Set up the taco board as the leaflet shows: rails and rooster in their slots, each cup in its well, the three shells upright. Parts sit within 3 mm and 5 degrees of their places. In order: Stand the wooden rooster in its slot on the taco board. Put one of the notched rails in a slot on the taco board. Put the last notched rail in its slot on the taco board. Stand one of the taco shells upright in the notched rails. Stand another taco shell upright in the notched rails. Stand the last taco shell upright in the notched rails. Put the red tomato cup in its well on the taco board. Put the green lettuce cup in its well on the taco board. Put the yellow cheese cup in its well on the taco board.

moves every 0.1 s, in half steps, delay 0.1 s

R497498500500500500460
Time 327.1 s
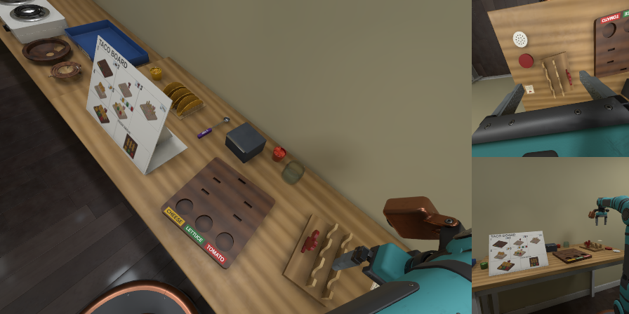C554 R575605255500600500422500563110

R484500503503498497460
R464506506508494494460
R432512511514486489460
R402520518520480484464
R380524523524476482500
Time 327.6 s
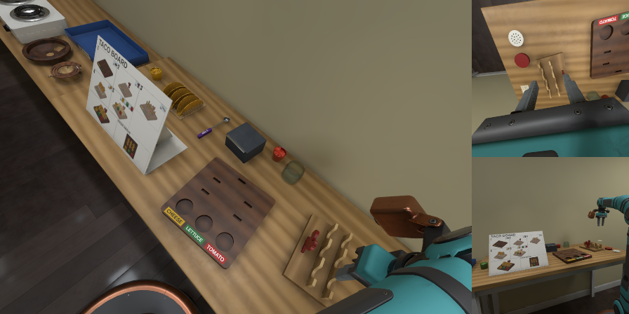C554 R569607257504600505420500559039

R369528526528476481500
R364530528531474482500
R363530526532474484500
R361528526533472486500
R361528527533472486500
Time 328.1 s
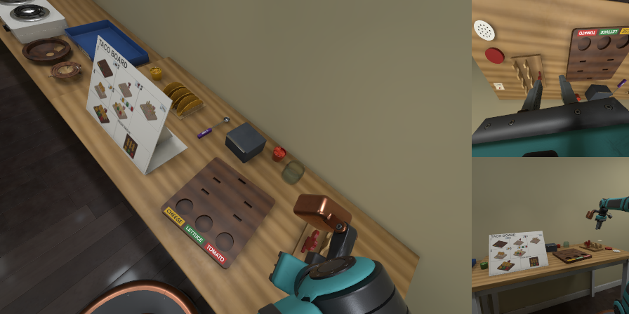C554 R541614262513595527410500544034

R360528527534472488500
R360528525534474489500
R360526524535474491500
R360526526535474491500
R359526526536472493500
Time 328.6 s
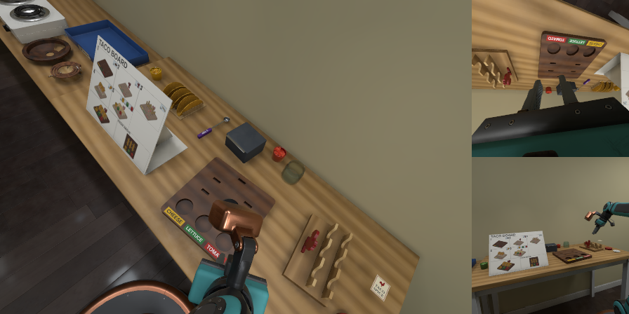C554 R512620268514585551403501525034

R357526526536472495500
R359524524536472497500
R363524524533474499500
R379522520527480499500
R405518515518486501500
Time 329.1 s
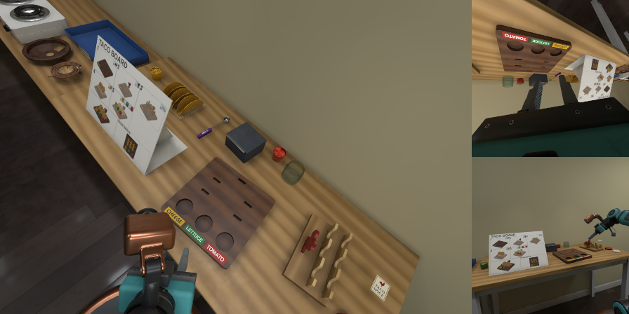C554 R483626273505569572400501507034

R439510509
R468504506
hold
hold
hold
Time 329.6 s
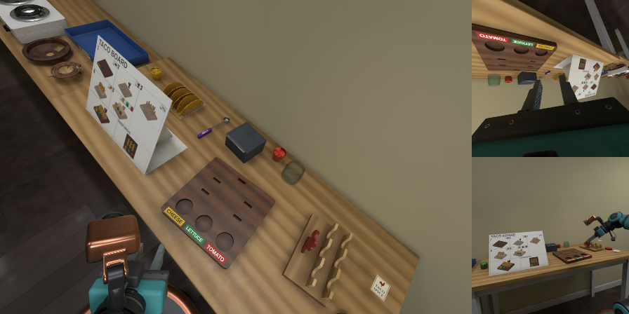C554 R472627275502564577400500502034

hold
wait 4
R523502502500504500500
R548508502500508500500
R583514504503514499500
R611520503503518499500
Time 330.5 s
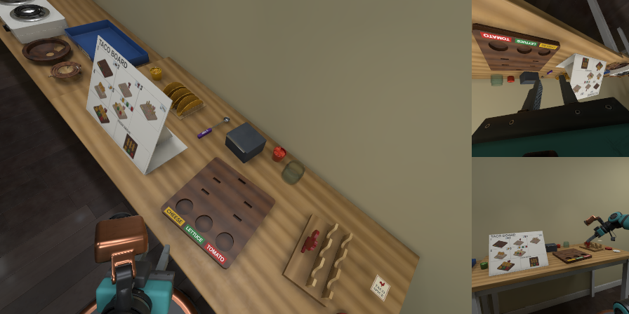C554 R477628275504564577400500505034

R631522504503522499500
R641524501502524501500
R644524502502524500500
R646524500502526498500
R644524501502526498500
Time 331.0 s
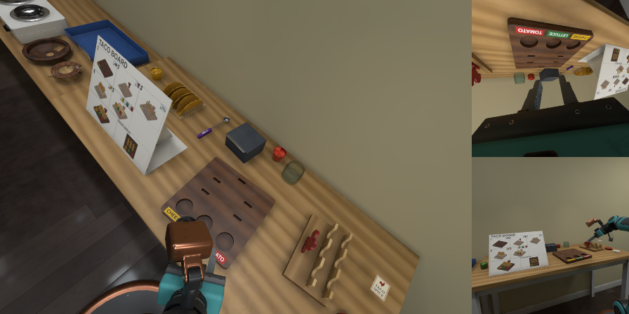C554 R503633276515562577402500520034

R644524500502526498500
R643524499502524498500
R644524500502524498500
R644524499504526498500
R642524498504526498500
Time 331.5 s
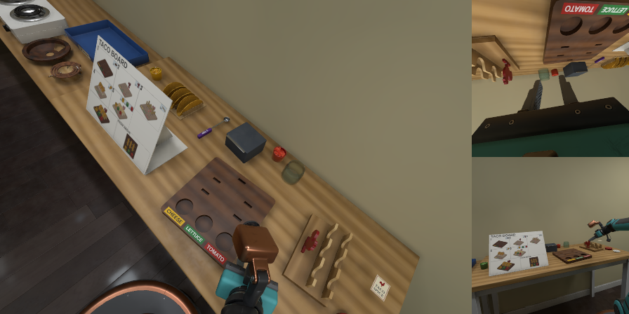C554 R533638276529561574407500537034

R642524497504526496500
R640524500502524496500
R637528504502524498500
R626530511502522498500
R598532517502516498500
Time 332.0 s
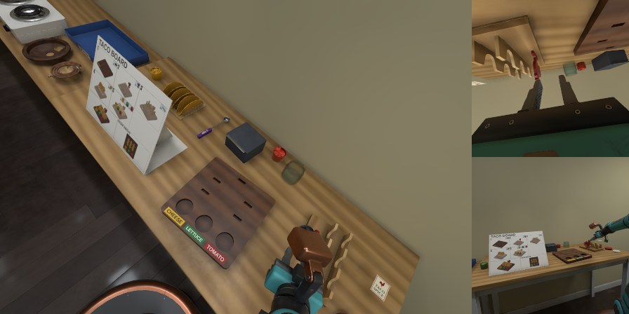C554 R563644276542559569415500552034

R565530522
R533520520
hold
hold
hold
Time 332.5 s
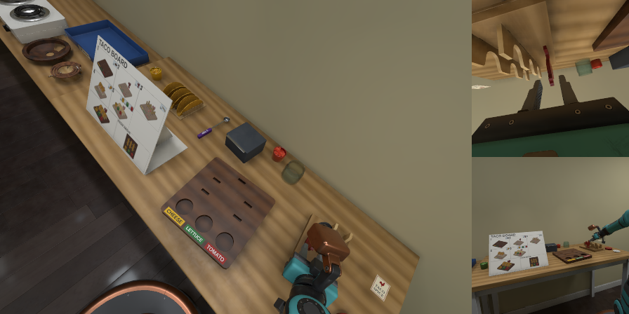C554 R574649279546558567418500557034

hold
hold
R498498498
R495498497
R495496497
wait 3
R506510509
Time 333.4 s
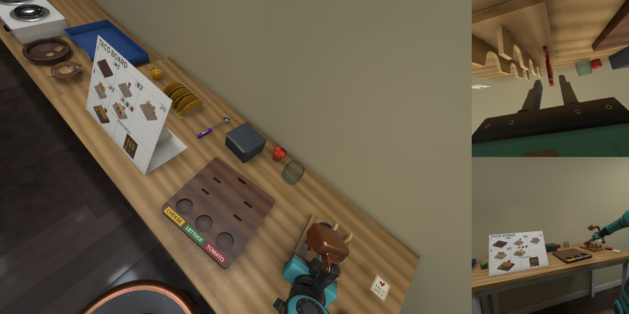C554 R574648279546558567418500557034

R513520522500502500500
R522534532
R525538537
R527540539
R528542541
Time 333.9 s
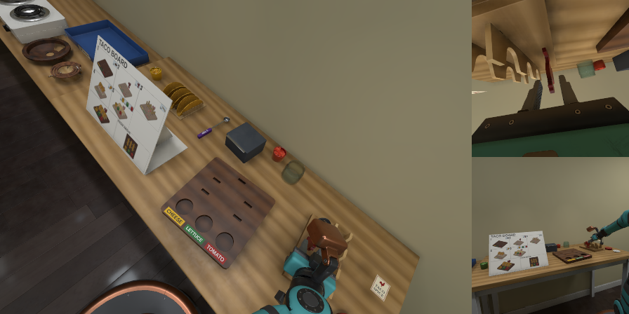C554 R577653284547558566418500557034

R526538539
R522532532
R513518520
R504508509
hold
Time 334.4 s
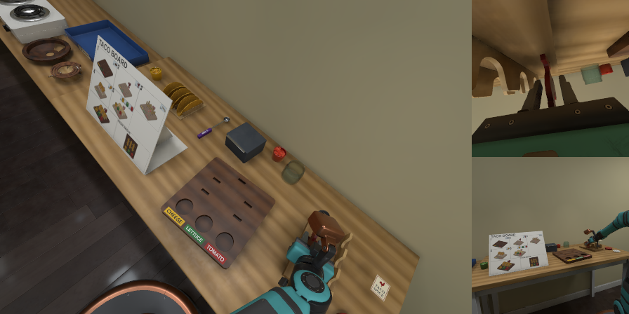C554 R582661291547559566418500557034

hold
hold
R498498500500500500466
hold
hold
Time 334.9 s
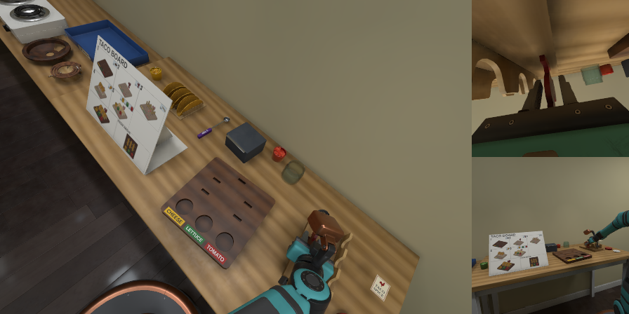C554 R583661292547558566418500557022

hold
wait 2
R498472499
R494450501500498500500
R474438522500482500500
R450444551500462500500
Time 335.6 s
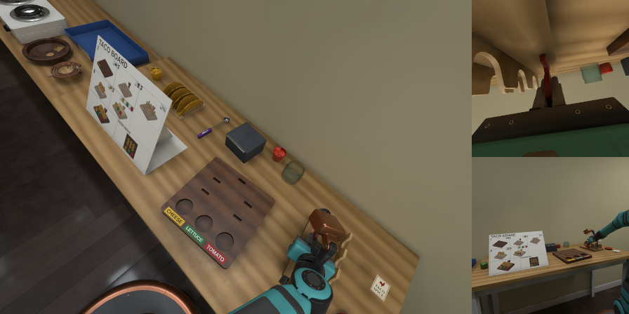C554 R582658292546559566418500557008

R426460575500444500500
R412470588502432500500
R404482593502426500500
R401486593502424500500
R398492591502422502500
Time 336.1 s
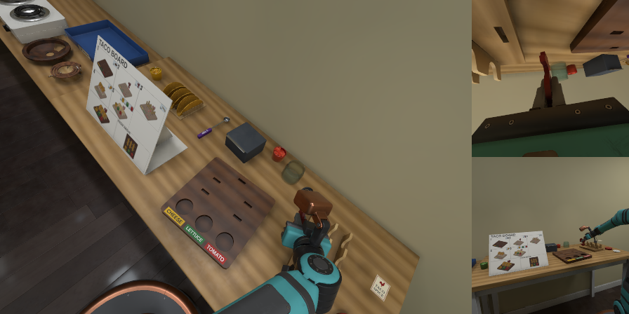C554 R569650306520559578403501524008

R399494590500422502500
R399498588499422502500
R400500586502424501500
R401502586502424501500
R402506582502424501500
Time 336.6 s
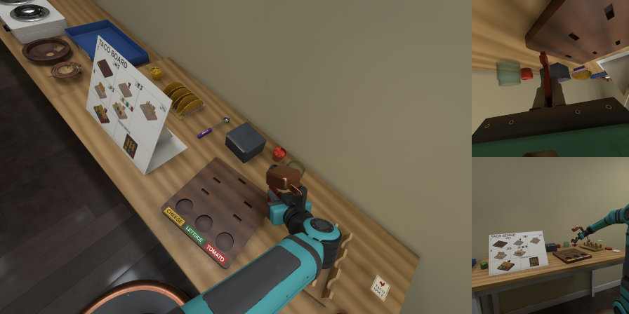C554 R548650325476559577405501470008

R405510580500426503500
R413518574500430503500
R430524558501444502500
R451528540501460502500
R471520520
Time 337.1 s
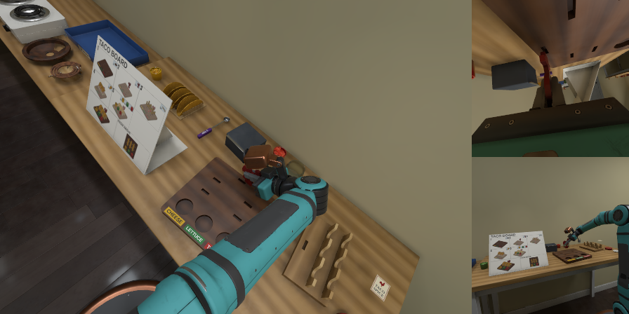C554 R530653341442559556431500428008

hold
hold
hold
hold
R500500500
R499504498
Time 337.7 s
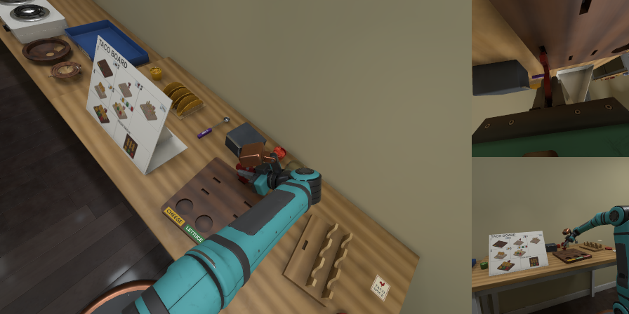C554 R526655344436558550438500421008

R499508496499498498500
R497510497
R498510499
R498512499500500500500
R499512498
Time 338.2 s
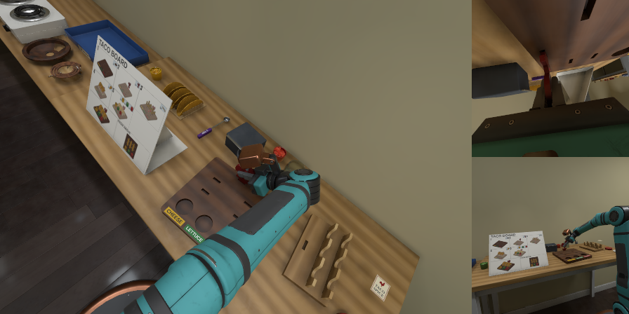C554 R526658344436559550439500421008

R499512498
R499498498
hold
hold
hold
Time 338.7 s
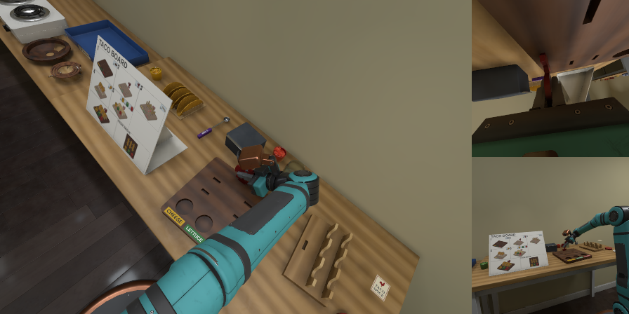C554 R526659344436558550439500421008

hold
R499496498
hold
R501490498
R499484498
hold
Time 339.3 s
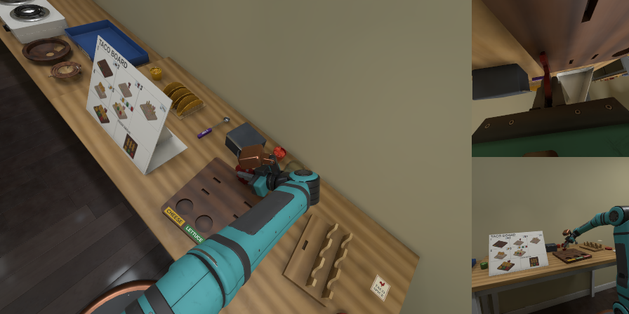C554 R526658344436559550439500421008

hold
R499496498
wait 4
R498502499
R498508499
R498510499
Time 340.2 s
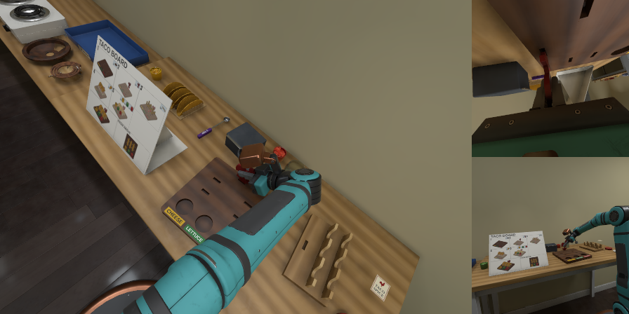C554 R527656344436559550439500421008

R498512501
R500510500
R500514500
R498498501
hold
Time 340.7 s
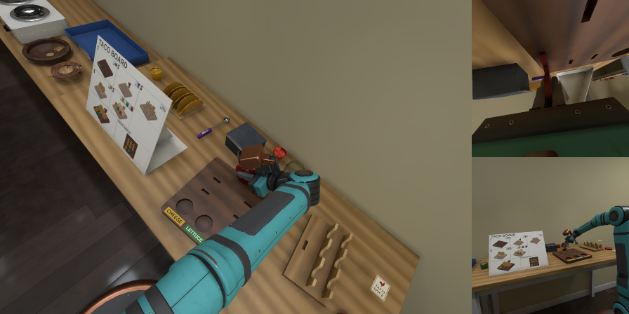C554 R526658343436558550439500421008

hold
R498498499
hold
hold
R499492498
R498486499
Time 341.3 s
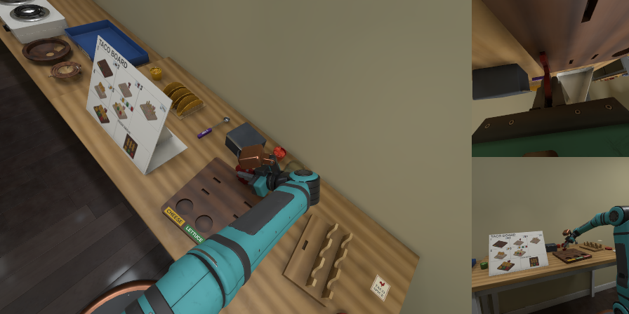C554 R526658344436559550439500421008

hold
hold
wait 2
R499500498
R499504498
R499508498
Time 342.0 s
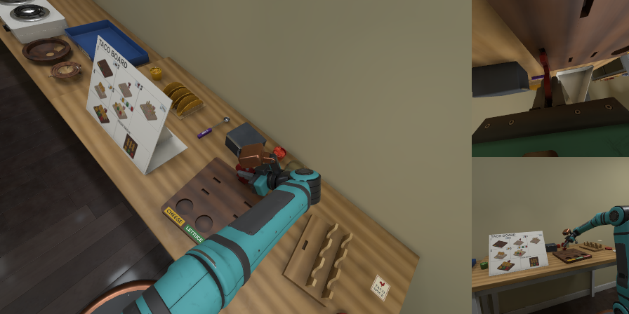C554 R526656344436559550439500421008

R499510498
R499510498
R498510499
R498498499
hold
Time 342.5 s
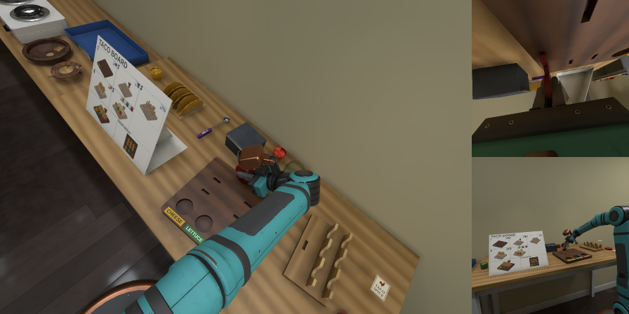C554 R526658343436559550439500421008

hold
hold
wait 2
R500494500
R500490500
R500490500
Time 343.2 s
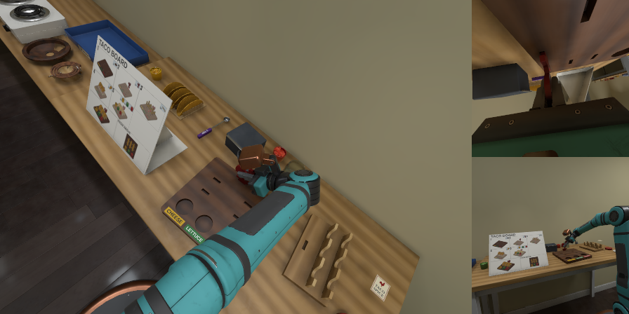C554 R526658344436559550439500421008

R500492500
hold
hold
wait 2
R499502498
R499506498
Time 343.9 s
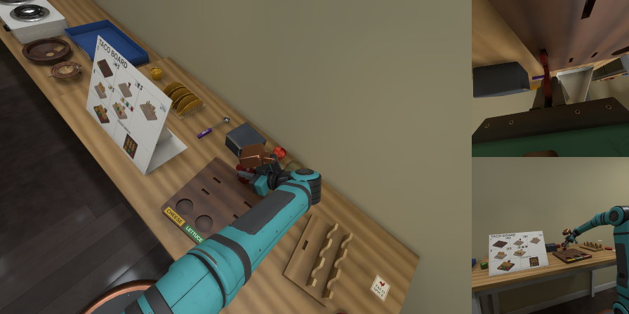C554 R527657344436559550439500421008

R499510498
R498510499
R498510499
R498498499
hold
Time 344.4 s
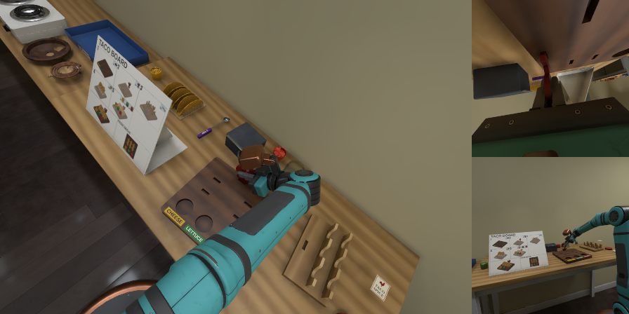C554 R527658344436559550439501421008

hold
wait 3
R498492499
R498488499
R498486499499500496500
R498490499497500497500
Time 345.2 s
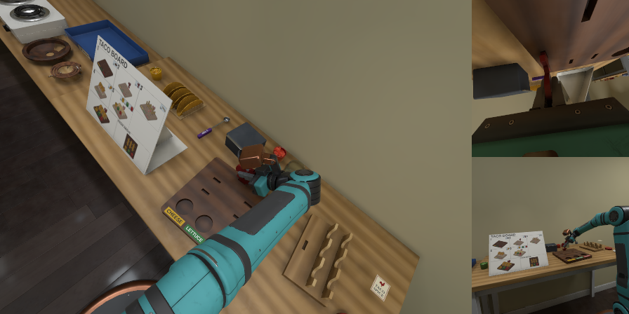C554 R527657344436559550439500421008

hold
hold
hold
hold
R498500499
R498504499
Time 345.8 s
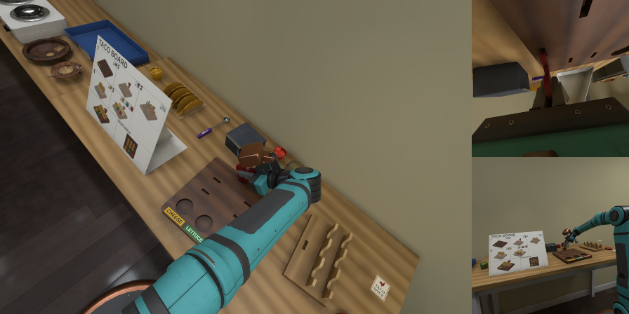C554 R527656344437560549439500421008

R498508499
R499510498
R499510498
R499508498
R498512499499500498500
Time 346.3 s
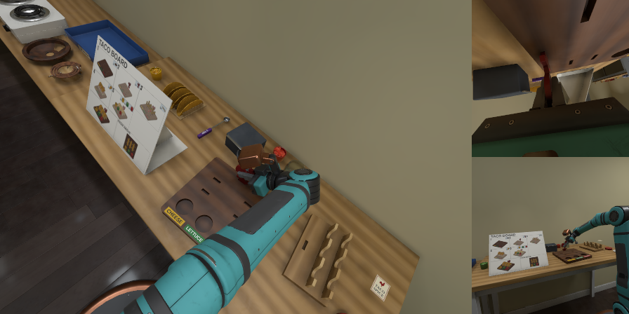C554 R527658343437560549439500421008

R498498499499500498500
hold
hold
hold
hold
hold
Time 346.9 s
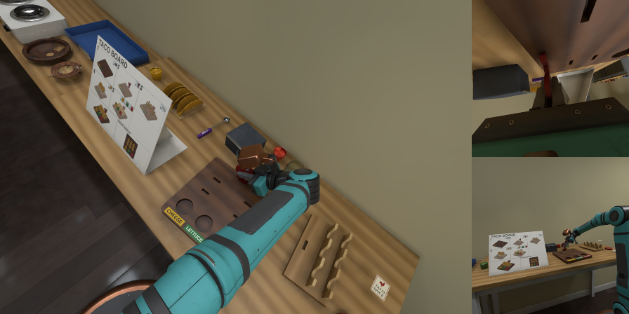C554 R526658343437560549438500421008

R499492498
R499486498
R500486500501500502500
R498488501503500503500
hold
hold
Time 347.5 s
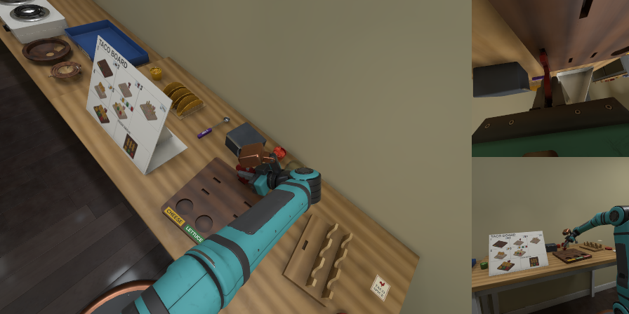C554 R527656344437560549439500421008

hold
hold
R500502500
R499506498
R499508498
R499510498
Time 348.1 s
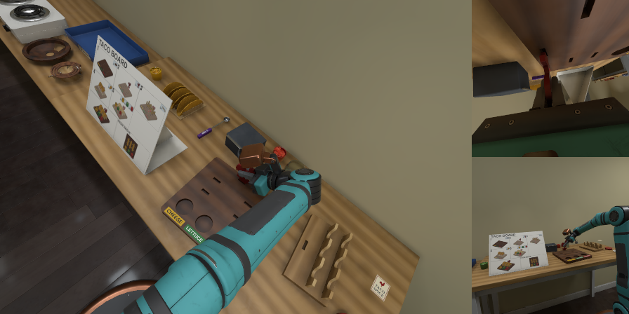C554 R527657344436559550439500421008

R498510499
R498510501
R498510499
R498498499
hold
hold
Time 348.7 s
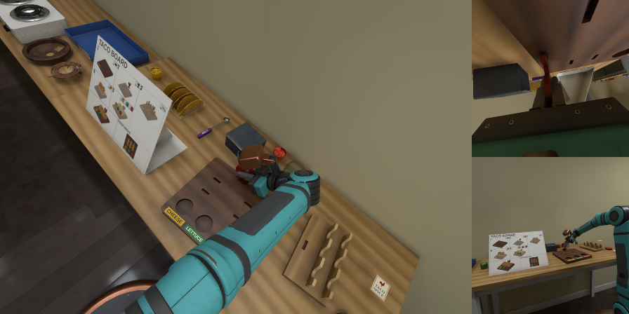C554 R527658344436559550438501421008

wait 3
R498498501
R496496501
R494498502
R494500500
R496504499
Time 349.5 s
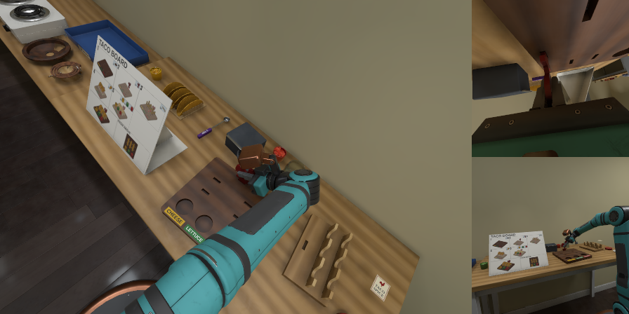C554 R526658344436559550439500421008

R498508499
R498512499
R498512499
R498512499
hold
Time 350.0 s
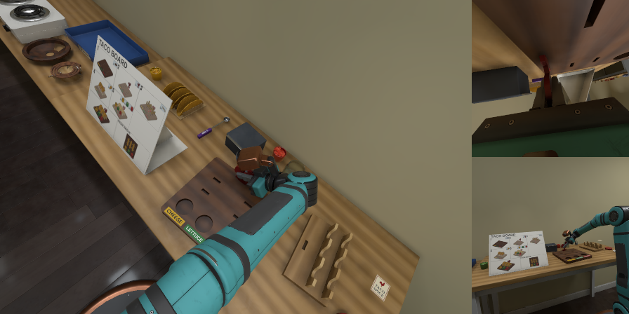C554 R526660344436559550438501421008

hold
hold
hold
R499498498500500500522
hold
hold
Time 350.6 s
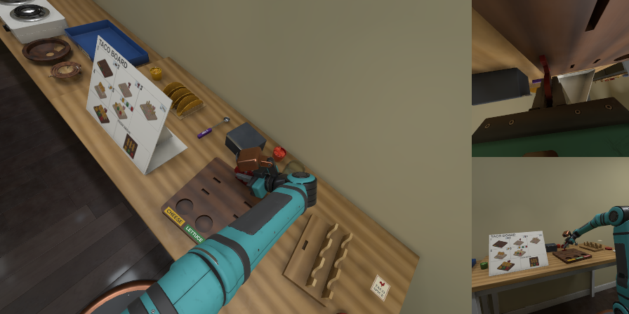C554 R526661344436559550438501421020

hold
hold
hold
R501496498
R516478485
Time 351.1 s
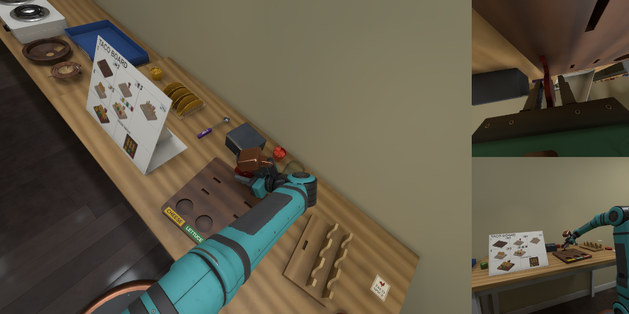C554 R526661344436559550438500421030

R535456469
R557432452
R572422440500504500500
R575436428500518500500
R572458418500538500500
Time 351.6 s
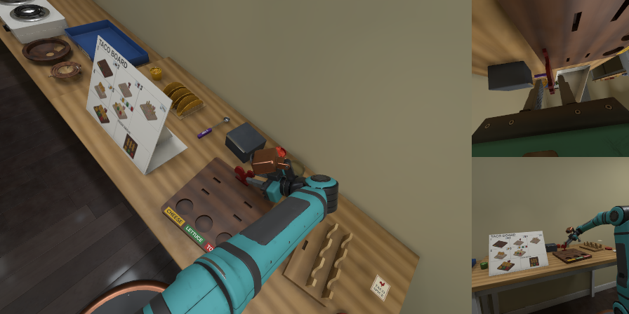C554 R536651336437559551437500422030

R570480410500556500500
R569492402500568500500
R572500398500574500500
R574502395500576500500
R575504394499576498500
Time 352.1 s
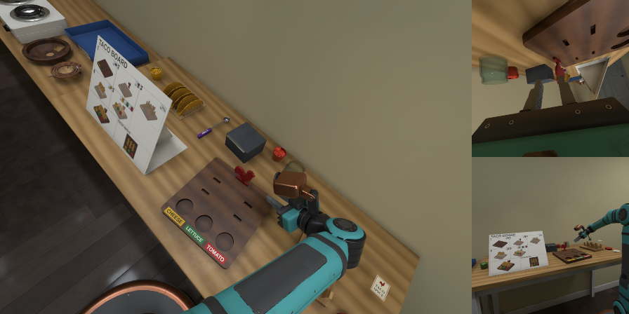C554 R552647317463558572411500454030

R575504394499578499500
R575504391498578499500
R576502388498578499500
R577502384499578497500
R576504383499578497500
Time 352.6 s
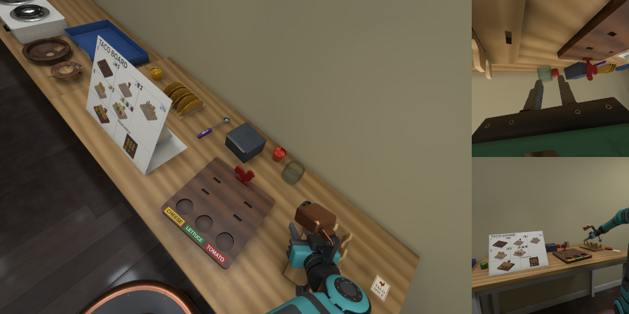C554 R568648294506558581400499508030

R576508389499576498500
R573516399498570498500
R560526430498554498500
R542534463498534498500
R523528489
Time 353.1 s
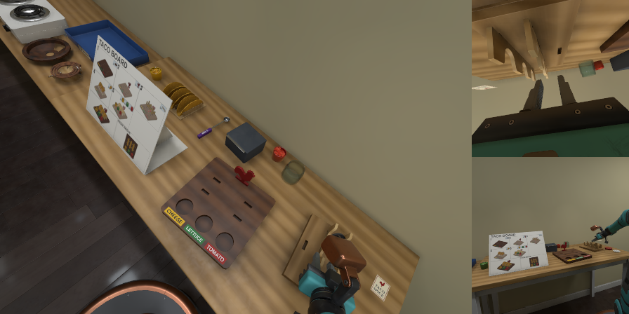C554 R583651274543559569415500553030

R508516498500508500500
hold
R498498498
hold
hold
R503510505
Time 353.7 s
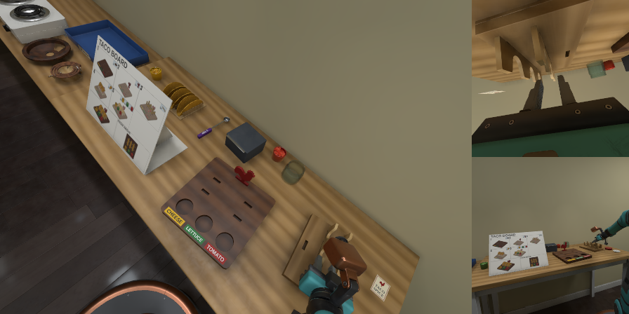C554 R585654273546559566418500557030

R507522511
R512538518
R513544522
R513542522
R510536518
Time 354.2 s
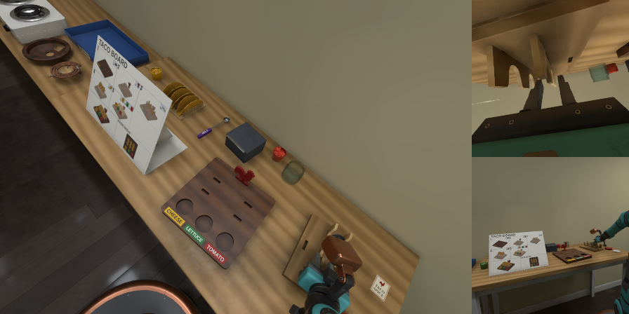C554 R587661276546559566418500557030

R507522511
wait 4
R498498500500500500470
hold
hold
hold
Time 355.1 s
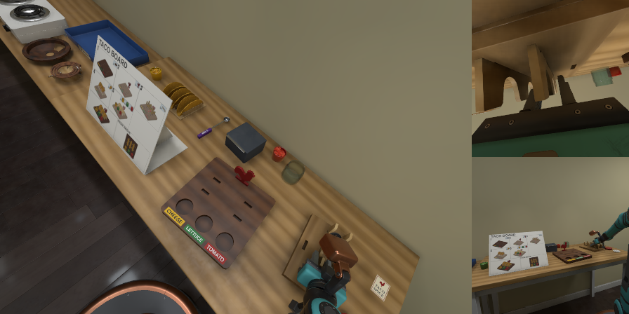C554 R589665278546559566418500557030

hold
hold
hold
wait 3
R498472499
R492450500500496498500
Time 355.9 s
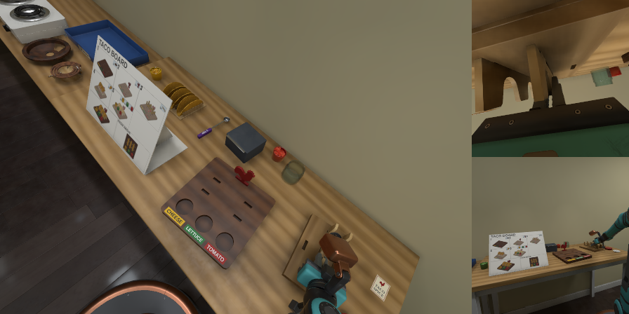C554 R589665278546559566418500557008

R458440504500484498500
R419446512500468498500
R380460521500452500500
R359470530500442500500
R351480545500432502500
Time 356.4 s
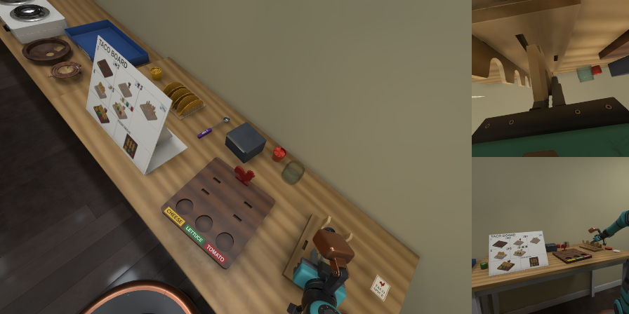C554 R578656280537559572411501545008

R352486558500426502500
R359492571500422502500
R365494581502418502500
R372498589501418503500
R380500595501416503500
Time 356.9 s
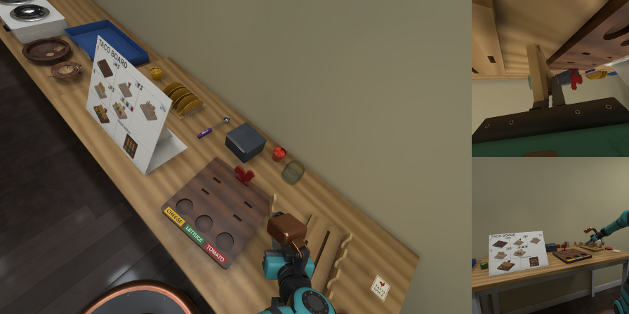C554 R549653292497560580400501495008

R391502602502416501500
R407506610502418501500
R429510616501422501500
R449516616500430503500
R468524596499446503500
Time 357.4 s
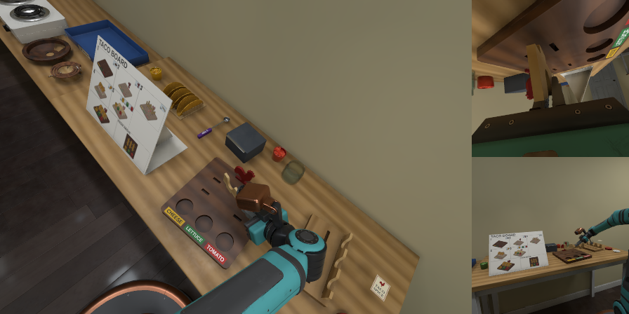C554 R527654314453560565420501441008

R479528570501462502500
R487520537
R493510517
hold
hold
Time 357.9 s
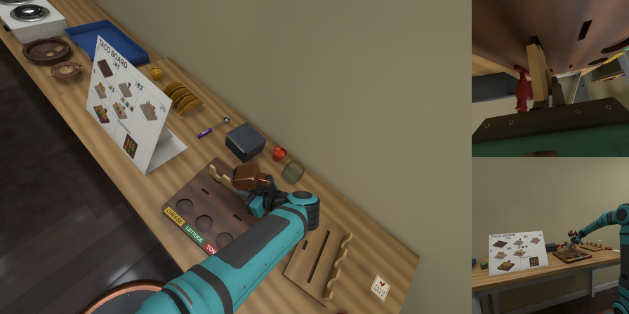C554 R523659328437559550438500421008

hold
R499500498
R499504498500498500500
R499508498
R500512500
R499512498
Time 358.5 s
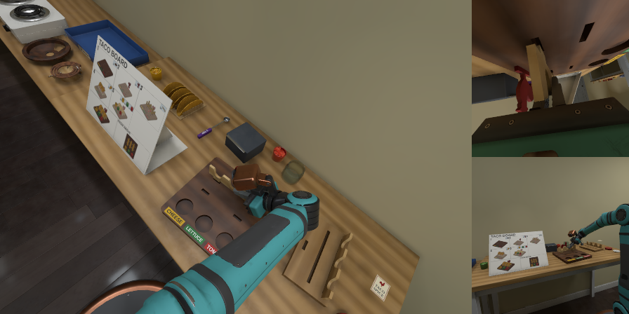C554 R523660328436559550439500421008

R498512499
R498510499
R498498499
hold
hold
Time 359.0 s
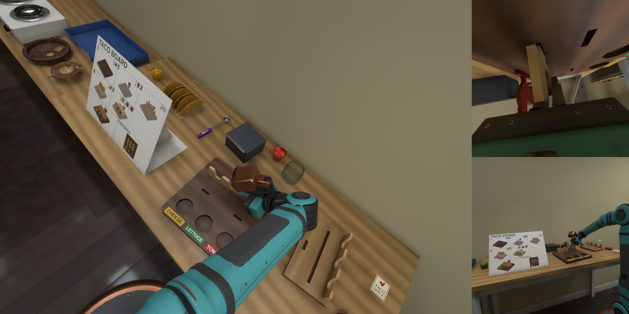C554 R523661328437559549439501421008

hold
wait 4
R498494499
R498496499
R498502499
R499508498
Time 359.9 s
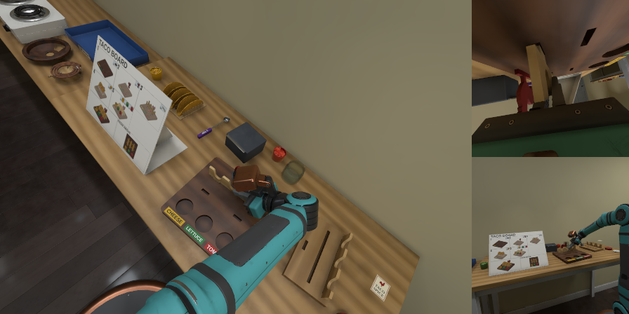C554 R523661328436559549439500421008

R499512498
R499512498
R498512499
R498510499
hold
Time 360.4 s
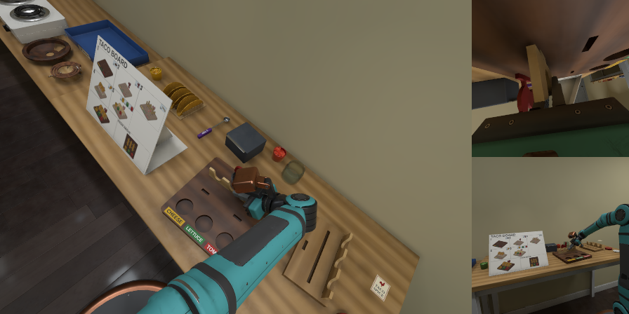C554 R523663328436559550439500421008

hold
hold
R500500500499500498523
hold
hold
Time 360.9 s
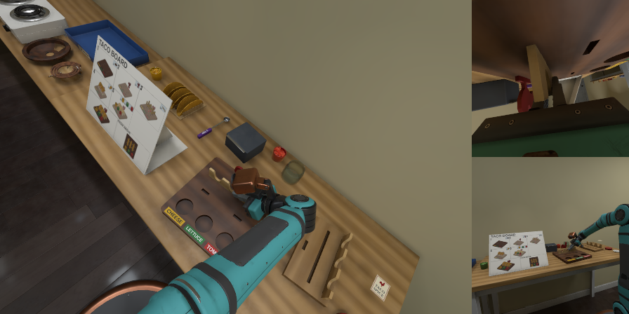C554 R523664328436559550439500421020

R498498499500500500500
hold
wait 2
R516458485
R537422469500502500500
R556412450500516500500
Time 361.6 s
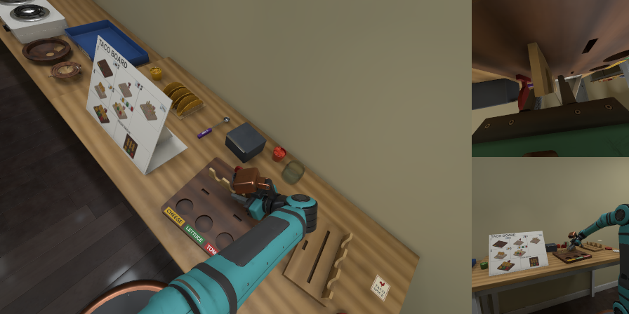C554 R524662327436559550438500421031

R568432441500532500500
R578456429500548500500
R588472422500558500500
R593480416499564498500
R597488411499566498500
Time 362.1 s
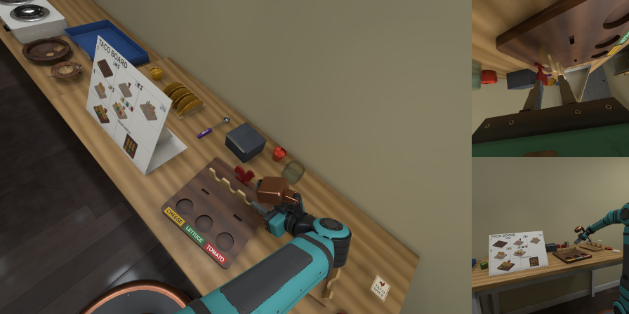C554 R540650313452559565419500441031

R598492410499568498500
R598496409499568498500
R599498410500570500500
R599498408498570499500
R600500405499570497500
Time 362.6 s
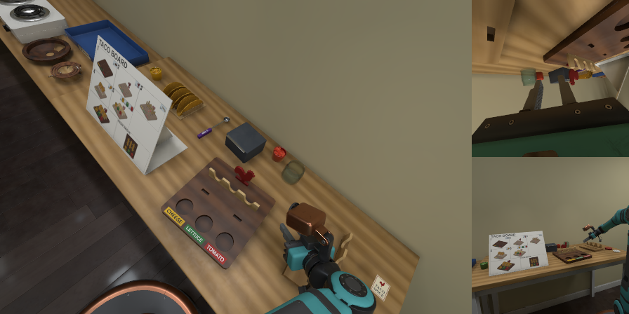C554 R561648295488559580401499486031

R601498404499568497500
R601500402499568497500
R599500401498568499500
R599508406498566500500
R593516418500562498500
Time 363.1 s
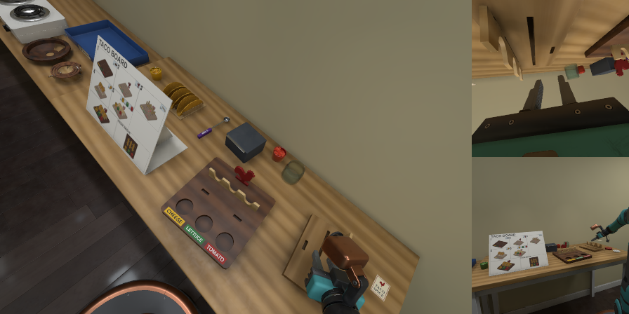C554 R583649275527559576406499534031

R574526445500546498500
R548532475500530498500
R525526494
hold
hold
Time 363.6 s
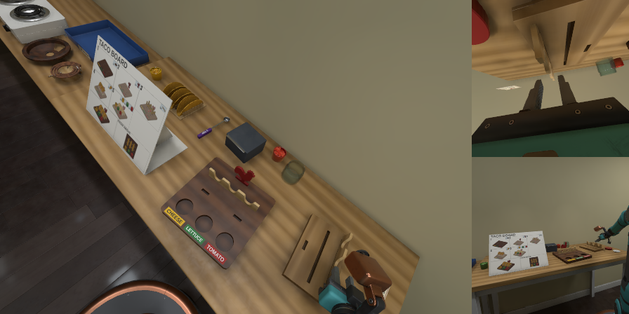C554 R595654266546559567418499557031

hold
hold
R501510506
R505524511
R510538518
R513542522
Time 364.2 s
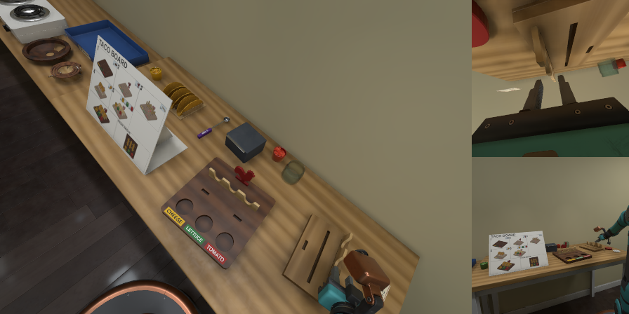C554 R596656267546559566418500557031

R513542522
R511538520
hold
R501510506
hold
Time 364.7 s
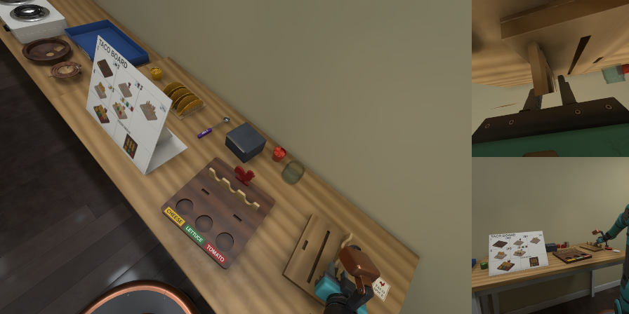C554 R599664271546559566418500557031

hold
hold
R498498500500500500469
hold
hold
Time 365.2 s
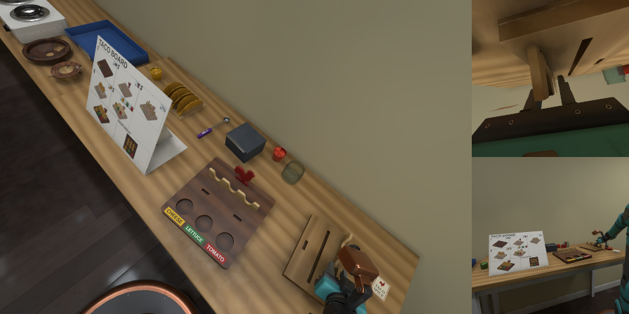C554 R599665271546559566418500557018

hold
R498496499
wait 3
R498472499
R498446500
R496414501
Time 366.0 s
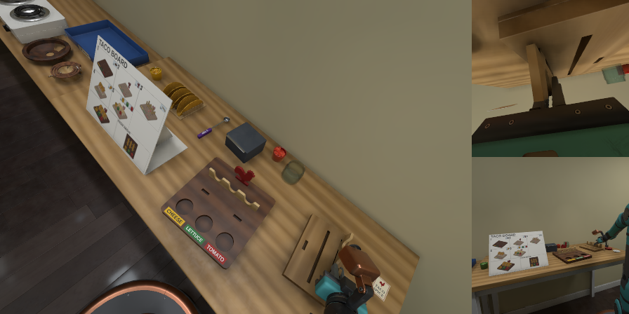C554 R599663271546559566418500557008

R492398502500498498500
R467394516500486498500
R438406535500470498500
R405438555500452500500
R385466565500442500500
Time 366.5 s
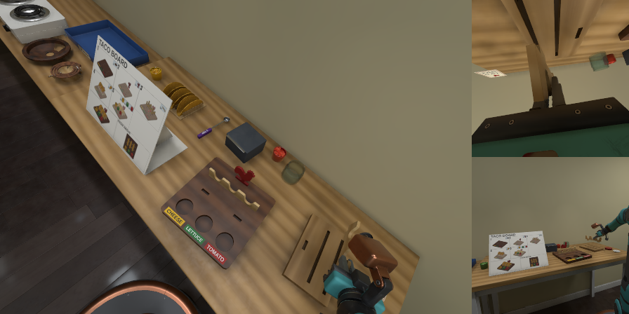C554 R593644275540559570413501549008

R372488570500436502500
R369496571502432502500
R366498571502432502500
R366500569502432502500
R366498568500432500500
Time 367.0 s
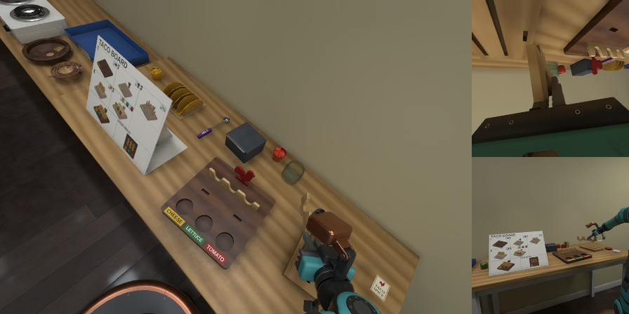C554 R567642290505560580400501505008

R366500568500430500500
R366498567502430501500
R367500565501432503500
R368498561500432503500
R367500561500432503500
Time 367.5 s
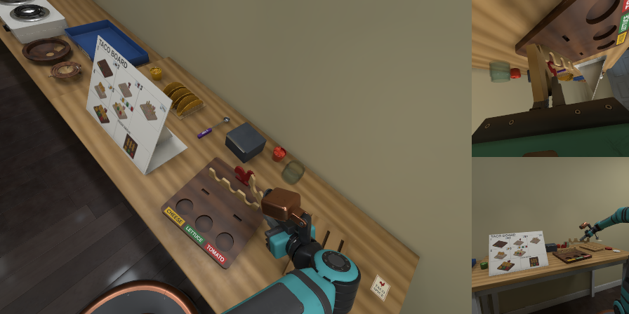C554 R540642304467560573409501458008

R369508560501432502500
R378522556501436502500
R408552541501452502500
R442580526501468502500
R472588510
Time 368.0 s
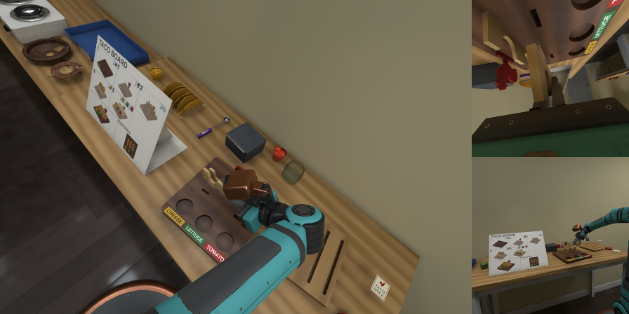C554 R516647315439560552435500424008

R489574504
R496544499
R498520499
hold
hold
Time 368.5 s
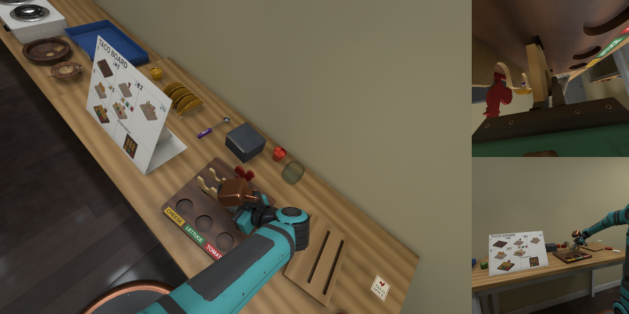C554 R514659316437559550439500421008

hold
R498500499
R498504499
R498508501
R498510501
R498512501
R498512499
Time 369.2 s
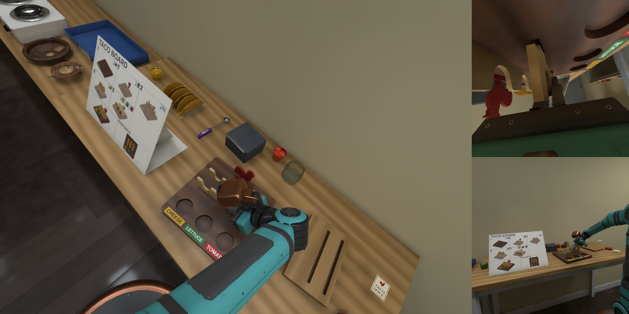C554 R514660316437559550439500421008

R498512499
R498512499
R499512498
R499512498
R499508498
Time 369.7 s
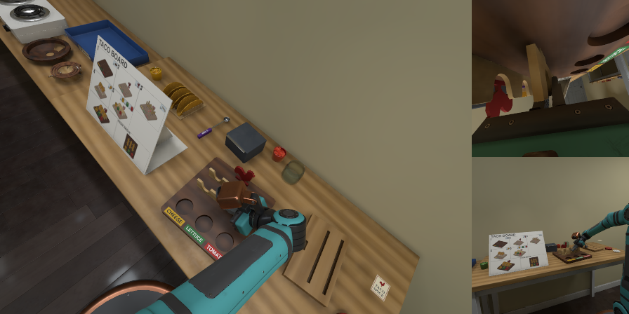C554 R514663316437559550439500421008

hold
hold
hold
R498500499500500500523
hold
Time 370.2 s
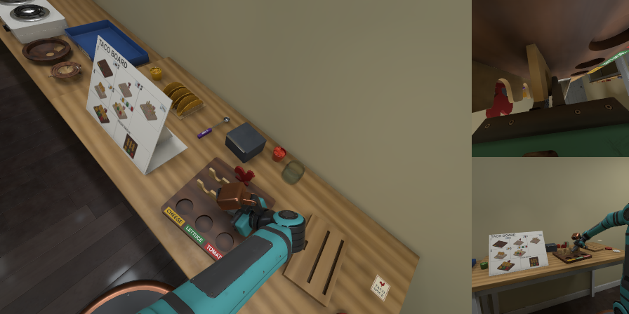C554 R514664316436559550439500421008

hold
hold
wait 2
R518456484
R534420474498502499500
R536408481493518492500
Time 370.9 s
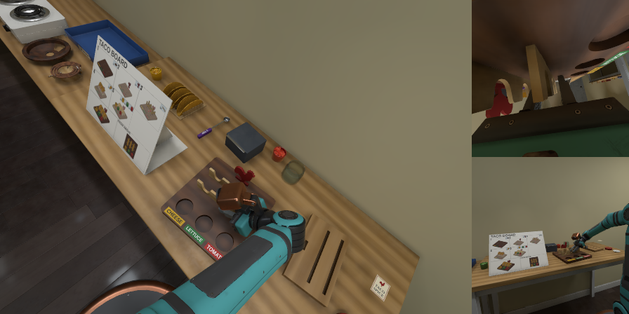C554 R514664316436559550439500421031

R523428500485534486516
R509448520479550480500
R501460530473558476500
R498464532471564477500
R499466532468566480500
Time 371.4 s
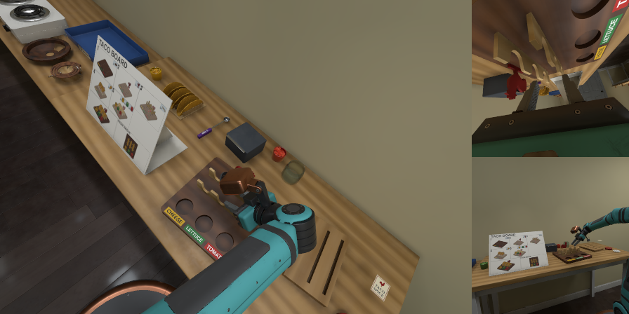C554 R519649316455571555422499438047

R498466530468566482500
R499466530466566486500
R496464528463564489500
R496464526463564492500
R493464525462566496500
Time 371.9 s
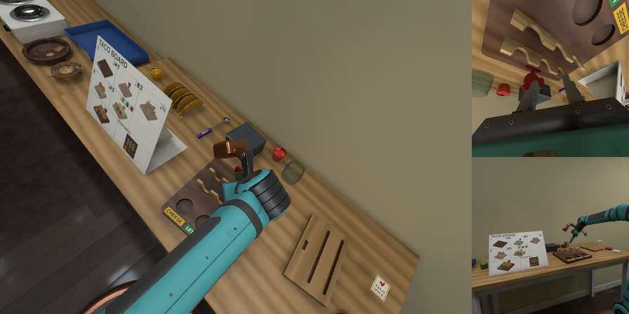C554 R519642322490588547402499481047

R491464522465566499500
R490462522465566503500
R489462521463564508500
R487462523465564512500
R484462523464564516500
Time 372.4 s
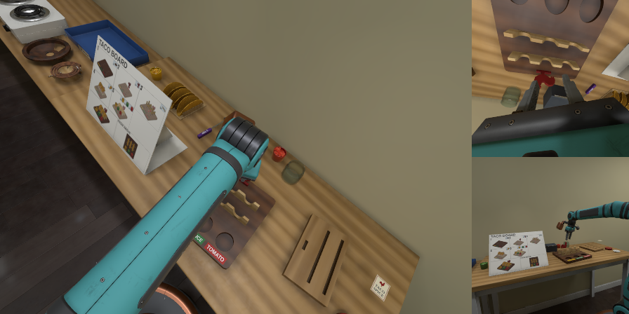C554 R518635328506597522404500528047

R480458525468564518500
R481454526471560519500
R483452526479546515500
R487454522486528511500
R492466515493514507500
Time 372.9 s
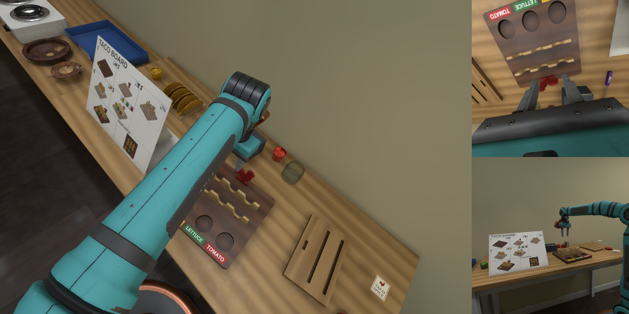C554 R514627333498600498425500566047

hold
hold
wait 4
R500498497
R501498496
hold
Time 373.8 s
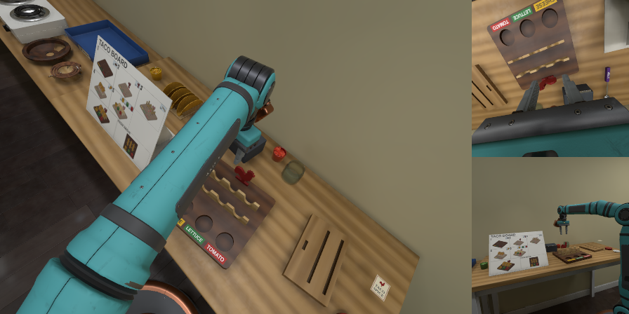C554 R513623336495600495429500571047

hold
hold
hold
B502505500
B506513500
B510523500
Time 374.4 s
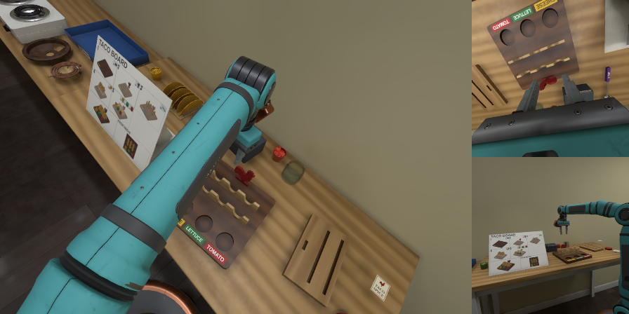C554 R513623335495600495429500571047

B514532500
B518540500
B521547501
B524553501
B526558500
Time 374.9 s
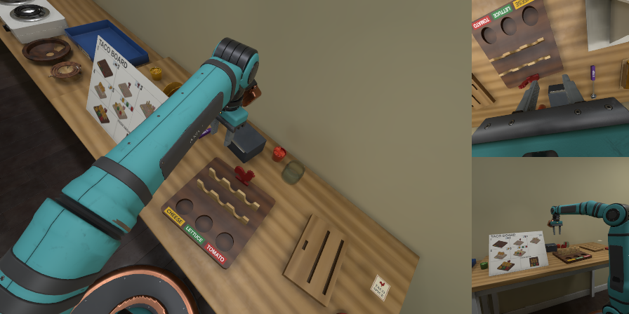C554 R505623353495600495429500571047

B527561500
B528563501
B528564501
R499498499 B528563500
B527560500
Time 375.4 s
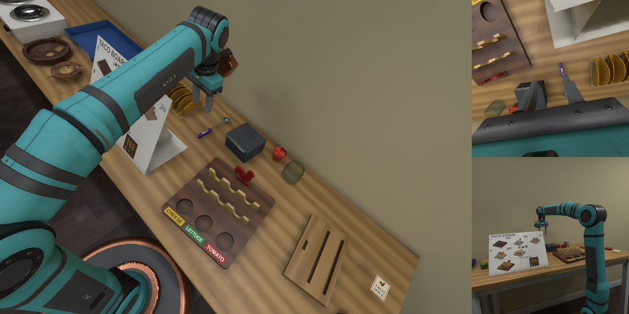C554 R488623385495600495429500571047

B525556501
B522551501
B520544500
B517537500
B513529500
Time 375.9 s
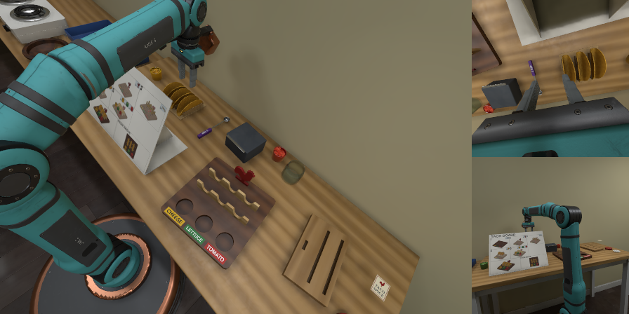C554 R473623413495600495429500570047

B508520500
B504510500
hold
hold
hold
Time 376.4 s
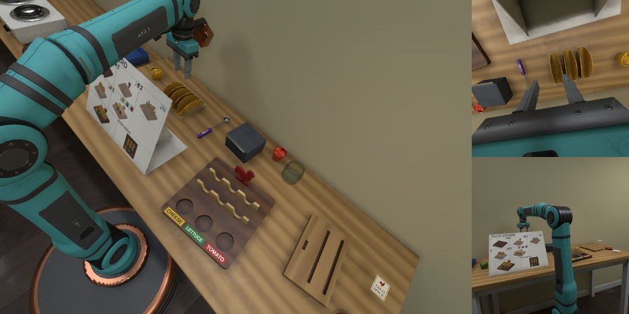C554 R469623422495600495429500570047

hold
R503518506
R506540514
R512576528
R515600539
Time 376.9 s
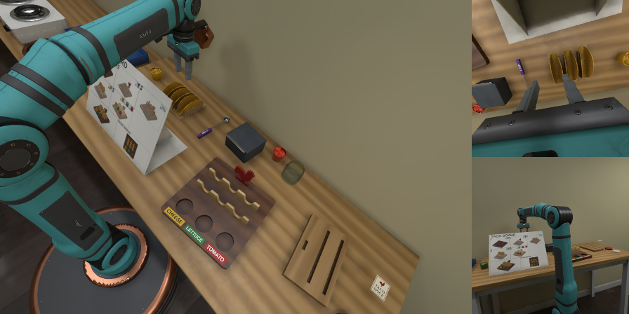C554 R469625423495600495429500570047

R518616542
R515618539
R511602527
R505578513
R500544503
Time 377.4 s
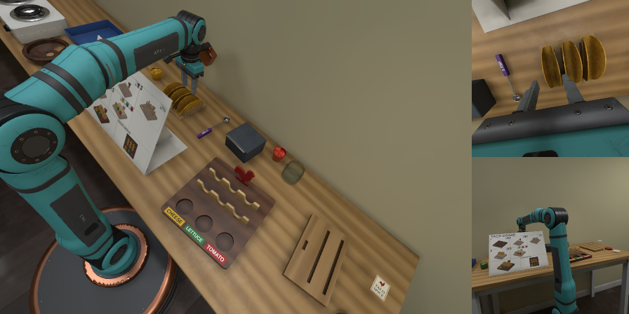C554 R473648431495600494429500571047

hold
hold
hold
R500498497
R500498497500498500500
hold
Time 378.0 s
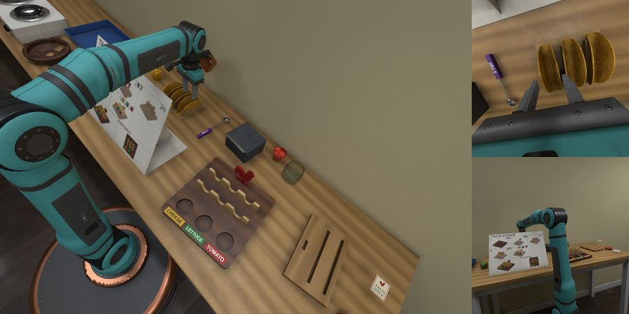C554 R473654432495600495429500570047

hold
hold
R500514497
R498530496
R498544496
R498542496
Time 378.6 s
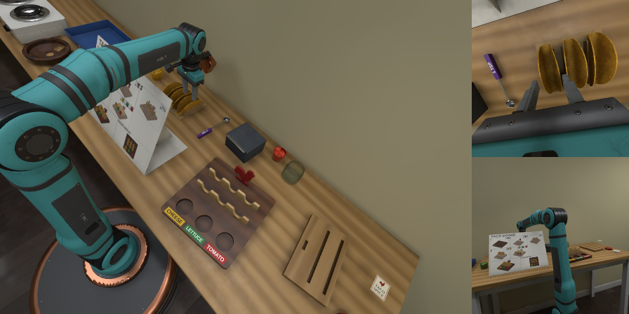C554 R473656431495600495428500570047

R500530497
R500514497
hold
hold
hold
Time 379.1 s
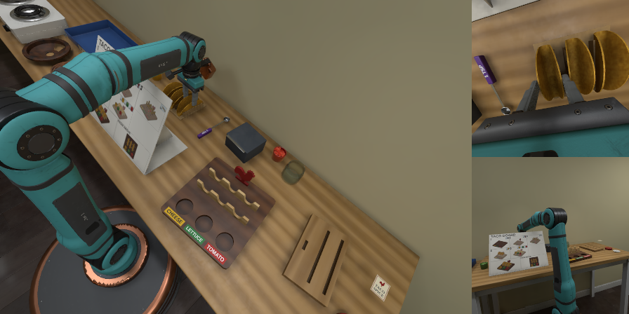C554 R473663431495600495428500570047

R499498499500500500497
R499498499500500500496
hold
R500498497501500499497
hold
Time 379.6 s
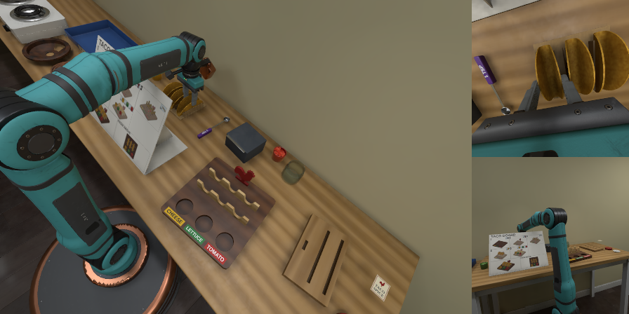C554 R473663431495600495428500570042

hold
R500498497500500500496
R500498500500500500509
hold
R499498499500500500497
hold
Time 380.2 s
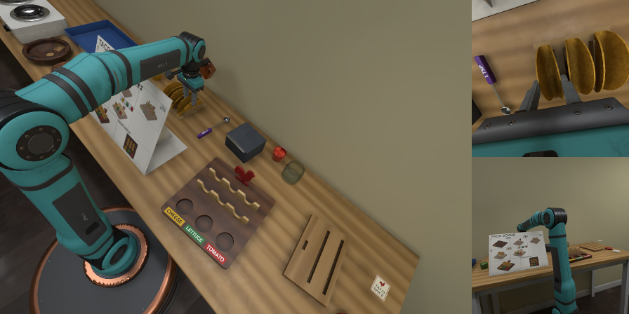C554 R473663431496600495428500570041

hold
R500498497500500500496
R500498497500500500509
hold
R500498497500500500497
R500498497500500500509
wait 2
R500498500500500500503
hold
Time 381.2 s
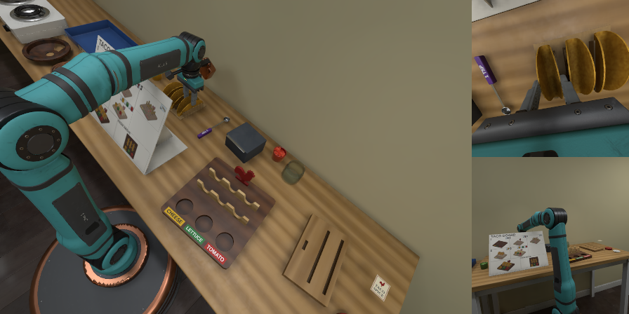C554 R473663431495600495428500570038

hold
hold
hold
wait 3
R500496497500500500497
R500496497500500500496
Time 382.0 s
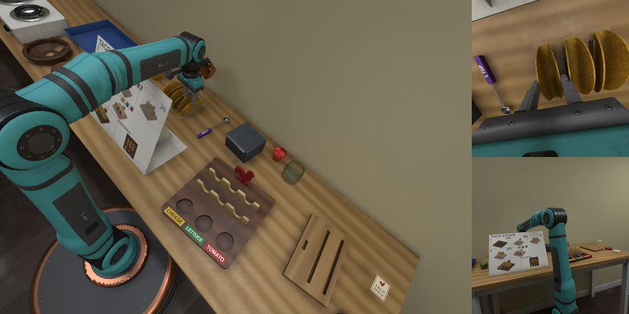C554 R473663431495600495428500570042

hold
hold
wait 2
R499468499
R501438493
R519424471
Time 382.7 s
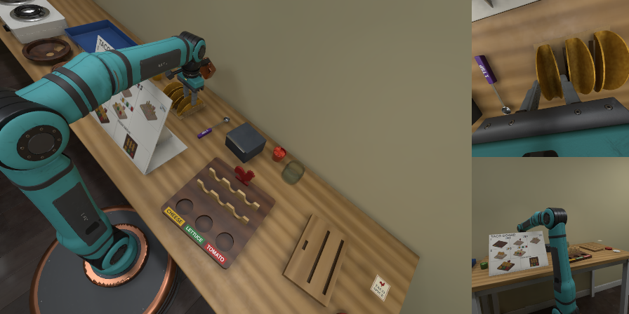C554 R473662431495600494428501570039

R541430442
R563442417501498501500
R574450399500496500500
R578456392500496500500
R579458390500496500500
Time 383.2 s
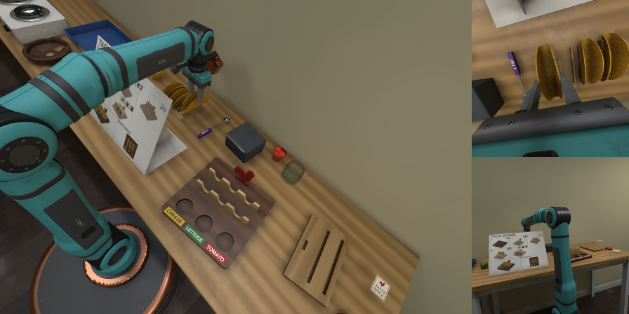C554 R481648420495600495428500569039

R578458389
R576458387499496499500
R572460383499496499500
R570462380
R565464378499496499500
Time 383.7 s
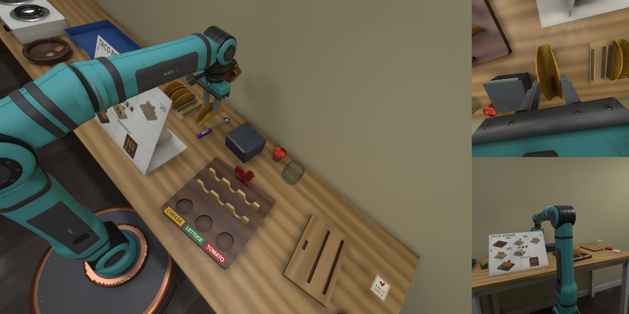C554 R498640397495600495426499567039

R562464377
R558464375499496499500
R556466373499496499500
R552466371
R549468370499496499500
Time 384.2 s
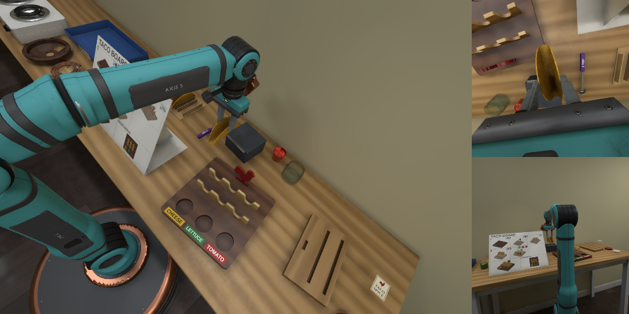C554 R511633371495600495424500566039

R548472369
R545476368499496499500
R544482366499496499500
R543490365499496499500
R540508367500496500500
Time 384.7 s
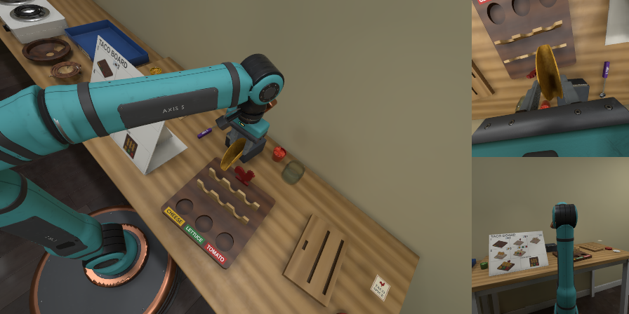C554 R521627344496600495423500564039

R535528372500496500500
R524556387
R515578406497496500500
R509580433
R504568458
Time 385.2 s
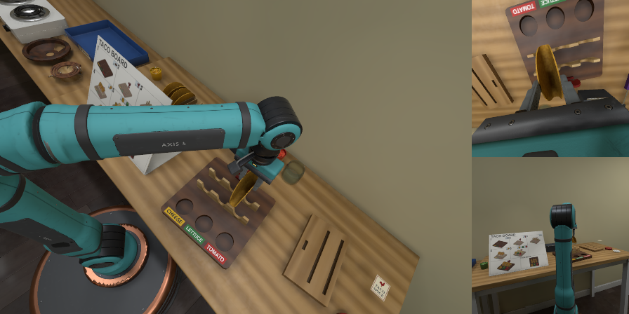C554 R528634319496600496421499562039

R501542479
R498520491
hold
hold
hold
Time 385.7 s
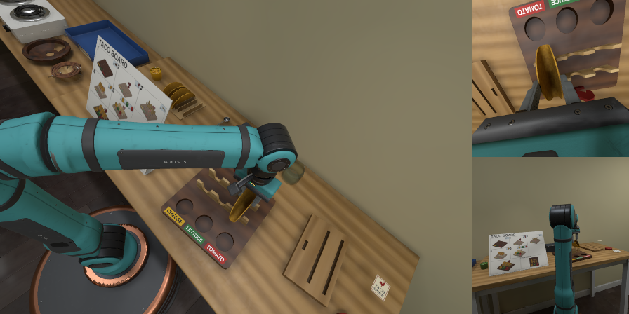C554 R529644313496600495421500561039

hold
hold
hold
R496496501
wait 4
R498516501
R500532503
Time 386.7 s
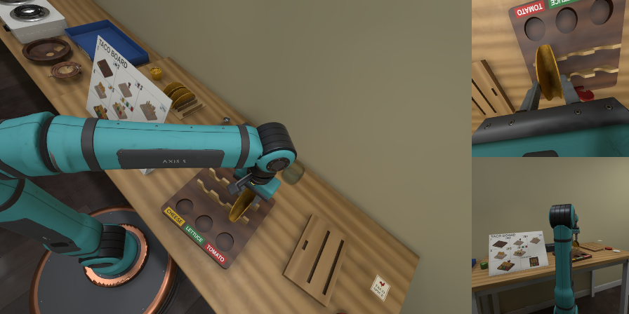C554 R529644313496600495421500561039

R500548503
R498552501
R497544500
R497532500
R497516500
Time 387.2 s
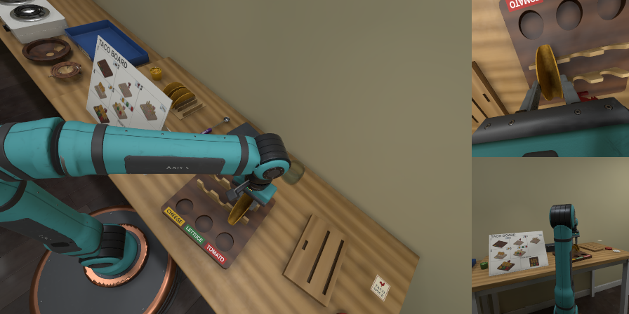C554 R529653314496600494421500561039

hold
hold
hold
R497498500500500500517
hold
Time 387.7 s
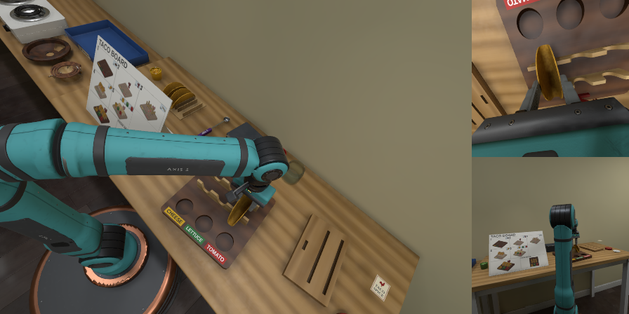C554 R529655314496600495421500561042

hold
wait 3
R491462489
R484430487
R481410511
R481418549502500499497
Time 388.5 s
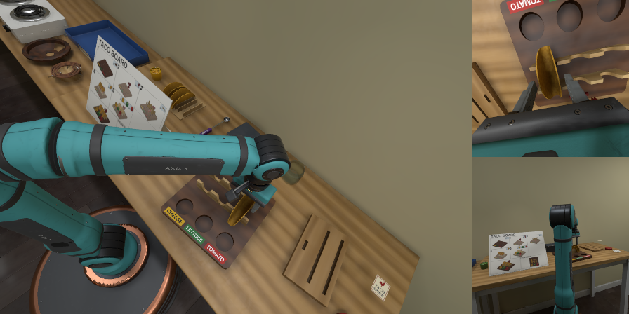C554 R528651313496600495421500561056

R479442590500502500500
R473466615500504500497
R465486627
R462496632500504500497
R458502633
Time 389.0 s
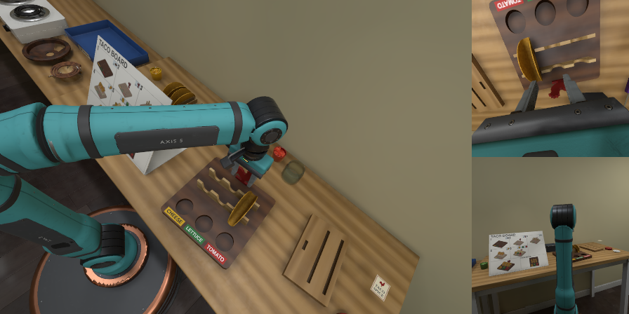C554 R524639330496600494422500562050

R459506633
R457510633503502500500
R456512632503504500500
R453512632
R450510630503504500500
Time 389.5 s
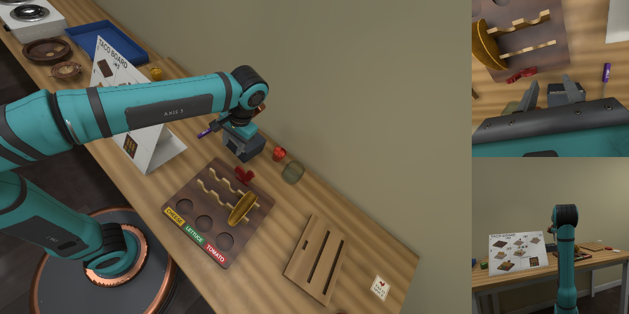C554 R516641358496600494423501564047

R445510627
R441510626503504500500
R437510624
R434510623501504501500
R429508620501504501500
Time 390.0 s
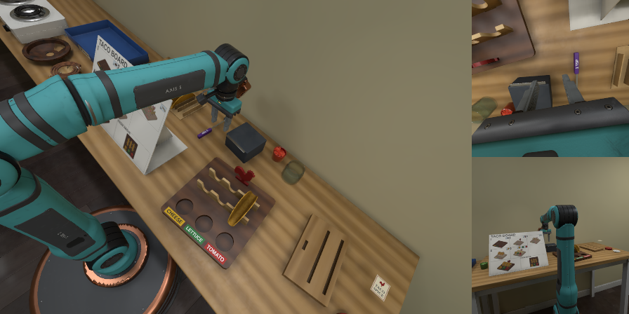C554 R505643384496600495424501565047

R425508619
R420508614501504501500
R417508613
R414508610501504501500
R411506609
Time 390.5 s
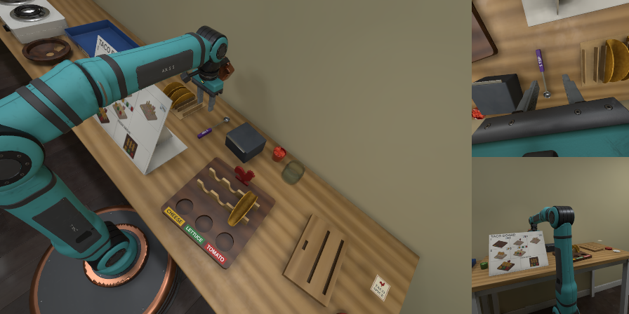C554 R489645409496600494426501567047

R411508607501504501500
R410510606
R412514602503504500500
R418524594
R438534568
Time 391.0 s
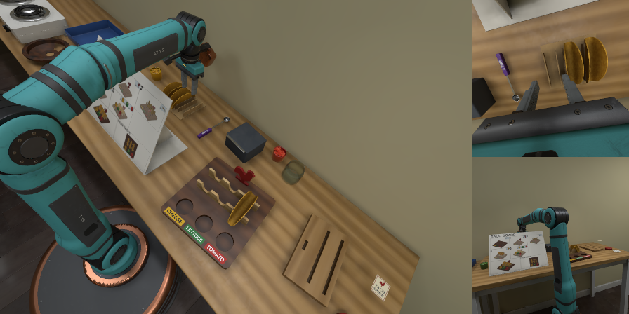C554 R471647432495600495427500569047

R462540541
R483530517
hold
R499504499
hold
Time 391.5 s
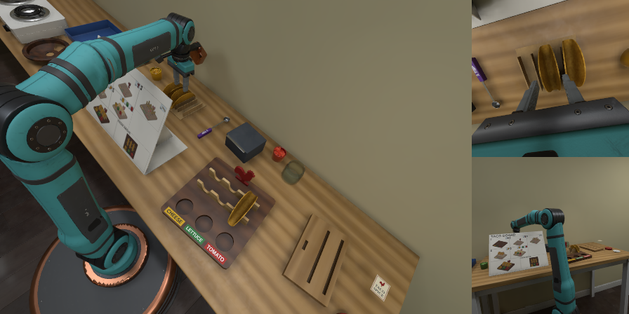C554 R463654441496600495428500569047

hold
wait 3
R503498497
hold
hold
hold
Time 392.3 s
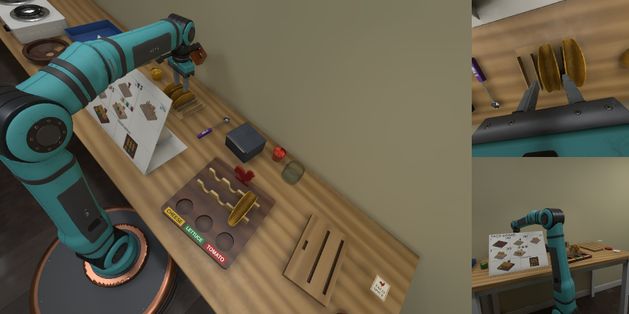C554 R463654441495600496428500569047

R501514496
R500532494500502500500
R500544494
R499544496
R500530497
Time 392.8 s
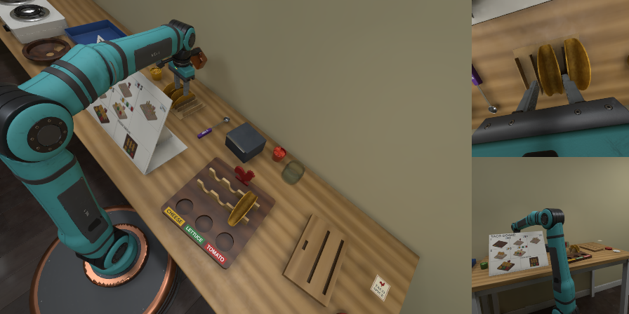C554 R463659441495600495429500570047

hold
hold
R499498499500500500500
hold
hold
hold
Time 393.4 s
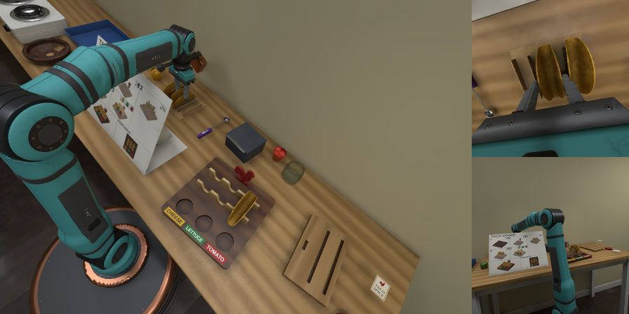C554 R463663441495600495429500570047

R500498497500500500497
R500498497500500500496
hold
R500498497500500500497
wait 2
R501466499
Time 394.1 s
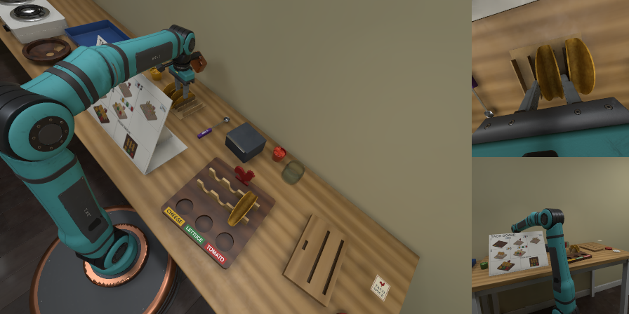C554 R463663441495600495429500570041

R504438493
R522422471
R533438457500498500500
R529462464
hold
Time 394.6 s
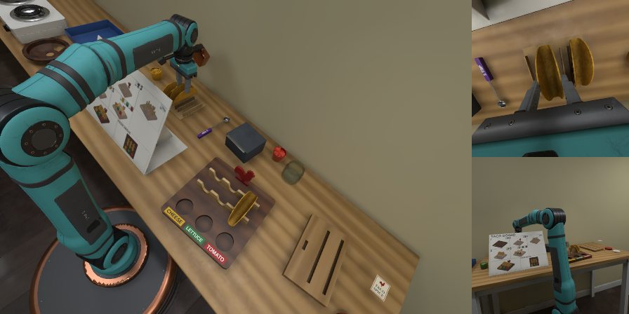C554 R466652437495600495428500570041

R504494493
hold
hold
R508494489
R521488473
R543478447500498500500
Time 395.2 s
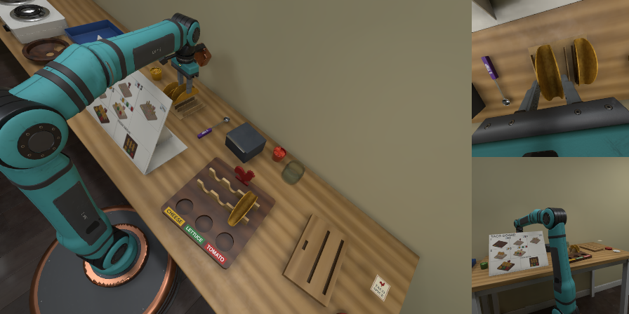C554 R468651435495600495428500569041

R561468423
R575462406
R581458397500496500500
R581458395
R582458392501496499500
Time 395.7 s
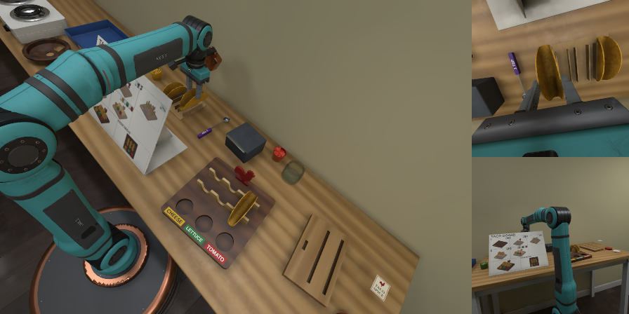C554 R480645420495600495427500569041

R577460387
R575462385500496497500
R568462381499496499500
R563464378
R556468376499496499500
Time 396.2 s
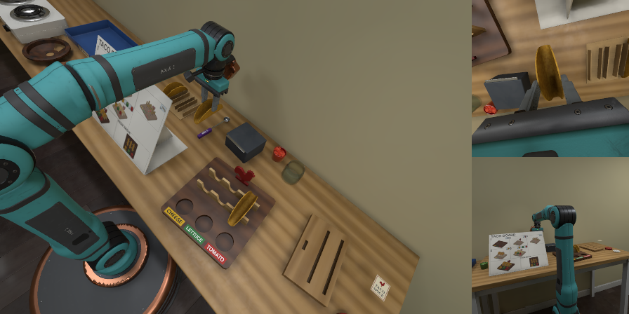C554 R496637397495600496425499567041

R549470371
R541474368499496499500
R534474366
R527478364
R521480362499496499500
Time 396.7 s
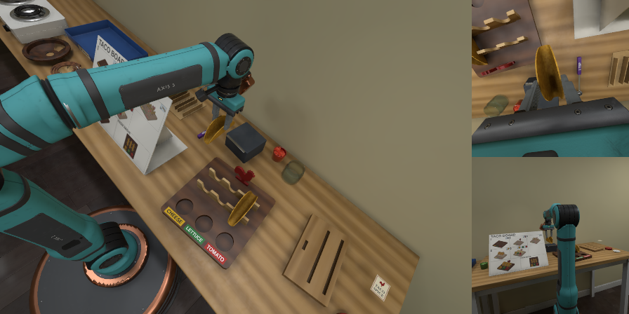C554 R507631371496600496424499565041

R517486361
R515490361499496499500
R516500361
R518508362500496500500
R522536381
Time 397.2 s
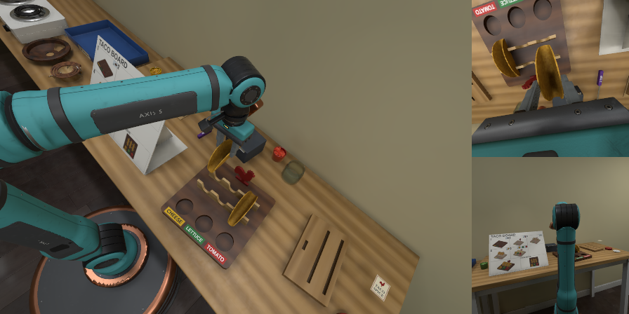C554 R511629342496600496422500563041

R524566408499496498500
R522580442
R514574467
R507550486
R501526494
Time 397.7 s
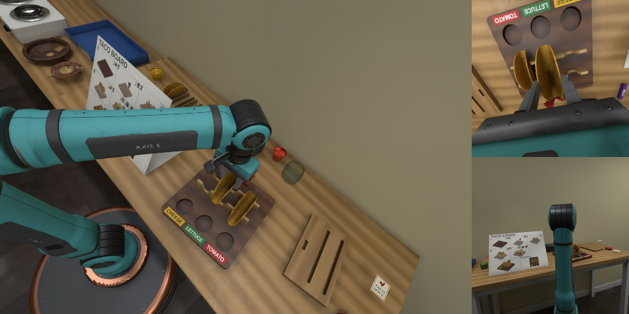C554 R516641324496600496421500562041

R499508498500498500500
hold
hold
hold
hold
hold
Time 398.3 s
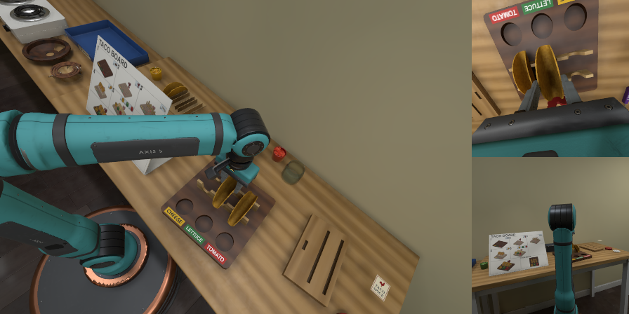C554 R516645323496600496421500561041

R496498501
hold
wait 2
R498514501500502500500
R498530501
R500546500
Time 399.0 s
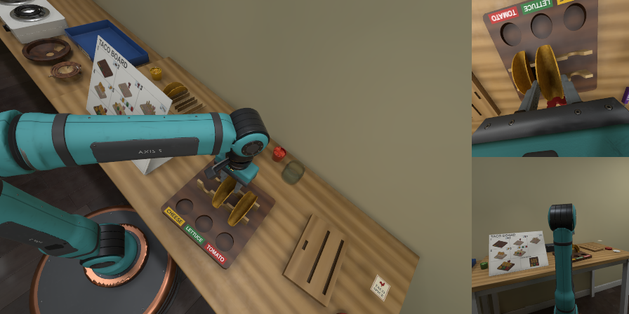C554 R516645323496600496421500561041

R499548498
R499542498
R497530500
R497518500
hold
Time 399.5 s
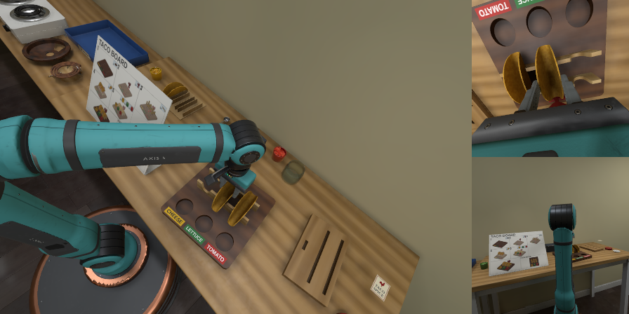C554 R516654324496600496421500562041

hold
hold
R499498498
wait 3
R497498500500500500515
hold
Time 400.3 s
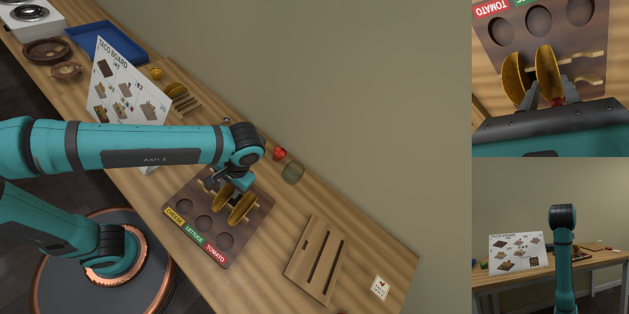C554 R516655324496600496421500562041

hold
hold
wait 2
R491464489
R484432487
R485414513499502498500
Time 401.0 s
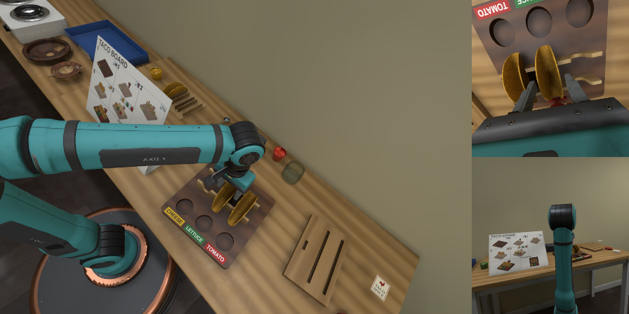C554 R516653323496600496421499562056

R489422553499502498497
R494442596
R494460620498502501497
R489476632
R485486636501504502497
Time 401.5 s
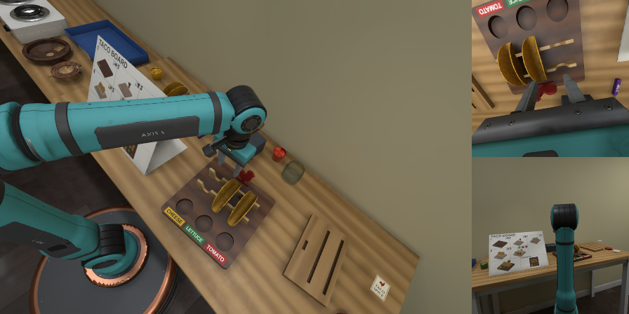C554 R514639338496600494422501563050

R481494638
R476500637503504500500
R474504637
R469506637501504501500
R460506635
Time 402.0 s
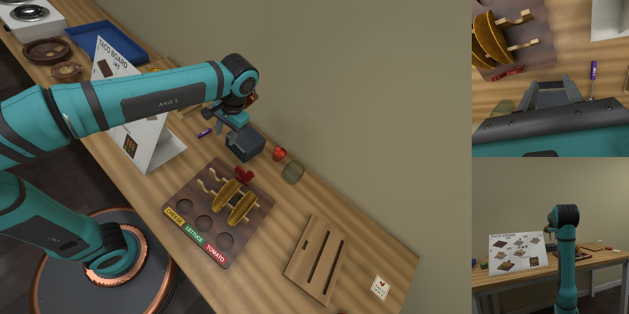C554 R510639367496600494423501564047

R452508632
R443510628501502499500
R435510625501504499500
R429512620
R424510618501504501500
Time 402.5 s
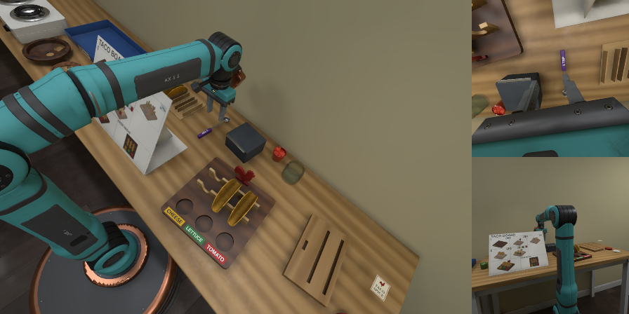C554 R499641394496600494425501566047

R419510615
R415512611501504501500
R412514610
R408512606501504501500
R407512605
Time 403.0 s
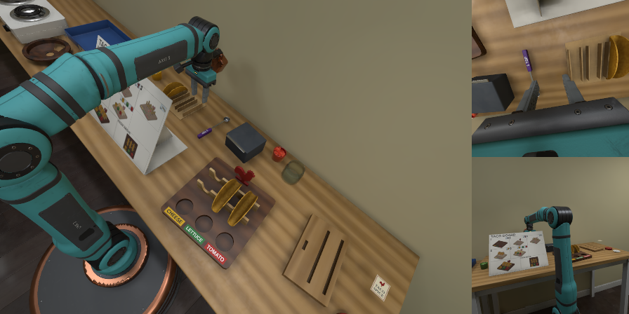C554 R482643418496600494426501568047

R406512604
R407512602501504501500
R407514602
R410520599
R416528592501502501500
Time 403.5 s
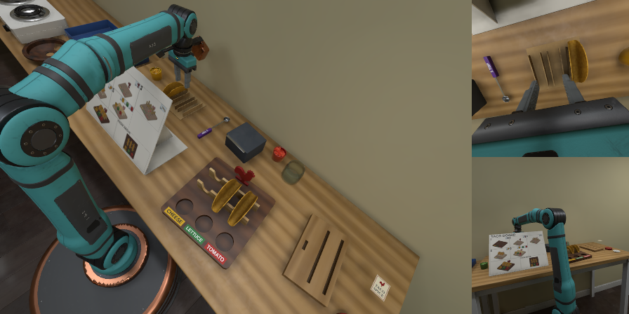C554 R463646440496600494428501569047

R437538567
R460542539
R483530514
R494516503
hold
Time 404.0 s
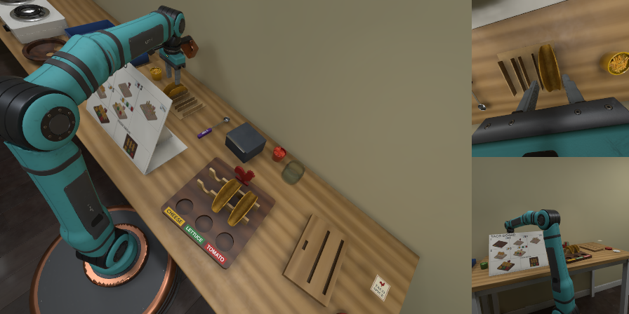C554 R453654451495600495428500570047

hold
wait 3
R501496496
hold
hold
hold
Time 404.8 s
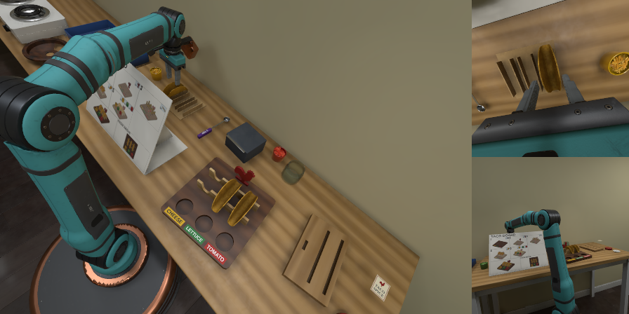C554 R453654451495600495428500570047

R501516496
R500532494
R500546494500502500500
R498544496
R500532497
hold
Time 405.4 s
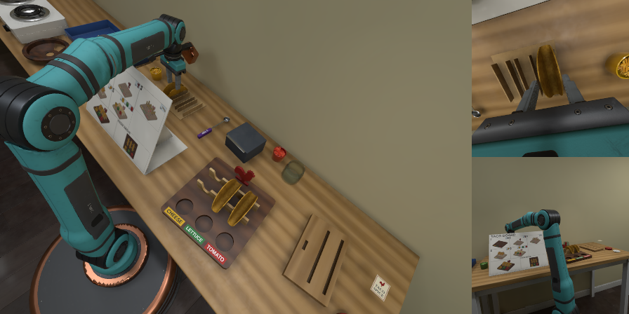C554 R453661451495600495429500570047

hold
hold
hold
R500498497500500500497
hold
R500498497500500500497
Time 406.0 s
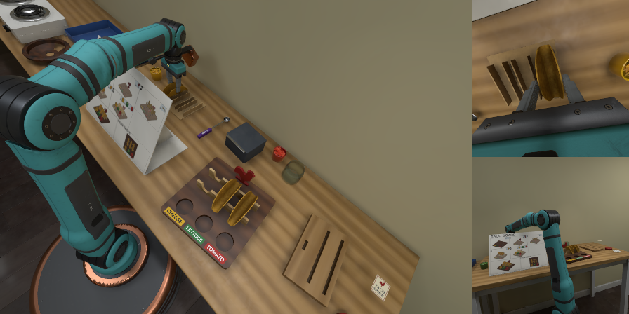C554 R453663451495600495429500570044

R500496497
hold
hold
R500466497
R504438493
R523428472
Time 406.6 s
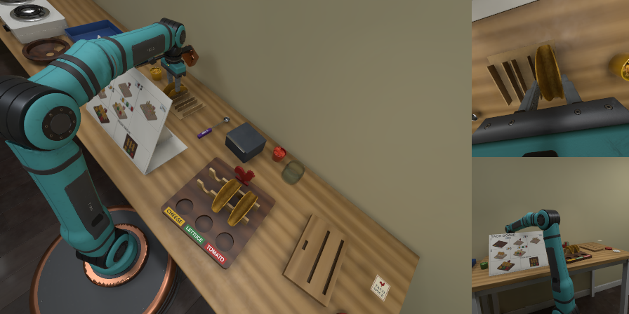C554 R453662451495600495429500570042

R545440446501498499500
R568458422
R581468406500496500500
R587474401
R589476399500496500500
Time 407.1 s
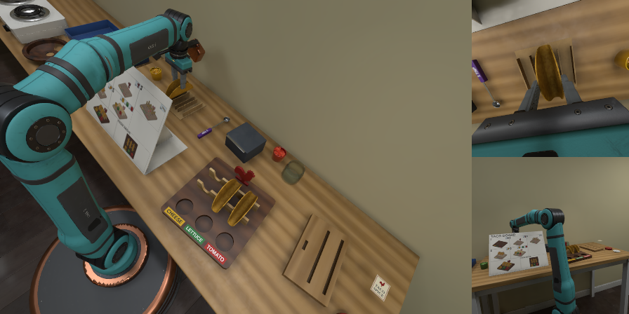C554 R462651440495600495428500570042

R591476398
R590476397499496499500
R589476397
R585478395499496499500
R583478393
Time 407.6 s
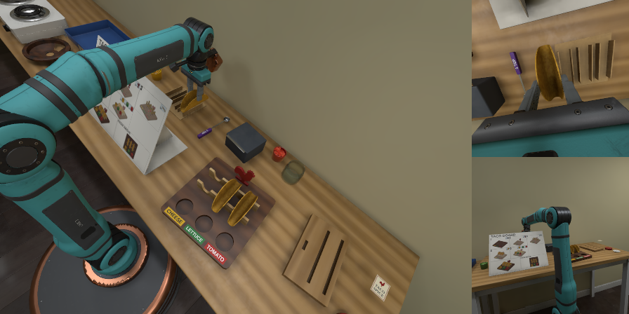C554 R481646419495600495427500568042

R579478389
R574478387499496499500
R567478382
R558480378499496499500
R546482374
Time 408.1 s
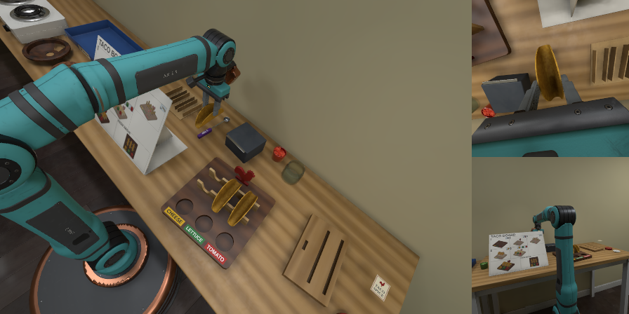C554 R497642396495600495425500566042

R531482369500496500500
R518484366
R504486366499496499500
R494492365499496499500
R489496365
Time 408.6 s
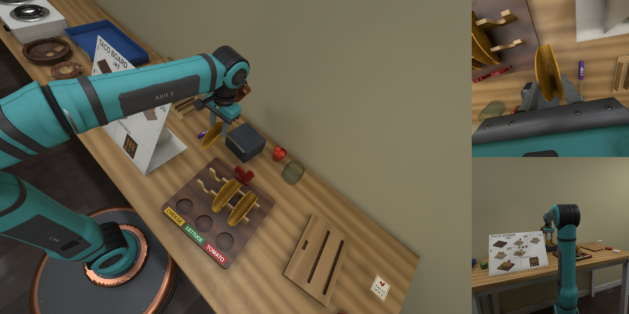C554 R504639369495600495424499564042

R487500365499496499500
R493508368
R499518377
R503528405497498500500
R502532435
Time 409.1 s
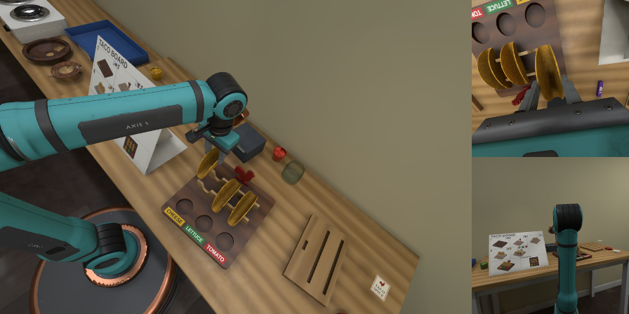C554 R503640342496600495422500563042

R501524467
R500514484
hold
hold
hold
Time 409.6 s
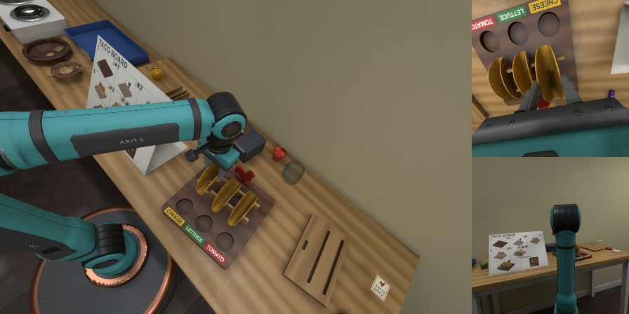C554 R503644333496600494422500562042

hold
hold
R497498500
R496498501
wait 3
R499514498500498500500
R499532498
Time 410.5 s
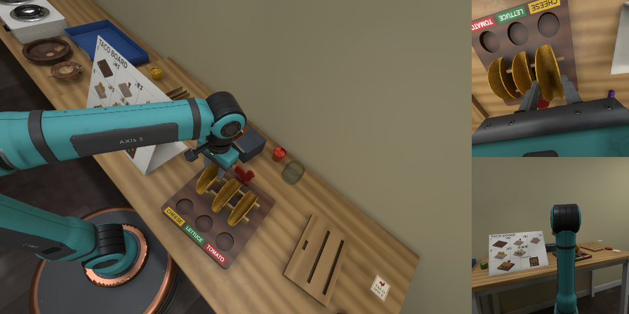C554 R503645334496600494422500562042

R499548498
R500552500
R500542500
R499530498
R497516500
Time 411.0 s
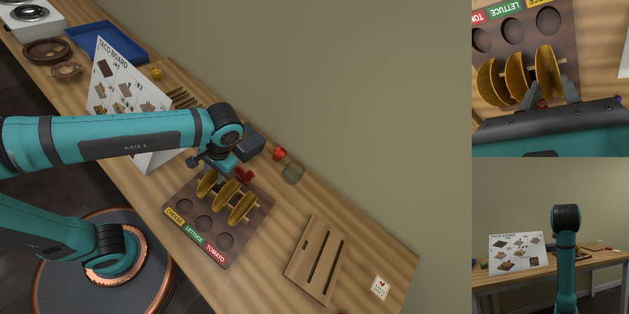C554 R503653334496600494421500561042

hold
hold
hold
R499500498502500499514
hold
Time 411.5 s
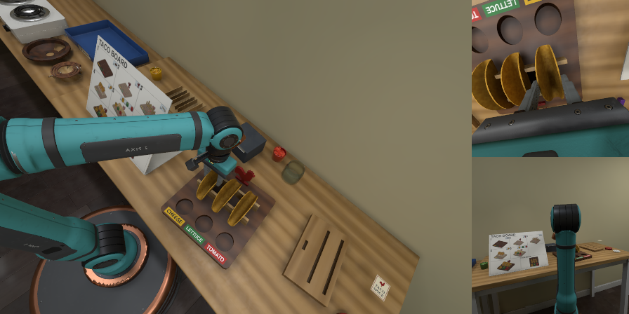C554 R503655334496600494421500561042

hold
hold
hold
hold
R499498498
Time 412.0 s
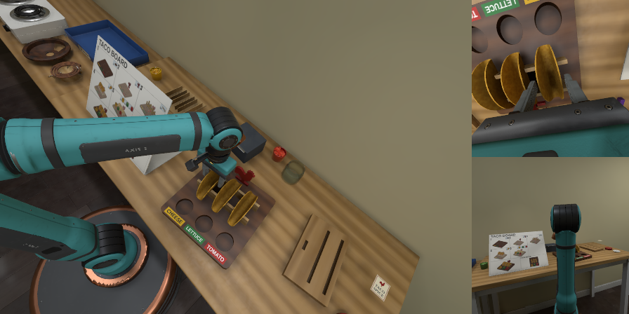C554 R503656334496600495421500561056

hold
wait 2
R491462489
R490430485500498500500
R512416495505486496500
R545426517511472494514
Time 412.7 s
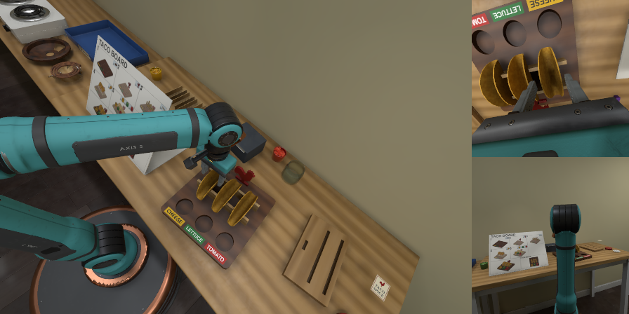C554 R502649332496600495421500561056

R579444539517460492500
R598456553519452492500
R609468558520448490500
R612476561522446491500
R614484564525446493500
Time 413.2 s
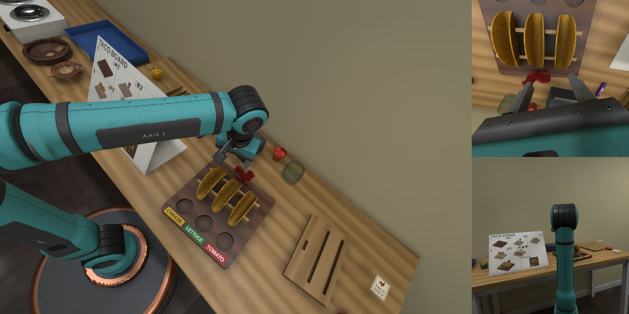C554 R520639341502600506406500534070

R613490565525444493500
R612496565526444496500
R610500563526444498500
R607508564526446501500
R606514564526446504500
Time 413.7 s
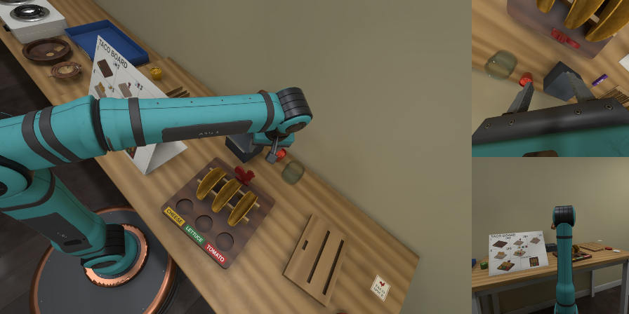C554 R544637355498597525400499493070

R603526560526448504500
R598538558523450506500
R585552555521454507500
R571562550517460507500
R546560539512472504500
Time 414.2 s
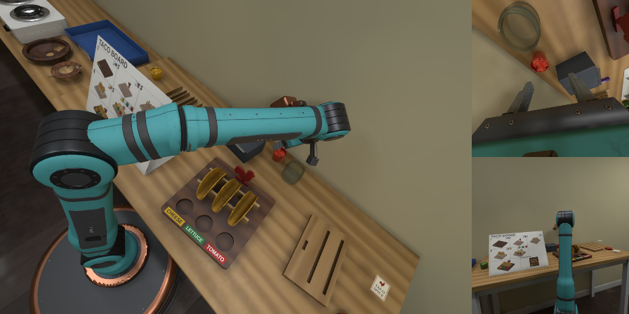C554 R565645368482591537410499457070

R522550527507484503500
R504530514
R497514506
hold
hold
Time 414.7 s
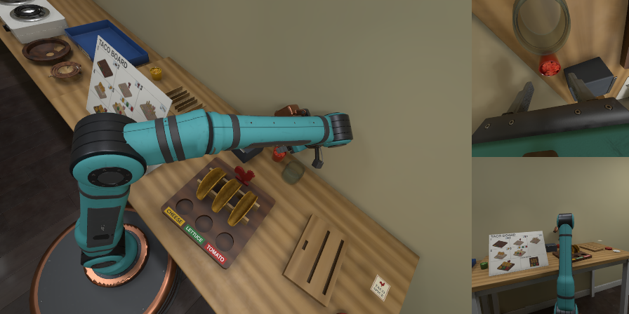C554 R570654372476589539414500449070

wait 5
R493514504
R490534510
R486554514
R488562516
R486560514
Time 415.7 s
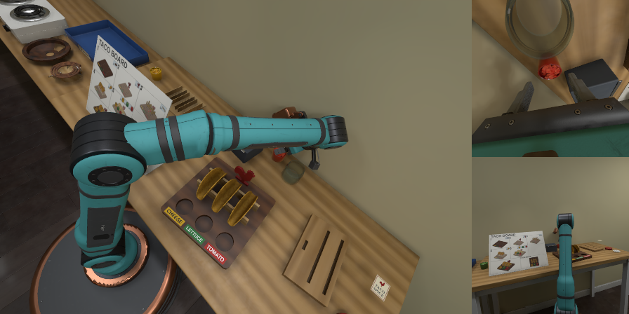C554 R569659373476589539414500449070

R488552513
R492534509
hold
hold
R497498500
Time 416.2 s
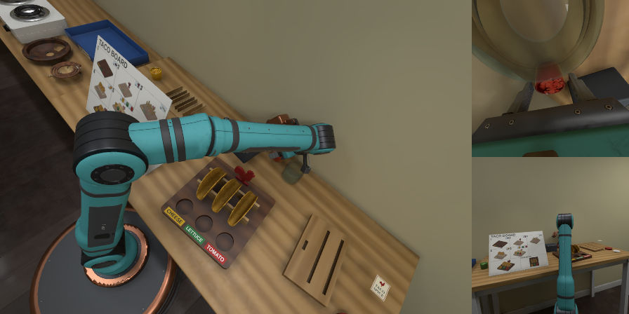C554 R567669376476589539414499449070

hold
hold
R497496500500500497480
hold
hold
R497496500500500500500
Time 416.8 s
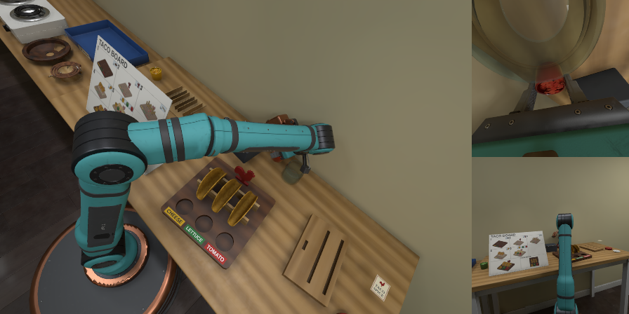C554 R567669376477589539414500449053

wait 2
R499468499
R499436499
R497404500
R494388497
R490378488500504500500
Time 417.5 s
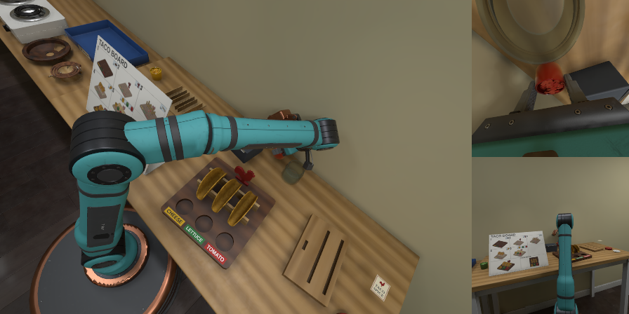C554 R567661376477589539414500449053

R482378475500510500500
R467392450500522500500
R452414424500534500500
R440438404500542500500
R433456394500548500500
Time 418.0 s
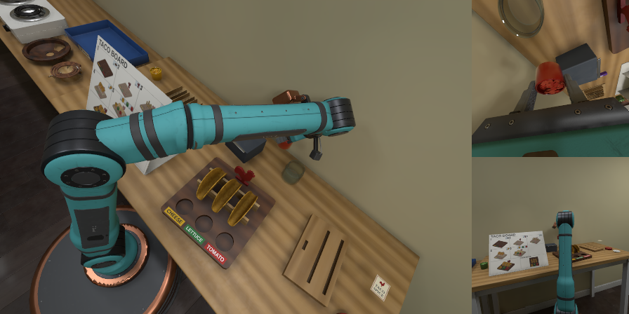C554 R563638369481589541409500458053

R432472390500550500500
R431482387500550500500
R431488388500550500500
R431490385498550499500
R431494385498550499500
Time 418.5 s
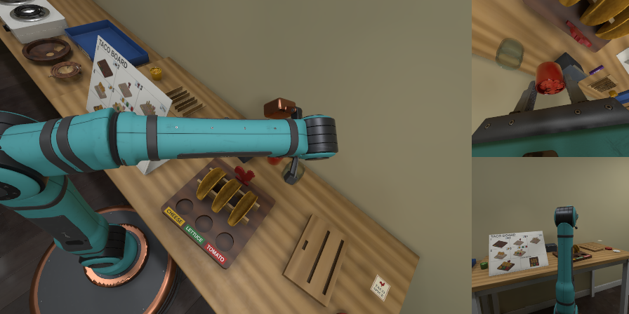C554 R549632346496589546400500493053

R430496384498550500500
R430500384500550500500
R430502385498550500500
R430508384498550498500
R430512385498550498500
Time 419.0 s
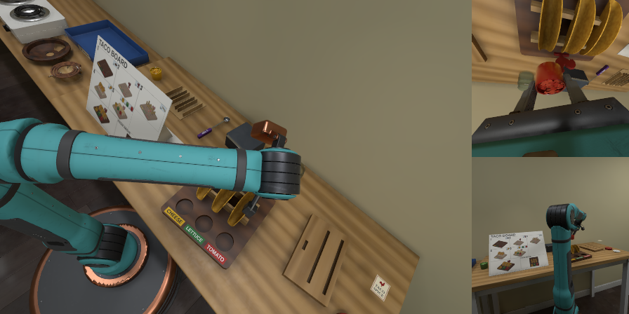C554 R535632322513589544404499529053

R431520385498550500500
R434530386498548500500
R439550395498544501500
R446572409498538501500
R463594438498526501500
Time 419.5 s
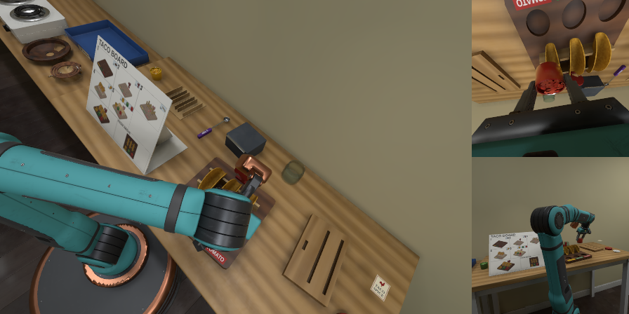C554 R521638298528589537421500561053

R480608466
R492598486
R497576495
R498544497
hold
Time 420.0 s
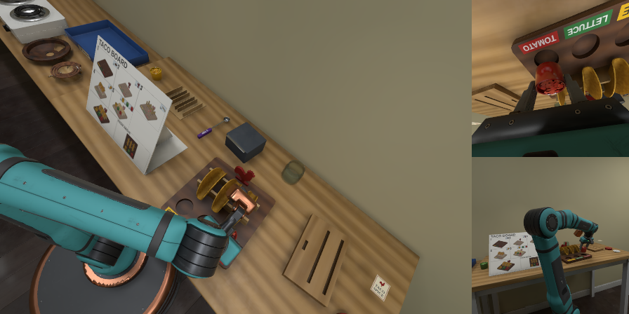C554 R517658290531589533428500569053

hold
hold
hold
R499508498
R499520498
R499528498
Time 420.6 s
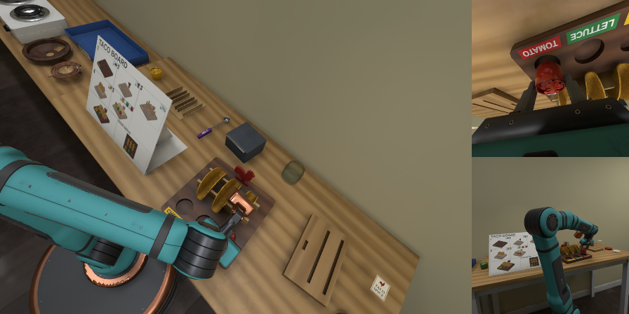C554 R517661290531589533428500569053

R497528499
R497524499
R497518499
R499510498
hold
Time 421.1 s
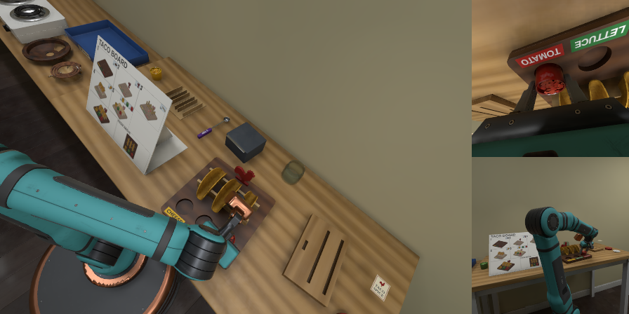C554 R517667290531589533428500569053

hold
R499500498500502500513
hold
hold
hold
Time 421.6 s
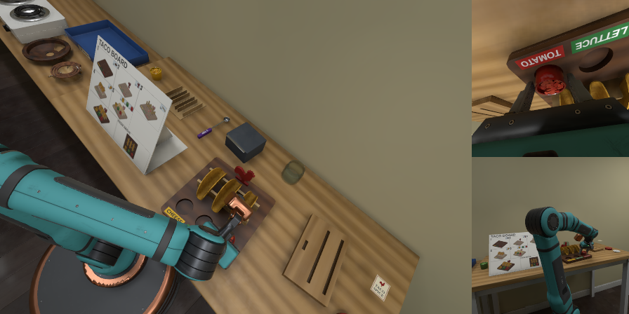C554 R517667290531589532428500570066

hold
R497498499
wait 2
R489464490
R481432484501500497504
R469420488508504490500
R463430501516506483500
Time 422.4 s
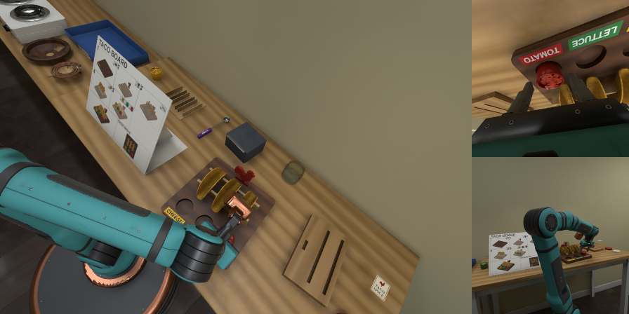C554 R515661288532589533429500570070

R458442512521510477500
R454446516524512474500
R453446514524512474500
R456450512522512475500
R464460510518510480500
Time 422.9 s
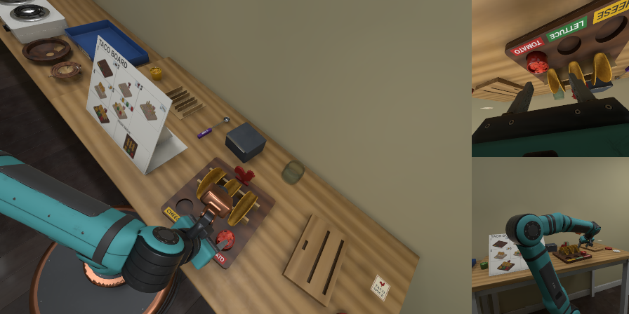C554 R506649291549576542434500575070

R475470508514508485500
R484482505508504490500
hold
hold
hold
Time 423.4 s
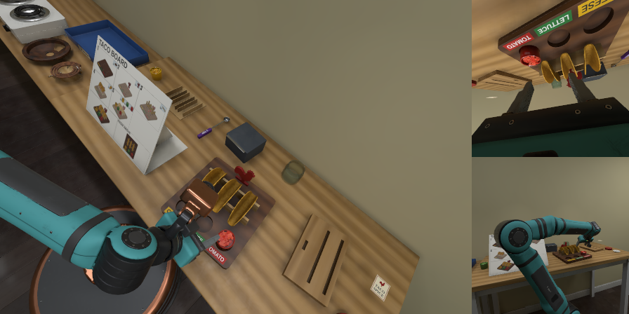C554 R502644293557568546437500578070

R501498497
hold
R502498496
R502500496
hold
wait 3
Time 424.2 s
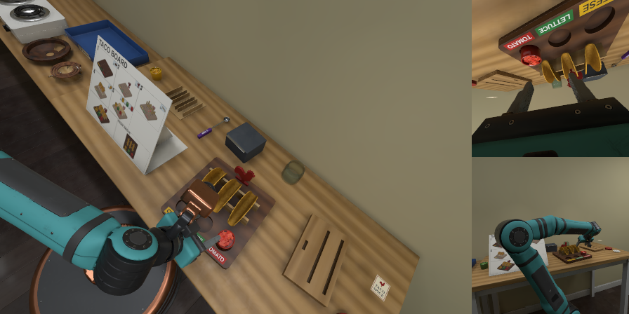C554 R502644292557568546437500578070

B499504500
B497512500
B495521500
B493530500
B490538500
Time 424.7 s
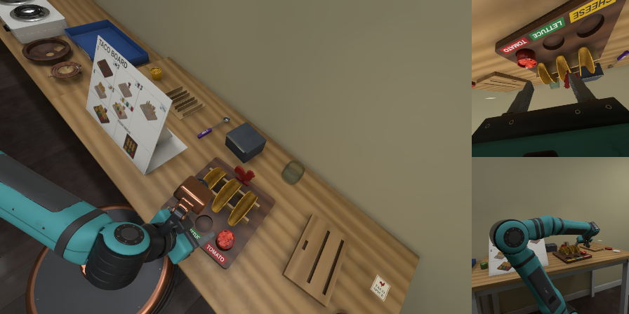C554 R497644295557568546437500578070

B488546500
B487553500
B486558500
R499498498 B485563500
B484566500
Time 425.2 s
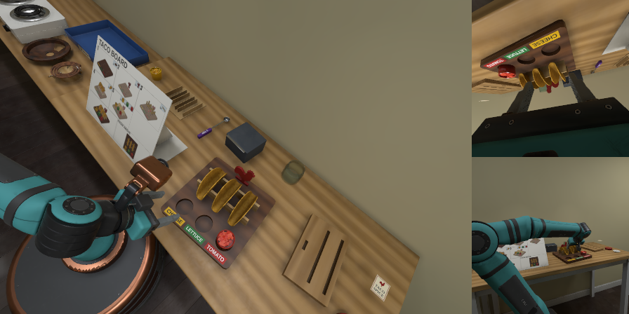C554 R472644307557568546437500578070

B483568500
B483569500
B483569500
B483567500
B484564500
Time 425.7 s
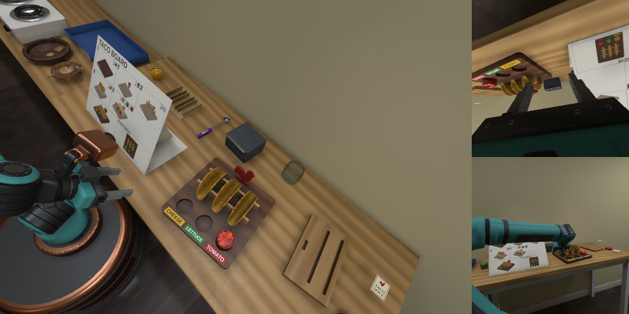C554 R438644322557568546437500578070

B485560500
B487554500
B488548500
B490541500
B492533500
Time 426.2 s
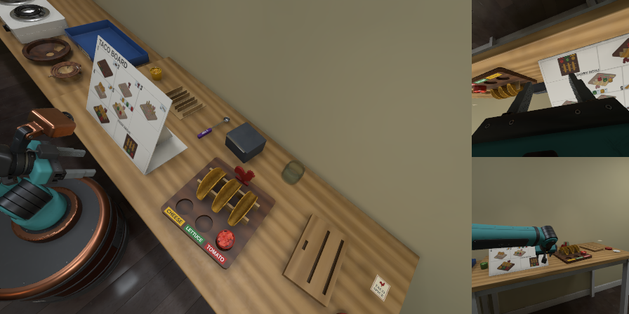C554 R411644335557568546437500578070

B494524500
B496515500
hold
hold
hold
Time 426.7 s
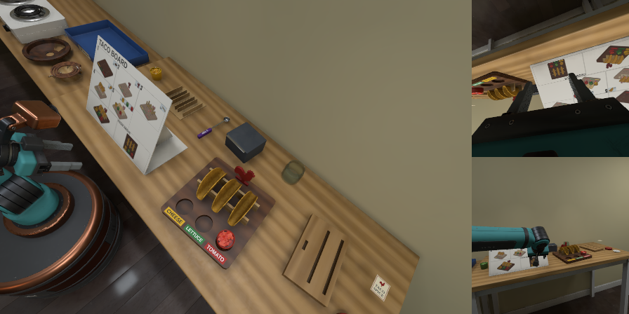C554 R402644339557568546437500578070

R490500518 B500501500
R477500540502502499500
R461502571502504499500
R450502591501506497500
R446502599
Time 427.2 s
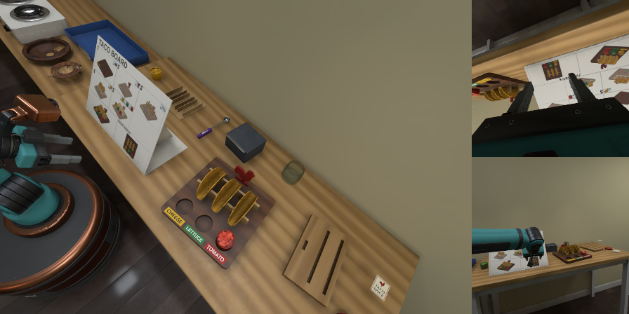C554 R398644347558568545438500579070

R448502594501504497500
R454502587503504498500
R458502578503504498500
R461502571503504498500
R463502568
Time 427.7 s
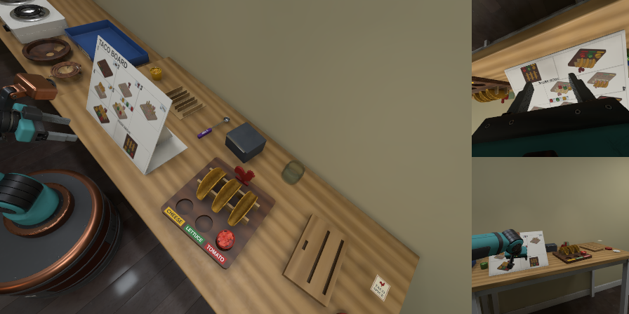C554 R388645366560567543441501581070

R467502566502502499500
R470502562502502499500
R470502559502502499500
R471502559502502499500
R471502559503502500500
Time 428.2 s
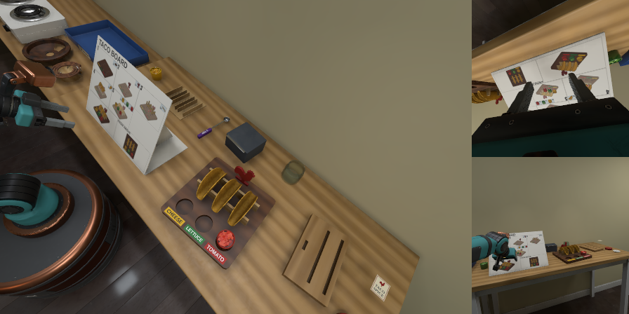C554 R381646379562566542443501582070

R471502560503502500500
R472500557502502499500
R472500557502502499500
R471500558502502499500
R470502561502502499500
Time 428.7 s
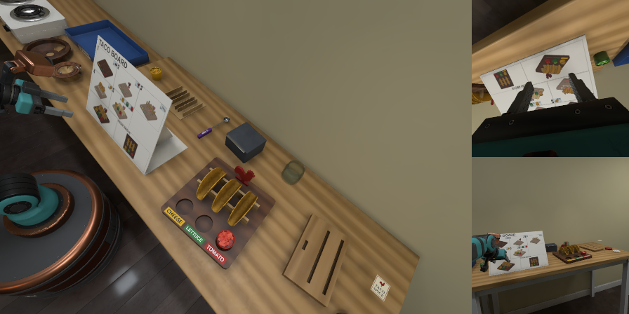C554 R375646391563566541445501584070

R470502564502504499500
R472502566
R470502567503504500500
R468502574
R465504580502504499500
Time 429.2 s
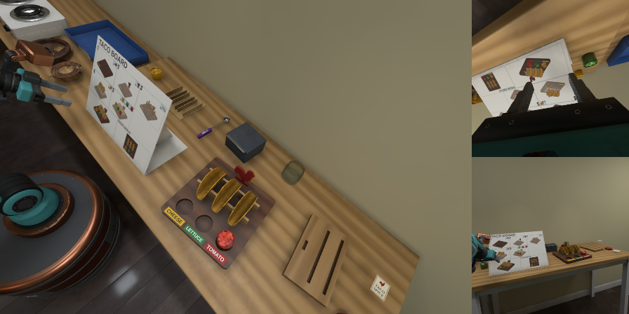C554 R369647404565565540447501585070

R466506590502504499500
R465508604503506498500
R469508619503506498500
R480510632503508497500
R500514632503510497500
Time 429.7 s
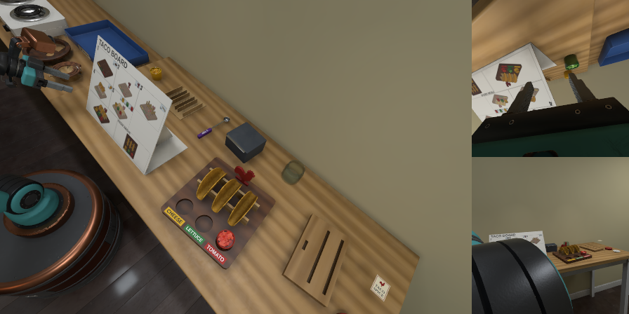C554 R362648425568563538451500587070

R535518622502510496500
R568520606502510496500
R589528587502510496500
R593534569503508497500
R579538549503506497500
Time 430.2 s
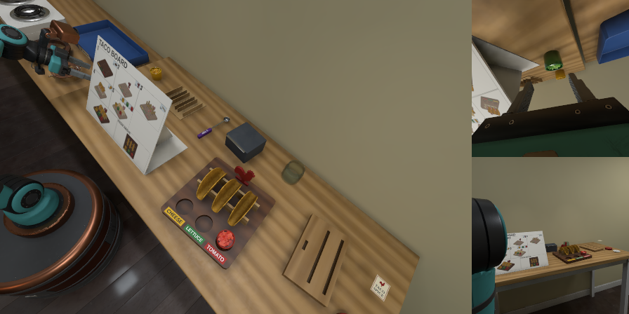C554 R372653449572561533458500591070

R557536531
R530524513
hold
hold
R500498497
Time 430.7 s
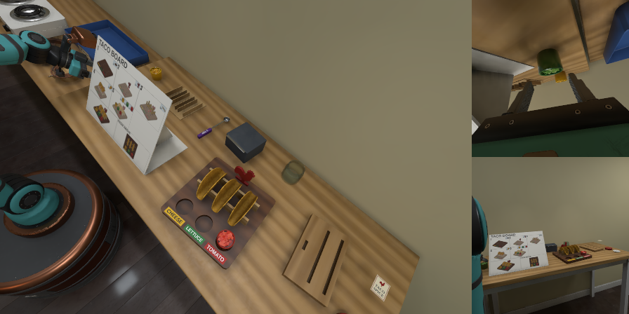C554 R381659454573560533460500591070

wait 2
R503506503
R506518509
R514532514
R524538516
R528540514
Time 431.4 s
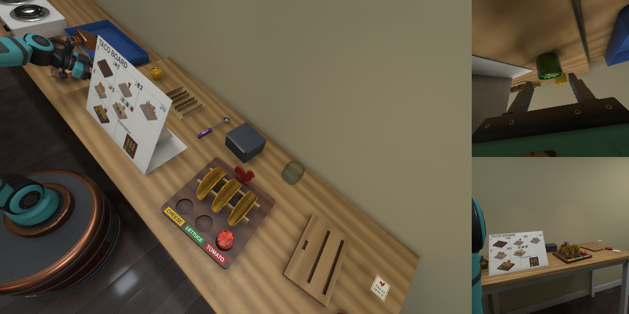C554 R383663456573560533460500591070

R528536512
R520526509
hold
hold
hold
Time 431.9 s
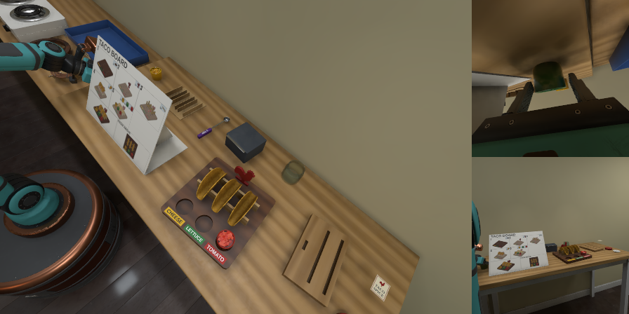C554 R388669458573560533460500591070

R500500497500500500480
hold
R499498499
R499498499
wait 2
R499480499
R494462497
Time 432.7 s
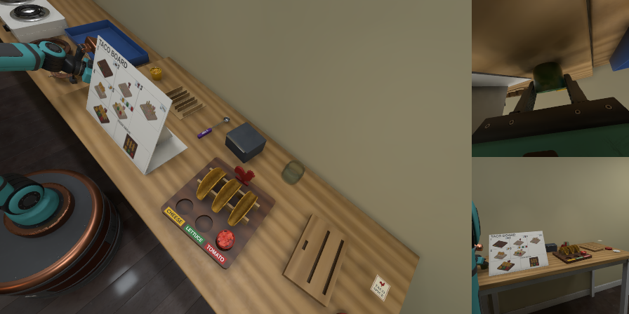C554 R388669458573560533460500591053

R472440486
R444430471500498500500
R416430451500494500500
R400440438500488500500
R397450427500484500500
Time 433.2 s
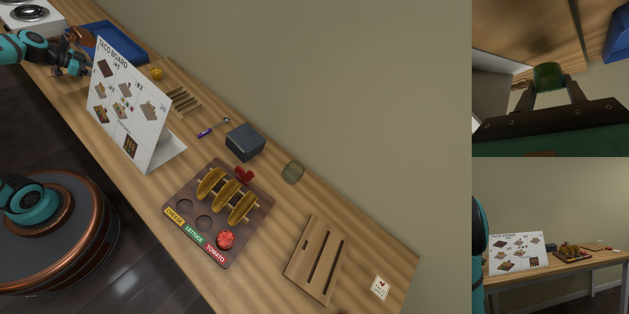C554 R378657453573560534458500591053

R401454420500482500500
R417458406500484500500
R440462391498486501500
R479468381500490503500
R514476376501492502500
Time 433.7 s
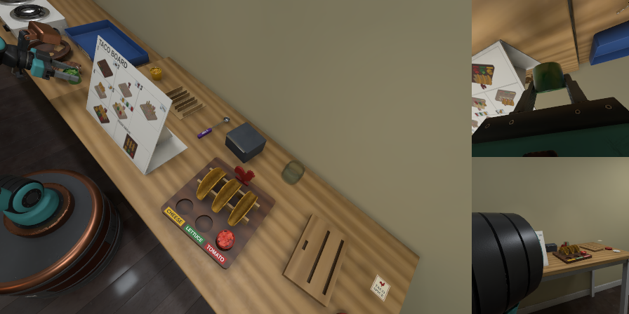C554 R361648435568560542448500585053

R538482387500496500500
R547488402
R553492416499502498500
R556492424
R557494428499504498500
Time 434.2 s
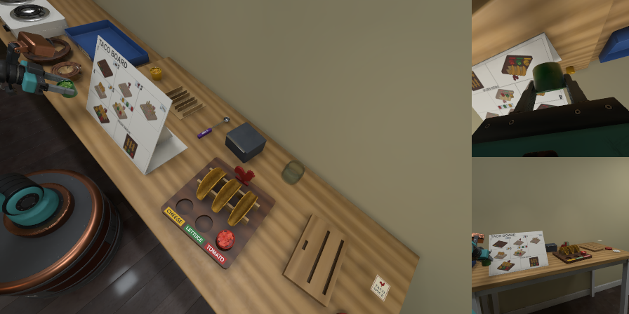C554 R369645413567560544446500584053

R558494429499506498500
R560496432
R562498432500506500500
R563498434500506500500
R567498432500508500500
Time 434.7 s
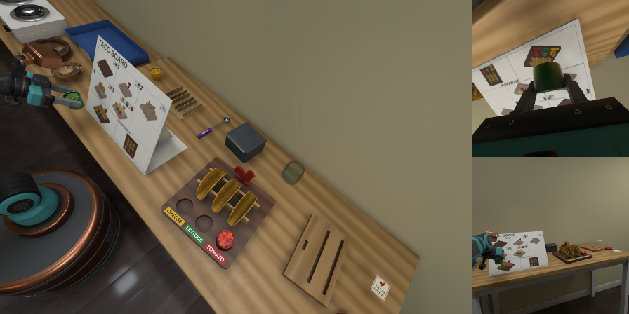C554 R381645398568560542448500585053

R568498431499508498500
R572498429499510498500
R577500426499510498500
R584500422500510500500
R590500417500510500500
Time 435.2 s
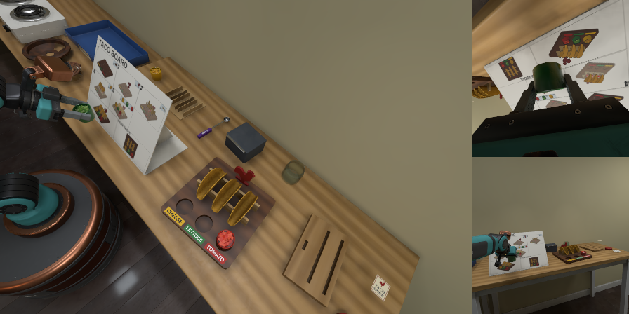C554 R395644384570560538453500588053

R596500413498510501500
R601502409498510501500
R606504405499508501500
R607504404500506500500
R608504404500506500500
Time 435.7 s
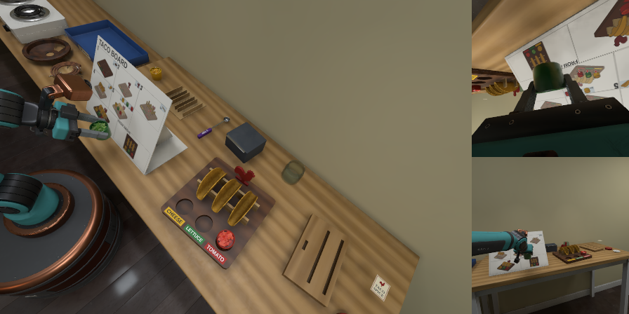C554 R415645366572560534458500591053

R607504406
R608504407500502500500
R607504409
R607506409499498499500
R604504409
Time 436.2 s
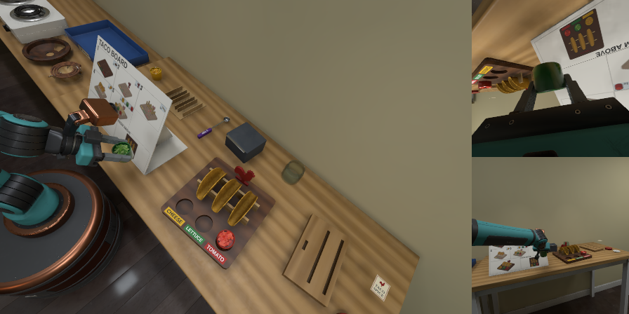C554 R438646347573560533459499591053

R605504410499496499500
R604504411500496500500
R607506415500494500500
R607506419500492500500
R609508421500490500500
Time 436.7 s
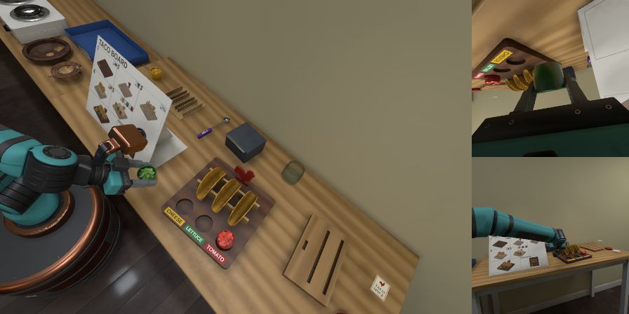C554 R460647328571561535456500590053

R609508424500488500500
R611510427502486499500
R612510432500484497500
R614514434500482497500
R608522440499482498500
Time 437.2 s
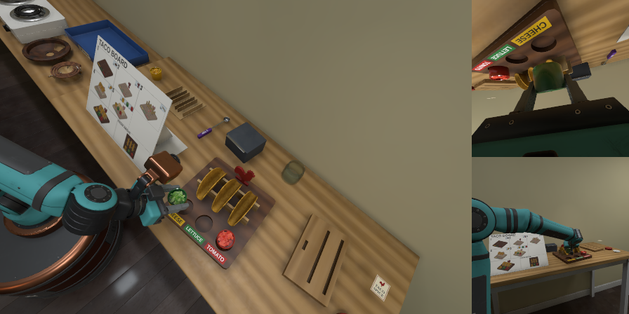C554 R484650313568560542447500585053

R598534447500484500500
R572546461500488500500
R543550475502492499500
R519540488
hold
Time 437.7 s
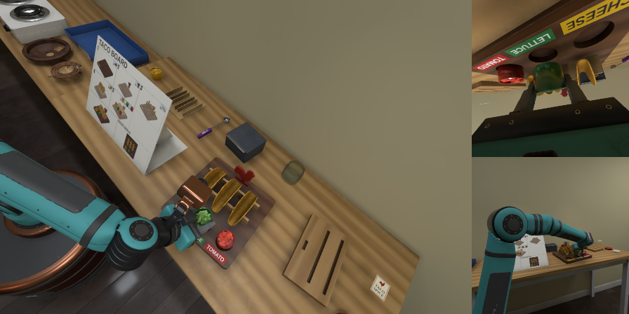C554 R501659304563560549439499579053

hold
R497500499
hold
hold
hold
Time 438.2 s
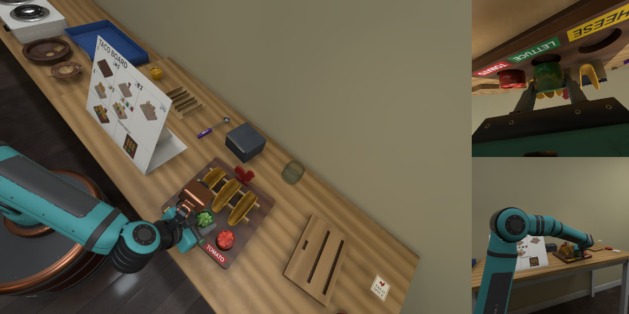C554 R502661303563560549439500579053

hold
R497496502
R495494503
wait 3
R497498499
R497508499
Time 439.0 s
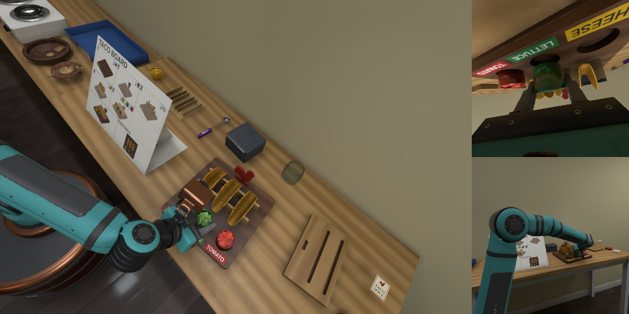C554 R502661304563560549439500579053

R497520499
R497526499
R497524499
R497520499
R497516499
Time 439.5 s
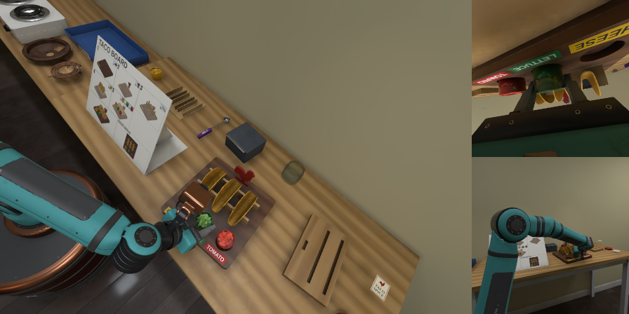C554 R502665304563560549439500579053

hold
hold
hold
R496498500500500500513
hold
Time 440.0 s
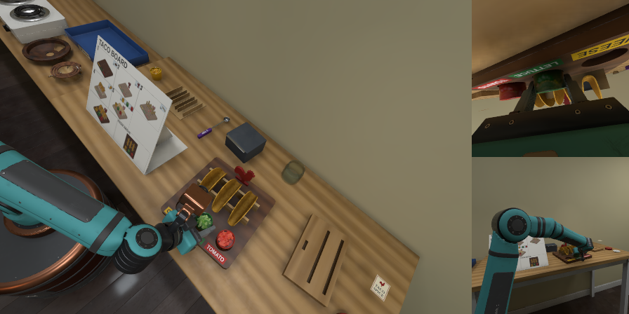C554 R502667304563560549439499579053

hold
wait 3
R476458484
R453424472
R426410486499504498500
R412424517499510498504
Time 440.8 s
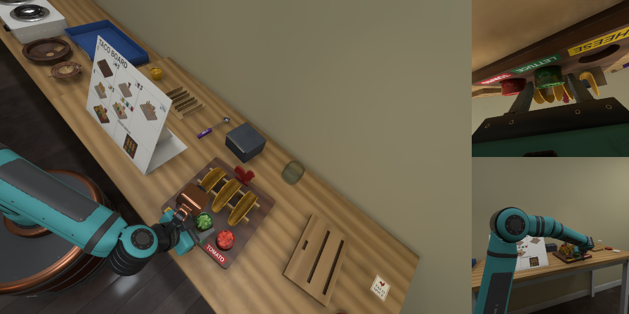C554 R499662302563560549439499579066

R405446552499514498500
R399456572502518499500
R393466581502518499500
R391472585502516499500
R390480587500514497500
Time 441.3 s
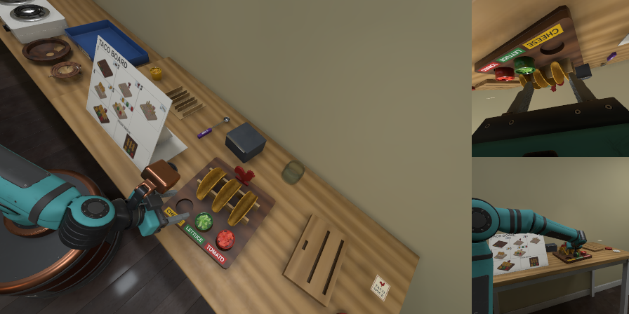C554 R479650311568559543447500585070

R391486588500512497500
R390488590502510499500
R391490590500508500500
R389492592500508500500
R389494592500508500500
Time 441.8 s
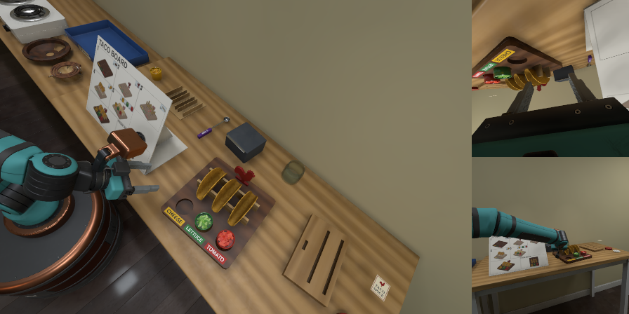C554 R457647330573558537455500589070

R389494592501508499500
R390492590501508499500
R391492592500506500500
R391494591500506500500
R392494593
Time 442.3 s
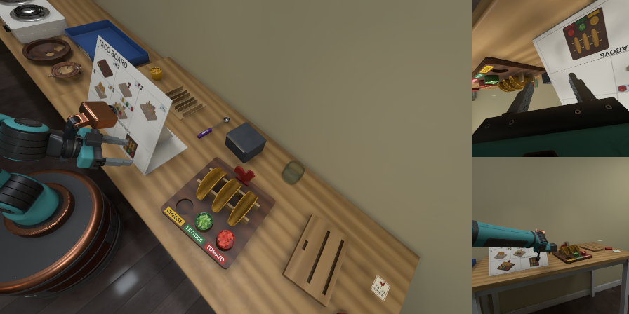C554 R434646349575558532460500592070

R391494592
R394496592
R397496589503496500500
R402496586503494500500
R409498582
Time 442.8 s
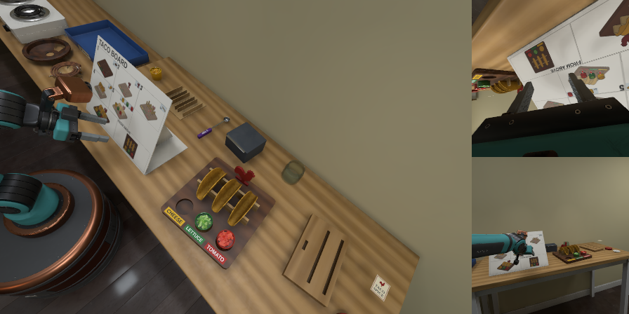C554 R412646369576557531462501592070

R417498578501492501500
R423498573501492501500
R427500571501492501500
R430500569500492500500
R434500567
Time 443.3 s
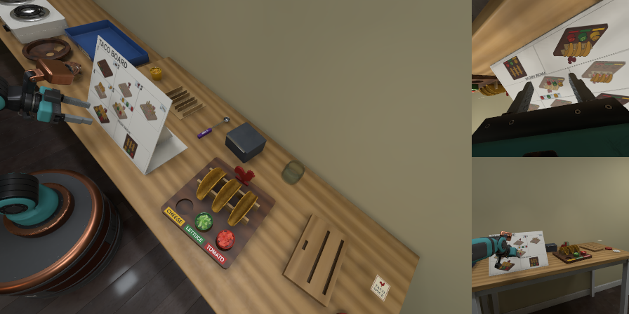C554 R394646385574557534458500591070

R437500568501494501500
R440500568501494501500
R442500567
R443500568500496500500
R444500569500496500500
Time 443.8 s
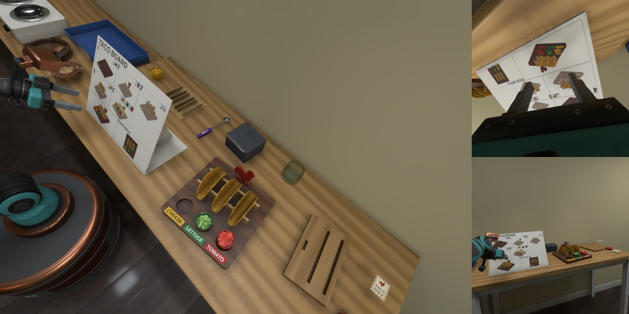C554 R380646399573557537454500589070

R446500572
R447502576
R446502582
R446504594
R447504609500502500500
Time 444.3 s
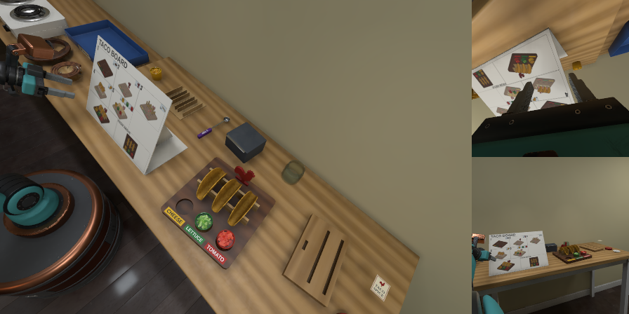C554 R369646414573556539453500588070

R463508624500504500500
R485508635500508500500
R516510636500512500500
R542510631500514500500
R566512621500514500500
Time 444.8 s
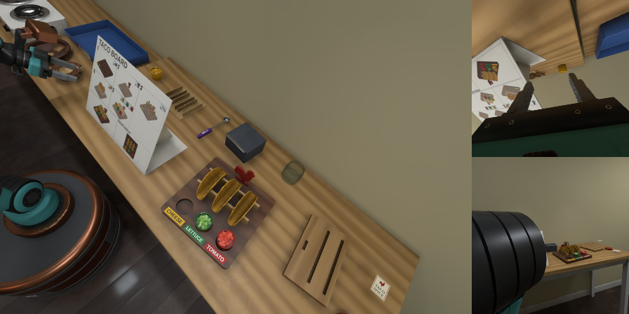C554 R363647439575556536457500590070

R583510609500516500500
R595510600501516499500
R602510593501518499500
R610510585501516499500
R616510578501516498500
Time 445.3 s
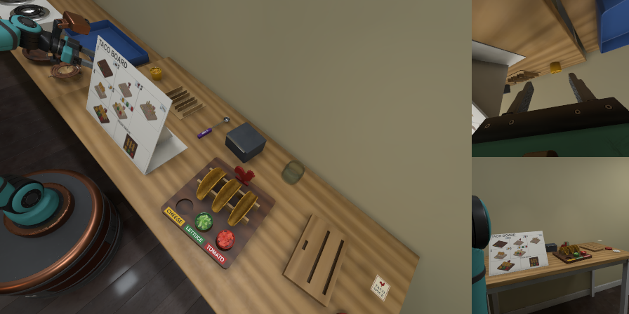C554 R380650463578556527467500595070

R622510566501514498500
R628512554500514500500
R628518543500512500500
R624526534500510497500
R603532523500508497500
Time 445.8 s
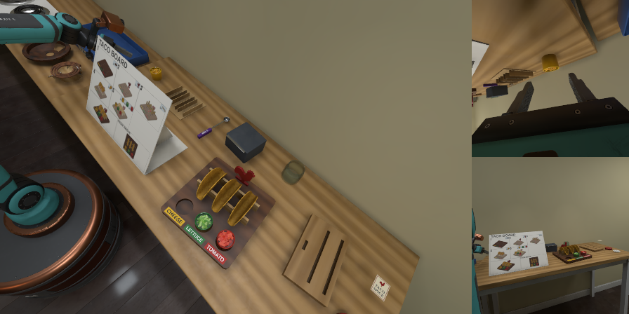C554 R405653477580557518478500598070

R578534514
R544524505
R519512500
hold
hold
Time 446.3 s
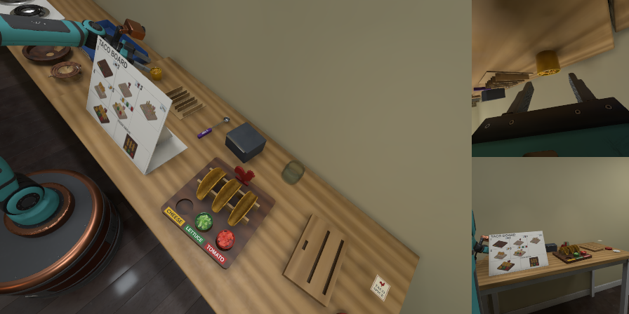C554 R421659481581556515481500598070

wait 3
R501498498
R502498497
hold
R499498497
hold
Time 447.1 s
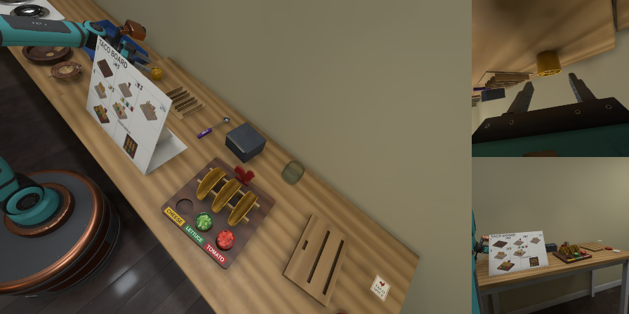C554 R421660481581556515481500598070

hold
R509508501
R521520501
R531532504
R534538506
R533536505
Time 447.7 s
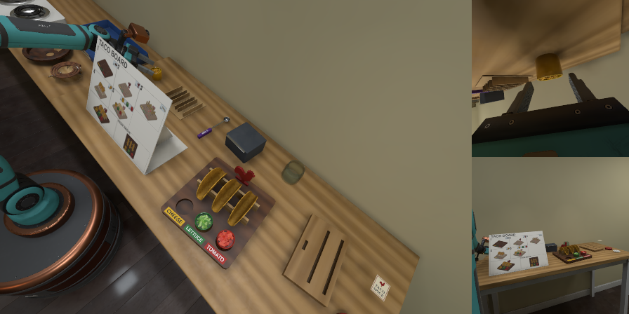C554 R425663481581556515481500598070

R528532504
R519520500
R510508499
hold
hold
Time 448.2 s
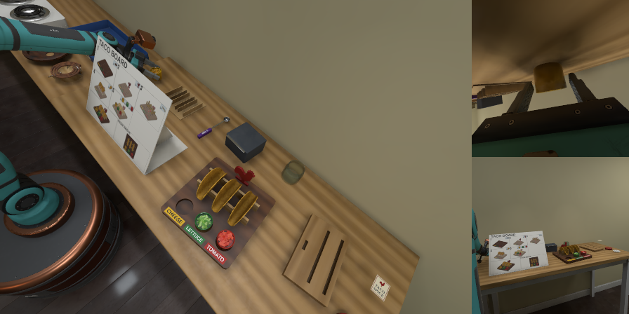C554 R429669482581556515481500598070

hold
R498498499500500500480
hold
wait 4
R498480499
R494462498
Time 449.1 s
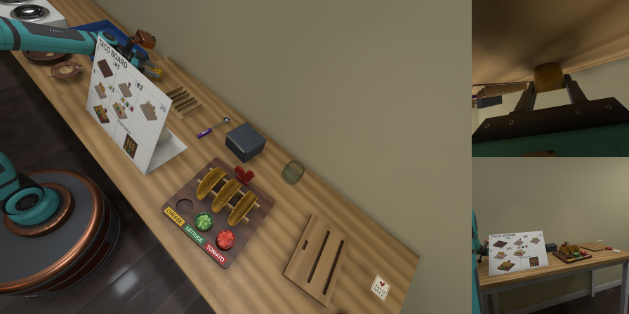C554 R429669482582556515481501598053

R465442492
R433436482502498501500
R399438475502496501500
R383448467501494498500
R373460464500490500500
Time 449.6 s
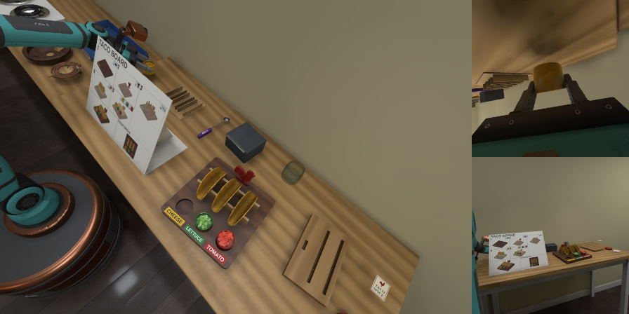C554 R420659480581556516480500598053

R371468459500488500500
R371472451500488500500
R375476441500486500500
R379478431500486500500
R385478423500484503500
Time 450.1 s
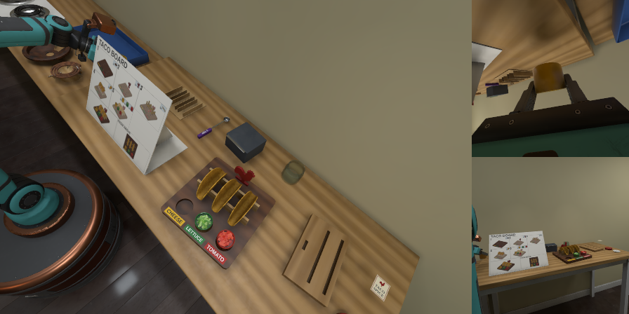C554 R394652472580555522473500596053

R389482414500484503500
R395484407499482502500
R403486399500482500500
R412486392500482500500
R429486384501484501500
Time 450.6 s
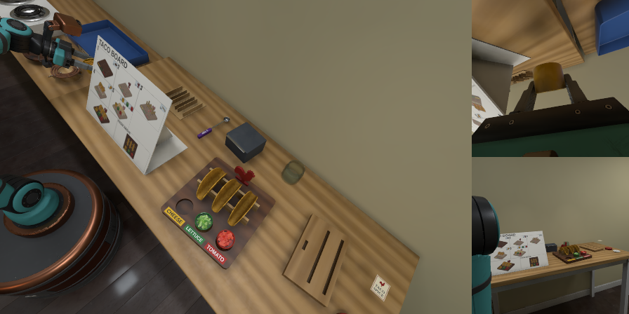C554 R371649454577556532461500592053

R448488375500486503500
R478488369499488501500
R505488369500490500500
R529488379
R544490395
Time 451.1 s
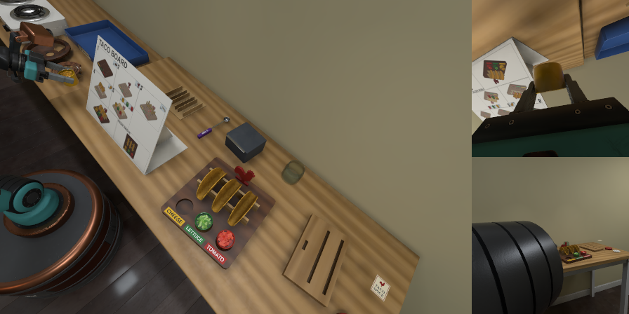C554 R362646428573556540452500588053

R550492409
R552494421
R553494428
R554492432500502500500
R553494435500504500500
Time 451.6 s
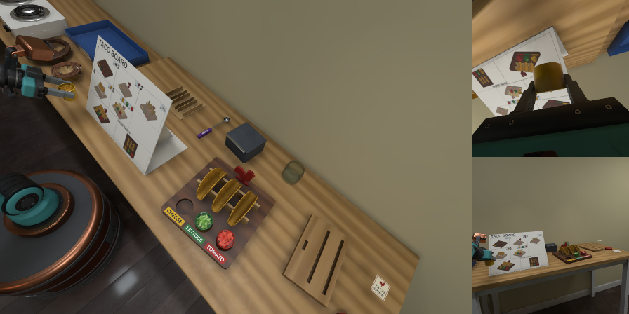C554 R372645409572556541451500587053

R555494437
R556496438499504498500
R561498438499506498500
R563498439499506498500
R565498437499506498500
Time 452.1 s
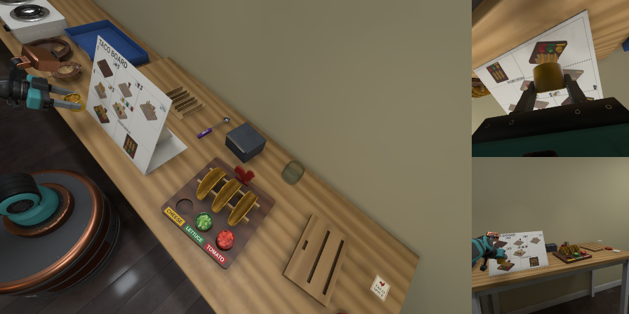C554 R383644395573556540452500588053

R568498435500506500500
R573498431500508500500
R578498428500508500500
R582500424500508500500
R588500419500508500500
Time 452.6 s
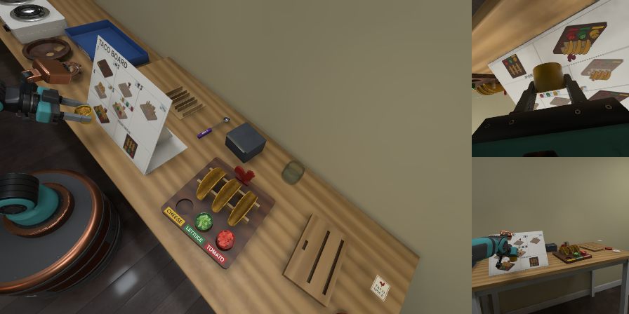C554 R397644382575556537456499590053

R595502414
R601502409497506500500
R606502406
R607504407
R609504406500500500500
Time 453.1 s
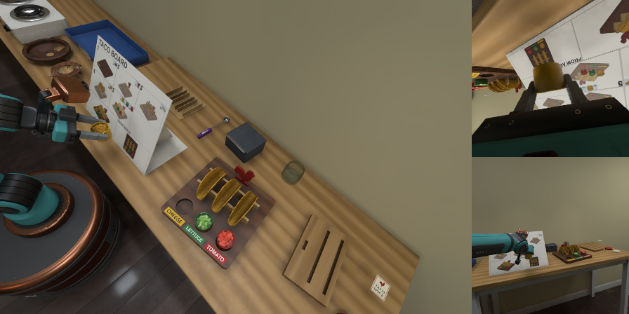C554 R416644364576556533460500592053

R608506407500498500500
R608506407500496500500
R608506408500494500500
R609506411500494500500
R611508414500492500500
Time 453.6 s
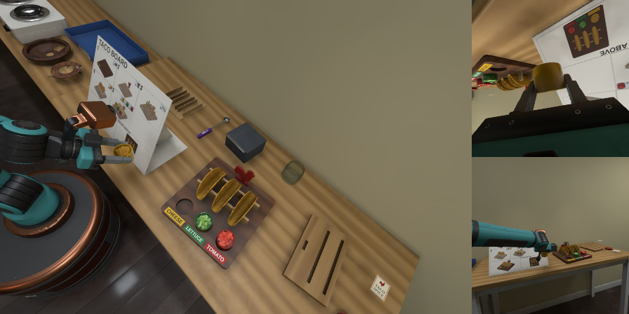C554 R439646345575556535458500591053

R612510418501490499500
R613512422500490497500
R614514427500488497500
R615516432499486498500
R613524436500486500500
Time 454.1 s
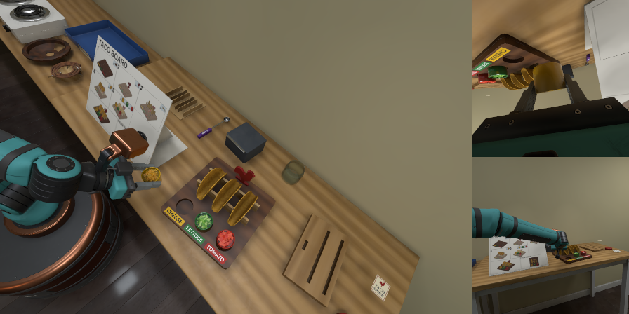C554 R463648328572556540451500587053

R605534443500486500500
R583544455500490500500
R554550470499492498500
R526544485
R508528495
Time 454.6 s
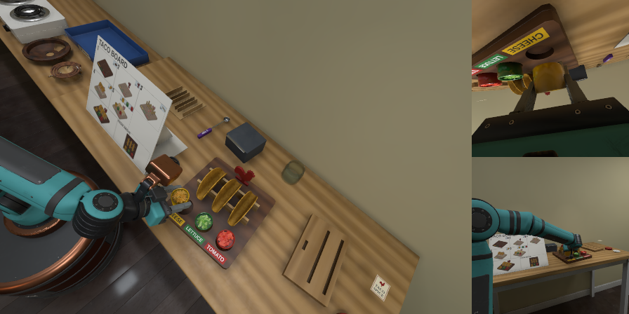C554 R484657317568556547443500582053

hold
hold
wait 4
R497496502
hold
hold
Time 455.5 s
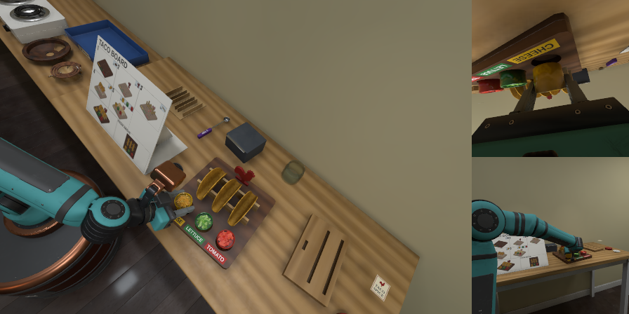C554 R485661316568556547443500582053

hold
R496508500
R496518500
R496526500
R497524499
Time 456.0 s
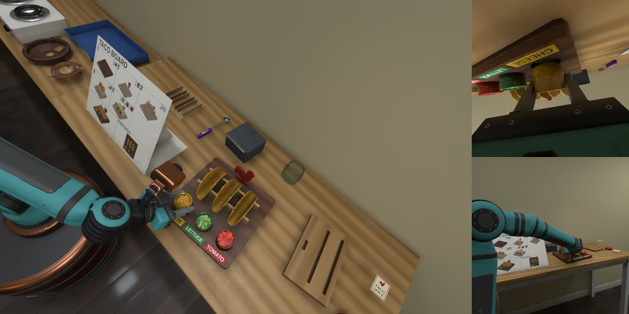C554 R485663317568556547443500582053

R497520499
R497516499
hold
hold
hold
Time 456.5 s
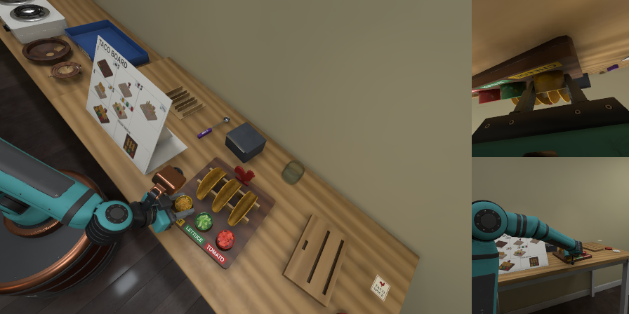C554 R485667317568556547443500582053

R498498501500500500513
hold
hold
hold
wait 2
R472460482
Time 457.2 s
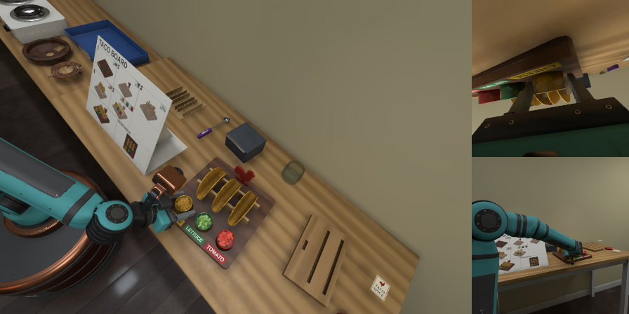C554 R485667317568556547443500582066

R451426465
R439402449499506503500
R446404442497514507524
R457410438493520512500
R463414436492524513500
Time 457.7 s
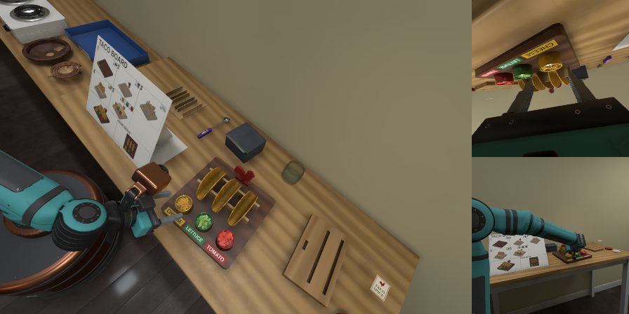C554 R476652309569558544446500584080

R467428445493522510500
R475444456496518508500
R483466475497510505500
hold
hold
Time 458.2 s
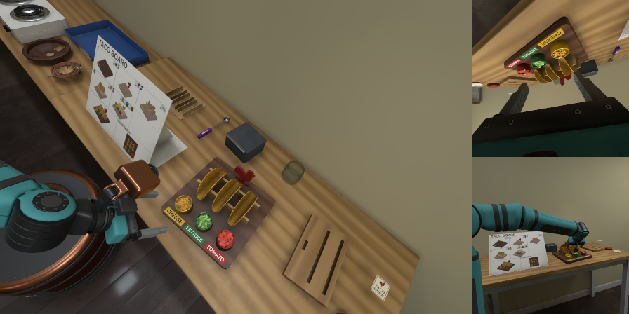C554 R471640299569564533458500591090

hold
hold
hold
hold
hold
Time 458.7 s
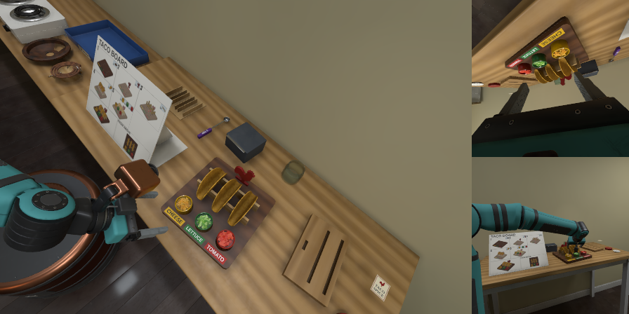C554 R471640299569565532458500591090

hold
hold
hold
hold
hold
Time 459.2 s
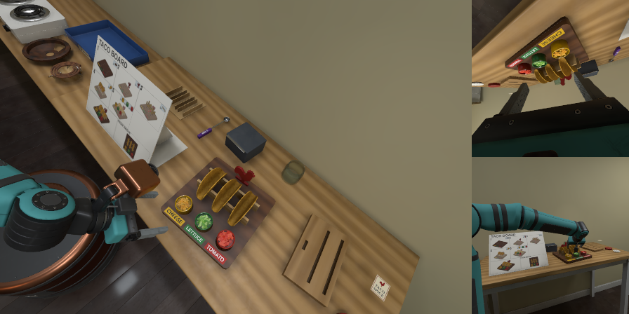C554 R471640299569565532458500591090

done
